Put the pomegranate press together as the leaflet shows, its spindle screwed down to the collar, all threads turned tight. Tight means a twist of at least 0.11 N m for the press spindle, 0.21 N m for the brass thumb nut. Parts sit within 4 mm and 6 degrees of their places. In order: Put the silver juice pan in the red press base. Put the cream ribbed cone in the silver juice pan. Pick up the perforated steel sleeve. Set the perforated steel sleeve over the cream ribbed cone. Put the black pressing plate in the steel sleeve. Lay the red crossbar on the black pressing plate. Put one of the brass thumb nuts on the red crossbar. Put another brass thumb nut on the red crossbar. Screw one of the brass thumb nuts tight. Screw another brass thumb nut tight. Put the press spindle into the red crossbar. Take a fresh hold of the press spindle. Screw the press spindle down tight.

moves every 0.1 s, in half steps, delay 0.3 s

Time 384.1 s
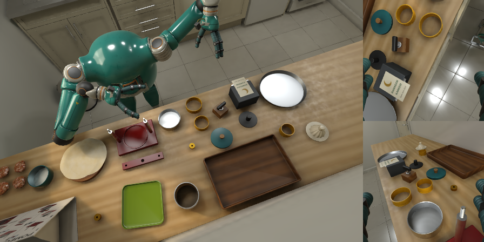C563 R437687370595530489485510402126t500425646i512574647m488574647e334717343 L516670427496593462436527573126t500575645i512426647m488426647e516667503

hold
R500492500 L500494500
R499476503497500499500e507488506 L499478503497500499500e498480505
R498458505e507474515 L498462505e495460513
R498446505e502460519 L497448508497500499500e496446515
R499442503498500501500e502454519 L498442505e501444506
R499446503e496456521 L499446503e501446506
R501454502e489460525 L501456502500500500500e499448512
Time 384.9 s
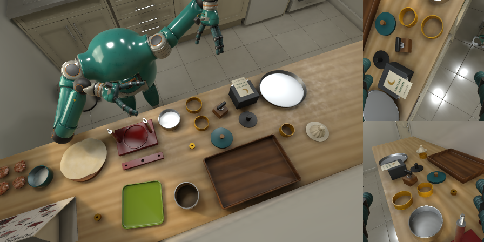C563 R436678371595529489486508401126t500425646i512574647m488574647e336711345 L515662428496592461437528572126t500575645i512426647m488426647e516659505

R500460500e486464528 L500460500e498448514
R499464498e484470533 L500464500e499450513
R500474496502500499500e481478540 L500472496e501450513
R503490492504500500500e480490542 L502486490503500501500e502456510
R502508490e490506526 L505504487505500502500e502474499
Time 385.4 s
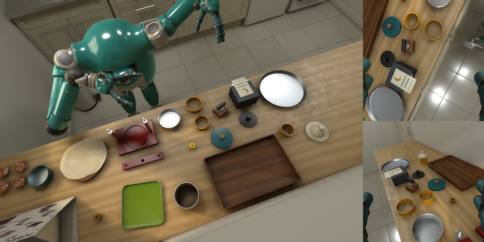C563 R436665372595529489486508401126t500425646i512574647m488574647e333700352 L515649429496592461437528572126t500575645i512426647m488426647e516645507

hold
hold
R501490502
R499494503500500500500
hold
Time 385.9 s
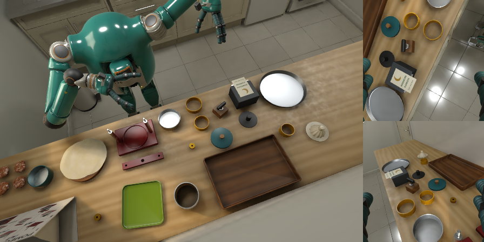C563 R437666370595530489486510402126t500425646i512574647m488574647e331700358 L516649426495593464437525573126t500575645i512426647m488426647e516639507

R502496499497500499500
R506488493491500495500
R510478489485500491500
R517468484479502488500
R521460478470502483500
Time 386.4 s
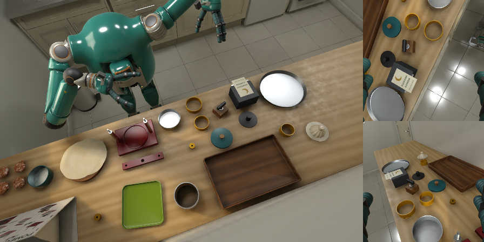C563 R437664370595528489486508401126t500425646i512574647m488574647e331699358 L516648427495593463437526573126t500575645i512426647m488426647e516639508

R522452475462502480500e504494498
R523444472454502477500
R523434472445504475500
R521428473437508473500
R519422478429510473500
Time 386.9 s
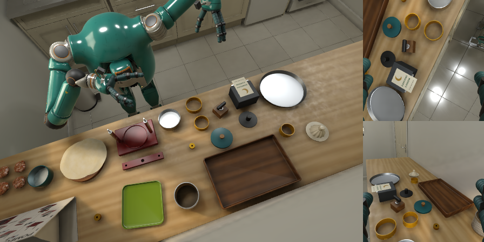C563 R443652363598508482484480403126t500425646i512574647m488574647e333698357 L516648427496593463437526573126t500575645i512426647m488426647e516639508

R515422484420512475500
R513422494412516474500
R509426505403520474500
R509434520397524476500
R511444534391526477500
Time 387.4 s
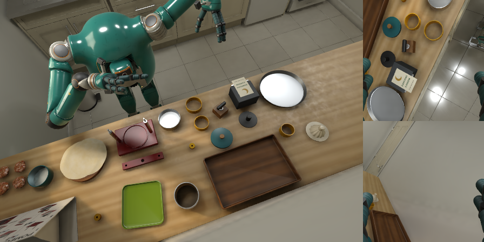C563 R448631358593470480465428440126t500425646i512574647m488574647e337696356 L516648427496593463437526573126t500575645i512426647m488426647e516639508

R513462549385526478500
R518482564378528478500
R525502581376526477500
R533526597372522479500
R540552609370518480500
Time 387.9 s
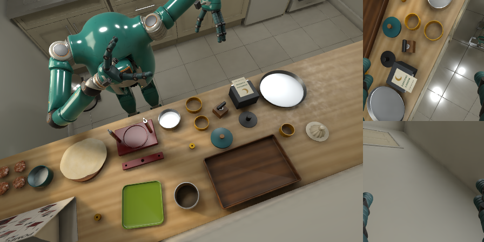C563 R451618369582443509445426537126t500425646i512574647m488574647e342693356 L516648427496593463437526573126t500575645i512426647m488426647e516639508

R544576612370512480500
R545600605369504482500
R542620593370498484500e537460499
R537634573373492485500e538464502
R532644547376486488500e538464502
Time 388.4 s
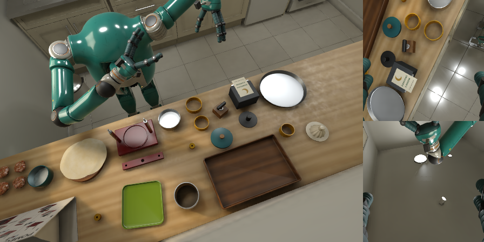C563 R462635399576470557447522582126t500425646i512574647m488574647e351687355 L516648427496593463437526573126t500575645i512426647m488426647e516639508

R524646520380482493500e537460503
R517642494386478496500e533462505
R510630474393474500500e534462507
R504620454399474504500e531466506
R499602439407474509500e527468507
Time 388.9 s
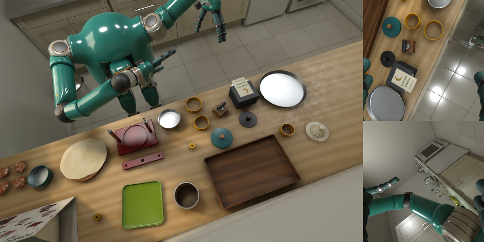C563 R469674409566538565447585504126t500425646i512574647m488574647e361678356 L516648427496593463437526573126t500575645i512426647m488426647e516639508

R495582430415474512500e528468509
R491564427423476515500e524470509
R488552429433480517500e521476508
R487536431440482518500e519478509
R487524438448484517500e517482508
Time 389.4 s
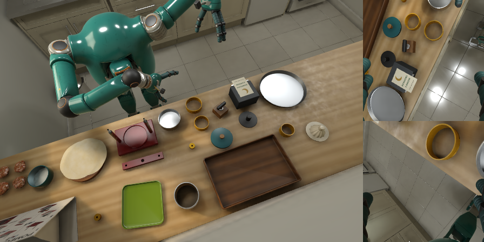C563 R468702392548583527452551429126t500425646i512574647m488574647e369670358 L516648427496593463437526573126t500575645i512426647m488426647e516639508

R490514448458488514500e514484507
R490508458468490512500e511488506
R493502470477494508500e509490505
R495502480485496507500e505494502
R498502490e503498501
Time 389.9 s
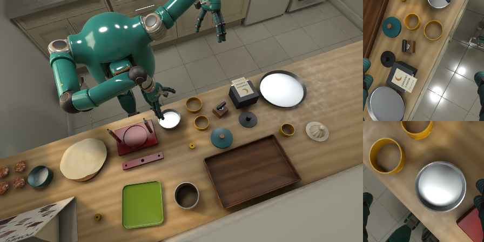C563 R464708376534594493459508409126t500425646i512574647m488574647e373666360 L516648427496593463437526573126t500575645i512426647m488426647e516639508

R498500496498500501500
hold
hold
hold
R501524502
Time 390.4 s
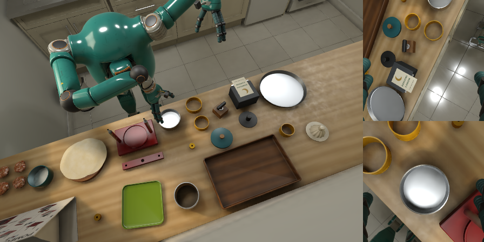C563 R463708373531594487461500408126t500425646i512574647m488574647e373665360 L516648427496593463437526573126t500575645i512426647m488426647e516639508

R501550502
R500574500
R500586500
R498588501
R498580501
R500564500501502502500
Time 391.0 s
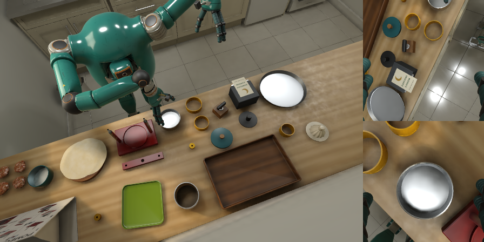C563 R463720373531594487461500408126t500425646i512574647m488574647e373673360 L516648427495593463437526573126t500575645i512426647m488426647e516639508

R500548500
R500524500500500500500
R500508500
hold
hold
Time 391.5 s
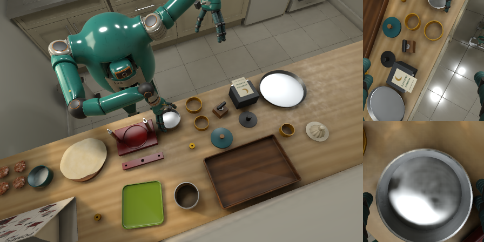C563 R463737373530594487460500408126t500425646i512574647m488574647e373680361 L516648427496593463437526573126t500575645i512426647m488426647e516639508

Rt500505500i500495500m500495500
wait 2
Rt500504500i500496500m500496500
Ri500496500m500496500
Rt500503500i500496500m500496500
Rt500503500i500496500m500496500
Rt500501500i500499500m500499500
Rt500508502i500494501m500494501
Rt500516503i500489502m500489502
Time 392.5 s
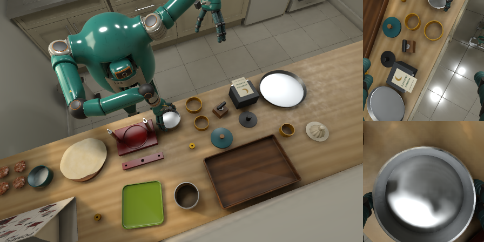C563 R463738373531594487461500408115t500433646i512565647m488565647e373681361 L516648427496593463437526573126t500575645i512426647m488426647e516639508

R500490500t500518504i500487503m500487503
R500472500t500519502i500485502m500485502
R500446500m500484502
R498424501t500518502
R496408500m500485502
R493402499
R490398498
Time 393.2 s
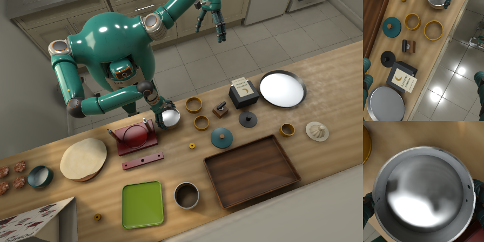C563 R463730373531594487460500408112t500434646i512563647m488564647e373678360 L516648427495593463437526573126t500575645i512426647m488426647e516639508

R488396497
R486398498
R486404498
R487418499e498462505
R489434500
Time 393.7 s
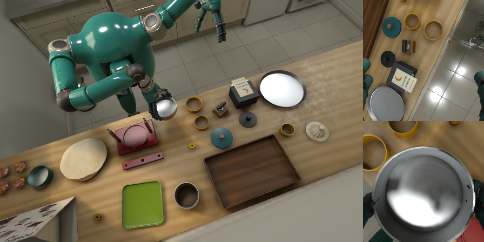C563 R460701372531594487460501408112t500434646i512563647m488564647e371660360 L516648427495593463437526573126t500575645i512426647m488426647e516639508

R493456499
hold
R500496500
hold
hold
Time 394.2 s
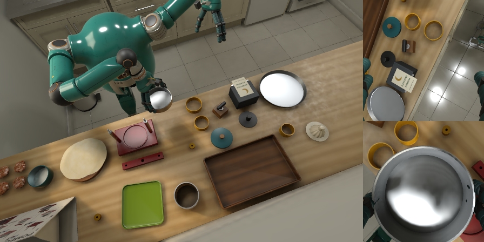C563 R458686372531594487460501408112t500434646i512563647m488564647e371652361 L516648427496593463437526573126t500575645i512426647m488426647e516639508

hold
B500503499
B499507497
B499510496
B499513495
B498516494
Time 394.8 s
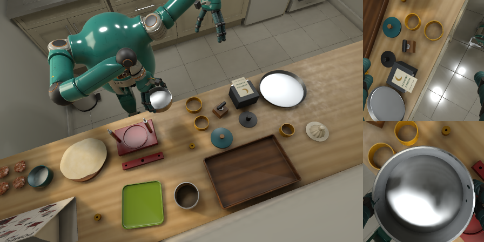C563 R458686372531594487460501408112t500434646i512563647m488564647e371652362 L516647426496593463437526573126t500575645i512426647m488426647e517639508

B498519493
B498522492
B498525491
B498527490
B497529489
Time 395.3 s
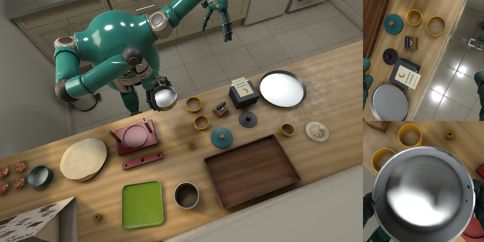C563 R465686374530594487458501409112t500434646i512563647m488564647e378652366 L524647427495593463439526574126t500575645i512426647m488426647e527639508

B497531488
B497534487
B497535486
B497537486
B497538486
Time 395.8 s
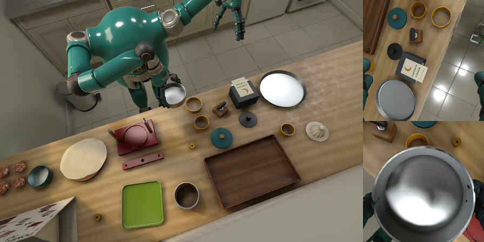C563 R476686378530594485454501411112t500434646i512563647m488564647e389652373 L538647428493593463442526577126t500575645i512426647m488426647e544639509

B496538485
B496539485
B496539485
B497539485
B497539485
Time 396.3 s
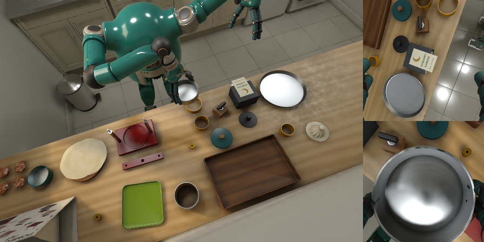C563 R489686381529594484450501414112t500434646i512563647m488564647e400652380 L553648428491593463446526580126t500575645i512426647m488426647e561639509

B497539485
B496538486
B496537486
B497535486
B497533487
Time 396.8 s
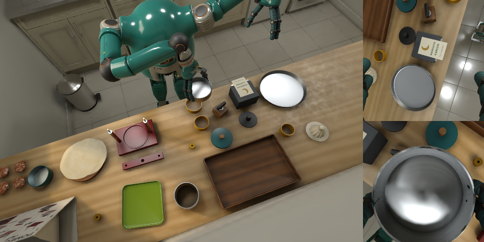C563 R506686384528594482444501417112t500434646i512563647m488564647e418652389 L573648427489593464451526583126t500575645i512426647m488426647e588639507

B497532488
B498530489
B498527490
B498525491
B498522491
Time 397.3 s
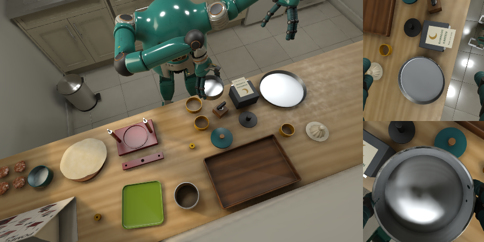C563 R519686386527594481440501420112t500434646i512563647m488564647e431652395 L588648426487593465455526585126t500575645i512426647m488426647e606639505

B498519492
B498516494
B498513495
B499510496
B500507497
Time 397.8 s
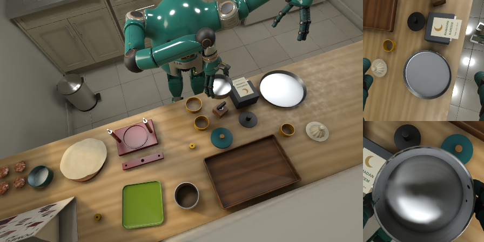C563 R527686386526594480438501422112t500434646i512563647m488564647e440652398 L597648424486593465458526587126t500575645i512426647m488426647e618639503

hold
hold
hold
hold
hold
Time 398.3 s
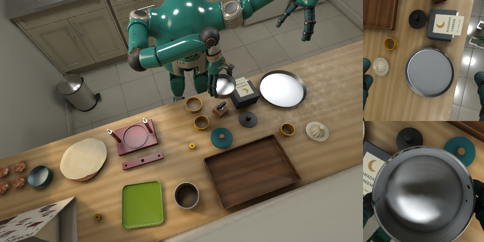C563 R530686386526594480437501422112t500434646i512563647m488564647e442652399 L600648424486593465458526587126t500575645i512426647m488426647e621639502

hold
hold
hold
R480498496500506500500 Lt500495500i500505500m500505500
R459498488500512500500 Lt500488500i500512500m500512500
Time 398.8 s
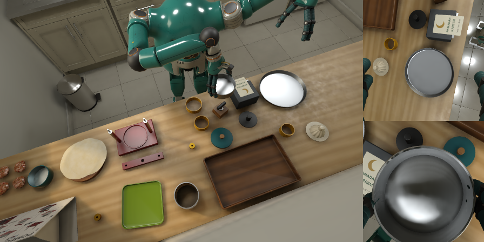C563 R529686386526594480437501422112t500434646i512563647m488564647e442652399 L600648424486593465458526587126t500575645i512426647m488426647e621639502

R438500480500518500500 Lt500488500i500512500m500512500
R422500474500522500500 Lt500490500i500511500m500511500
R410498471500526500500 Lt500493500i500511500m500511500
R403498469500528500500 Lt500494500i500511500m500511500
R402500468500528500500 Lt500495500i500511500m500511500
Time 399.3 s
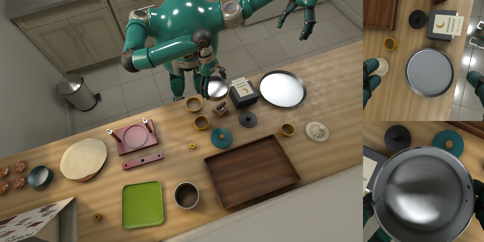C563 R519686383524594477430501429112t500434646i512563647m488564647e435653398 L600648424486593465458526587109t500564646i512438647m488438647e621639502

R400500468501530502500 Lt500494500i500511500m500511500
R400498468501530502500 Lt500493500i500511500m500511500
R402498468500528500500 Lt500492500i500511500m500511500
R402500468500528500500 Lt500491500i500512500m500512500
R402500468501530502500 Lt500491500i500512500m500512500
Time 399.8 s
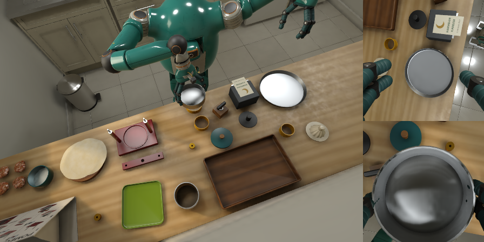C563 R490686373516594471412501453112t500434646i512563647m488564647e410654401 L600648424486593465458526587082t500554646i512455647m488455647e621639502

R402498468501530502500 Lt500491500i500511500m500511500
R402498468500528500500 Lt500492500i500505500m500505500
R402498468500528500500 Lt500489500i500504500m500504500
R402498468500530500500 Lt500488500
R402500468500530500500 Lt500493498i500507498m500507498
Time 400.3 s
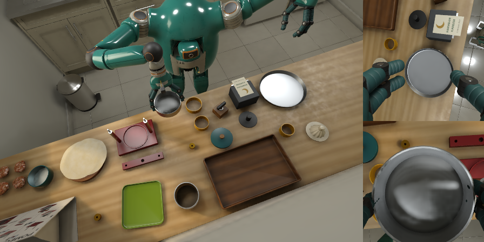C563 R463686364508594468402501478112t500434646i512563647m488564647e392655408 L600648424486593465458526587054t500541646i512470647m488470647e621639502

R402500468501530502500 Lt500497500i500501500m500501500
R401498466501530502500 Lt500498500
R404502467498528501500
R410520471498526501500
R422544474500522500500 Li500499500m500499500
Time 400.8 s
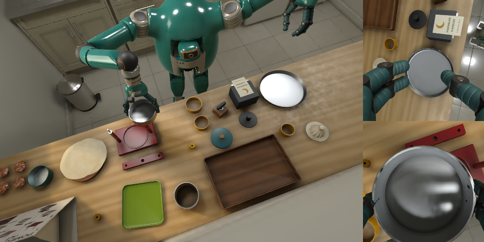C563 R436686355499595468400501506112t500434646i512563647m488564647e380655416 L600648424486593465458526587040t500531646i512473647m488473647e621639502

R452572482500514500500
R480592494
R496602500500502500500
R500602500
R503594501
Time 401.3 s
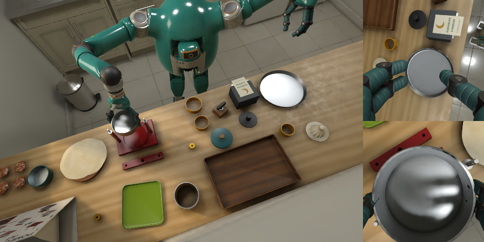C563 R419698349493595468402501522112t500434646i512563647m488564647e374659421 L600648424486593465458526587040t500529646i512472647m488472647e621639502

R501584502
R501566502
R502546499
R502522499
hold
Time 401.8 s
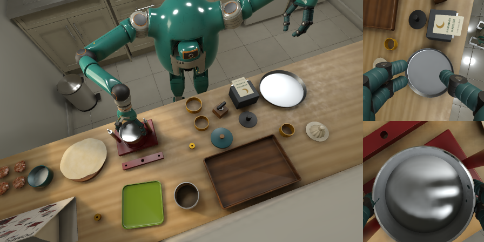C563 R419725350493595468403501522112t500434646i512563647m488564647e371672423 L600648424486593465458526587040t500529646i512472647m488472647e621639502

hold
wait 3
R500506500
R499512498
R499516498
R500516500
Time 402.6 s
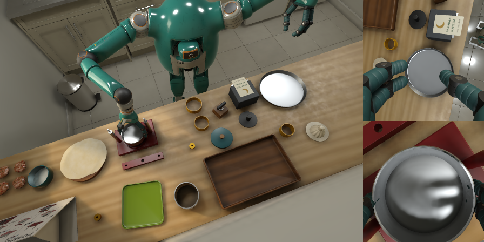C563 R419728350493595468402501522112t500434646i512563647m488564647e371673423 L600648424486593465458526587040t500529646i512472647m488472647e621639502

R501516502
R501510502
R500504500
hold
hold
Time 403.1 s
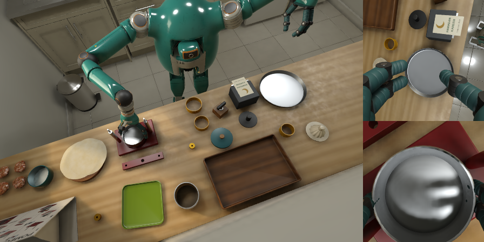C563 R419732349493595468403501522112t500434646i512563647m488564647e371675423 L600648424486593465458526587040t500529646i512472647m488472647e621639502

R500502500502500499500t500509502i500493501m500493501 L509512487501492502500
R500500500t500501500i500500501m500500501 L520526471500482504500
Rt500498500i500501500m500501500 L529540458499470507500
Rt500497500i500502500m500502500 L538548448500462509500
Rt500496500i500503500m500503500 L543554439500458511500
R500496500t500494500i500507500m500506500 L546560433499454512500
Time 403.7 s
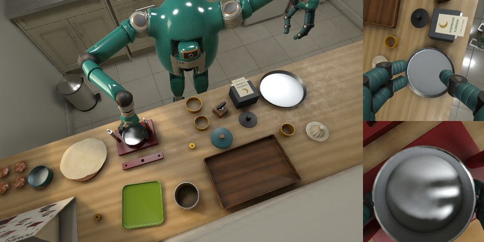C563 R419733349493595469402501522115t500433646i512565647m488565647e371675423 L602651420487592464450525583040t500529646i512472647m488472647e621638502

R500480500t500496500m500506500 L550562431496452511500
R500458500 L549562434496452511500
R500434500 L548562432496452511500
R500418500 L548562432493452510500
R500408500e505454498 L548564432493452508500
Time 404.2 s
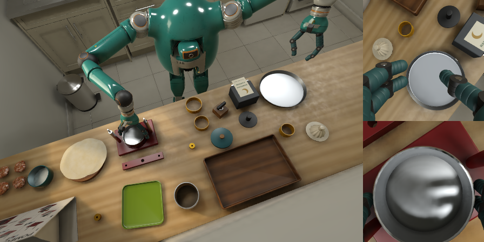C563 R419730349494595469402501522126t500426645i512572647m488572647e371673423 L615667402493591459419519555040t500529646i512472647m488472647e623639496

R500410500 L548562432491454509500
R500424500 L547562430491454509500
R500444500 L546564431491452509500
R499468498 L546562431490452507500
L547562430489452505500
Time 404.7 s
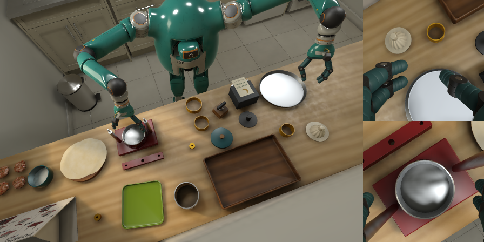C563 R419707349494595469402501522126t500426645i512572647m488573647e373663422 L629684384504588453402512513040t500529646i512472647m488472647e626645483

R500500500 L547562430488452503500
L546560431488452503500
L545558436488454503500
L543556439489458500500
L534546449491466500500e486532445
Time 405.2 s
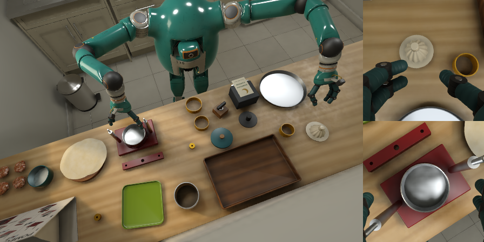C563 R419702349494595469403501522126t500426645i512572647m488573647e373662422 L642701365521584451405505469040t500529646i512472647m488472647e627657466

L524532461494474501500
L512514479496484500500
L504504494
hold
hold
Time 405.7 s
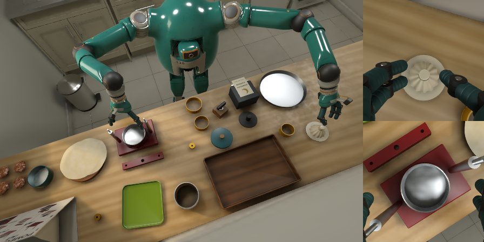C563 R419702349494595469403501522126t500426645i512572647m488573647e373662422 L651713351535581453420500440040t500529646i512472647m488472647e624665453

L497522499
L497544497
L497560497
L499560498
L500552500
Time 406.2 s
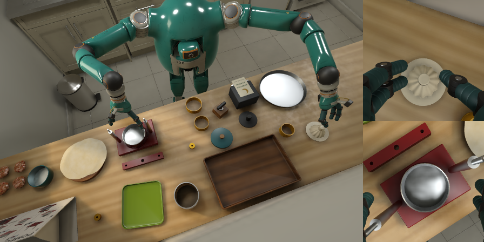C563 R419702349494595469403501522126t500426645i512572647m488573647e373662422 L651716351536581454421500439040t500529646i512472647m488472647e624667452

L500540500
L500520500
L500508500
hold
hold
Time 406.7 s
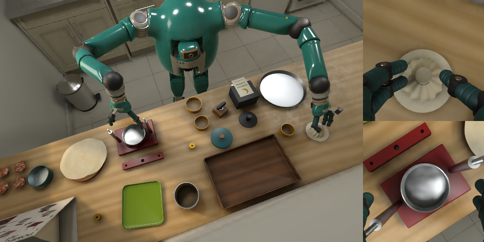C563 R419702349494595469403501522126t500426645i512572647m488573647e373662422 L651730351536581453421500439040t500529646i512472647m488472647e624671451

Lt500495500i500505500m500505500
Lt500494500i500506500m500506500
hold
Lt500494500i500506500m500506500
Lt500494500i500506500m500506500
Lt500494500i500506500m500506500
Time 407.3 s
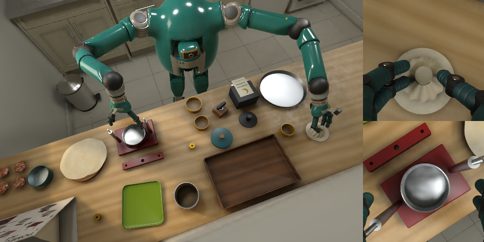C563 R419702349494595469403501522126t500426645i512572647m488573647e373662422 L651730351536581453421500439030t500524646i512477647m488477647e624671451

Lt500494500i500506500m500500499
Lt500500499i500506499m500499499
Lt500500499i500506500
Li500506500
Lt500492498i500503499m500504499
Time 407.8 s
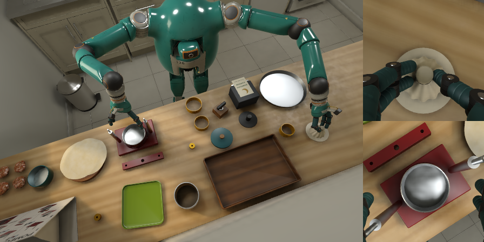C563 R419702349494595469403501522126t500426645i512572647m488573647e373662422 L651730351536581453421500439020t500519646i512485647m488479647e624671451

Lt500487496i500505497m500508498
R500496500 L500496500t500489497i500503498m500506499
R497480499 L500480500t500489496i500505497m500507498
R491460500498502501500 L498458501498502501500t500489496i500508497m500509498
R467450500498506501500 L490432502t500490496i500511496m500507498
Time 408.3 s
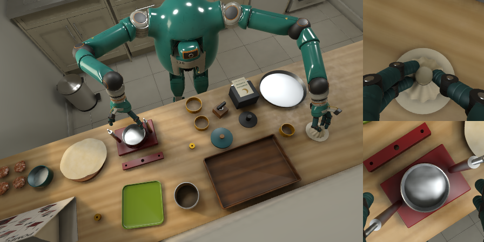C563 R419702349494595469403501522126t500426645i512572647m488573647e373662422 L651730351536581454421500439017t500517645i512486647m488479646e624671451

R440452499500510500500 L476418504500504500500t500490496i500513495m500506498
R414468495500512500500 L444428508500508500500t500488495i500514494m500507497
R396488494499514503500 L418448513500512500500t500486494i500514494m500509497
R392500494497516503500 L402464516500514500500t500485494i500515494
R392500494496516502500 L396472516500516500500m500509497
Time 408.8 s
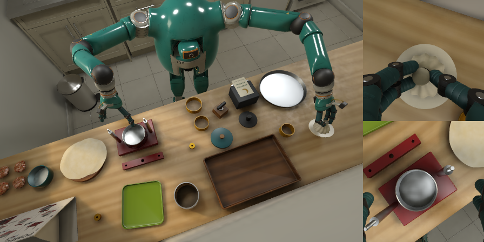C563 R410691348492595469404501527126t500426645i512572647m488573647e372658424 L647715351534581452419500441013t500515645i512486647m488483646e624666453

R392500494498516501500 L396478518500516500500
R392500494499516503500 L396478518500516500500
R394500493499516503500 L396478516501516502500
R394500493496516502500 L396478516501516502500e494490487
R396500494496514502500 L396478516500516500500e491490480
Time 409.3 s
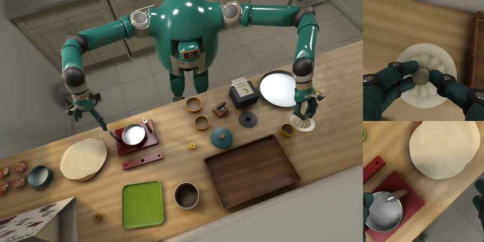C563 R380690347486594469409500541126t500426645i512572647m488573647e365657433 L620706356528580447412500453012t500514645i512486646m488483645e625661458

R404500495499514503500 L394478517500516500500e488496474
R420498497499512503500 L396476516501516502500e486498469
R441500496498508501500 L396480516503516501500
R468504497498504501500 L396484516503516501500
L396476516500516500500
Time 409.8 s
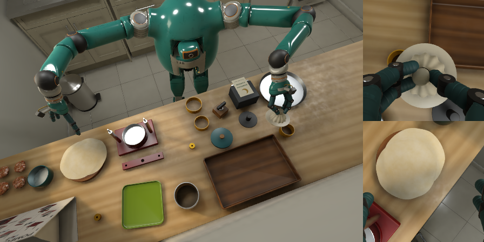C563 R351690345480593470416499554126t500426645i512572647m488573647e364656435 L588699360519580443405500468012t500514645i512486646m488483645e623658452

L396476518500516500500
L396478516500516500500
L396478516500516500500
L396478516500516500500e454490442
L397478516501516502500
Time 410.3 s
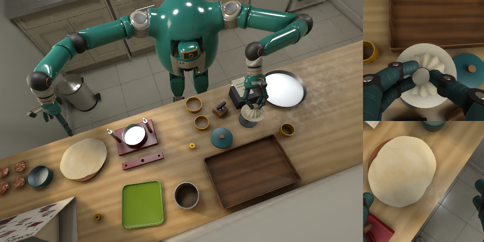C563 R346690345479593469417499555126t500426645i512572647m488573647e364657435 L563695365512581442402500481012t500514645i512486646m488483645e618659442

L396478516501514502500
L396478516500514500500
L396478516500516500500
L396478516500516500500
L397478516500516500500t500486494i500516493
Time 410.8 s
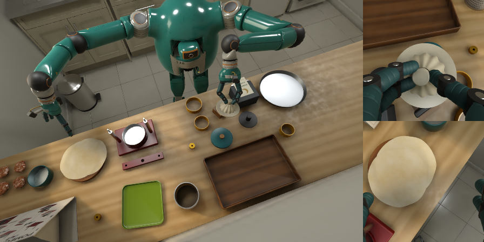C563 R347690345479593469417499555126t500426645i512572647m488573647e364657435 L531688369503581441400500496012t500514645i512486646m488483645e600657422

L400478517501516502500
L406478516499514503500
L424482512498512501500
L443488510500510500500
L469494505
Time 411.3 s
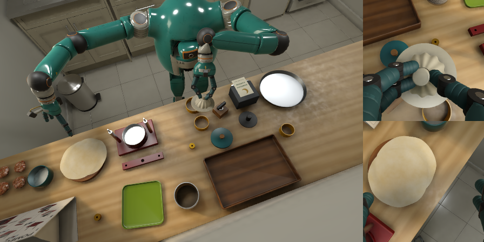C563 R346691345479593469417499555126t500426645i512572647m488573647e364657435 L504682374494581441401500510012t500514645i512486646m488483645e580653411

hold
hold
hold
hold
B499498505
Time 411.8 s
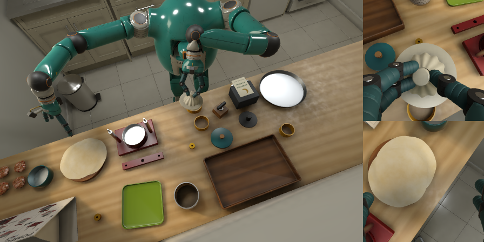C563 R347691345479593469417499555126t500426645i512572647m488573647e364657435 L496681375491581442401500515012t500514645i512486646m488483645e573651408

B499495513
B498491523
B497486532
B496483540
B495480548
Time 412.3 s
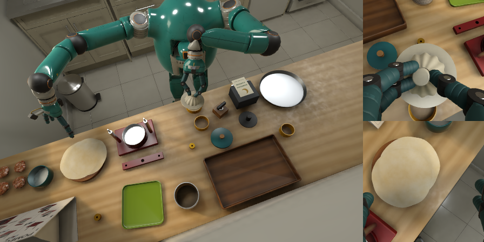C563 R350690340480593469415499552126t500426645i512572647m488573647e364657431 L498681375493581441401500511012t500514645i512486646m488483645e574651412

B494477556
B494474563
B494471568
L497500499t500487495m500510497 B494469572
B494468577
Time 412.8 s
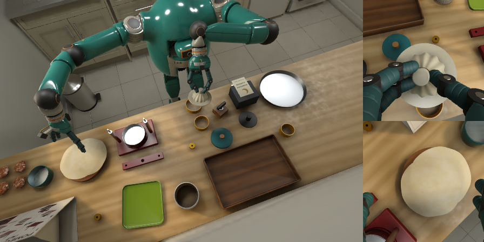C563 R369690318486593466406499535126t500426645i512572647m488573647e365657409 L508681381505581441400500492012t500514645i512486646m488483645e576651431

B494467580
B493466581
B493466581
B494466581
B494467579
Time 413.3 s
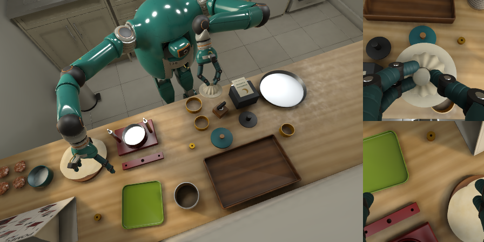C563 R405690292497593463400499507126t500426645i512572647m488573647e375657378 L520681391521581445407500464012t500515645i512487646m488484646e571651459

B494468576
B494470572
B494472567
B494475562
B495477555
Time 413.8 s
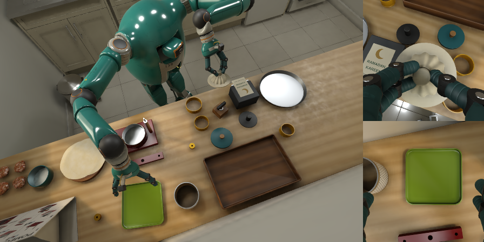C563 R444691277507593464402499480126t500426645i512572647m488573647e390657355 L528681404535581452420500440012t500515645i512487646m488484646e561652481

B496480547
B496484539
B497488531
B498491522
B498495512
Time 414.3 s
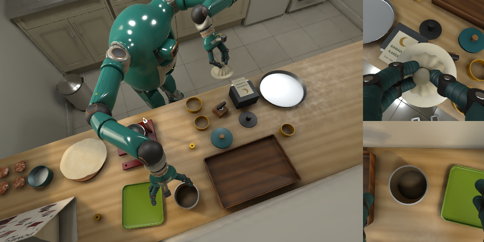C563 R476691274514593466408499460126t500426645i512572647m488573647e409657338 L532681415545581461434500425012t500515645i512487646m488484646e547651498

hold
hold
hold
hold
hold
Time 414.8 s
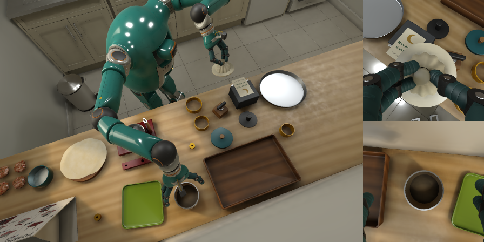C563 R485691274516593467411499455126t500426645i512572647m488573647e415657333 L533681419547581464438500421012t500515645i512487646m488484646e542651503

hold
hold
hold
R500522500
R501548502
R501570502
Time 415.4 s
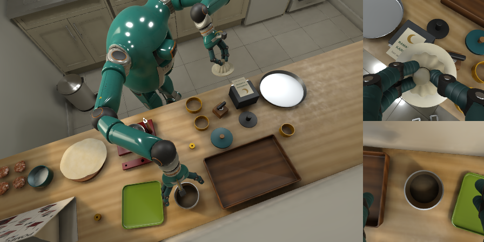C563 R485690274516593467411499455126t500426645i512572647m488573647e415657333 L533681419547581464438500421012t500515645i512487646m488484646e542651503

R502580499
R501590502
R501592502
R501586502
R500576500
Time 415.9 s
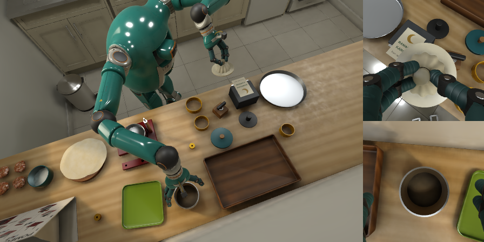C563 R485709275516593467411499455126t500426645i512572647m488573647e412663332 L533681419547581464438500421012t500515645i512487646m488484646e542651503

R500560500
R500542500
R501522502
hold
hold
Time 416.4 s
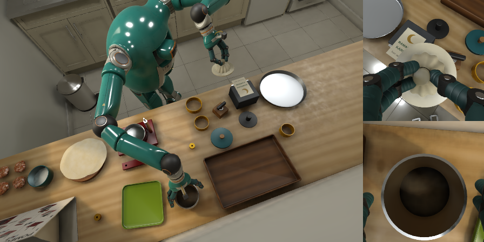C563 R485727275516593467411499455126t500426645i512572647m488573647e411668332 L533681419547581464438500421012t500515645i512487646m488484646e542651503

hold
Rt500505500i500495500m500495500
hold
Rt500505500
Rt500504500i500496500m500496500
Ri500496500m500496500
Rt500503500i500496500m500496500
Rt500503500i500496500m500496500
Rt500503500i500496500m500496500
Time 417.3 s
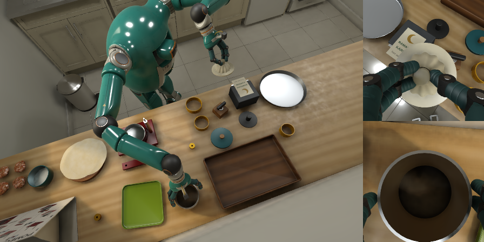C563 R485729275516593467411499455116t500433646i512566647m488566647e411669332 L533681419547581464438500421012t500515645i512487646m488484646e542651503

Rt500503500i500496500m500496500
Rt500503500i500496500m500496500
Rt500503500i500496500m500496500
Rt500503500i500501500m500496500
Ri500498500m500498500
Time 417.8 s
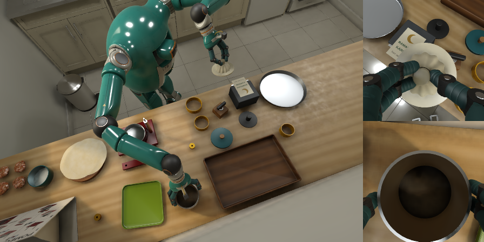C563 R485729275516593467411499455104t500438646i512559647m488559647e411669332 L533681419547581464438500421012t500515645i512487646m488484646e542651503

Rt500510502i500492501m500493501
Rt500518502i500486502m500487502 Lt500487495i500516492m500509496
Rt500519501i500486501m500486501
R500490500t500520501i500484501m500484501 L500500500503500501500
R500470500 L501500497508500503500
R501444502500498500500 L499498494511498506500
R500422511500494500500 L498498495514498507500e491480480
R501418530500486500500 L498500496511500506500
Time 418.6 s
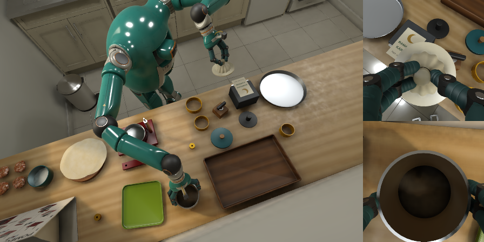C563 R485728275516593467411499455100t500440646i512558647m488558647e411669332 L533681419546581464438500421012t500515645i512487646m488484645e542651503

R498428554500474500500 L499498498505500502500
R500442568500466500500
R501456574501464502500
R501464574501462502500
R501466574502462499500
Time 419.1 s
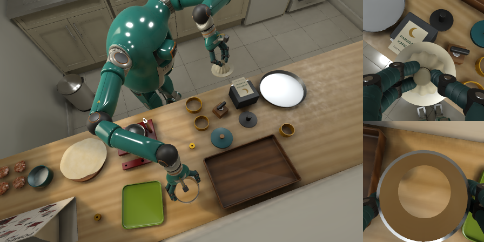C563 R486710281520593469416500445100t500440646i512557647m488557647e407662333 L533681418543586473439505421012t500515645i512488645m488484645e540648499

R499466575502464499500
R499466575500464500500
R501466574501462502500
R502466573503462501500
R502466573502462499500
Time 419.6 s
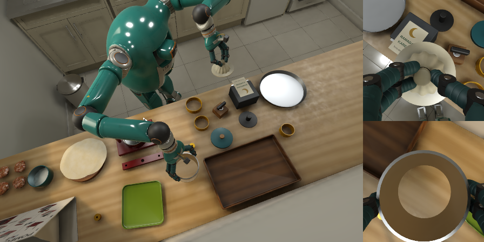C563 R486698304530593479443500418100t500440646i512557647m488557647e396654335 L533681418543586473439505421012t500515645i512488645m488484645e540648499

R500464572500464500500
R501464574500464500500
R501466574502462499500
R500466572503462501500
R502466572501464502500
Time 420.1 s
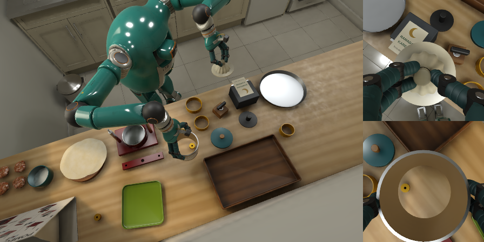C563 R486689324535593490474500403100t500440646i512557647m488557647e393651337 L533681418543586473439505421012t500515645i512488645m488484645e540648499

R502466573500464500500e513492501
R502466573500462500500
R502464572500464500500
R501468570503466501500
R501472561503470501500
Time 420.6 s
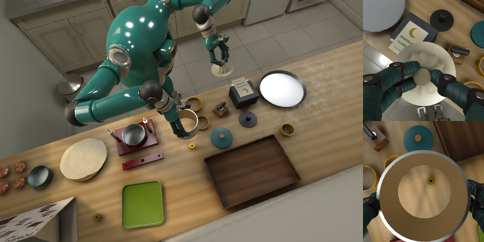C563 R487680344536593503509500400100t500440646i512557647m488557647e395649337 L533681418543586473439505421012t500515645i512488645m488484645e540648499

R502478548500476500500
R501486530500484500500
hold
hold
hold
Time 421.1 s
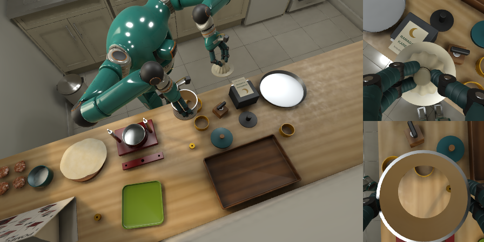C563 R487672360534593514536500407100t500440646i512557647m488557647e402650336 L533681418543586473439505421012t500515645i512488645m488484645e540648499

R500498500
Lt500485494i500514494m500508497
B499498494
B497494484
B494489472
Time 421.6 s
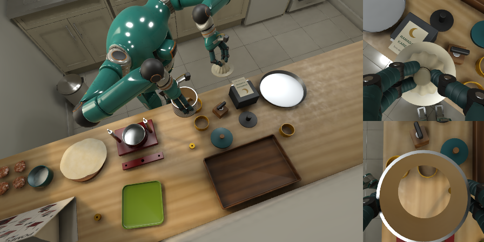C563 R487672361533593514537501407100t500440646i512557647m488557647e402650336 L533681418543586473439505421012t500515645i512488646m488484645e540648499

B491485461
B489481451
B487478443
B485475436
B484473430
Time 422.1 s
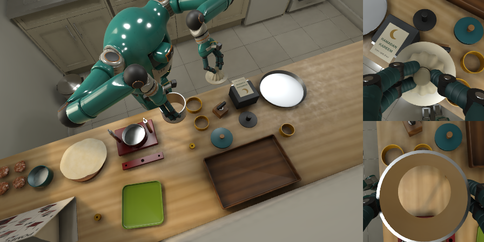C563 R469672351535593510526501404100t500440646i512557647m488557647e381650336 L520681402539586468430505428012t500515645i512487646m488484645e537648482

B483471425
B482471422
B482471421
B482471422
B482471426
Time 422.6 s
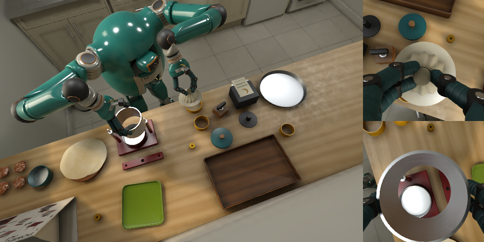C563 R421672337537593501500501400100t500440646i512557647m488557647e332650346 L484681373530586459414505450012t500515645i512487646m488484645e521648445

B483473430
B485476436
B488479443
L505500502 B490482452
B492485461
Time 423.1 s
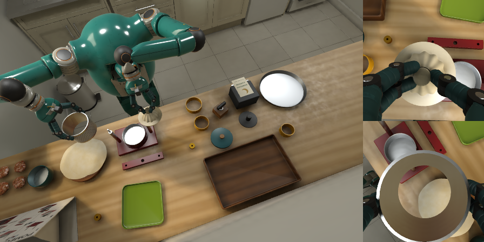C563 R369672337536593491473501404100t500440646i512557647m488557647e286650370 L439681354517586452403506475012t500515645i512487646m488484645e495648414

B494489472
B496493484
hold
hold
hold
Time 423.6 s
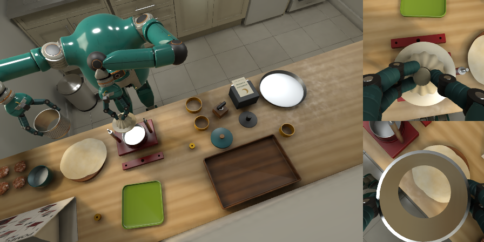C563 R345672342534593486460501408100t500440646i512557647m488557647e267650385 L417681350511586450401506488012t500515645i512487646m488484645e481648401

hold
hold
hold
hold
hold
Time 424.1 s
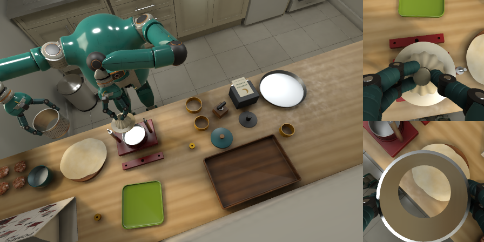C563 R346672342534593486460501408100t500440646i512557647m488557647e268650385 L418681350511586450401505488012t500515645i512487646m488484645e481648401

L502520499504500500500
L501544497507500501500
L503568497511498500500
L505582496515498500500
L504590494515498500500
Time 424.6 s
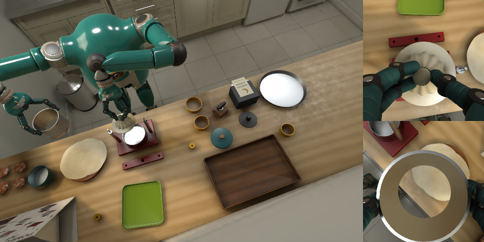C563 R346672342534593486460501408100t500440646i512557647m488557647e268650385 L418685349510587453401505488012t500515645i512487646m488484645e481651401

L503586497512498501500
L502570499507500501500
L502550499504500500500
L502526499
L500508500
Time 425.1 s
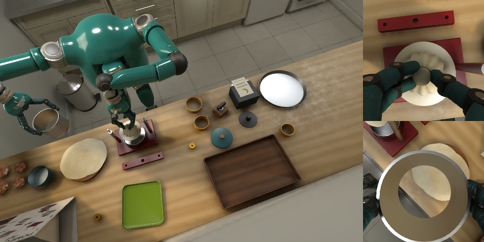C563 R346672342534593486460501408100t500440646i512557647m488557647e267650385 L419708348511592463401507487012t500515645i512487646m488484645e481663399

hold
hold
L498508501
L498516501
L499524503
L501526502
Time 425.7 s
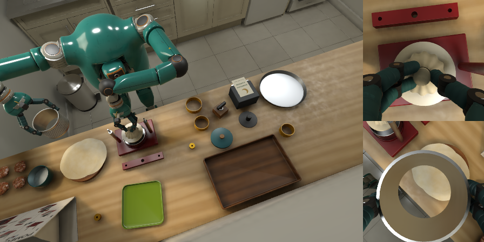C563 R346672342534593486460501408100t500440646i512557647m488557647e267650385 L419712348511593464401507487012t500515645i512487646m488484645e481665398

L500528500
L500528500
L500526500
L500522500
L500518500
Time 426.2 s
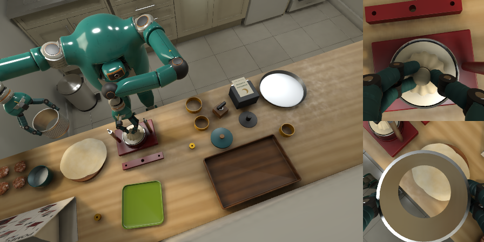C563 R346672342534593486460501408100t500440646i512557647m488557647e268650385 L419719348511593464401507487012t500515645i512487646m488484645e481669398

L501514502
hold
L500502500
hold
hold
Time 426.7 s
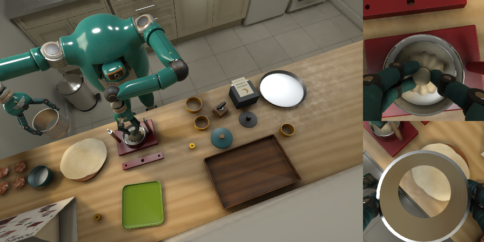C563 R346672342534593486460501408100t500440646i512557647m488557647e268650385 L419723349511592464401507487012t500515645i512487646m488484645e481671398

Lt500492497i500508497m500504499
Lt500501500i500501500m500501500
Lt500502500i500499500m500498500
Lt500503500i500497500m500497500
Lt500503500i500496500m500496500
Lt500509500i500490500m500491501
Lt500511500i500488500m500490501
Lm500493501
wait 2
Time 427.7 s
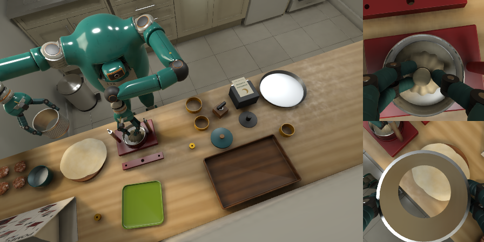C563 R346672342534593486460501408100t500440646i512557647m488557647e268650385 L419724349511593464401507487026t500522646i512480646m488478646e481671398

Lm500499500
hold
L500498500
hold
R510498502 L500488500
R528498503 L500468500
R552500503 L500442500
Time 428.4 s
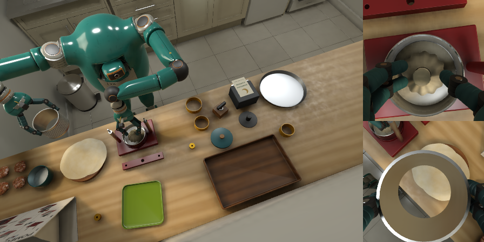C563 R346672342534593486460501408100t500440646i512557647m488557647e268650385 L419723348511593464401507487040t500529646i512472646m488472646e481671398

R572500505 L502420499
R587500509 L502406499
R596498509 L500396500
R603498508 L504392500
R603498508e584492449 L512392503498500501500
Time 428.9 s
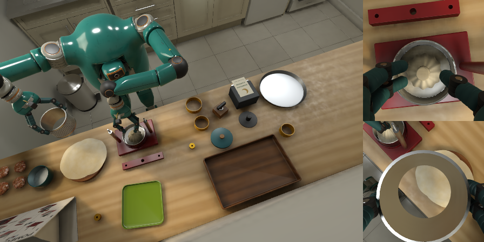C563 R358672343534593486460501408100t500440646i512557647m488557647e278651373 L419709348511592464401507487040t500529646i512472646m488472646e481662399

R603500508499498498500e586490457 L538412507498498501500i500500501e523436531
R603498510e588490462 L573442511496498500500e553452549
R605500509 L598472513494498501500e575484558
R606498507 L608492515494496501500
R603504508 L610498516494496501500
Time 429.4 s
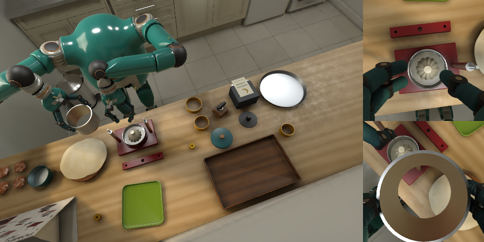C563 R386672346534593486461501408100t500440646i512557647m488557647e302650359 L425683349511592463401506486040t500529646i512472646m488472646e485646405

R598514508 L610500516496496500500
R580538508 L609500517496496500500
R550570504 L609500517494496501500
R521594502501500497500 L610502516493498499500
R505602502 L608500515493498499500
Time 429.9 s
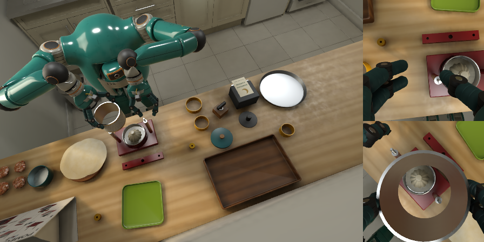C563 R414674348533593486461500408100t500440646i512557647m488557647e326649354 L454681354512590458402505483040t500529646i512472647m488472646e506649424

R500598500 L608500515496496500500
R500590500 L610500516496496500500
R500572500 L611500518494496501500
R498554501 L610500516494496501500
R498534501 L609500517493496499500
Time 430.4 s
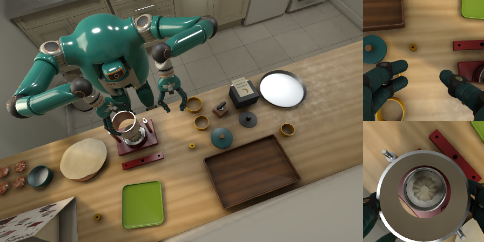C563 R418700349534593486461501408100t500440646i512557647m488557647e325663352 L484681358513588454402504480040t500529646i512472647m488472646e517652446

L610500516493496499500
L610500516494496501500
R500498500 L610500516494496501500
L608500515493496499500
L608500515495496498500
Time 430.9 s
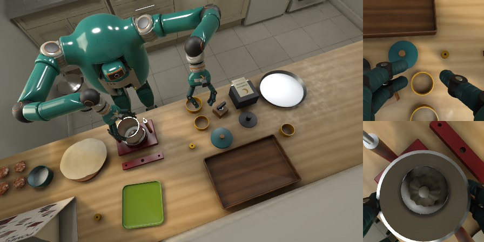C563 R418710349535593486461501408100t500440646i512557647m488557647e324668352 L514681363514585449403502476040t500529646i512472647m488472646e520652464

L610500514495496498500
L610500516493496499500
L609500517493496499500
L603500515493498499500
L589502512496498500500
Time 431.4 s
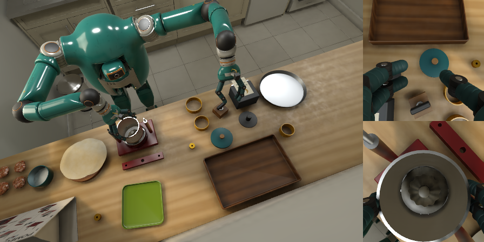C563 R418710349534593486461501408100t500440646i512557647m488557647e324668352 L543681367516582445404501473040t500529646i512472647m488472646e521653470

L572500509497496499500
L546500505497498499500
L520500504
hold
hold
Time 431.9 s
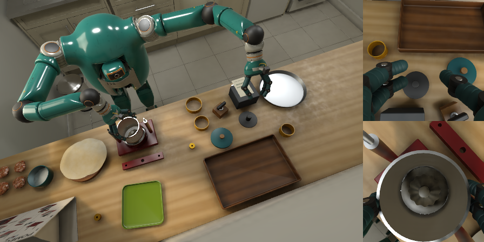C563 R418710349534593486461501408100t500440646i512557647m488557647e324668352 L567681370517579442404499471040t500529646i512472647m488472646e521656466

hold
R500508500501500502500
R500516500
R500522500
R501526502
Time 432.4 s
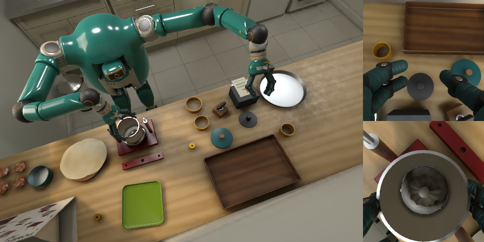C563 R418710349534593486461501408100t500440646i512557647m488557647e324668352 L569681371517579441404499471040t500529646i512472647m488472646e521656466

R501526502
R500522500
R500516500
R500514500
hold
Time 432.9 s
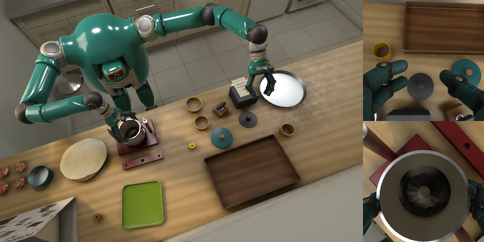C563 R418717349534593487461501408100t500440646i512557647m488557647e324672352 L569681371517579441404499471040t500529646i512472647m488472646e521656467

hold
hold
R500500500t500509501i500492501m500492501 L500516500
Rt500500499i500500501m500500501 L500536500
Rt500499500i500502500m500502500 L500556500
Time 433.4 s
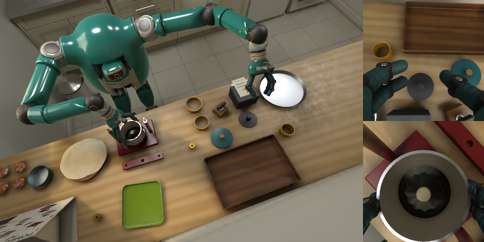C563 R418719349534593487461501408100t500440646i512557647m488557647e324673352 L569681371517579441404499471040t500529646i512472647m488472646e521656467

R500498500t500498500i500503500m500503500 L501568502499498498500e502506519
Rt500497501i500503500m500503500 L501582502e503510516
R498494501t500492500i500508500m500507500 L501590502e504516509
R500478500t500494500i500506500m500507500 L501590502
R500462500i500504499 L501580502500500500500
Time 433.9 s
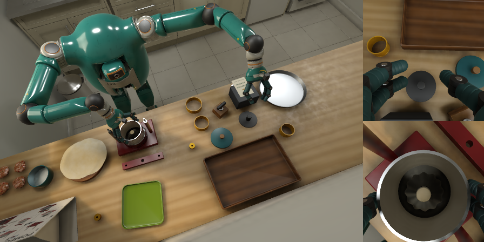C563 R418719349534593487461501408106t500437646i512560647m488560647e324673352 L569696371518579441404500470040t500529646i512472647m488472646e522658470

R500452500 L501566502
R500450500i500501500 L500548500
R500468500i500501500 L500526500
hold
hold
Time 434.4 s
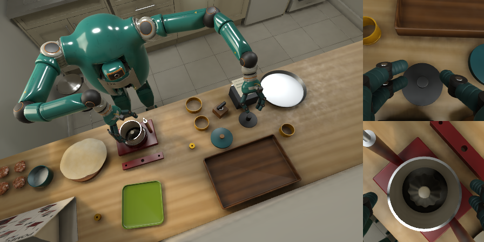C563 R418710349534593487461501408119t500431646i512567647m488568647e324668352 L569716371518579441404500470040t500529646i512472647m488472646e523663471

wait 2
L498520501
L498544501
L498562501
L501564502
L501554502
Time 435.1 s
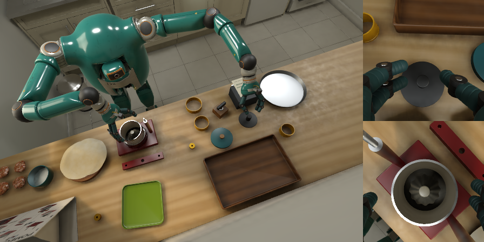C563 R418708349534593487461501408119t500431646i512567647m488568647e325667352 L569720371518579441404500470040t500529646i512472647m488472646e523665471

L500540500
L500520500
L500506500
L500500500
hold
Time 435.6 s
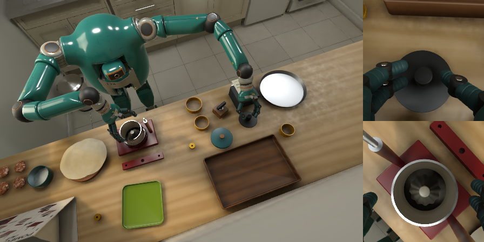C563 R418708349534593487461501408119t500431646i512567647m488568647e325667352 L569734371518579441404500471040t500529646i512472647m488472646e523670469

Lt500496500i500505500m500504500
Lt500495500i500506500m500505500
Lt500495500i500506500
Lt500495500i500506500m500504500
Lt500495500i500506500m500504500
Lt500495500i500506500m500504500
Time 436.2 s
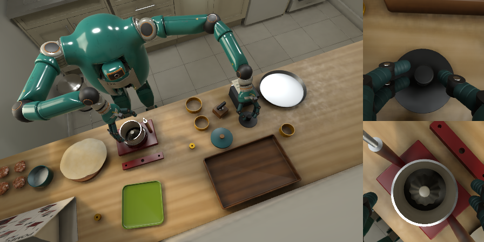C563 R418708349534593487461501408119t500431646i512567647m488568647e325667352 L569734371518579441404500470031t500525646i512477647m488476646e523670469

Lt500495500i500506499m500504500
Lt500495500i500506499m500504500
Lt500499500i500501500m500504500
Lt500501500m500504501
Lt500498499i500502499m500501500
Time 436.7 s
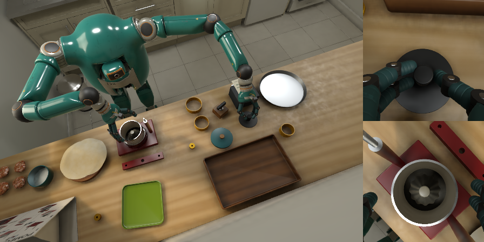C563 R418708349534593487461501408119t500431646i512567647m488568647e325667352 L569734371518579441404500471020t500519646i512484647m488481646e523670469

Lt500491497i500506498m500503499
Lt500485494i500511496m500507496
Lt500482493i500514495m500511496
R498498501 L500496500m500512495
R493484503 L500478500
R486466508 L497456499
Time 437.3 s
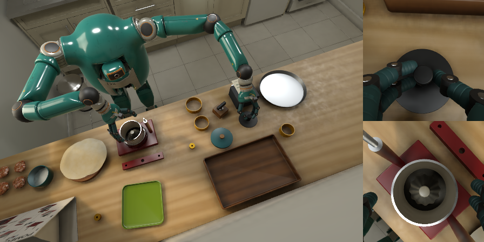C563 R418708349534593487461501408119t500431646i512567647m488568647e325667352 L569734371518579441404500470016t500517645i512485647m488483646e523670469

R478448514 L490432498
R473434519 L479418498
R466424522 L454418495501502502500
R461420526e473448512 L430426490503506501500
R449430534e463454515 L413438487500506500500
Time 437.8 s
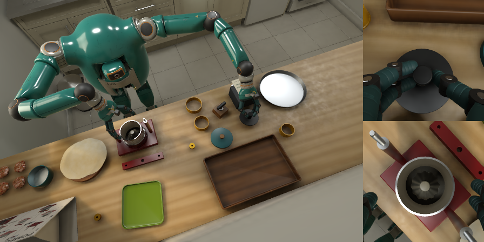C563 R415700351534593487461501408119t500431646i512567647m488568647e321661352 L567723371518579441404500470016t500517645i512485647m488483646e523664472

R438444541 L407444487500506500500
R427468548 L402450487500508500500
R423486552 L404448486500508500500
R425498552 L404450486501506502500
R431500547 L404450486501506502500
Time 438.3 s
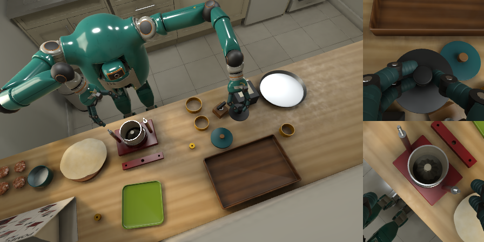C563 R401681360534593487461501408119t500431646i512567647m488568647e309651356 L546706368516579441403500475016t500517645i512485647m488483646e521656476

R443500539 L404450486500508500500
R458502528501500502500 L404452486500508500500e499492474
R478500514 L401460485500506500500e500494471
R493500503 L399470484501506502500
L396482483501508502500
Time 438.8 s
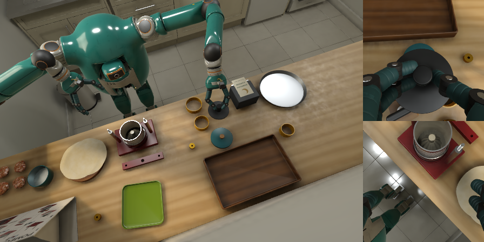C563 R384680372534593487461501408119t500431646i512567647m488568647e295650362 L523693365513579440402501480016t500517645i512485647m488483646e521654474

L393492482500508500500
L392496485500508500500
L392498485500508500500
L392500485500508500500
L392502485501508502500
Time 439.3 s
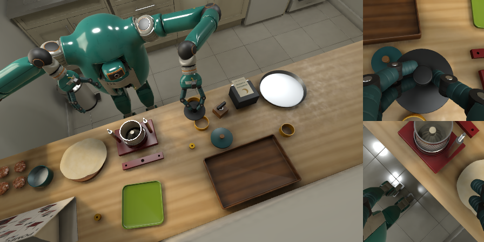C563 R381680373534593487461501408119t500431646i512567647m488568647e293650363 L492686360509579439401501487016t500517645i512485647m488483646e521656459

L392500485499508503500e474500418
L392500485498508501500
L392500485500508500500
L392498485500508500500
L392500485500506500500
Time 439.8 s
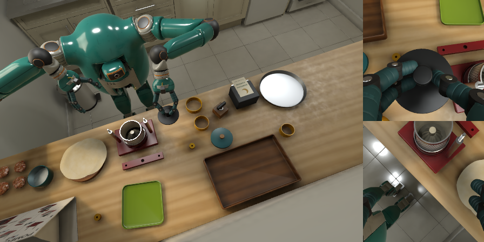C563 R381680373534593487461501408119t500431646i512567647m488568647e293650363 L463686356504579439400500494016t500517645i512485647m488483646e515657436

L392502485500506500500
L394508484501508502500
L401520485501508502500
L430544490
L458566495498502501500
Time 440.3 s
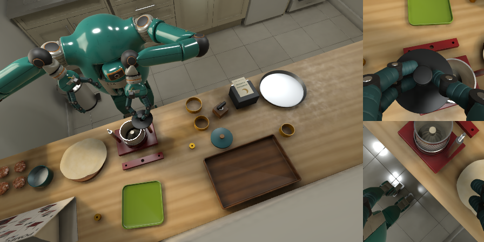C563 R381680373534593487461501408119t500431646i512567647m488568647e293650363 L433686351500579438400500500016t500517645i512485647m488483646e499657413

L482566499498502501500
L496550500500502500500
L501526502
hold
L500500500
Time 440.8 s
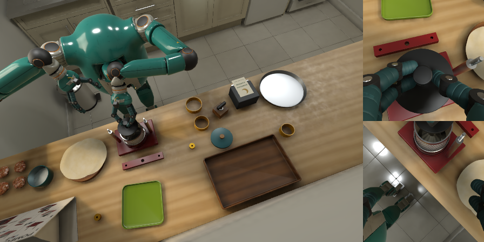C563 R381680373534593487461501408119t500431646i512567647m488568647e293650363 L419699349498579438400500504016t500517645i512485647m488483646e492663406

hold
Lt500485494i500514494
hold
L500506500
L498516501502500499500
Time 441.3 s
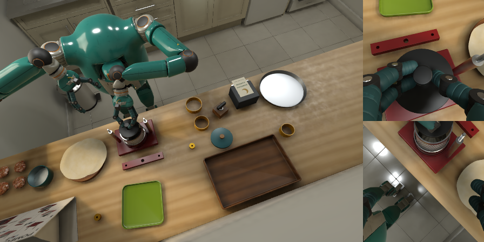C563 R381680373534593487461501408119t500431646i512567647m488568647e293650363 L419702349498579438400500504016t500517645i512485647m488483646e492665406

L498526501
L499530498
L500532500
L500532500
L500528500
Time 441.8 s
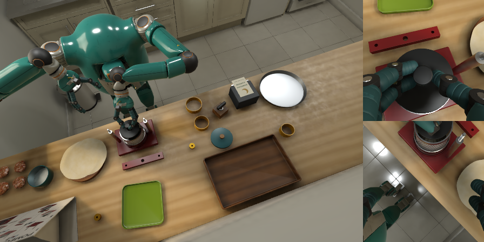C563 R381680373534593487461501408119t500431646i512567647m488568647e293650363 L419706349498579439400501504016t500517645i512485646m488483646e492668405

L500520500
L500514500
L500506500e498496501
hold
hold
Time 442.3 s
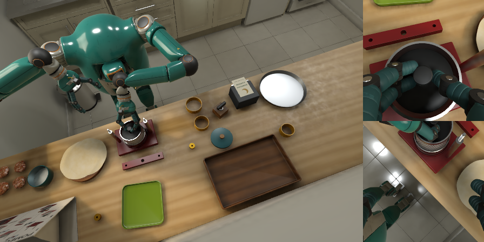C563 R381680373534593487461501408119t500431646i512567647m488568647e293650363 L419713349498579439400501504016t500517645i512485646m488483646e492672405

hold
Rt500509500i500492500m500493500 L500500500t500493498i500507498m500506498
Rt500512500i500489500m500489500 Lt500501500i500501500m500501500
Ri500489500 Lt500501500i500498500m500498500
Rt500507499i500489499m500490499 Lt500502500i500497500m500497500
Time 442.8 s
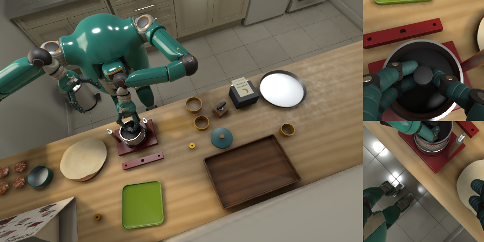C563 R381680373534593487461501408119t500431646i512567647m488567647e293650363 L419714349498579439400501504016t500517645i512485646m488483646e492671406

Rt500504500i500489500m500490500 Lt500503500i500496500m500496500
Rt500504500i500488500m500489500 Lt500508500i500491500m500492500
Rt500506500i500488500m500488500 Lt500510500i500489500m500491501
Rt500508500i500488500m500489500
Rt500509500i500488500m500489500 Lm500495500
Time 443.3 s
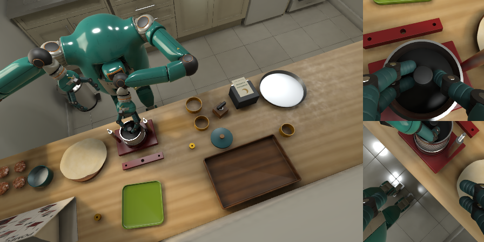C563 R381680373534593487461501408091t500444646i512551646m488553647e293650363 L419714349498579439400501504022t500520646i512482647m488481646e492671406

Rt500509500i500495500m500489500
Rt500508500i500495500m500495500
Rt500508500i500497500m500495500
Rt500506500i500499500m500499500
Rt500504499i500496499m500494499
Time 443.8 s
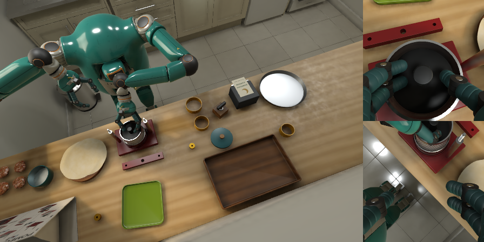C563 R381680373534593487461501408063t500456646i512535647m488535647e293650363 L419714349498579439400501504041t500530646i512471647m488471647e492671406

Rt500503500i500498500m500499500
Rt500503500i500498500m500497500
Rt500510499i500493499m500494499
Rt500502500i500499500m500499500
Rt500501500i500501500m500502500
hold
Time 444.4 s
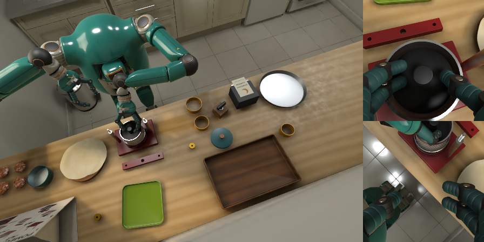C563 R381680373534593487461501408050t500465646i512531646m488531647e293650363 L419714349498579439400501504042t500530646i512471647m488471646e492671406

hold
hold
L501488502
L503470501
L507452506
L514436511500502500500
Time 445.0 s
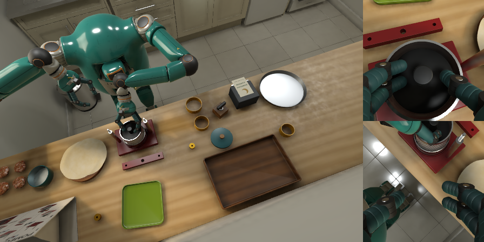C563 R381680373534593487461501408047t500467645i512531646m488532647e293650363 L419713349498579439400501504042t500530646i512471647m488471646e492671406

L527426521498506501500
L543426533498508501500
L554428541498510501500
R501500502 L557430544497512499500
L558430546496512500500
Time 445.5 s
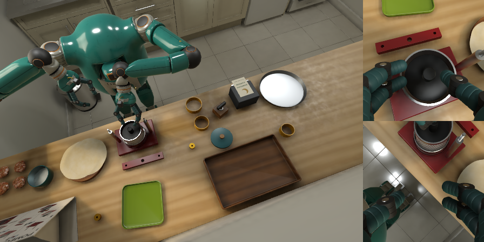C563 R381680373534593487461501408047t500467645i512531646m488532647e293650363 L425696354495579438400500508042t500530646i512471647m488471646e498661412

L558430546496512502500
L558432546498512501500
L558432546498512501500
L557434542498510501500
L553436540497510499500e524478588
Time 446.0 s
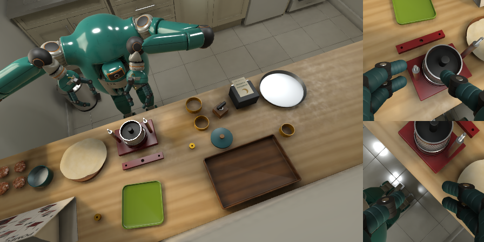C563 R381680373534593487461501408047t500467645i512531646m488532647e293650363 L441677367488577437402500519042t500530646i512471647m488471646e513653434

L544444535497510499500e516478578
L537456529498506501500
L523472518498504501500
L510488507
L503498501
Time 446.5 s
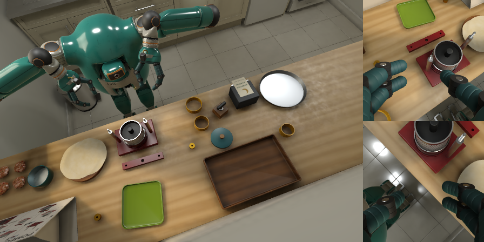C563 R381680374534593487461501408047t500467645i512531646m488532647e293650363 L453662376483575436404501527042t500530646i512471647m488471646e518648453

hold
hold
B503498505
B512493518
B525485536
B536479551
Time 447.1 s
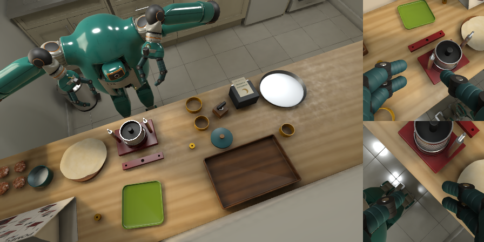C563 R382680373534593487461501408047t500467645i512531646m488532647e293650362 L455659378482575436404501528042t500530646i512471647m488471646e518647458

B543476560
B543476560
B538478554
B528484541
B516491523
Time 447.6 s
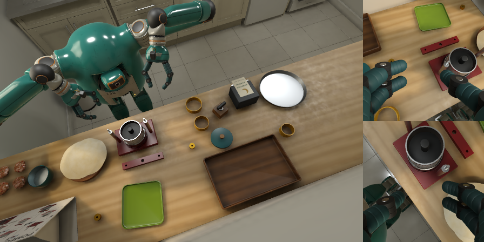C563 R392681355535593493477501403047t500467645i512531646m488532647e304650335 L463660372493575434401501512042t500530646i512471647m488471646e514647461

hold
hold
hold
hold
hold
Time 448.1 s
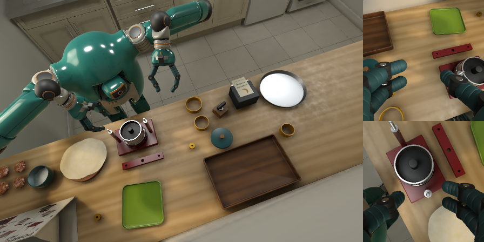C563 R400680345536593496487501401047t500467645i512531646m488532647e318650312 L470660369499575433400501502042t500530646i512471647m488471646e510647463

hold
hold
hold
R516500486500494504500
R532502468500488509500
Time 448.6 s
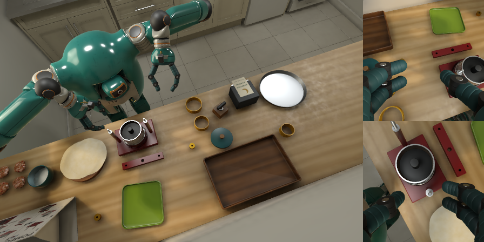C563 R400680345536593496487501401047t500467645i512531646m488532647e318650312 L470660369499575433400501502042t500530646i512471647m488471646e510647463

R551504453501482513500
R562506443500478515500
R566528442498476516500
R562552443498476514500
R551574453499480512500
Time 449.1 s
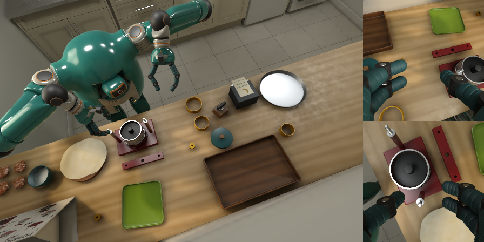C563 R408681338529596500497501400047t500467645i512531646m488532647e325652310 L470660369499575433400501502042t500530646i512471647m488471646e510647463

R540588462498486510500
R535594466497488508500
R535594466497486508500
R534592469497488508500
R532586473498490505500
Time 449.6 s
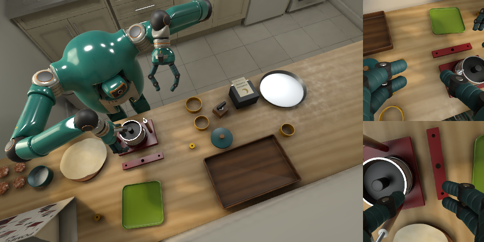C563 R423702324516599504517501401047t500467645i512531646m488532647e343664308 L470660369499575433400501502042t500530646i512471647m488471646e510647463

R525570478498490505500
R519550483497492503500
R509528491
hold
R500500500500500500500
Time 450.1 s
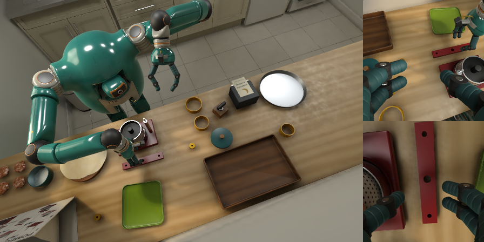C563 R430722317509600503527501404047t500467645i512531646m488532647e350673309 L470660369499575433400501502042t500530646i512471647m488471646e510647463

hold
hold
R502520499
R502544499
R499560498
R499562498
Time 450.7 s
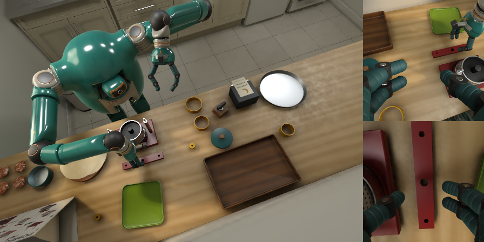C563 R431724317509600503527500404047t500467645i512531646m488532647e351675309 L470660369499575433400501502042t500530646i512471647m488471646e510647463

R500554500 L500500500
R501540502
R500522500
hold
hold
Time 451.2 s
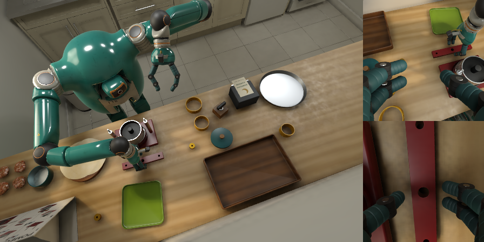C563 R431739317509600503527500404047t500467645i512531646m488532647e350682310 L470660369499575433400501502042t500530646i512471647m488471646e510647463

hold
Rt500505500i500496500m500495500
hold
Rt500505500i500496500m500495500
Rt500505500i500496500m500495500
Rt500505500i500496500m500495500
Rt500505500i500496500m500495500
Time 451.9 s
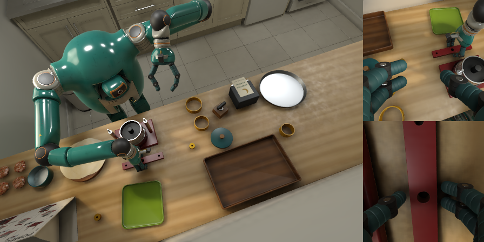C563 R430740317509600503527500404040t500471645i512528646m488528647e350683310 L470660369499575433400501502042t500530646i512471647m488471646e510647463

Rt500505500i500496500m500495500
Rt500499500i500496500m500501500
Rt500505499i500498500m500497499
Rt500514495i500491498m500490497
R500500500502500499500t500523491i500485495m500483494
Rt500524490i500483494m500481494
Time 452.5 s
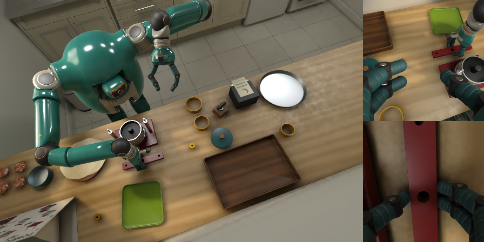C563 R430740317509600503527500404032t500475646i512524647m488524647e350683310 L470660369499575433400501502042t500530646i512471647m488471646e510647463

R500490500i500482494m500480494
R500470500
R501444502
R500422504m500481493
R496410511
R492402521
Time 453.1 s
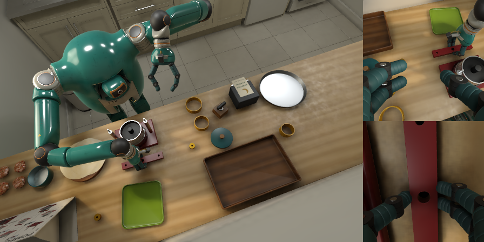C563 R430736317509599504527501404028t500478645i512523646m488523647e350680309 L470660369499575433400501502042t500530646i512471647m488471646e510647463

R490402531
R486402537
R483404541
R484404542500498500500
R482414552e503442507
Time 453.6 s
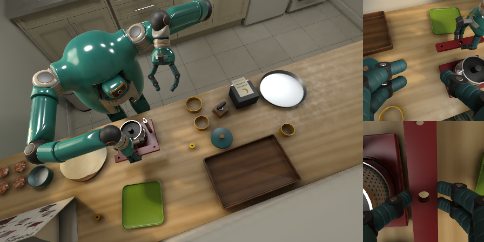C563 R429714321510599504527501404028t500478645i512523646m488523647e350669309 L470660369499575433400501502042t500530646i512471647m488471646e510647463

R477428565e494430511
R472454574501498502500e493444510
R473486576e496472506
R477516561
R485524540
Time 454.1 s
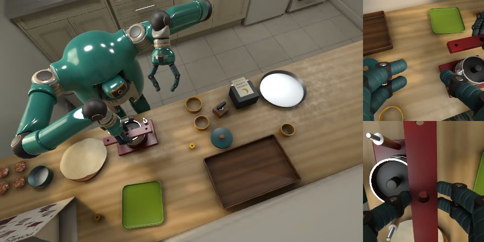C563 R423689336510599503528500404028t500478645i512523646m488523647e349651311 L470660369499575433400501502042t500530646i512471647m488471646e510647463

R492524521
R496512511
hold
R500498500
hold
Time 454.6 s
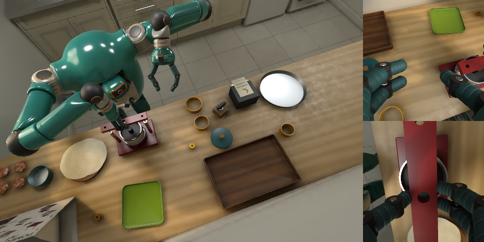C563 R419693349509599504529501404028t500478645i512523646m488523647e350652311 L470660369499575433400501502042t500530646i512471647m488471646e510647463

R502500499
R502504499497498499500
R502508499496498500500
R502510499
R502510499
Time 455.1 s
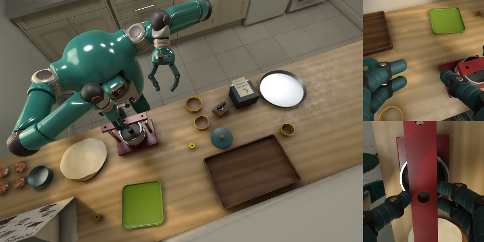C563 R419694349509599503529500404028t500478645i512523646m488523647e350652311 L470660369499575433400501502042t500530646i512471647m488471646e510647463

R500510500
R500510500
R500510500
R500510500
R500510500
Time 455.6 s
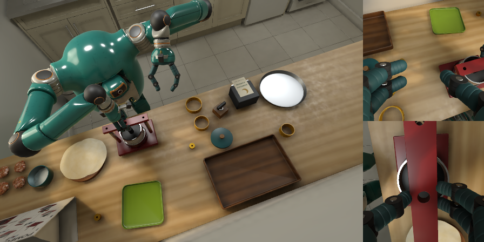C563 R419697349509600502530499404028t500478645i512523646m488523647e350654311 L470660369499575433400501502042t500530646i512471647m488471646e510647463

R500508500
R500508500
R500510500
R500510500
R500510500
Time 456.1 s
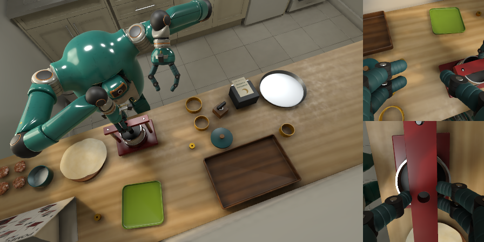C563 R419700349509600502530499404028t500478645i512523646m488523647e350655310 L470660369499575433400501502042t500530646i512471647m488471646e510647463

R500510500
R500506500
R500502500
hold
hold
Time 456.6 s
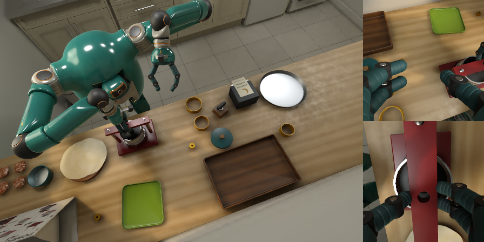C563 R419703349509600502530499404028t500478645i512523646m488523647e350657310 L470660369499575433400501502042t500530646i512471647m488471646e510647463

Rt500512496i500491497m500490497
Rt500501500i500499500m500499500
Rt500498500i500501500m500501500
Rt500497500i500503500m500503500
Rt500497500i500504500m500504500
Rt500493500i500507500m500507500
Ri500505500
Rm500504500
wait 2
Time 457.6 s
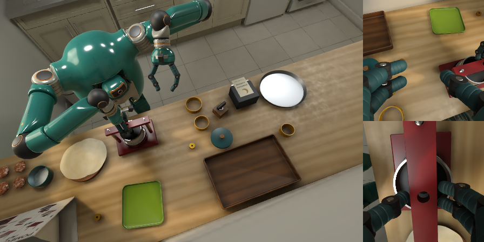C563 R419702349509600502530499404041t500471646i512529647m488529647e350657310 L470660369499575433400501502042t500530646i512471647m488471646e510647463

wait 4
R499488498
R498468496500502500500
R493452479500512500500
R482448455499530503500
R472460429499546503500
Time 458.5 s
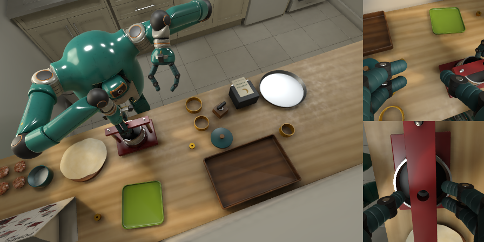C563 R419699348509600502529499404046t500468646i512531647m488531647e350655310 L470660369499575433400501502042t500530646i512471647m488471646e510647463

R465482408501558502500
R463498398502564504500
R462502396500566504500
R462500396500566504500
R462500396501566502500e458494504
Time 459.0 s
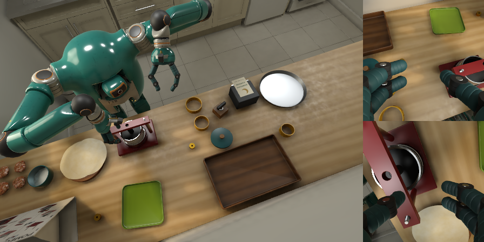C563 R412691328507600499486500401046t500468646i512531647m488531647e337651310 L470660369499575433400501502042t500530646i512471647m488471646e510647463

R462510396501564502500e466498502
R463520398501562502500e474506501
R465538404502560504500e481516497
R467546407501558502500
R468556409501558502500
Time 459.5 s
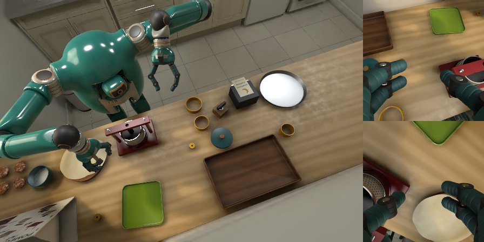C563 R402693303503600497436500423046t500468646i512531647m488531647e328651310 L470660369499575433400501502042t500530646i512471647m488471646e510647464

R469556411501556502500
R469560413503556501500
R469560413502556499500
R468558414500554500500
R469554417500552500500
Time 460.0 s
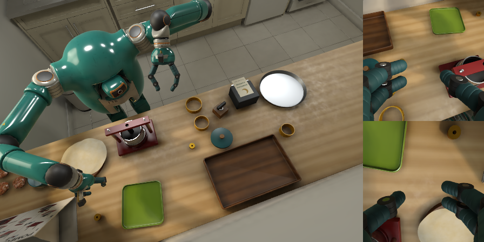C563 R392709275499600499404499473046t500468646i512531647m488531647e326658309 L470660369499575433400501502042t500530646i512471647m488471646e510647463

R473548426500546500500
R480540441500536500500
R487526462500524500500
R494510483
hold
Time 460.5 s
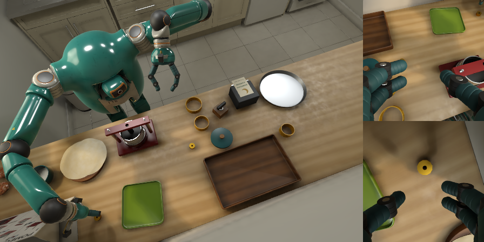C563 R384722255499600501402499518046t500468646i512531647m488531647e332666308 L470660369499575433400501502042t500530646i512471647m488471646e510647463

hold
hold
R501522502t500502500i500498500m500498500
R502544504499500498500t500507499i500495499m500494499
R502560504t500503500i500498500m500497500
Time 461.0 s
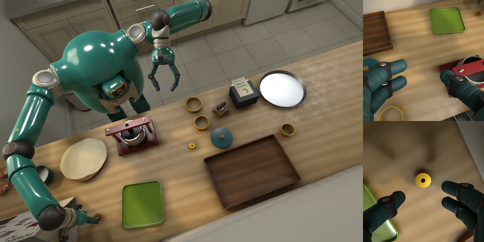C563 R384724253499600501403499522046t500468646i512531647m488531647e333666307 L470660369499575433400501502042t500530646i512471647m488471646e510647463

R500560500t500501500m500499500
R503554501t500498500
R502540499t500498500i500501500m500501500
R500520500
hold
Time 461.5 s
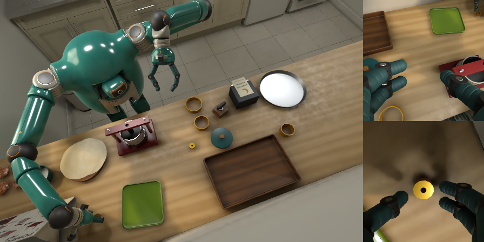C563 R384738253499600500403499522040t500471645i512528646m488528647e333673307 L470660369499575433400501502042t500530646i512471647m488471646e510647463

R500500500
hold
Rt500504500i500496500m500496500
Ri500495500m500495500
Rt500505500m500495500
Rt500504500i500495500m500495500
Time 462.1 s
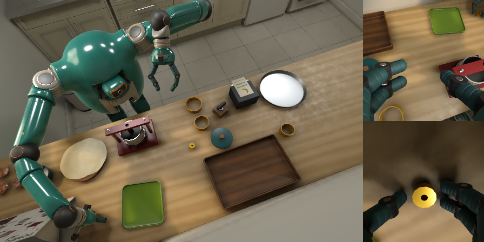C563 R384741253500600500403499522042t500470645i512529646m488529647e333674307 L470660369499575433400501502042t500530646i512471647m488471646e510647463

Rt500504500i500495500m500495500
Rt500504500m500495500
Rt500504500i500495500m500495500
Rt500504500i500496500m500495500
Rt500504500i500495500m500495500
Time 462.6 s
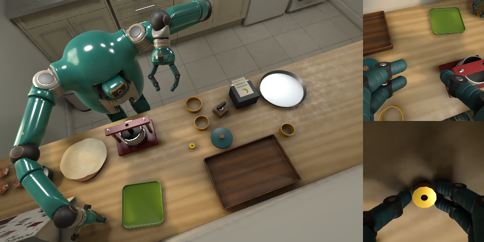C563 R384741253500600500403499522027t500477645i512521646m488521647e333674307 L470660369499575433400501502042t500530646i512471647m488471646e510647463

Rt500502499i500498499m500498499
Rt500508497i500495498m500494498
Rt500514495i500491497m500490496
R500498500t500515494i500489496m500489496 L500502500
R500482500i500488496m500489496 L504512494504494500500
R500464500t500514495m500488496 L509526485509488500500
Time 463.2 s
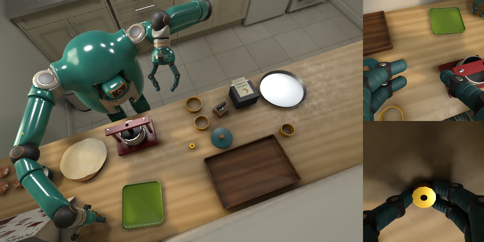C563 R384741253500600500403499522021t500480645i512518646m488517647e333674307 L470660369499575433400501502042t500530646i512471647m488471646e510647463

R500448500 L514540474514480502500
R500438500 L519552469517476503500
R500440500 L521558464519472503500
R500450500 L523562463521470504500
R500472500 L522564461522468505500
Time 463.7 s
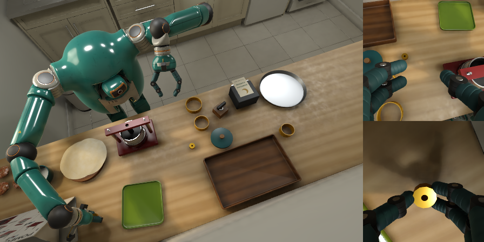C563 R384730253500600500403500522019t500481645i512518646m488517646e332669307 L473668365506581441401499489042t500530646i512471647m488471646e511649454

L522566461522468505500
L524566461520470506500
L525564462519470509500
L525564462519470509500
L525566462520470511500
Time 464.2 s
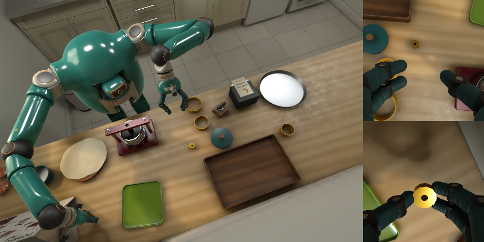C563 R384724253500600500403500522019t500481645i512518646m488517646e332666307 L480686355516591462408500461042t500530646i512471647m488471646e511654436

L524566461518468511500
L524564461517468512500
L525564462515470513500
L526566464516470515500
L526564464514470516500
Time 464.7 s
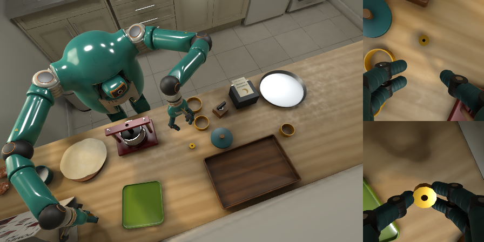C563 R384724253499600500403499522019t500481645i512518646m488517646e333666307 L486702346514597482422500438042t500530646i512471647m488471646e508660424

L524558465513472514500
L520548471509478511500
L514536478506484508500
L508520488
L503506497500498500500
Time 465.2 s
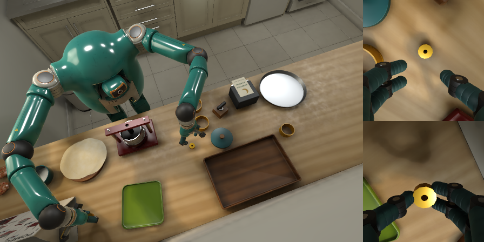C563 R384724253499600500403499522019t500481645i512518646m488517646e333666307 L493720336502600499443500418042t500530646i512471647m488471646e502670410

hold
hold
L498520501500500500500
L498542501
L500560500
L500562500
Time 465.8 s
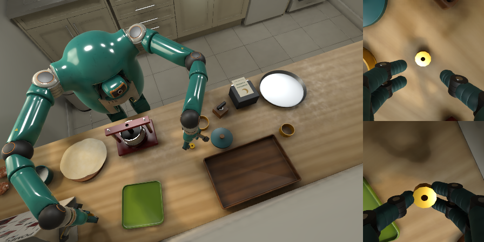C563 R384723253500600500403500522019t500481645i512518646m488517646e333666307 L494722334501600500446500416042t500530646i512471647m488471646e501672409

L501554502
L500538500
L500522500
hold
hold
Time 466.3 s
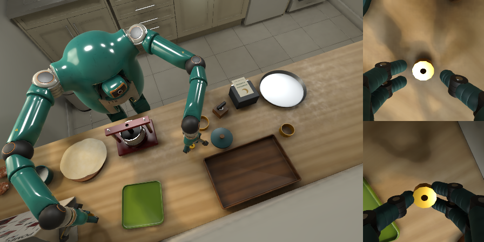C563 R384724253500600500403499522019t500481645i512518646m488517646e333666307 L494737334501600500446500416042t500530646i512471647m488471646e501679409

hold
Lt500495500i500506500m500505500
hold
Lt500495500
Lt500495500i500506500m500505500
Lt500495500i500506500m500505500
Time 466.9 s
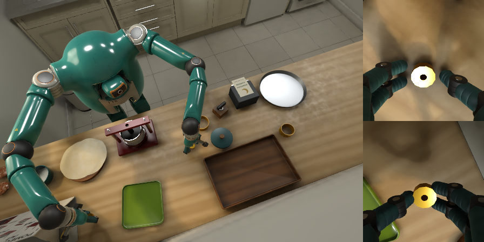C563 R384724253500600500403499522019t500481645i512518646m488517646e333666307 L494739334501600500446500416035t500527646i512475647m488474646e501679409

Lt500495500i500506500
Lt500495500i500506500m500505500
Lt500500499i500501499m500505500
Lt500500499
Lm500502500
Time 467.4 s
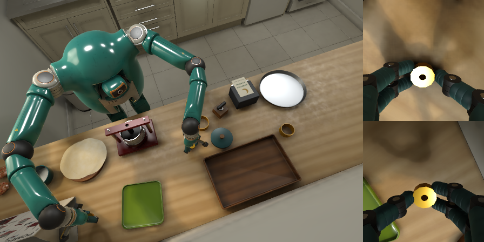C563 R384724253500600500403499522019t500481645i512518646m488517646e333666307 L494739334501600500446500416024t500521646i512481647m488480646e501679409

Lt500492498i500506499m500502499
Lt500487497i500510498m500505498
R501496508500492500500 L500488500t500487496m500506497
R504490523500474500500 L500470500i500510497m500507498
R507482541500454500500 L496444502500496500500i500511496
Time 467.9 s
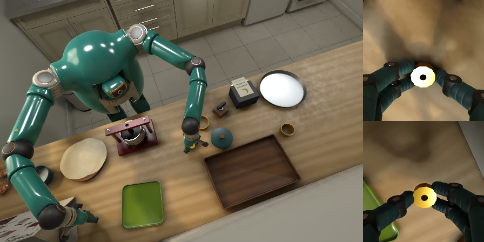C563 R384724253500600500403499522019t500481645i512518646m488517646e333666307 L494739334501600500446500416021t500520645i512481647m488482646e501679409

R508476558500436500500 L493424503502490499500
R509472568500424500500 L479418507500474500500t500488496i500512496m500508497
R511470574500416500500 L456424515500448500500t500487495i500513495m500510496
R513470577500412500500 L441436525501428502500t500485494i500514495m500511496
R512468580500410500500e476480506 L433444526501418502500m500510496
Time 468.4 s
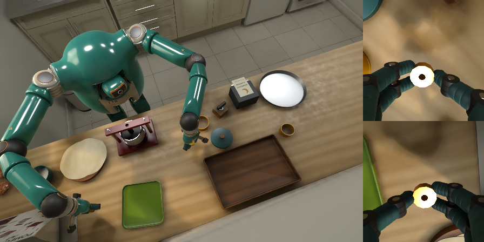C563 R386719265500600500403500476019t500481645i512518646m488517646e325664308 L491723335501600500454500411020t500519645i512481647m488483646e501672409

R511468578502410499500e483478506 L433452526502414499500
R513468577503410501500 L431454527502414499500
R513470577501412502500 L431454527501414502500e496470495
R513468577500410500500 L431452527501414502500e493466494
R514466579502410499500 L431454527500414500500e489450494
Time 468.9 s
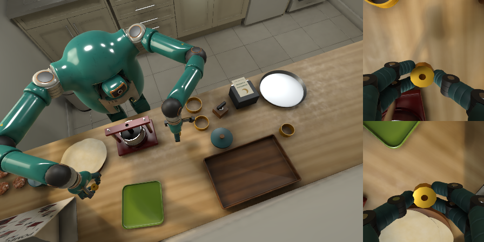C563 R389711284500600500446500416019t500481645i512518646m488517646e319659310 L476710341501600500518500402020t500519645i512482647m488483646e501666410

R511466578502410499500 L430454525500412500500e485442496
R511468578502412499500 L431454527501412502500e481448493
R513470577500412500500 L431454527501414502500
R513470577501410502500 L435458525501418502500
R513468577501410502500 L440466523501424502500
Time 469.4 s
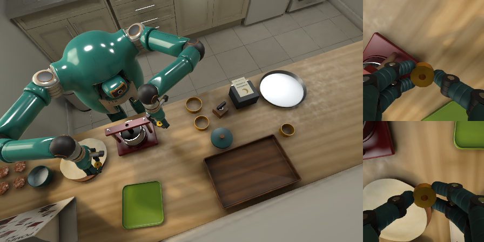C563 R393702306500600500527500404019t500481645i512518646m488517646e319656310 L457697348501600499583499445020t500519645i512482647m488483646e499655409

R513468577500410500500 L451484518501438502500
R513468577502410499500 L466508513502456499500
R512472576503414501500e539488498 L482518508500474500500
R512478569501420502500e541488499 L493512503
R510494557500436500500 L500504500501498502500
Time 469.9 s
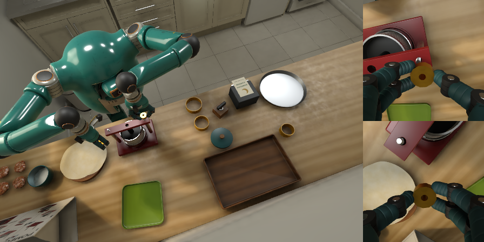C563 R397693329500600501593500464019t500481645i512518646m488517646e327654310 L440690355501600500599499511020t500519645i512482647m488483646e493644406

R507516539502456499500
R503524521502476499500
hold
R501502502
hold
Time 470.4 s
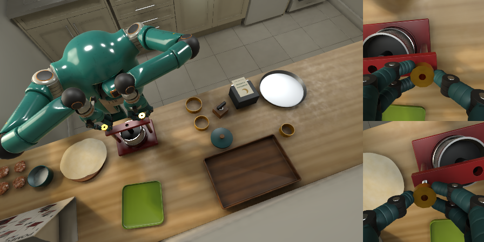C563 R399693342499600501599500515019t500481645i512518646m488517646e334654309 L440692355500600500599500516020t500519645i512482647m488483646e493645405

hold
R499502498 L502502499
R499506498498500501500 L502506499
R500510500 L502508499
R501510502 L502510499
R500508500 L502510499501500502500
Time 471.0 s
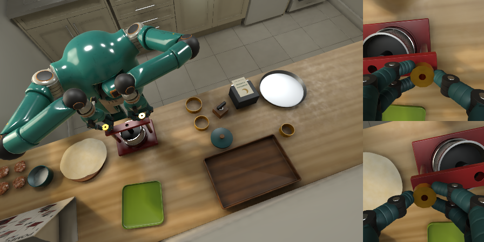C563 R399694342499600501599501515019t500481645i512518646m488517646e335655309 L440692355500600500599500516020t500519645i512482647m488483646e494645405

R500508500 L502510499
R500510500 L502510499
R500510500 L501510502
R500508500 L501508502
L500502500
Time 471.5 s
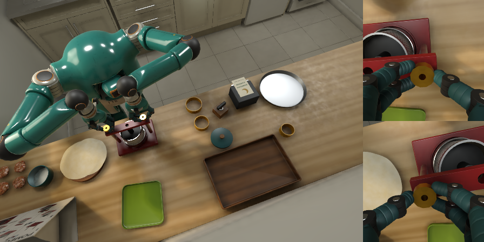C563 R399696342499600500599501516019t500481645i512518646m488517646e335656309 L440695355500600500599500516020t500519645i512482647m488483646e494647405

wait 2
L500500500
R501502502501508502500 L500502500500508500500
R501504502501548502500 L500502500500546500500
R501502502500590500500e493480503 L500502500500590500500
R499502503500610500500 L500502500500610500500
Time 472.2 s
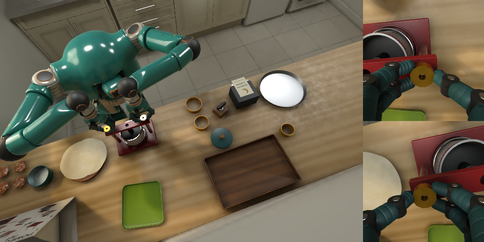C563 R399697342499600500599501515019t500481645i512518646m488517647e335657309 L440696355500600500599500515020t500519645i512482647m488483646e494648405

R501502502500616500500 L500502500500614500500
R501502502500616500500e494476505 L500502500498614501500
R501502502500616500500 L500502500498614501500e499514494
R501502502500616500500 L500502500499614498500e498490501
R501502502500616500500 L501502502499614498500
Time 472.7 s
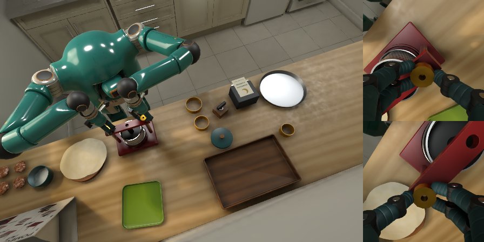C563 R399697343499600501575502434019t500481645i512518646m488516646e333651310 L440696354500600501576501435020t500519645i512482647m488483646e494653403

R503502501500616500500 L501502502500614500500
R503502501500616500500 L501502502500616500500e501500502
R503502501500616500500 L501502502498614501500e501488506
R503502501500616500500 L501502502498614501500
R502504499502616499500e493478508 L503502501500614500500
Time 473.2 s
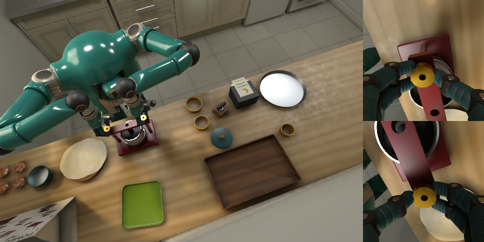C563 R399698343499600501478501403019t500481645i512518646m488516646e331645311 L439697355501600501480501402020t500519645i512482647m488483646e494653402

R502502499502616499500 L503502501500614500500e501496502
R502502499500616500500 L503502501500614500500
R502502499500616500500 L503502501500614500500e502502504
R500504500500616500500 L503502501500614500500
R500502500500616500500 L502502499500616500500e502494505
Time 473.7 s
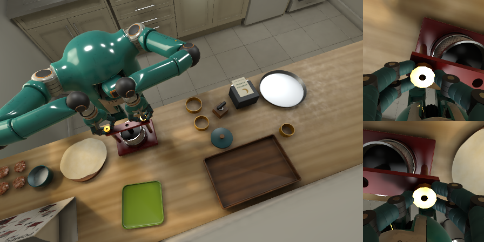C563 R399698343500600501404500474019t500481645i512518646m488516646e330639314 L439697355502600500405502470020t500519645i512482647m488484646e494653403

R500502500501616502500 L502502499500616500500
R500502500501616502500 L502502499500614500500
R500504500500616500500e499476512 L502502499501614502500e504510500
R500504500500616500500 L502502499501614502500e502490505
R499502503500616500500 L502502499498614501500
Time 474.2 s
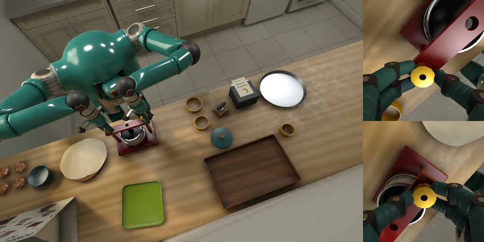C563 R399698342500600500431500573019t500481645i512518646m488516646e329634316 L440697355502600499427502569020t500519645i512482647m488484645e495654403

R499502503500616500500 L502502499498614501500
R499504503501616502500 L501502497500614500500e500514496
R499504503501608502500 L501502497500606500500
R499502503500568500500 L502502499500568500500
R499502503500526500500
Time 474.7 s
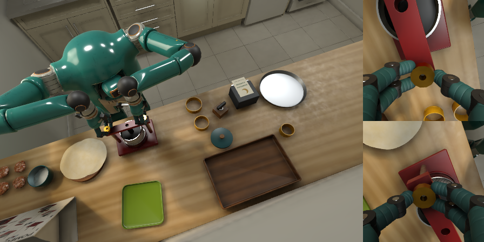C563 R399698342500600499531501595019t500480645i512517646m488516646e329628319 L440697355500600499524501597020t500519645i512482647m488484645e495655403

L500500500499504498500
hold
R500500500500500500500
hold
hold
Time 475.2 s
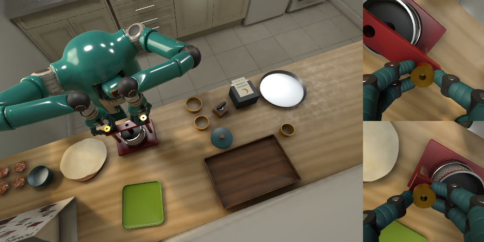C563 R399698342499600499568501574019t500480645i512517646m488516646e329627320 L440697355500600500561501579020t500519645i512482647m488484645e495657403

hold
R500500500
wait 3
Ri500490497m500491497 Lt500486495m500508497
R501502502500498500500t500507498i500495499m500496499 L500502500500498500500t500493498i500507498m500504499
R500504504500492500500t500499500i500500499m500501500 L500502500500494500500t500501500i500500501m500499500
R500504504502482499500t500498500i500502500m500502500 L500502500500484500500t500502500i500498500m500498500
R499504503503466501500t500498500i500503500m500503500 L500502500500468500500t500503500i500497500m500497500
R498502501501434502500t500497500i500504500m500504500 L500502500500434500500t500503500i500496500m500497500
R500500500500404500500i500504500m500503500 L500500500500402500500i500497500
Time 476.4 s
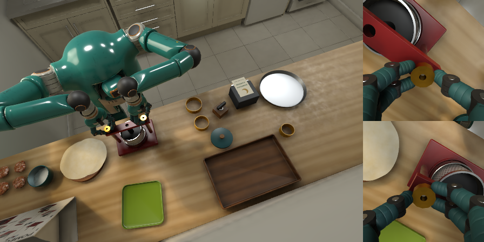C563 R399698342499600499565501576021t500479646i512518646m488516647e328627320 L440697355500600499558501581022t500521645i512481647m488482646e495656403

R500500500499392498500t500498500 L500498500500388500500i500497500m500498500
R500500500500388500500t500499499e499514492 L498498501500386500500m500498501
R500498500500386500500t500500499m500503500 L498498501500384500500m500498501
R500498500500388500500i500501501 L498498501501384502500t500501500e498474505
R499500498500388500500 L500500500501384502500m500498500
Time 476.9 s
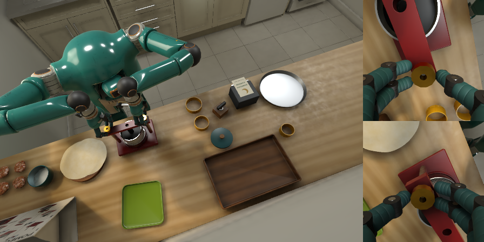C563 R399698342500600500495500600030t500475646i512522646m488521647e329632317 L440697355501600499485501599029t500524646i512477647m488479646e495653404

R499500498500386500500t500500501 L500500500500384500500
R500500500500386500500e501516493 L499500498500384500500
R500502500500388500500 L500500500500384500500
R500500500500388500500 L500500500500384500500
R500500500500388500500 L500502500500384500500
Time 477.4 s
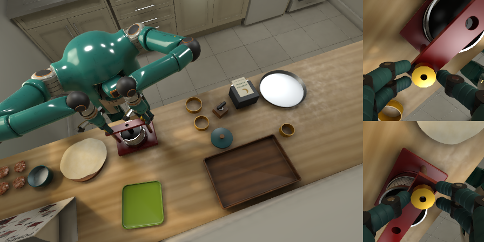C563 R399698342500600500410499544032t500475645i512524647m488524647e329638314 L440696355501600499406502534032t500525646i512476647m488476647e494647405

R502500499500388500500e504518494 L500500500502384499500e492474506
R502500499500388500500 L500500500500386500500
R500500500500386500500 L500498500500384500500
R498504501500386500500e503520492 L500502500500384500500
R499500498500388500500 L501500497500384500500e492472506
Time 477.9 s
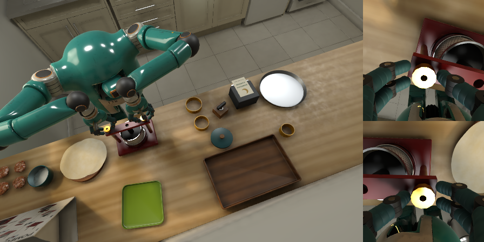C563 R399697342500600501417500445032t500475646i512523647m488524647e330643312 L440696355502600500426502433032t500525646i512476647m488476647e493641407

R499498498500388500500 L500500500500386500500
R500500500500388500500 L500498500500384500500
R501502502500388500500 L500500500500384500500
R500500500500388500500e509518496 L500500500500384500500
R499500498500386500500 L500500500500386500500
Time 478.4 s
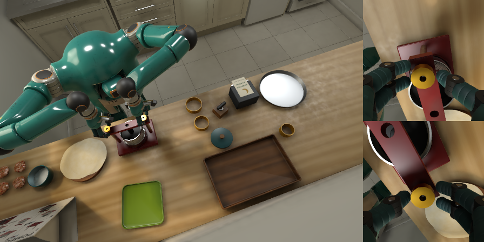C563 R399698342499600501507501400032t500475646i512523647m488524647e332649310 L440696355501600501524500403032t500525646i512476647m488476647e491634409

R500500500500386500500 L500500500500384500500e486470508
R500500500498388501500 L500500500500384500500
R502500499498388501500e510516498 L500500500500384500500
R500500500501394502500 L500500500501392502500
R500500500501434502500 L500500500500434500500
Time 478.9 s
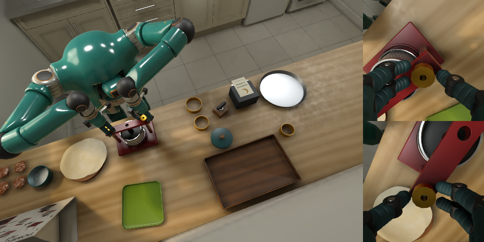C563 R399698342499600501585501447032t500475646i512523647m488524647e333654309 L440697355500600500594500465032t500525646i512476647m488476647e489629410

R500502500500476500500 L500502500500476500500
hold
hold
R500500500500502500500t500505500i500495500m500495500 Lt500496500i500505500m500504500
Rt500506500i500494500 L500500500500502500500t500495500i500506500m500505500
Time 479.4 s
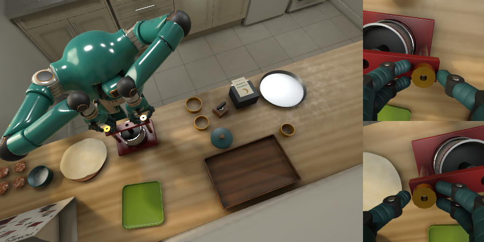C563 R399698342499600500599501516032t500475646i512523647m488524647e335657308 L440697355500600500593500537032t500525646i512476647m488476647e486624412

R500500500500504500500t500506500i500494500m500495500 L500500500500504500500t500495500i500506500m500505500
Rt500506500i500494500m500495500 L500500500500504500500t500500499i500506500m500505500
R500500500500504500500t500501500i500499500m500494500 L500500500500506500500t500501500i500506500m500505500
R500500500500508500500t500505498i500496498m500497499 L500500500500508500500i500502499m500505500
R500502500500518500500t500511496i500492497m500493497 L502500499500518500500t500493498i500504498m500503499
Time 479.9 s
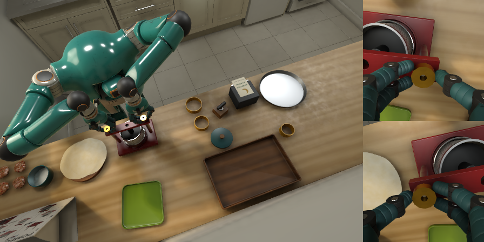C563 R399698342499600500599501514023t500479646i512519647m488520647e335657308 L440697355500600500594500535025t500522646i512481647m488480647e486624412

R500500500500534500500t500515494i500488496m500490496 L503500501500532500500t500486496i500508497m500506498
R502500499500564500500 L501500502500564500500t500484495i500511496m500507497
R502500499500594500500t500515494i500488496e494478505 L500500500500594500500t500489496i500510496m500507497
R502500499500610500500i500488496m500490497 L500500500500610500500t500489496
R502500499500612500500t500517493m500490496 L500500500500612500500t500490496
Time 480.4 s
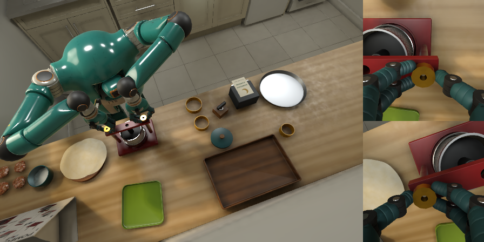C563 R399698342499600500600501493020t500481646i512518647m488518647e335656309 L440696355500600500599500515021t500521645i512483647m488482647e488626411

R502500499500612500500 L500500500500612500500t500489496
R502500499500614500500e490474507 L501500502500612500500t500490497i500509497e508520494
R502500499500614500500 L501500502500612500500t500488496i500510497m500508497
R502500499500612500500 L501500502500612500500t500489496m500507497
R502500499500612500500 L501500502500612500500t500487495m500508497
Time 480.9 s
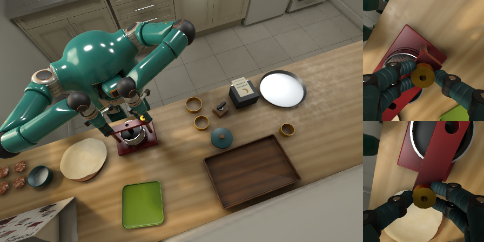C563 R399698343498600501548502412019t500481646i512517647m488517646e333650310 L440697355500600501565500424021t500521645i512483647m488483646e490633409

R499500498500612500500e490476507 L501500502500612500500t500485495i500511496m500509497
R499500498498612501500 L503500501500612500500t500485494e506518495
R499500498498612501500 L503500501500612500500i500512496
R499500498500612500500 L503500501500612500500
R499500498500614500500 L503500501500612500500
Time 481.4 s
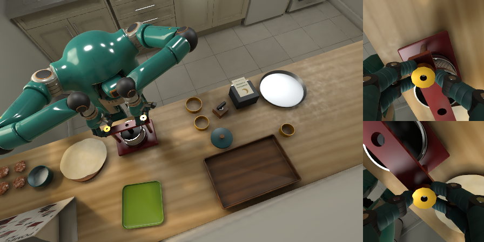C563 R399698343499600502457501410019t500481646i512517647m488517646e331646311 L440697355501600500478501403021t500521645i512483647m488483646e492639407

R500500500500614500500e493476510 L502500499500612500500
R498500501500612500500 L502500499500612500500
R498500501501612502500 L503500501500612500500e504516498
R498500501501612502500 L503500501500612500500
R498500501500612500500 L502500499498612501500
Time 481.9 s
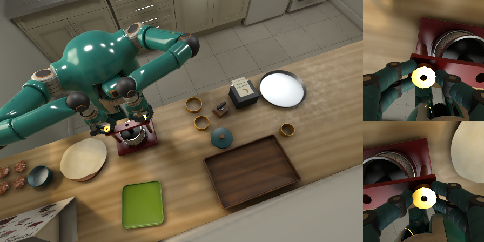C563 R399698342500600501400500503019t500481646i512517647m488517646e329639314 L440697355501600500402501480021t500521645i512484647m488483646e494646405

R498500501500612500500 L502500499498614501500
R499500503501612502500e499474512 L502500499500612500500
R499500503501612502500 L502500499500612500500
R499500503500612500500 L500500500498612501500e503512497
R499500503500612500500 L501500502498612501500
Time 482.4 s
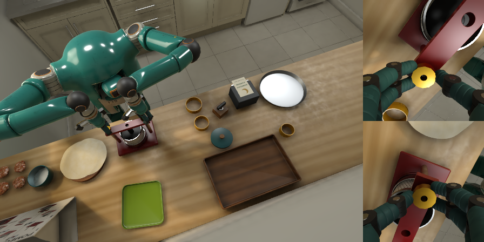C563 R399698342500600500452500588019t500481646i512517647m488517646e329633316 L440697355501600499434501575021t500521645i512484647m488484646e495652404

R500500504500612500500e501476513 L500500500500612500500
R500500504500606500500 L500500500500606500500t500487495i500510496m500507497
R500500504502566499500 L502500499500566500500t500489497i500509497m500506498
R502500504502524499500 L500500500500524500500i500508497
R502500504
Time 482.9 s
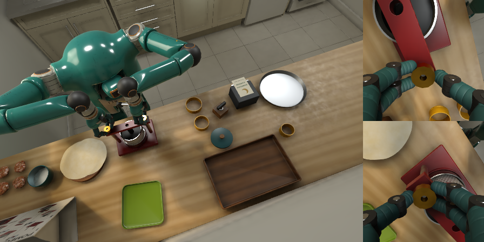C563 R399698342499600499551501586019t500481646i512517647m488517646e329628319 L440697355500600500531500595021t500521645i512484647m488483646e495656403

Lm500506498
R500500500500500500500
hold
R501500502 Li500509497
hold
R500500500
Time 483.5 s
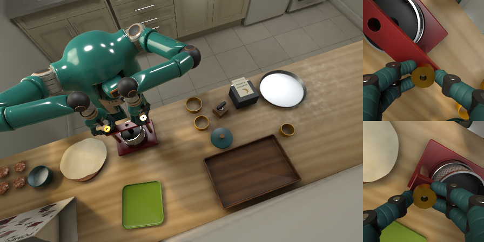C563 R399698342500600500568501573019t500481645i512517647m488517646e328627320 L440697355500600500549500587021t500521645i512483647m488483646e495657403

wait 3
Rt500515494 Lt500490496
R501500502500498500500t500507498i500494498m500495499 L500500500500498500500t500495499i500504499m500503499
R502500504500492500500t500499500i500501500m500501500 L500500500500494500500t500501500i500499500m500499500
R502500504500482500500t500499500i500502500m500502500 L500500500500484500500t500502500i500498500m500498500
R500500504500468500500t500498500i500503500m500503500 L500500500500468500500t500503500i500497500m500497500
R499500503500434500500t500497500i500504500m500504500 L501500502499436498500t500503500i500496500m500496500
R500500500500404500500t500497499i500506500m500505500 L501498502499406498500t500503500
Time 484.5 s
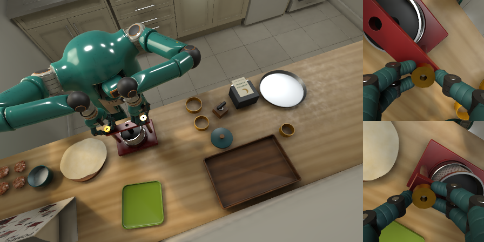C563 R399698342500600500563500578023t500478646i512518647m488518646e328628319 L440697355500600500544500590024t500523646i512482647m488481646e495656403

R502498499500390500500t500497499i500504500 L500498500500392500500t500501500i500495500m500497500
R502498499500388500500e503516492 L500498500500388500500i500497500m500498500
R500498500500388500500t500499500 L500500500500386500500
R500498500500388500500t500501500 L500500500500386500500e499476507
R500500500500386500500 L500500500500388500500
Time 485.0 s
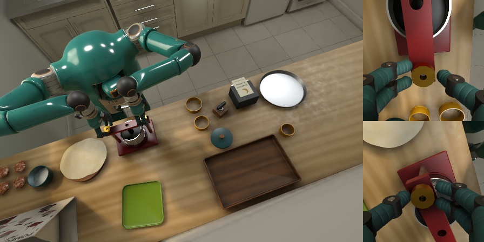C563 R399698342500600500484500599032t500474645i512524647m488523646e329632317 L440697355501600499463501593032t500526646i512477647m488477646e495653404

R499500498500386500500 L500498500500388500500
R499500498500388500500e501516493 L500498500500388500500
R500500500500388500500 L500500500500388500500
R500500500500388500500 L500500500500386500500
R500500500500388500500 L500502500500386500500e494476507
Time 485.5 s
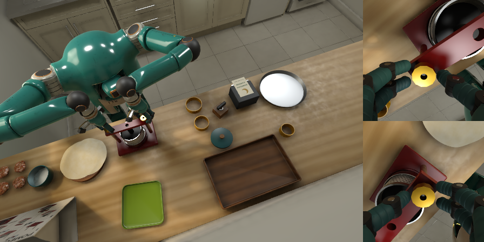C563 R399698342500600501406499535032t500475645i512524647m488524646e329638314 L440696355502600500401502514032t500526646i512476647m488477646e494647405

R500500500499386498500 L500500500500388500500
R500500500499386498500e504516494 L500498500500388500500
R500502500500388500500 L500500500500388500500
R500500500500388500500 L500500500500388500500e494474507
R500498500500388500500 L500498500500388500500
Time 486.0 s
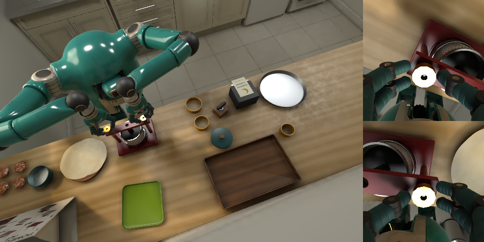C563 R399698343500600501423500436032t500475645i512524647m488524646e330643312 L440696355502600500438501421032t500526646i512476647m488477646e493641407

R500500500498388501500e508518494 L500500500500388500500
R502500499500386500500 L500500500500386500500
R500500500500386500500 L500500500500386500500
R500502500500388500500e506520495 L500500500500388500500
R499500498500388500500 L500500500502388499500
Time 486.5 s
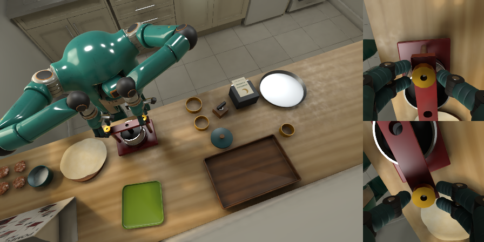C563 R399697343499600500506500400032t500475645i512524647m488524646e332648310 L440696355501600500527500404032t500526646i512476647m488477646e492636408

R500500500500388500500 L500500500500388500500
R500500500498388501500e509520496 L500500500500388500500e487470510
R500500500498386501500 L500500500500388500500
R500500500501394502500 L500500500500394500500
R500502500501434502500 L500502500500434500500
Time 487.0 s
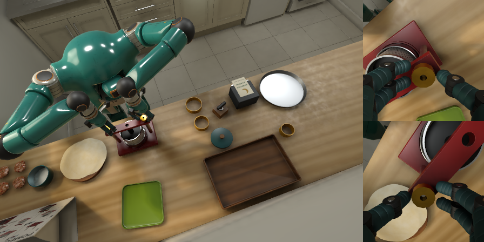C563 R399698342499600500594501466032t500475645i512524647m488524646e334655309 L440697355500600500599500486032t500526646i512476647m488477646e488628411

R500500500500476500500 L500500500500476500500
hold
hold
R500500500500502500500t500504500i500495500m500496500 L500500500500502500500t500495499i500505499m500504500
Ri500494500m500495500 L500500500500504500500i500506499m500505500
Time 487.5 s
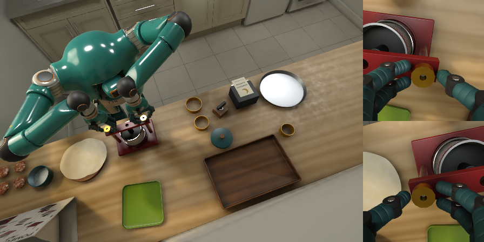C563 R399697343499600500599501516032t500475645i512524647m488524646e336658308 L440697355500600500593500537032t500526646i512476647m488477646e486625412

R500500500500504500500t500504500 Lt500495500
Rt500504500i500494500m500495500 L500500500500502500500t500498500i500505500m500505500
R500500500500504500500t500499500i500494500m500495500 L500500500500506500500t500501500i500504500m500505500
R500500500500508500500i500497500m500499500 L500500500500510500500i500504500m500499500
R500500500500518500500t500506498i500496498m500496499 L500500500500518500500t500495499i500502499m500502499
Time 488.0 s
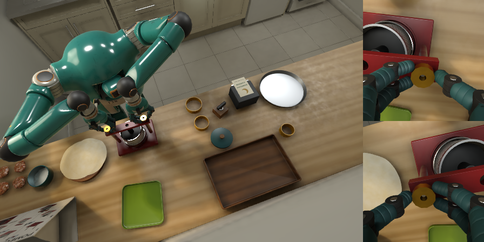C563 R399697343499600500599501514023t500478646i512518647m488519647e336658308 L440697355500600500594500535024t500522646i512481646m488481647e487625412

R497500499500534500500t500513496i500492496m500492497e493488503 L500500500500532500500t500488497i500505498m500506498
R497500499500566500500t500514495i500490495m500490496 L500500500500564500500t500483494i500509496m500511496
R500500500500594500500t500510497i500491497m500492497 L500500500500594500500i500511496m500512496
R500500500500608500500t500510496i500490496m500491497 L497500499500608500500t500485494i500512496
R500500500500612500500t500511496e492474506 L498500501500612500500
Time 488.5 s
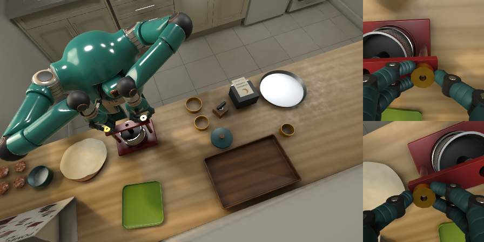C563 R399698343499600500599501485020t500480645i512517647m488518646e335656309 L440696355500600500600500506021t500520645i512482646m488482646e488627411

R500500500500612500500 L498500501500614500500i500511496
R500500500500612500500 L498500501500612500500e508520494
R499500498500612500500t500512496 L498500501501612502500
R498500501500612500500m500491497e490476507 L498500501500612500500
R498500501500612500500t500513495i500489496 L498500501500614500500
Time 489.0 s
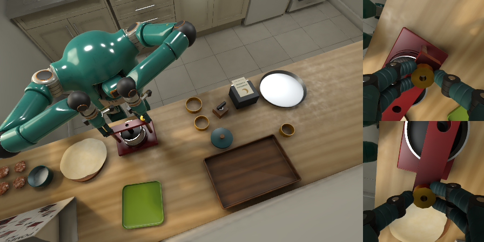C563 R399698343499600501538501408020t500480645i512516646m488517646e333650310 L440697355501600500557500418020t500520645i512483646m488482646e491634409

R498500501500612500500t500514495m500490496 L499498503500614500500
R498500501500612500500 L499500503500612500500
R498500501500612500500e493476508 L499500503500612500500e505516496
R498500501500614500500 L499500503500612500500
R498500501500614500500 L499500503500612500500
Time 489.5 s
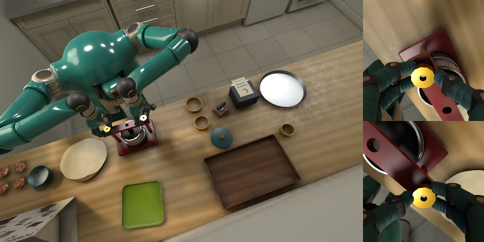C563 R399698342499600501440501420019t500480645i512516646m488517646e331645311 L440697355501600500457501410020t500520645i512483646m488483646e493641407

R499500503501612502500 L502500504500612500500
R499500503501612502500e498476510 L502500504500612500500
R499500503500612500500 L502500504500612500500
R499500503498612501500 L502500504500614500500e503516497
R499500503501612502500 L501498502500614500500
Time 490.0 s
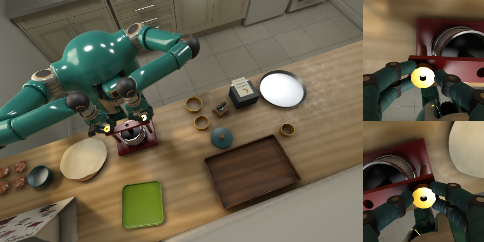C563 R399698342500600501401500513019t500480645i512516646m488517646e329639314 L440697355501600500400501492020t500521645i512483646m488483646e494646405

R499500503501612502500 L503500501500612500500
R499500503500612500500e499476512 L503500501498612501500
R499500503500612500500 L503500501498612501500
R501500502500612500500 L503500501500612500500e501514497
R501500502500612500500 L503498501499612498500
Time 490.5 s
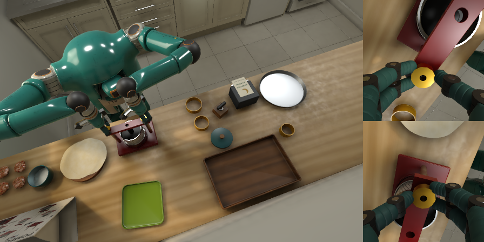C563 R399698342500600500461500592019t500480645i512516646m488517646e329634316 L440697355500600499443501582020t500520645i512483646m488483646e495652404

R502500504500612500500 L503500501500612500500
R502500504503604501500 L502500499500606500500
R501500502503566501500 L502500499500566500500
R501500502500524500500 L502498499500524500500
hold
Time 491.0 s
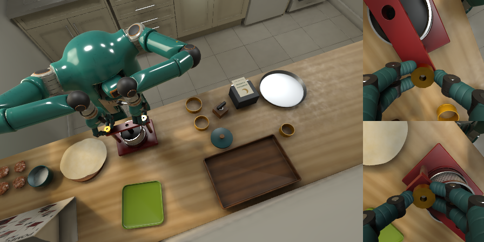C563 R399698342499600500558501581019t500480645i512516646m488517646e329628319 L440697355500600500541500591020t500520645i512483646m488483646e495657403

hold
R501500502500496500500t500511496i500492498m500493498 L500500500500496500500t500488496i500508497m500508497
R501500502500492500500t500504499i500497499m500498499 L500500500500492500500t500496499i500503499m500503499
R501500502500482500500t500499500i500501500m500501500 L502498499500482500500t500501500i500499500m500499500
R501500502502466499500t500498500i500502500m500502500e497502499 L502498499499468498500t500502500i500498500m500498500
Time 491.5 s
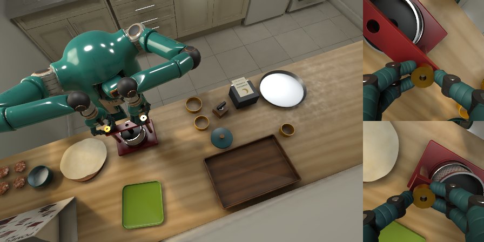C563 R399698342499600500566501575019t500480645i512516646m488517646e329628319 L440697355500600500550500587020t500520645i512483646m488483646e495657402

R501500502502434499500t500497500i500503500m500503500 L502500499499436498500t500503500i500497500m500497500
R500500500500404500500t500497500i500504500m500503500 L500500500500404500500t500503500i500497500m500497500
R502500499500390500500m500503500 L500500500500390500500i500497500
R502500499500388500500e500518491 L500500500500388500500t500501500e501476508
R499500498500388500500t500501500i500503500m500502500 L500500500500388500500i500497500m500498500
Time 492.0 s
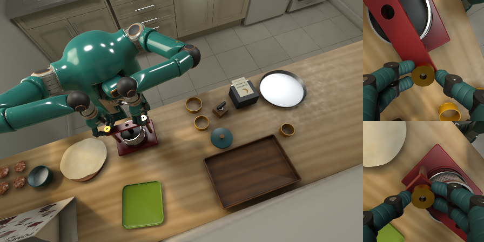C563 R399698343499600500525500597027t500475646i512519647m488520646e329630318 L440697355500600500505500600027t500524646i512480646m488479646e495655403

R499498498500388500500t500501500i500503500m500502500 L498498501500388500500
R500500500500388500500t500501500 L498498501500386500500
R500500500500386500500t500499500e500518491 L500500500500386500500
R500500500500386500500t500499500i500501500 L500500500500388500500
R500500500500388500500 L500500500500388500500
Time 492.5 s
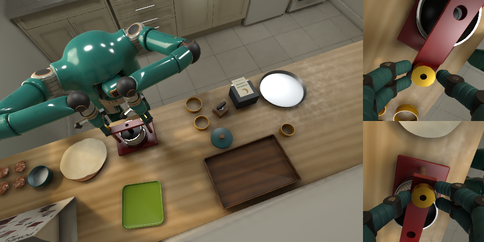C563 R399698342499600500429499570030t500476645i512523647m488523646e329636315 L440697355501600499416501554031t500525646i512477646m488477647e494650404

R500502500500388500500e503520492 L500500500500386500500e496474506
R499500498500388500500 L500500500500386500500
R500498500500388500500 L500500500500388500500
R500500500500386500500e504518494 L500500500500388500500
R502500499500386500500 L500498500500388500500
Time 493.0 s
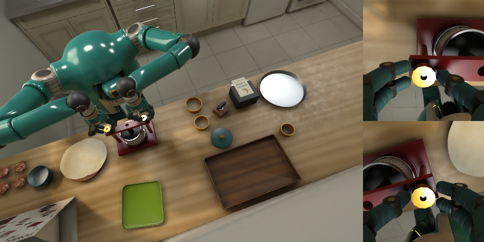C563 R399698342499600500404499473032t500475645i512524647m488523646e330641313 L440697355501600500411501454032t500525646i512476646m488476647e494644406

R500500500500388500500 L500500500500388500500
R500502500500388500500 L500502500502386499500e494474505
R499500498500386500500e506518493 L500500500502386499500
R500500500500386500500 L500498500500388500500
R500498500500388500500 L500496500500388500500
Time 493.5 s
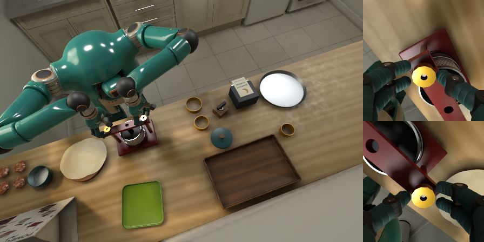C563 R399698342499600500476500403032t500475645i512524647m488523646e332647311 L440697355501600501496501400032t500525646i512476646m488476647e492638408

R500500500501388502500e507520497 L500500500500386500500
R500500500501388502500 L500502500500386500500
R500500500500386500500 L500500500500388500500
R500504500500386500500e506522495 L500502500502388499500
R500500500500388500500 L500498500500388500500
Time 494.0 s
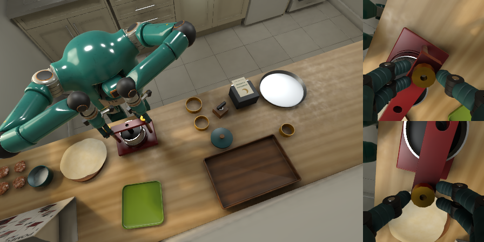C563 R399697342499600500572501431032t500475645i512524647m488523646e333652310 L440696355501600500585500447032t500525646i512476646m488476647e490631410

R500498500500396500500 L500500500500396500500
R500500500500434500500 L500500500500434500500
R500500500500476500500 L500500500500474500500
L500500500500496500500
hold
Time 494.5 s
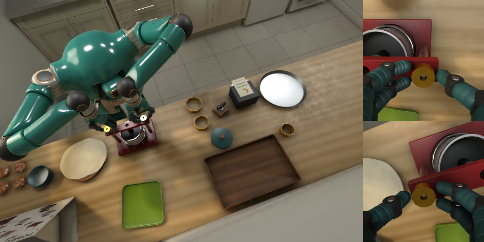C563 R399698342499600500599501512032t500475645i512524647m488523646e335657308 L440697355500600500595500531032t500525646i512476646m488476647e487626411

Rt500504500i500496500m500497500 Lt500496500i500504500m500504500
Rt500505500i500495500m500496500 Lt500495500i500505500m500505500
R500500500500502500500t500505500i500495500 L500500500500502500500t500495500m500505500
Rt500505500i500495500m500496500 L500500500500504500500t500500499i500505500m500505500
R500500500500504500500t500499500i500495500m500496500 L500500500500504500500t500501500i500505500m500505500
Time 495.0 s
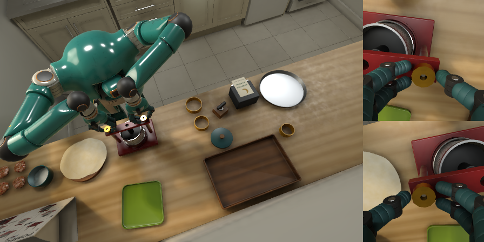C563 R399698342499600500599501516027t500478645i512521647m488522646e335658308 L440697355500600500593500536027t500523646i512479646m488479647e487626411

R500500500500506500500t500499500i500498500m500496501 L500500500500504500500i500505500m500501500
R500500500500508500500t500502499m500501500 L502500499500508500500t500499500i500501500m500501500
R500500500500518500500t500509498i500495498m500496499 L502500499500518500500t500493497i500503498m500505498
R500502500500532500500t500514495i500490496m500492496 L502500499500532500500t500487496i500507497m500509497
R500500500500564500500t500516494i500488495m500489496e495482502 L502500499500564500500t500489496i500508497e505510496
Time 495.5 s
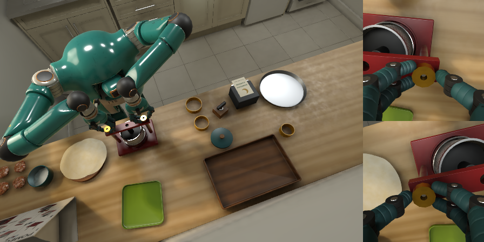C563 R399698342499600500599501512023t500478646i512518647m488518647e335658308 L440697355500600500595500531024t500523646i512483647m488482647e487626411

R500500500500594500500 L500500500500596500500i500509497
R500500500500610500500t500515494i500488496 L500500500500610500500m500509497
R502500499500612500500 L500500500500612500500t500490497
R502500499500612500500e492474506 L500500500498612501500i500509497
R502500499500612500500 L500500500498612501500t500489497
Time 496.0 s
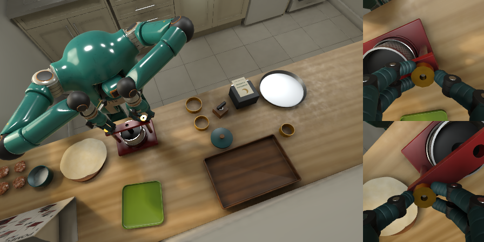C563 R399698343499600501585501448019t500481645i512517646m488517646e334654309 L440697355500600501594500466021t500521645i512483646m488483647e489630410

R499500498500612500500 L502500499500612500500t500489496i500510497m500509497e506520495
R499500498500614500500 L502500499500612500500t500488496
R499500498500614500500t500514495i500489496m500492497 L500500500500612500500i500510496m500510496
R499500498500612500500t500515494i500488496m500491497 L502500499500614500500t500486495i500511496m500511496
R499500498500612500500e494476507 L502500499500614500500i500511496
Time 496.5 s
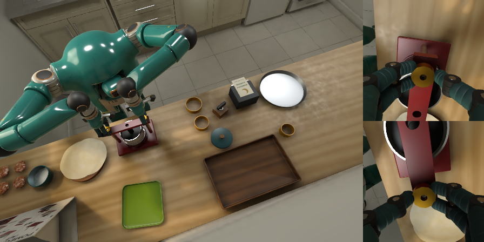C563 R399698343499600501498501400019t500481645i512517646m488517646e332648311 L440697355501600500518500402021t500521645i512483646m488483647e492637408

R499500498501612502500 L502500499498612501500e507518497
R500500500501612502500 L503500501498612501500
R500500500500612500500 L502500499500612500500
R498500501500612500500 L502500499500612500500
R498500501501614502500e495476509 L502500499498612501500
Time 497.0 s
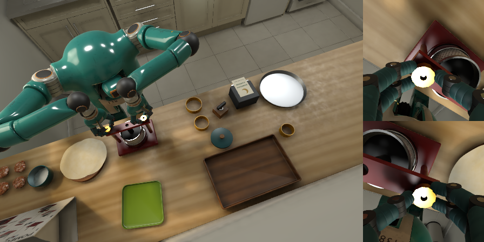C563 R399698343499600501413500452019t500481645i512517646m488517646e330642312 L440697355501600500424500436021t500521645i512484646m488484646e494643406

R498500501501614502500 L502500499498612501500e503516497
R498500501500612500500 L502500499499612498500
R498500501500612500500 L502500499499612498500
R498500501501612502500 L502500499500612500500
R499500503501612502500 L502500499500612500500
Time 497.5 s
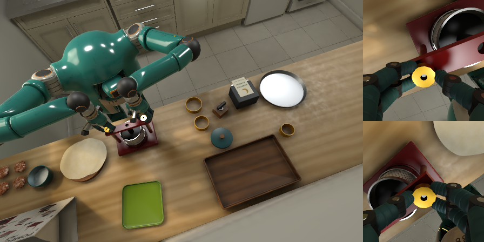C563 R399698342500600501414500552019t500481645i512517646m488517646e329637315 L440697355501600500406501534021t500522645i512484646m488484646e494649405

R499500503501612502500e499476512 L502500499498614501500e503516497
R499500503500612500500 L502500499498614501500
R499500503500612500500 L502500499500612500500
R499500503500612500500 L502500499500612500500
R499500503501604502500e502474514 L502500499500604500500
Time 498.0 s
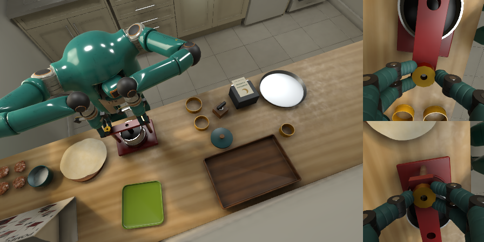C563 R399698342500600500502500600019t500481645i512517646m488517646e328632317 L440697355500600499482501598021t500521645i512484646m488484646e495654403

R502500504501566502500 L502500499500566500500
R502500504500524500500 L500500500500524500500
hold
hold
Rt500512496i500491497m500493498 Lt500489496i500508497m500507498
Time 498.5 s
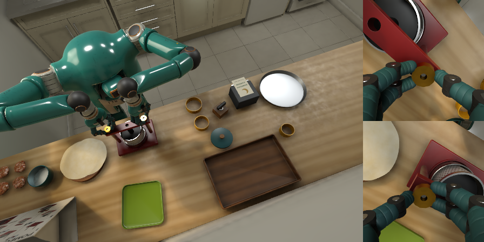C563 R399698342499600500567501574019t500481645i512517646m488517646e328627320 L440697355500600500551500586021t500521645i512484646m488484646e495658402

R501500502500492500500t500504499i500497499m500498499 L502500499500494500500t500496499i500503499m500502499
R501500502500482500500t500499500i500501500m500501500 L503500501500482500500t500501500i500499500m500499500
R501500502502466499500t500498500i500502500m500502500 L503500501500468500500t500502500i500498500m500498500
R501500502502434499500t500497500i500503500m500504500 L500500500499436498500t500503500i500497500m500497500e501466513
R500500500500404500500t500497500i500504500m500504500 L500500500499404498500t500504500i500497500e500450515
R500500500498390501500 L500498500500390500500t500502500i500497500m500498500
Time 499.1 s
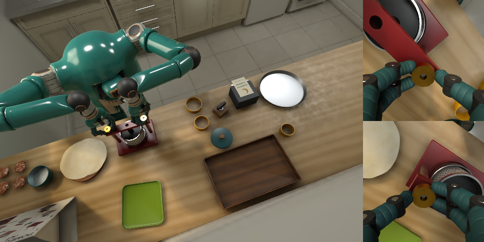C563 R399698342500600500557500582023t500478646i512518647m488518646e328628319 L440697355500600500539500592024t500523645i512482647m488482647e495657402

R500502500500388500500t500498499m500502500 L499502503501388502500t500500499i500496500m500496500
R502500499500388500500t500500499i500503500m500502500 L500498500500386500500t500499500
R499500498500388500500e503516492 L500498500500386500500e497474508
R500500500500386500500m500502500 L500500500500388500500
R500500500500386500500 L498500501500388500500
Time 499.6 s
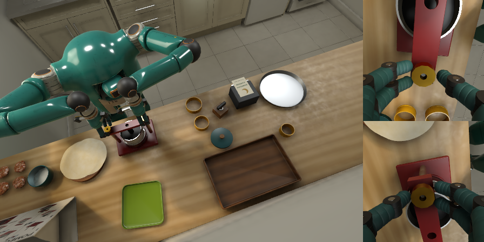C563 R399698342500600501464499593030t500475645i512522647m488522646e329634316 L440697355501600499446501584031t500525645i512477647m488478647e495649405

R500500500500388500500t500500501 L498500501500388500500
R500500500500388500500e501516493 L500500500500388500500e494476507
R500500500500388500500 L500500500500386500500
R500500500500388500500 L500500500500386500500
R500502500500388500500 L500502500500388500500
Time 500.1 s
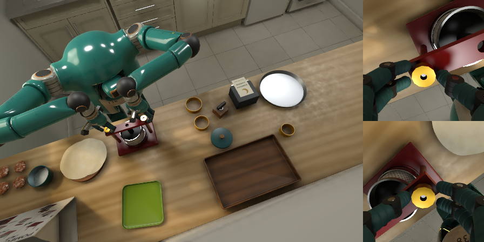C563 R399698342499600501403499525032t500475645i512524647m488524646e329639314 L440697355501600499400501506031t500525645i512476647m488476647e494644406

R499500498500386500500e504518494 L502500499500388500500
R500500500500386500500 L500498500500386500500
R500500500500388500500 L500498500500386500500
R500500500500388500500 L500502500502388499500
R500500500500388500500e505516496 L500500500502388499500
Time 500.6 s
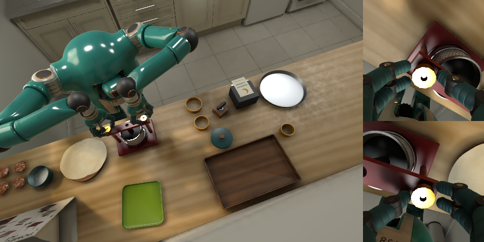C563 R399698342499600501438500421032t500475646i512524647m488524646e331645312 L440697355501600500455500411031t500525645i512476647m488476647e492637408

R500500500500388500500 L500500500500388500500
R500500500500386500500 L500500500500386500500
R500500500500386500500 L500502500500386500500
R499500498500388500500e506516495 L500500500500388500500
R500500500500388500500 L500498500500388500500
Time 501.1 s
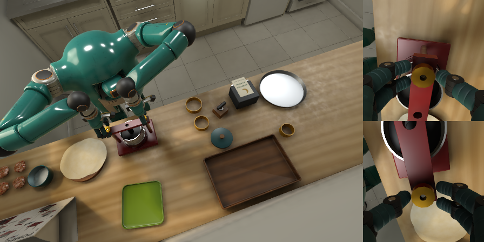C563 R399698342499600500527500404032t500475646i512524647m488524646e332649310 L440697355501600501546500411031t500525645i512476647m488476647e490632409

R500500500500388500500 L500500500500386500500e484470509
R500498500500388500500 L500498500500388500500e474458512
R500500500498394501500 L500500500500396500500
R500502500498434501500 L500502500500434500500
R500500500500476500500 L500498500500476500500
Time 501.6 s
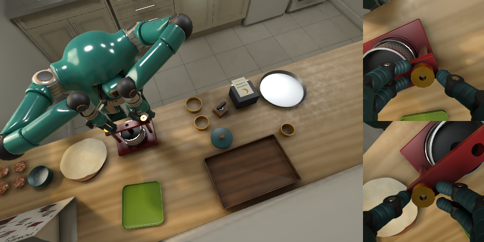C563 R399698342500600500597500475032t500475646i512524647m488524646e334655309 L440697355500600500600500496031t500525645i512476647m488476647e487626411

R500500500
L500500500
Rt500505500i500496500m500497501 Lt500496500i500504500m500504500
Rt500506500i500495500m500496501 Lt500495500i500505500m500505500
R500500500500502500500t500506500i500495500m500496500 L500500500500502500500t500495500i500505500m500505500
Ri500495500m500494500 Lt500500499i500505500m500505500
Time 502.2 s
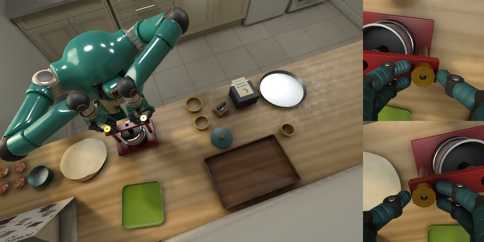C563 R399698342500600500599500516031t500476646i512523647m488524646e335658308 L440697355500600500594500535030t500524645i512477647m488477647e484621412

R502500499500504500500t500500499i500495500m500494500 L500500500500504500500t500501500i500505500m500505500
R503500501500506500500i500500499 L500502500500506500500i500505500m500501500
R501500502500508500500t500503499i500498499m500499499 L500502500500508500500t500492498i500504498m500504498
R500500500500518500500t500516495i500491497m500492497 L500500500500518500500t500480493i500511495m500512495
R500500500500532500500t500524490i500484494m500485493 L500500500500532500500t500471486i500519491m500520491
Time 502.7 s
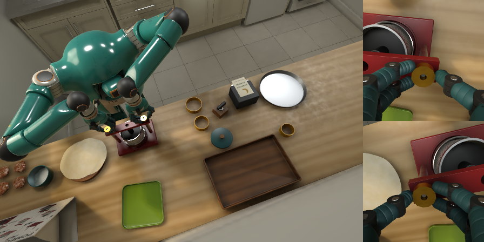C563 R399698342500600500599500512023t500478646i512519647m488517647e335658308 L440697355500600500595500532024t500523646i512483647m488482647e484621412

R500500500500562500500t500524490i500483494m500484494 L500500500500564500500t500470484i500522490m500522490
R502500499500590500500t500526488i500481493m500482493e495476504 L500500500500594500500t500470485i500522490m500522490
R503500501500604500500t500528486i500479491m500480491 L498498501500606500500e513522494
R502498499500608500500t500531484i500478490m500479490 L498498501500608500500
R502498499500608500500 L498498501500610500500
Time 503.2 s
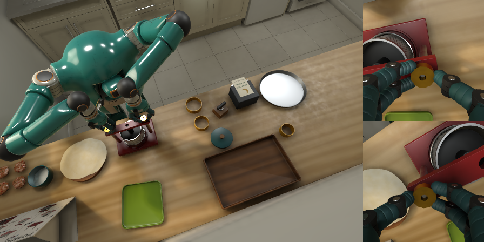C563 R399698342499600500595501468018t500481645i512517646m488516646e334655309 L440697355500600501599500486019t500520645i512483646m488483646e487625411

R502500499500608500500 L498498501500610500500
R502498499500608500500i500478491m500479491 L499498503498610501500e511522495
R502498499500608500500 L499498503500610500500
R502500499498606501500e492474506 L501498502500610500500
R502498499498606501500 L501498502500610500500
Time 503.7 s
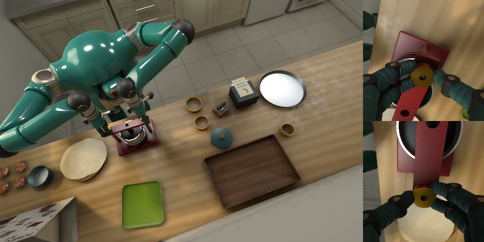C563 R399698343498600501524501403018t500481645i512517646m488516646e333650310 L440697355501600500541500409019t500520645i512483646m488483646e490632409

R501498497500608500500 L501498502500610500500e510520498
R499500498499608498500 L501498502500608500500
R499500498498606501500 L501498502500608500500
R499500498500606500500 L503498501500610500500
R499500498500608500500e493478508 L503498501500610500500e508518499
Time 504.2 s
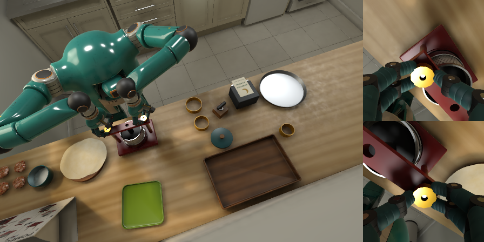C563 R399698343499600501432500427018t500482645i512517646m488516646e331644312 L440697355501600500444501417019t500520645i512483646m488483646e492638407

R499500498500600500500 L503498501498602501500
R498500501501564502500 L503498501498564501500
L503498501500524500500
hold
R498500501 L502498499
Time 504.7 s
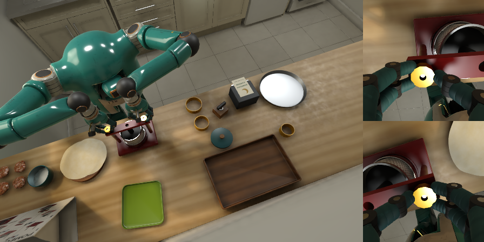C563 R399698342500600501400500501018t500482645i512517646m488516646e330640313 L440697355501600500401501489019t500520645i512483646m488484646e493643406

R498500501500502500500 L502498499500502500500
R498500501500522500500 L502498499500520500500
R498500501500542500500 L502498499500540500500
R498500501500552500500 L502498499500550500500
R498500501500554500500 L502498499498552501500i500523490m500519492
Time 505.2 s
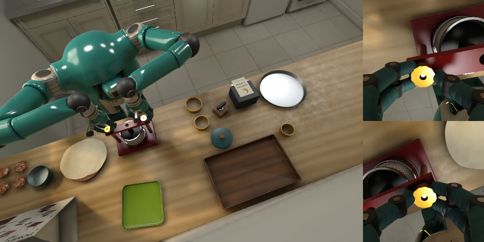C563 R399698342500600501401500512018t500482645i512517646m488516646e330640313 L440697355501600500400501500019t500520645i512483646m488484646e494644406

R498500501500554500500e497484508 L501498497498552501500e501504502
R498500501501554502500 L501498497500552500500
R498500501500554500500 L501498497500554500500
R498500501500554500500 L499498498500554500500
R498500501500554500500 L499498498500552500500
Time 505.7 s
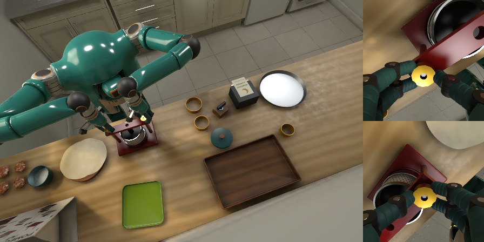C563 R399698342500600501418499558018t500482645i512517646m488516646e329637315 L440697355501600500411501545018t500520645i512483646m488486646e494646406

R499500503500554500500 L499498498500552500500
R499498503500554500500 L499498498498554501500
R499498503502554499500 L499498498498554501500
R499500503502554499500e497484508 L500498500500552500500
R499500503500552500500 L497498499500550500500i500525489m500517493e498502496
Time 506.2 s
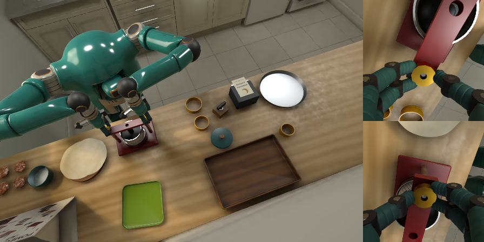C563 R399698342500600500451500587018t500482645i512517646m488516646e329635316 L440697355501600500439500579018t500519645i512483646m488486645e495649405

R500500500500492500500 L498500501500492500500
hold
hold
hold
hold
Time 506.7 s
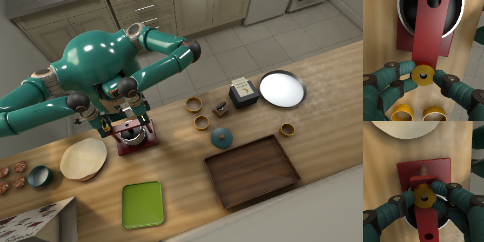C563 R399698342500600501471499596018t500482645i512517646m488516646e328633317 L440697355501600500457501590018t500519645i512482646m488487646e495650405

L500500500500512500500
L500500500500526500500
L499500498500532500500t500474488i500524490m500515494
L499500498500532500500t500473487i500525489m500515493
L499500498500532500500t500472486m500516493
L499500498500532500500i500526488
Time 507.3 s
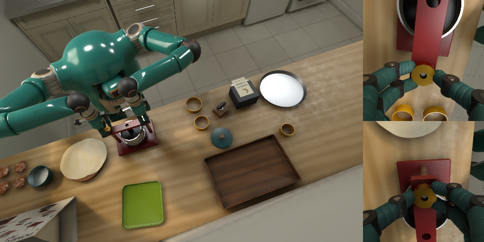C563 R399698342500600501471499596018t500482645i512517646m488516646e328633316 L440697355501600500468501595018t500519645i512482646m488487646e495651405

L499500498500526500500
R500500500 L500500500500496500500
L500500500500486500500
hold
hold
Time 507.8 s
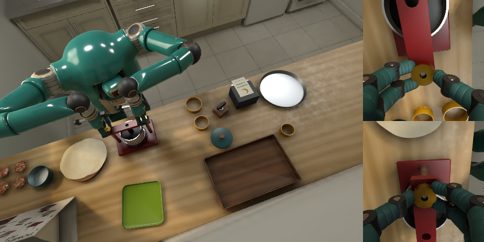C563 R399698342500600501471499596018t500482645i512517646m488516646e328633316 L441698355501600500490500600017t500519645i512482646m488488645e495652404

hold
Rt500523489i500483493m500483493 Lt500478490i500520492m500511495
Rt500508497i500494498m500494498 Lt500492498i500507498m500504499
Rt500499500i500501500m500501500 Lt500501500i500499500m500499500
Rt500498500i500502500m500502500 Lt500502500i500498500m500498500
Rt500497500i500503500m500503500 Lt500503500i500498500m500497500
Rt500497500i500504500m500504500 Lt500504500i500497500m500496500
Rt500492500i500509500m500510500 Lt500508500i500493500m500487500
Rt500494500 Lt500506500i500494500m500487500
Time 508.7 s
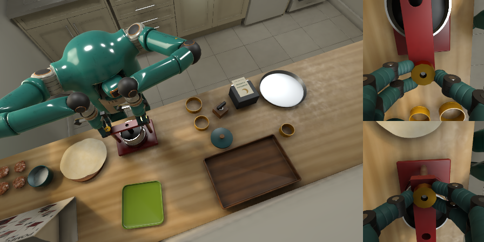C563 R399698342500600501471499596022t500480646i512519646m488518647e328633316 L441697355501600500484500599021t500521645i512480647m488486646e495652404

Ri500505500m500506500 Lt500503500i500496500m500491501
Ri500501500m500502500
hold
Rm500499500
L500498500
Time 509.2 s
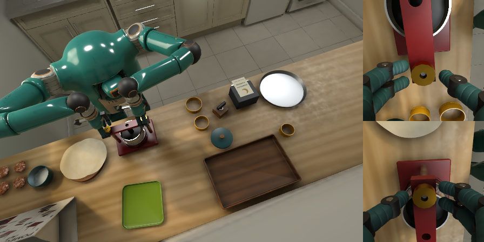C563 R399698342500600501471499596038t500472646i512527646m488528647e328633316 L441698355501600500484500599039t500528645i512473647m488472647e495652404

R500498500
R500494500 L500496500
R500478500 L500480500500498500500
R500462500 L505460502500492500500
R500450500 L526454508500472500500
R500452500 L546462514500450500500
R500470500 L564484520500430500500
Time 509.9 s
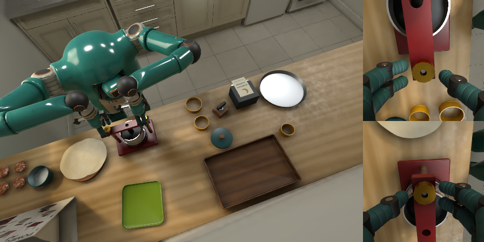C563 R399694342500600501471499596038t500472646i512527646m488527647e328632317 L441693355501600500482500598039t500528645i512473647m488472647e495650405

L573506522502418499500
L576518523502414499500e534496561
R500500500 L576518523500412500500e531494563
L576516523500412500500e528502562
L576516523500412500500e522502558
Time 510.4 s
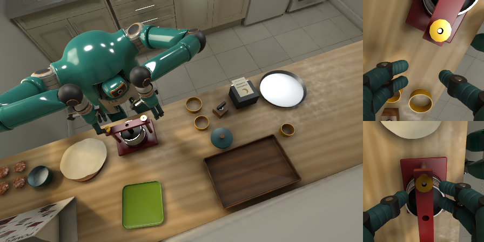C563 R399687342500600501471499596038t500472646i512527646m488527647e327630318 L458690360501600500426500568039t500528645i512473647m488472647e502647418

L576518523502412499500
L576518523502412499500
L576518523500412500500
L578516522499412498500
L576516523501414497500
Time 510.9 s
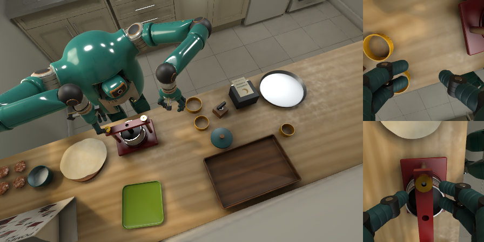C563 R399687342500600501471499596038t500472646i512527646m488527647e327629319 L478695367500600501400500491039t500528645i512473647m488472647e508647434

L576516523502414499500e506498543
L576516523500412500500
L576516523500412500500
L577516524500412500500
L576516523500412500500
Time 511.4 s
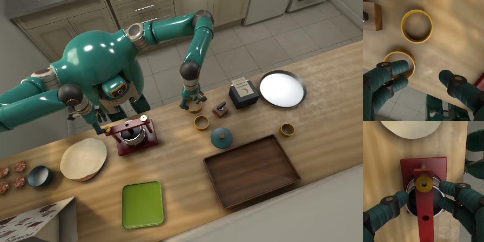C563 R399687342500600501471499596038t500472646i512527646m488527647e327630318 L499699373500600500439500421039t500528645i512473647m488472647e511648446

L576516523501412497500
L576518523501414497500
L575516521500416500500e500502515
L568516520500422500500e500500509
L556510517499436498500
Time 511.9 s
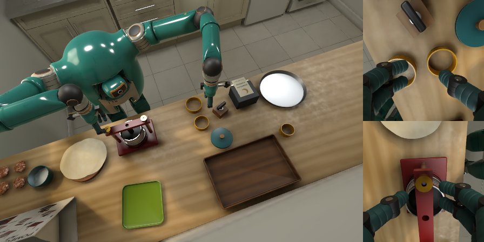C563 R399687342500600501471499596038t500472646i512527646m488527647e327630318 L518703379500600500509500400039t500528645i512473647m488472647e511650452

L543510513499452498500
L523506507500472500500
hold
hold
hold
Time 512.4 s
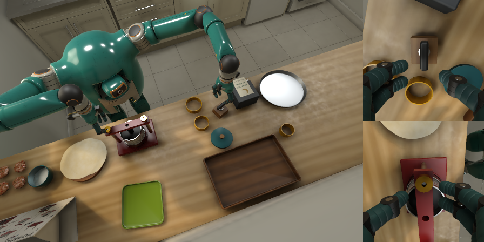C563 R399687342500600501471499596038t500472646i512527646m488527647e327629319 L533706384500600500563500423039t500528645i512473647m488472647e512650455

L500500500
L500504500t500498500i500502500m500503500
L500522500502500499500t500496499i500504499m500504499
L499542498t500498500i500502500m500502500
L501558497t500494499i500505499m500505499
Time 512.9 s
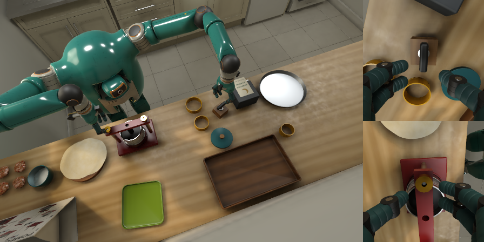C563 R399687342500600501471499596038t500472646i512527646m488527647e327629319 L533707384500600500564500423038t500528645i512473647m488473647e512651455

L502562499t500500501i500499500m500500501
L500554500i500499500m500499500
L498540501t500503501
L500522500m500499500
L500508500
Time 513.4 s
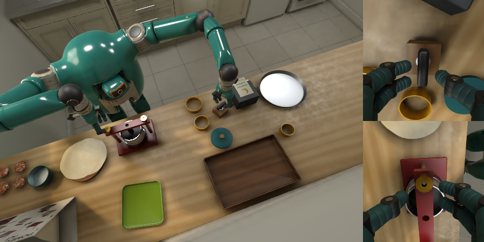C563 R399687342500600501471499596038t500472646i512527646m488527647e327629319 L533721383500600501564501424031t500525645i512476646m488476647e513655454

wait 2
Lt500495500i500504500m500505500
hold
Lt500495500i500504500m500505500
Lt500495500i500504500m500505500
Lt500495500i500504500m500505500
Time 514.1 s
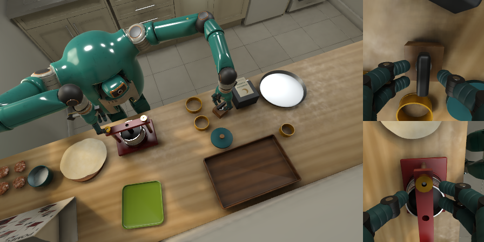C563 R399687342500600501471499596038t500472646i512527646m488527647e327629319 L533723383500600501564500423030t500524646i512477646m488477647e513656454

Lt500495500i500504500m500505500
Lt500495500i500504500m500505500
Lt500495500i500504500m500505500
Lt500497500i500504500m500502500
Lt500500499i500501500m500500499
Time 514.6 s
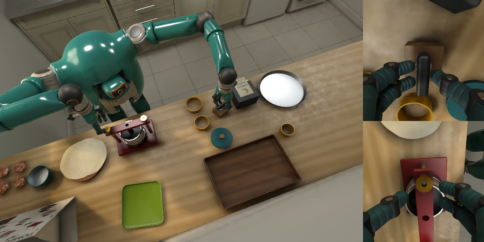C563 R399687342500600501471499596038t500472646i512527646m488527647e327629319 L533723383500600501564500423018t500517646i512482646m488483647e513656454

Lt500493497i500504499m500506498
Lt500487494i500508497m500510496
Lt500482492i500511495m500514495
Lt500484493i500511495
R494498496 L500488500
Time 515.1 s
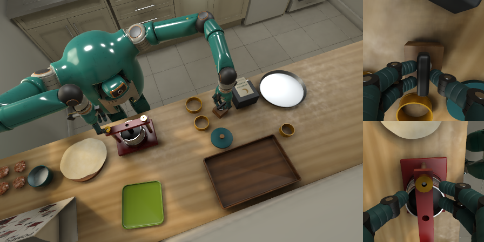C563 R399687342500600501471499596038t500472646i512527646m488527647e327629319 L533723383500600501564500423013t500515645i512485647m488486647e513656454

R481492487 L500468500i500511496
R466488478 L497442499
R454484470 L492420497
R444480464 L477410493e492464497
R435476457 L455412487500502500500
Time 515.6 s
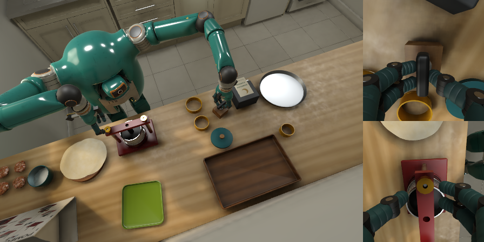C563 R397686341500600501471500596038t500472646i512527646m488527647e325630319 L533720383500600501564500423011t500513645i512485646m488486647e513655455

R432476456e428508521 L434420479
R435476459e435504525 L420428475500504500500
R446480463 L413436473503504501500
R458486471 L412440474503504501500
R472490482 L413440472501504502500
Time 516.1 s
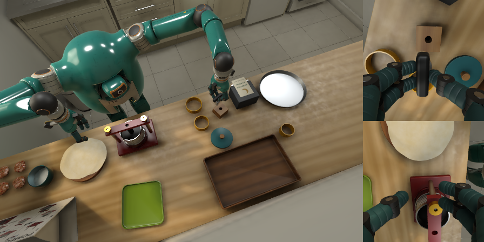C563 R382681330501600501471499596038t500472646i512527646m488527647e307632322 L524698381501600500564500423011t500513645i512485646m488486647e511647454

R488494492 L413440472500506500500
L412440474
L412438474501504502500
L411442472501504502500
L408448471501504502500e471464450
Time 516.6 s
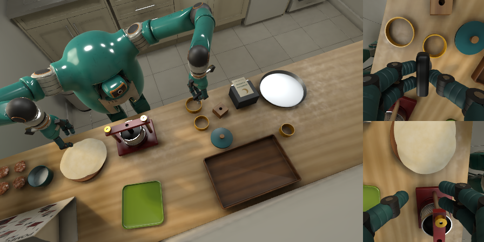C563 R372677324501600501471499596038t500472646i512527646m488527647e298634326 L498680372501600501560500420011t500513645i512485646m488486647e507639443

L404464471501506502500
L398484469
R500502500 L396502468501504502500
L396512468500506500500
L396516468500506500500
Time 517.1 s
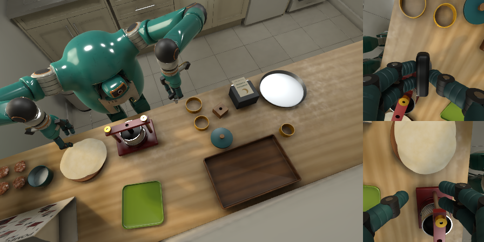C563 R372677324500600501471499596038t500472646i512527646m488527647e298634326 L476667366500600501557501418011t500513645i512485646m488486647e501631431

L394518469501506502500
L396518468
L397518467499504503500e444488440
L403522469498504501500
L412528474500504500500
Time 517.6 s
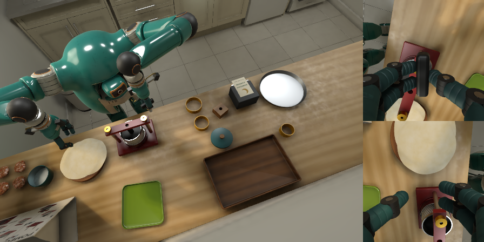C563 R372677324500600501471499596038t500472646i512527646m488527647e298634326 L444671356500600502552502415011t500513645i512485646m488486647e488628410

L432532480500504500500
L457536487
L478530495
L493514499
hold
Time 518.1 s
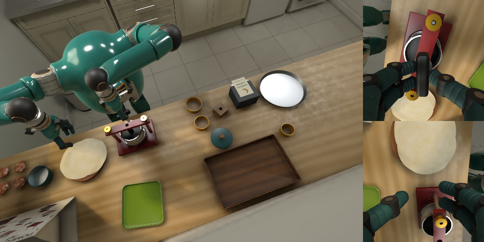C563 R372677324500600501471499596038t500472646i512527646m488527647e298634326 L422678349501600502549502413011t500513645i512485646m488486647e475628397

L500500500499500503500
L500500500
hold
L502502499
L502506499502500499500
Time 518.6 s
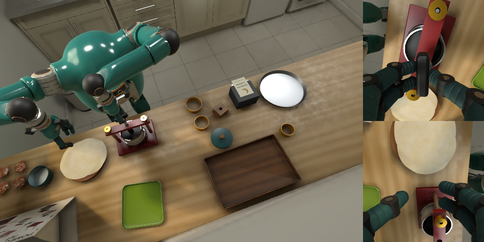C563 R372677324500600501471499596038t500472646i512527646m488527647e298634326 L420681348500600502549502413011t500513645i512485646m488486647e476629397

L502510499
L499510498
L499510498
L500510500
L500510500
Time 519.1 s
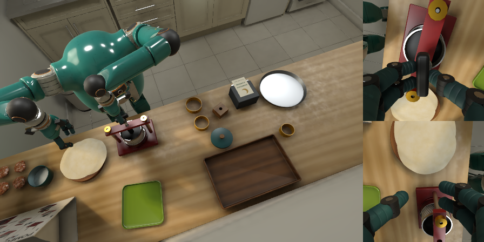C563 R372677324500600501471499596038t500472646i512527646m488527647e298634326 L420683348500600502549502413011t500513645i512485646m488486647e476630396

L500510500
L500510500
L500510500
L500510500
L500510500
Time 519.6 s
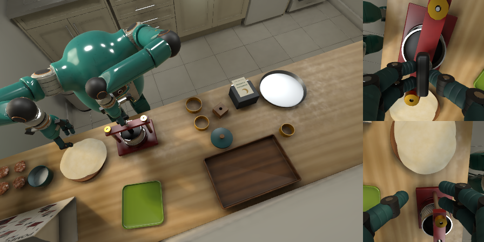C563 R372677324500600501471499596038t500472646i512527646m488527647e298634326 L420685348500600502549502413011t500513645i512485646m488486647e476631396

L500510500
L500510500
L500508500
hold
Lt500486494i500512495
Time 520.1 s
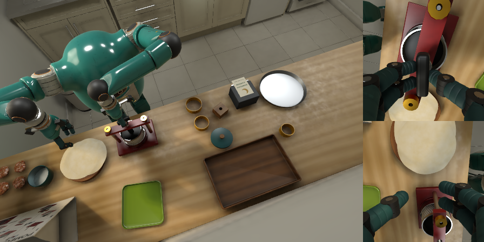C563 R372677324500600501471499596038t500472646i512527646m488527647e298634326 L420688348500600502549502413011t500513645i512485646m488486647e477633395

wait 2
L502500499
L500502500500508500500
L500502500500546500500
L500502500500586500500
L500502500500606500500
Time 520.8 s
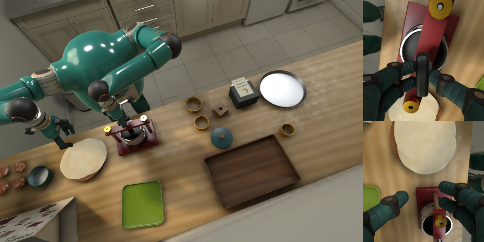C563 R372677324500600501471499596038t500472646i512527646m488527647e298634326 L420689348500600502547502412011t500513645i512485646m488486647e477633395

L500502500500610500500
L500502500500610500500
L500502500500610500500
L502502499500610500500
L502502499500610500500e502516495
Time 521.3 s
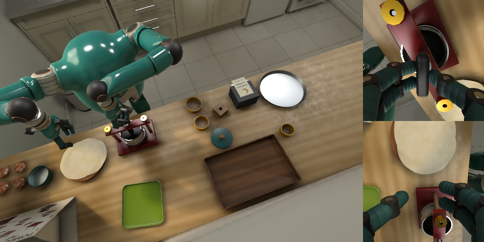C563 R372677324500600501471499596038t500472646i512527646m488527647e298634326 L420689348502600502468503405011t500513645i512485646m488486647e477638393

L502502499500610500500
L502502499500602500500
L502502499500564500500
L501502497500524500500
hold
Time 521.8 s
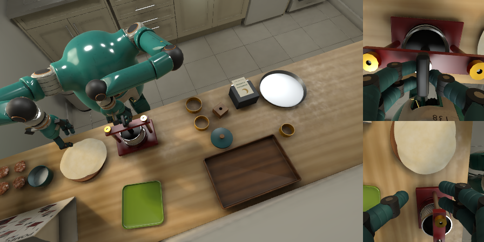C563 R372677324500600501471499596038t500472646i512527646m488527647e298634326 L420690349504600500401504486011t500513645i512485646m488486647e478645390

hold
L500500500500500500500
hold
hold
hold
Lt500488495i500510496m500511495
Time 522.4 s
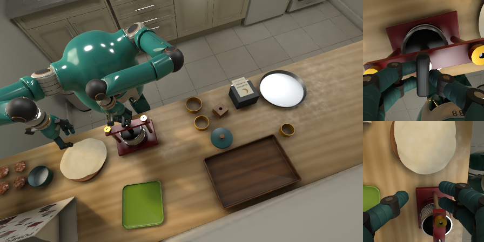C563 R372677324500600501471499596038t500472646i512527646m488527647e298634326 L420690349504600500400504497011t500513645i512485646m488486647e478646390

Lt500495498i500504498m500505498
L502502499t500501500i500499500m500499500
Lt500502500i500498500m500498500
Lt500503500i500497500m500497500
Lt500504500i500496500m500496500
Lt500512500i500490500m500490500
Lt500517500i500484501m500484500
Li500487501
hold
Li500497500
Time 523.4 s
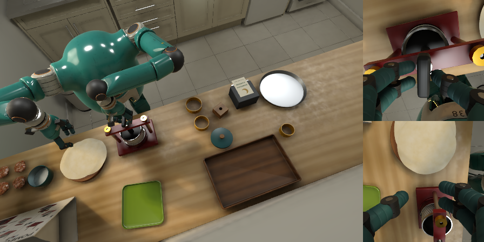C563 R372677324500600501471499596038t500472646i512527646m488527647e298634326 L420690348504600500400504497022t500520645i512480646m488481647e478646390

hold
hold
L499500503500496500500
L500500509500492500500
L503500516500486500500
L505500522500482500500
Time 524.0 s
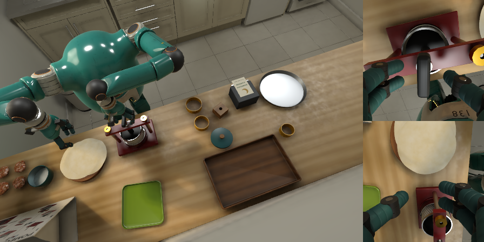C563 R372677324500600501471499596038t500472646i512527646m488527647e298634326 L420690349504600500400504497050t500534645i512467647m488467647e478646390

L512500527500476500500
L521500532500470500500
L533500525500466500500
L543500513500464500500
L544502500502466499500
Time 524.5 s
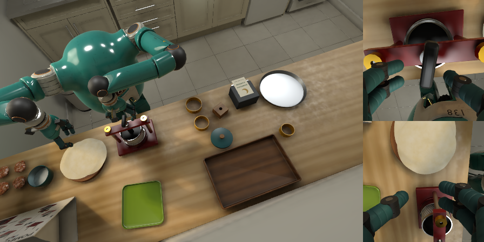C563 R372677324500600501471499596038t500472646i512527646m488527647e298634326 L421690353504600500402504482050t500534645i512467647m488467647e481645393

L540502486502466499500t500498500
L527502472500464500500
L512502464500464500500
L490502467502466499500
L472502473502466499500
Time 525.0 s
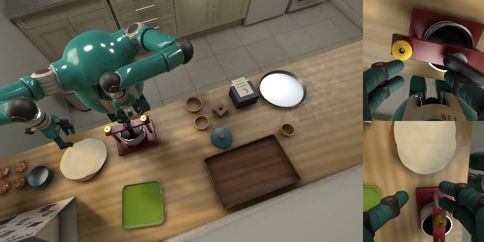C563 R372677324500600501471499596038t500472646i512527646m488527647e298634326 L432690355504600502414504450049t500533645i512467647m488467647e488644399

L458502484500466500500t500502500
L451500498499466498500
L449500514499466498500t500502500
L453502528500466500500t500502500
L468502541500466500500
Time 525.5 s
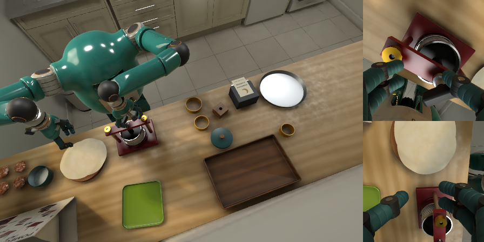C563 R372677324500600501471499596038t500472646i512527646m488527647e298634326 L426690349503600503435504425048t500533645i512467647m488467647e481642394

L480500548500466500500
L497500547501466502500
L512500541501466502500
L524502529502466499500t500498500
L531502515502466499500
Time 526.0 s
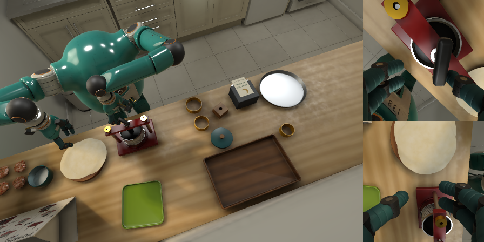C563 R372677324500600501471499596038t500472646i512527646m488527647e298634326 L417691358502600503462504408052t500536645i512467647m488467647e480639395

L533500496500466500500t500497500
L530502480500466500500
L517502466500466500500
L505502458500466500500
L487500456500466500500
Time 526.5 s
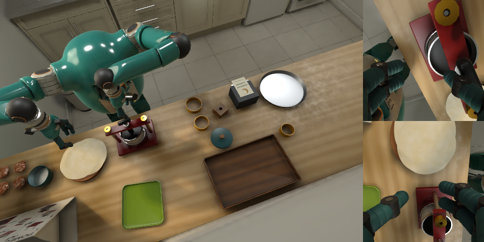C563 R372677324500600501471499596038t500472646i512527646m488527647e298634326 L423691363501600503490504401049t500534645i512467647m488467647e485637400

L470502459502466499500t500502501
L456502471502466499500
L449502484500466500500e459482477
L449500499498468501500t500501500
L451500513500468500500
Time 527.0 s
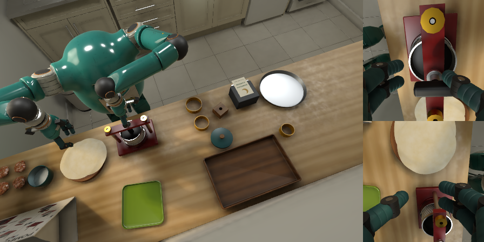C563 R372677324500600501471499596038t500472646i512527646m488527647e298634326 L421691352500600504525504403049t500533646i512467647m488467647e479637395

L461500526500466500500
L474502536500466500500t500499499
L493502538501466502500t500498499
L509500533501466502500
L523500522500466500500t500498499
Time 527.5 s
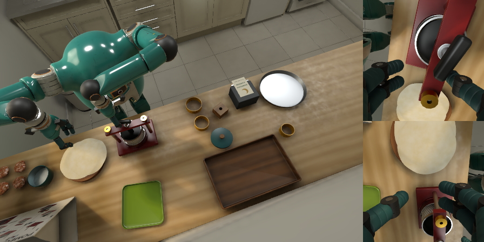C563 R372677324500600501471499596038t500472646i512527646m488527647e298634326 L409692354499600503554503416052t500536646i512467647m488467647e473631393

L534502511502466499500
L539502493502466499500
L536502477500466500500t500501501
L526502460500466500500
L513502450500466500500
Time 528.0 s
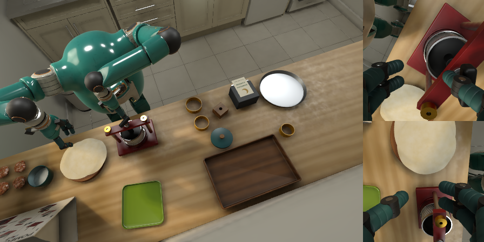C563 R372677324500600501471499596038t500472646i512527646m488527647e298634326 L414692360497600503578504437048t500533645i512467647m488467647e478629399

L497502449500466500500
L481500449500466500500t500502500
L475500459500466500500
L473500470500468500500
L482500484500478500500
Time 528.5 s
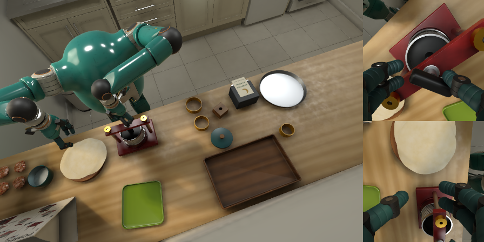C563 R372677324500600501471499596038t500472646i512527646m488527647e298634326 L417692349496600502594504465049t500534646i512467647m488467647e474629396

Lt500499500
L498500501t500498500
hold
Lt500499500i500503500m500503500
L507500506500506500500t500500499i500505500m500505500
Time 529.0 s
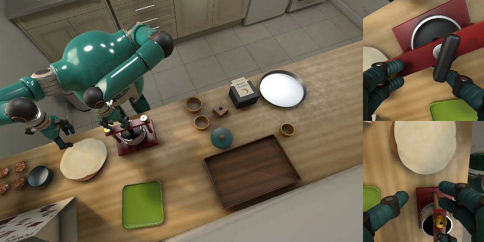C563 R372677324500600501471499596038t500472646i512527646m488527647e298634326 L413692343496600502599504484052t500536646i512467647m488467647e470629393

L517500512500512500500t500501500i500505500
L523500516500516500500t500501500i500505500m500505500
L523500516500516500500i500505500m500505500
L522500514500516500500i500505500m500505500
L521500512500516500500i500505500m500505500
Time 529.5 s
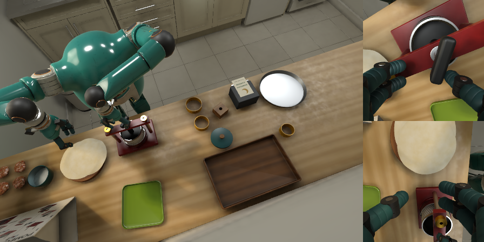C563 R372677324500600501471499596038t500472646i512527646m488527647e298634326 L415692345496600502598504479047t500536645i512471647m488471647e473629395

L515500509500512500500i500505500m500505500
L506500504i500505500m500505500
L501500502i500505500m500505500
Li500505500m500505500
Li500505500m500505500
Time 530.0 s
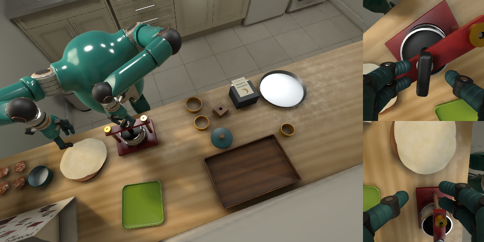C563 R372677324500600501471499596038t500472646i512527646m488527647e298634326 L420692348496600502594504466041t500536645i512478647m488478647e477630398

Li500505500m500505500
Li500505500m500505500
Li500506500m500501500
Lt500496500i500503499m500503499
Lt500489498i500507497m500508497
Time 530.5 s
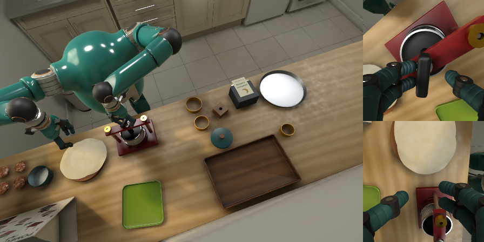C563 R372677324500600501471499596038t500472646i512527646m488527647e298634326 L420692349496600502594504466034t500536645i512486647m488485647e477630398

L502500499500518500500t500482496i500512494m500513495
L502500499500540500500t500481494i500515493m500515493
L504500498500548500500t500484495i500517493m500516493
L507498497497546499500t500489497i500518494m500516494
L507498497497544499500t500491498
L506498495500542500500
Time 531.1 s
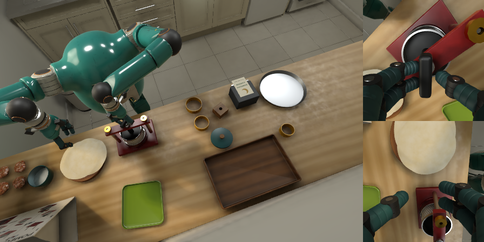C563 R372677324500600501471499596038t500472646i512527646m488527647e298634326 L419692349497600503586505449012t500519642i512490645m488491645e477632396

L506500495500542500500i500517492
L506500495500542500500
L506500495497544499500i500518492
L506500493497542499500t500490496
L506500493498534501500m500513494
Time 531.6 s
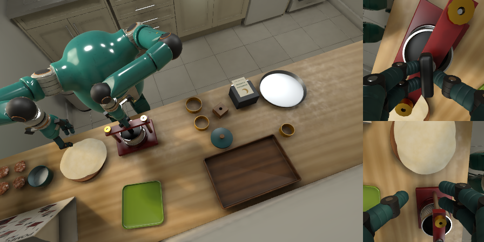C563 R372677324500600501471499596038t500472646i512527646m488527647e298634326 L419692349498600504560505420011t500519643i512490647m488492646e477635395

L506500493500522500500
L506500493500516500500
L501500497500500500500
hold
hold
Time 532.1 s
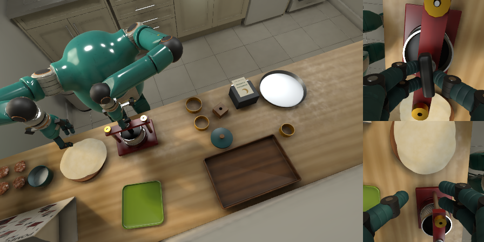C563 R372677324500600501471499596038t500472646i512527646m488527647e298634326 L419692349499600505535505406011t500519643i512489647m488493646e477637394

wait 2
L500500500500500500500
hold
L501500497i500518491m500511495
hold
Li500517492m500510495
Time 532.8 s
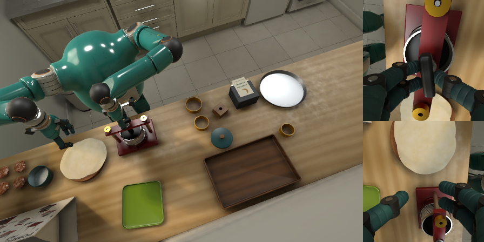C563 R372677324500600501471499596038t500472646i512527646m488527647e298634326 L419692350499600506537505407011t500520643i512491647m488494645e477636394

Lt500495499i500508497m500505498
Lt500501500i500500501m500499500
L503500497t500502500i500498500m500498500
Lt500503500i500497500m500497500
Lt500504500i500497499m500497499
Lt500510501i500487499m500486500
Lt500512502i500479498m500477500
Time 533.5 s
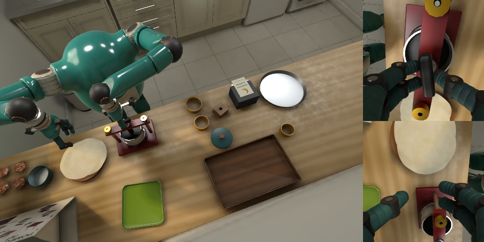C563 R372677324500600501471499596038t500472646i512527646m488527647e298634326 L419692349499600506537505407015t500522643i512488648m488491646e477636394

Lt500509502i500483499m500482501
Lt500503501i500491499
Lt500498500i500499500
Lt500497500
hold
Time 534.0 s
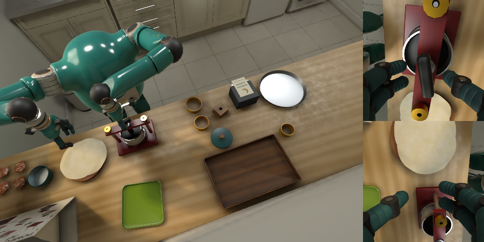C563 R372677324500600501471499596038t500472646i512527646m488527647e298634326 L420692349499600505536505407047t500534645i512469646m488471647e477636394

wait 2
L498490501
L498474501
L494456507
L490442516
L481438531
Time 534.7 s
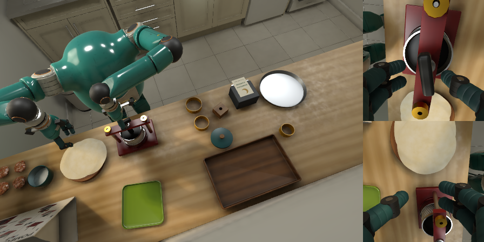C563 R372677324500600501471499596038t500472646i512527646m488527647e298634326 L419690349499600506536505407044t500531645i512470646m488470647e477635394

L469442547
L462450557
L463458559
L468466550
L474474540
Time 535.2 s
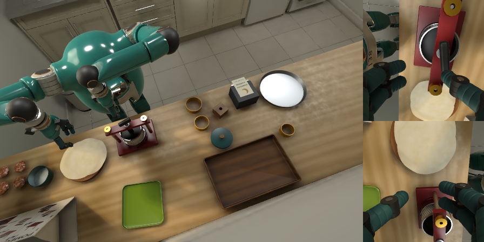C563 R372677324500600501471499596038t500472646i512527646m488527647e298634326 L413675359499600505536505407044t500531645i512470646m488470647e474626398

L485484524
L493494510
hold
hold
hold
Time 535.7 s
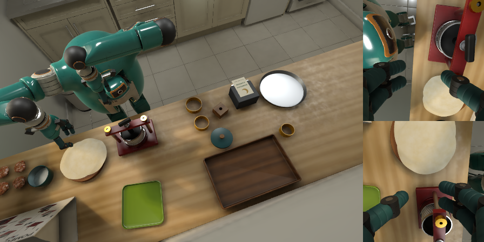C563 R372677324500600501471499596038t500472646i512527646m488527647e298634326 L407669368499600505537505407044t500531645i512470646m488470647e472621401

hold
hold
hold
hold
hold
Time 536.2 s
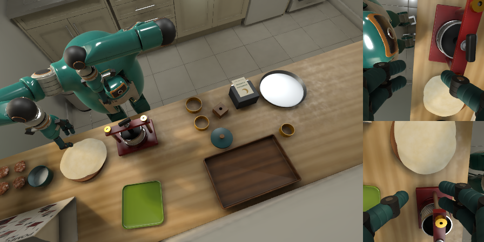C563 R372677324500600501471499596038t500472646i512527646m488527647e298634326 L407669368499600505536505407044t500531645i512470646m488470647e472621400

hold
hold
hold
hold
hold
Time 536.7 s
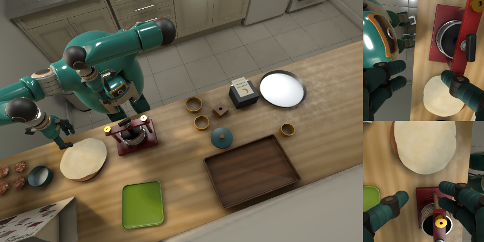C563 R372677324500600501471499596038t500472646i512527646m488527647e298634326 L407669368499600505536505407044t500531645i512470646m488470647e472622400

done
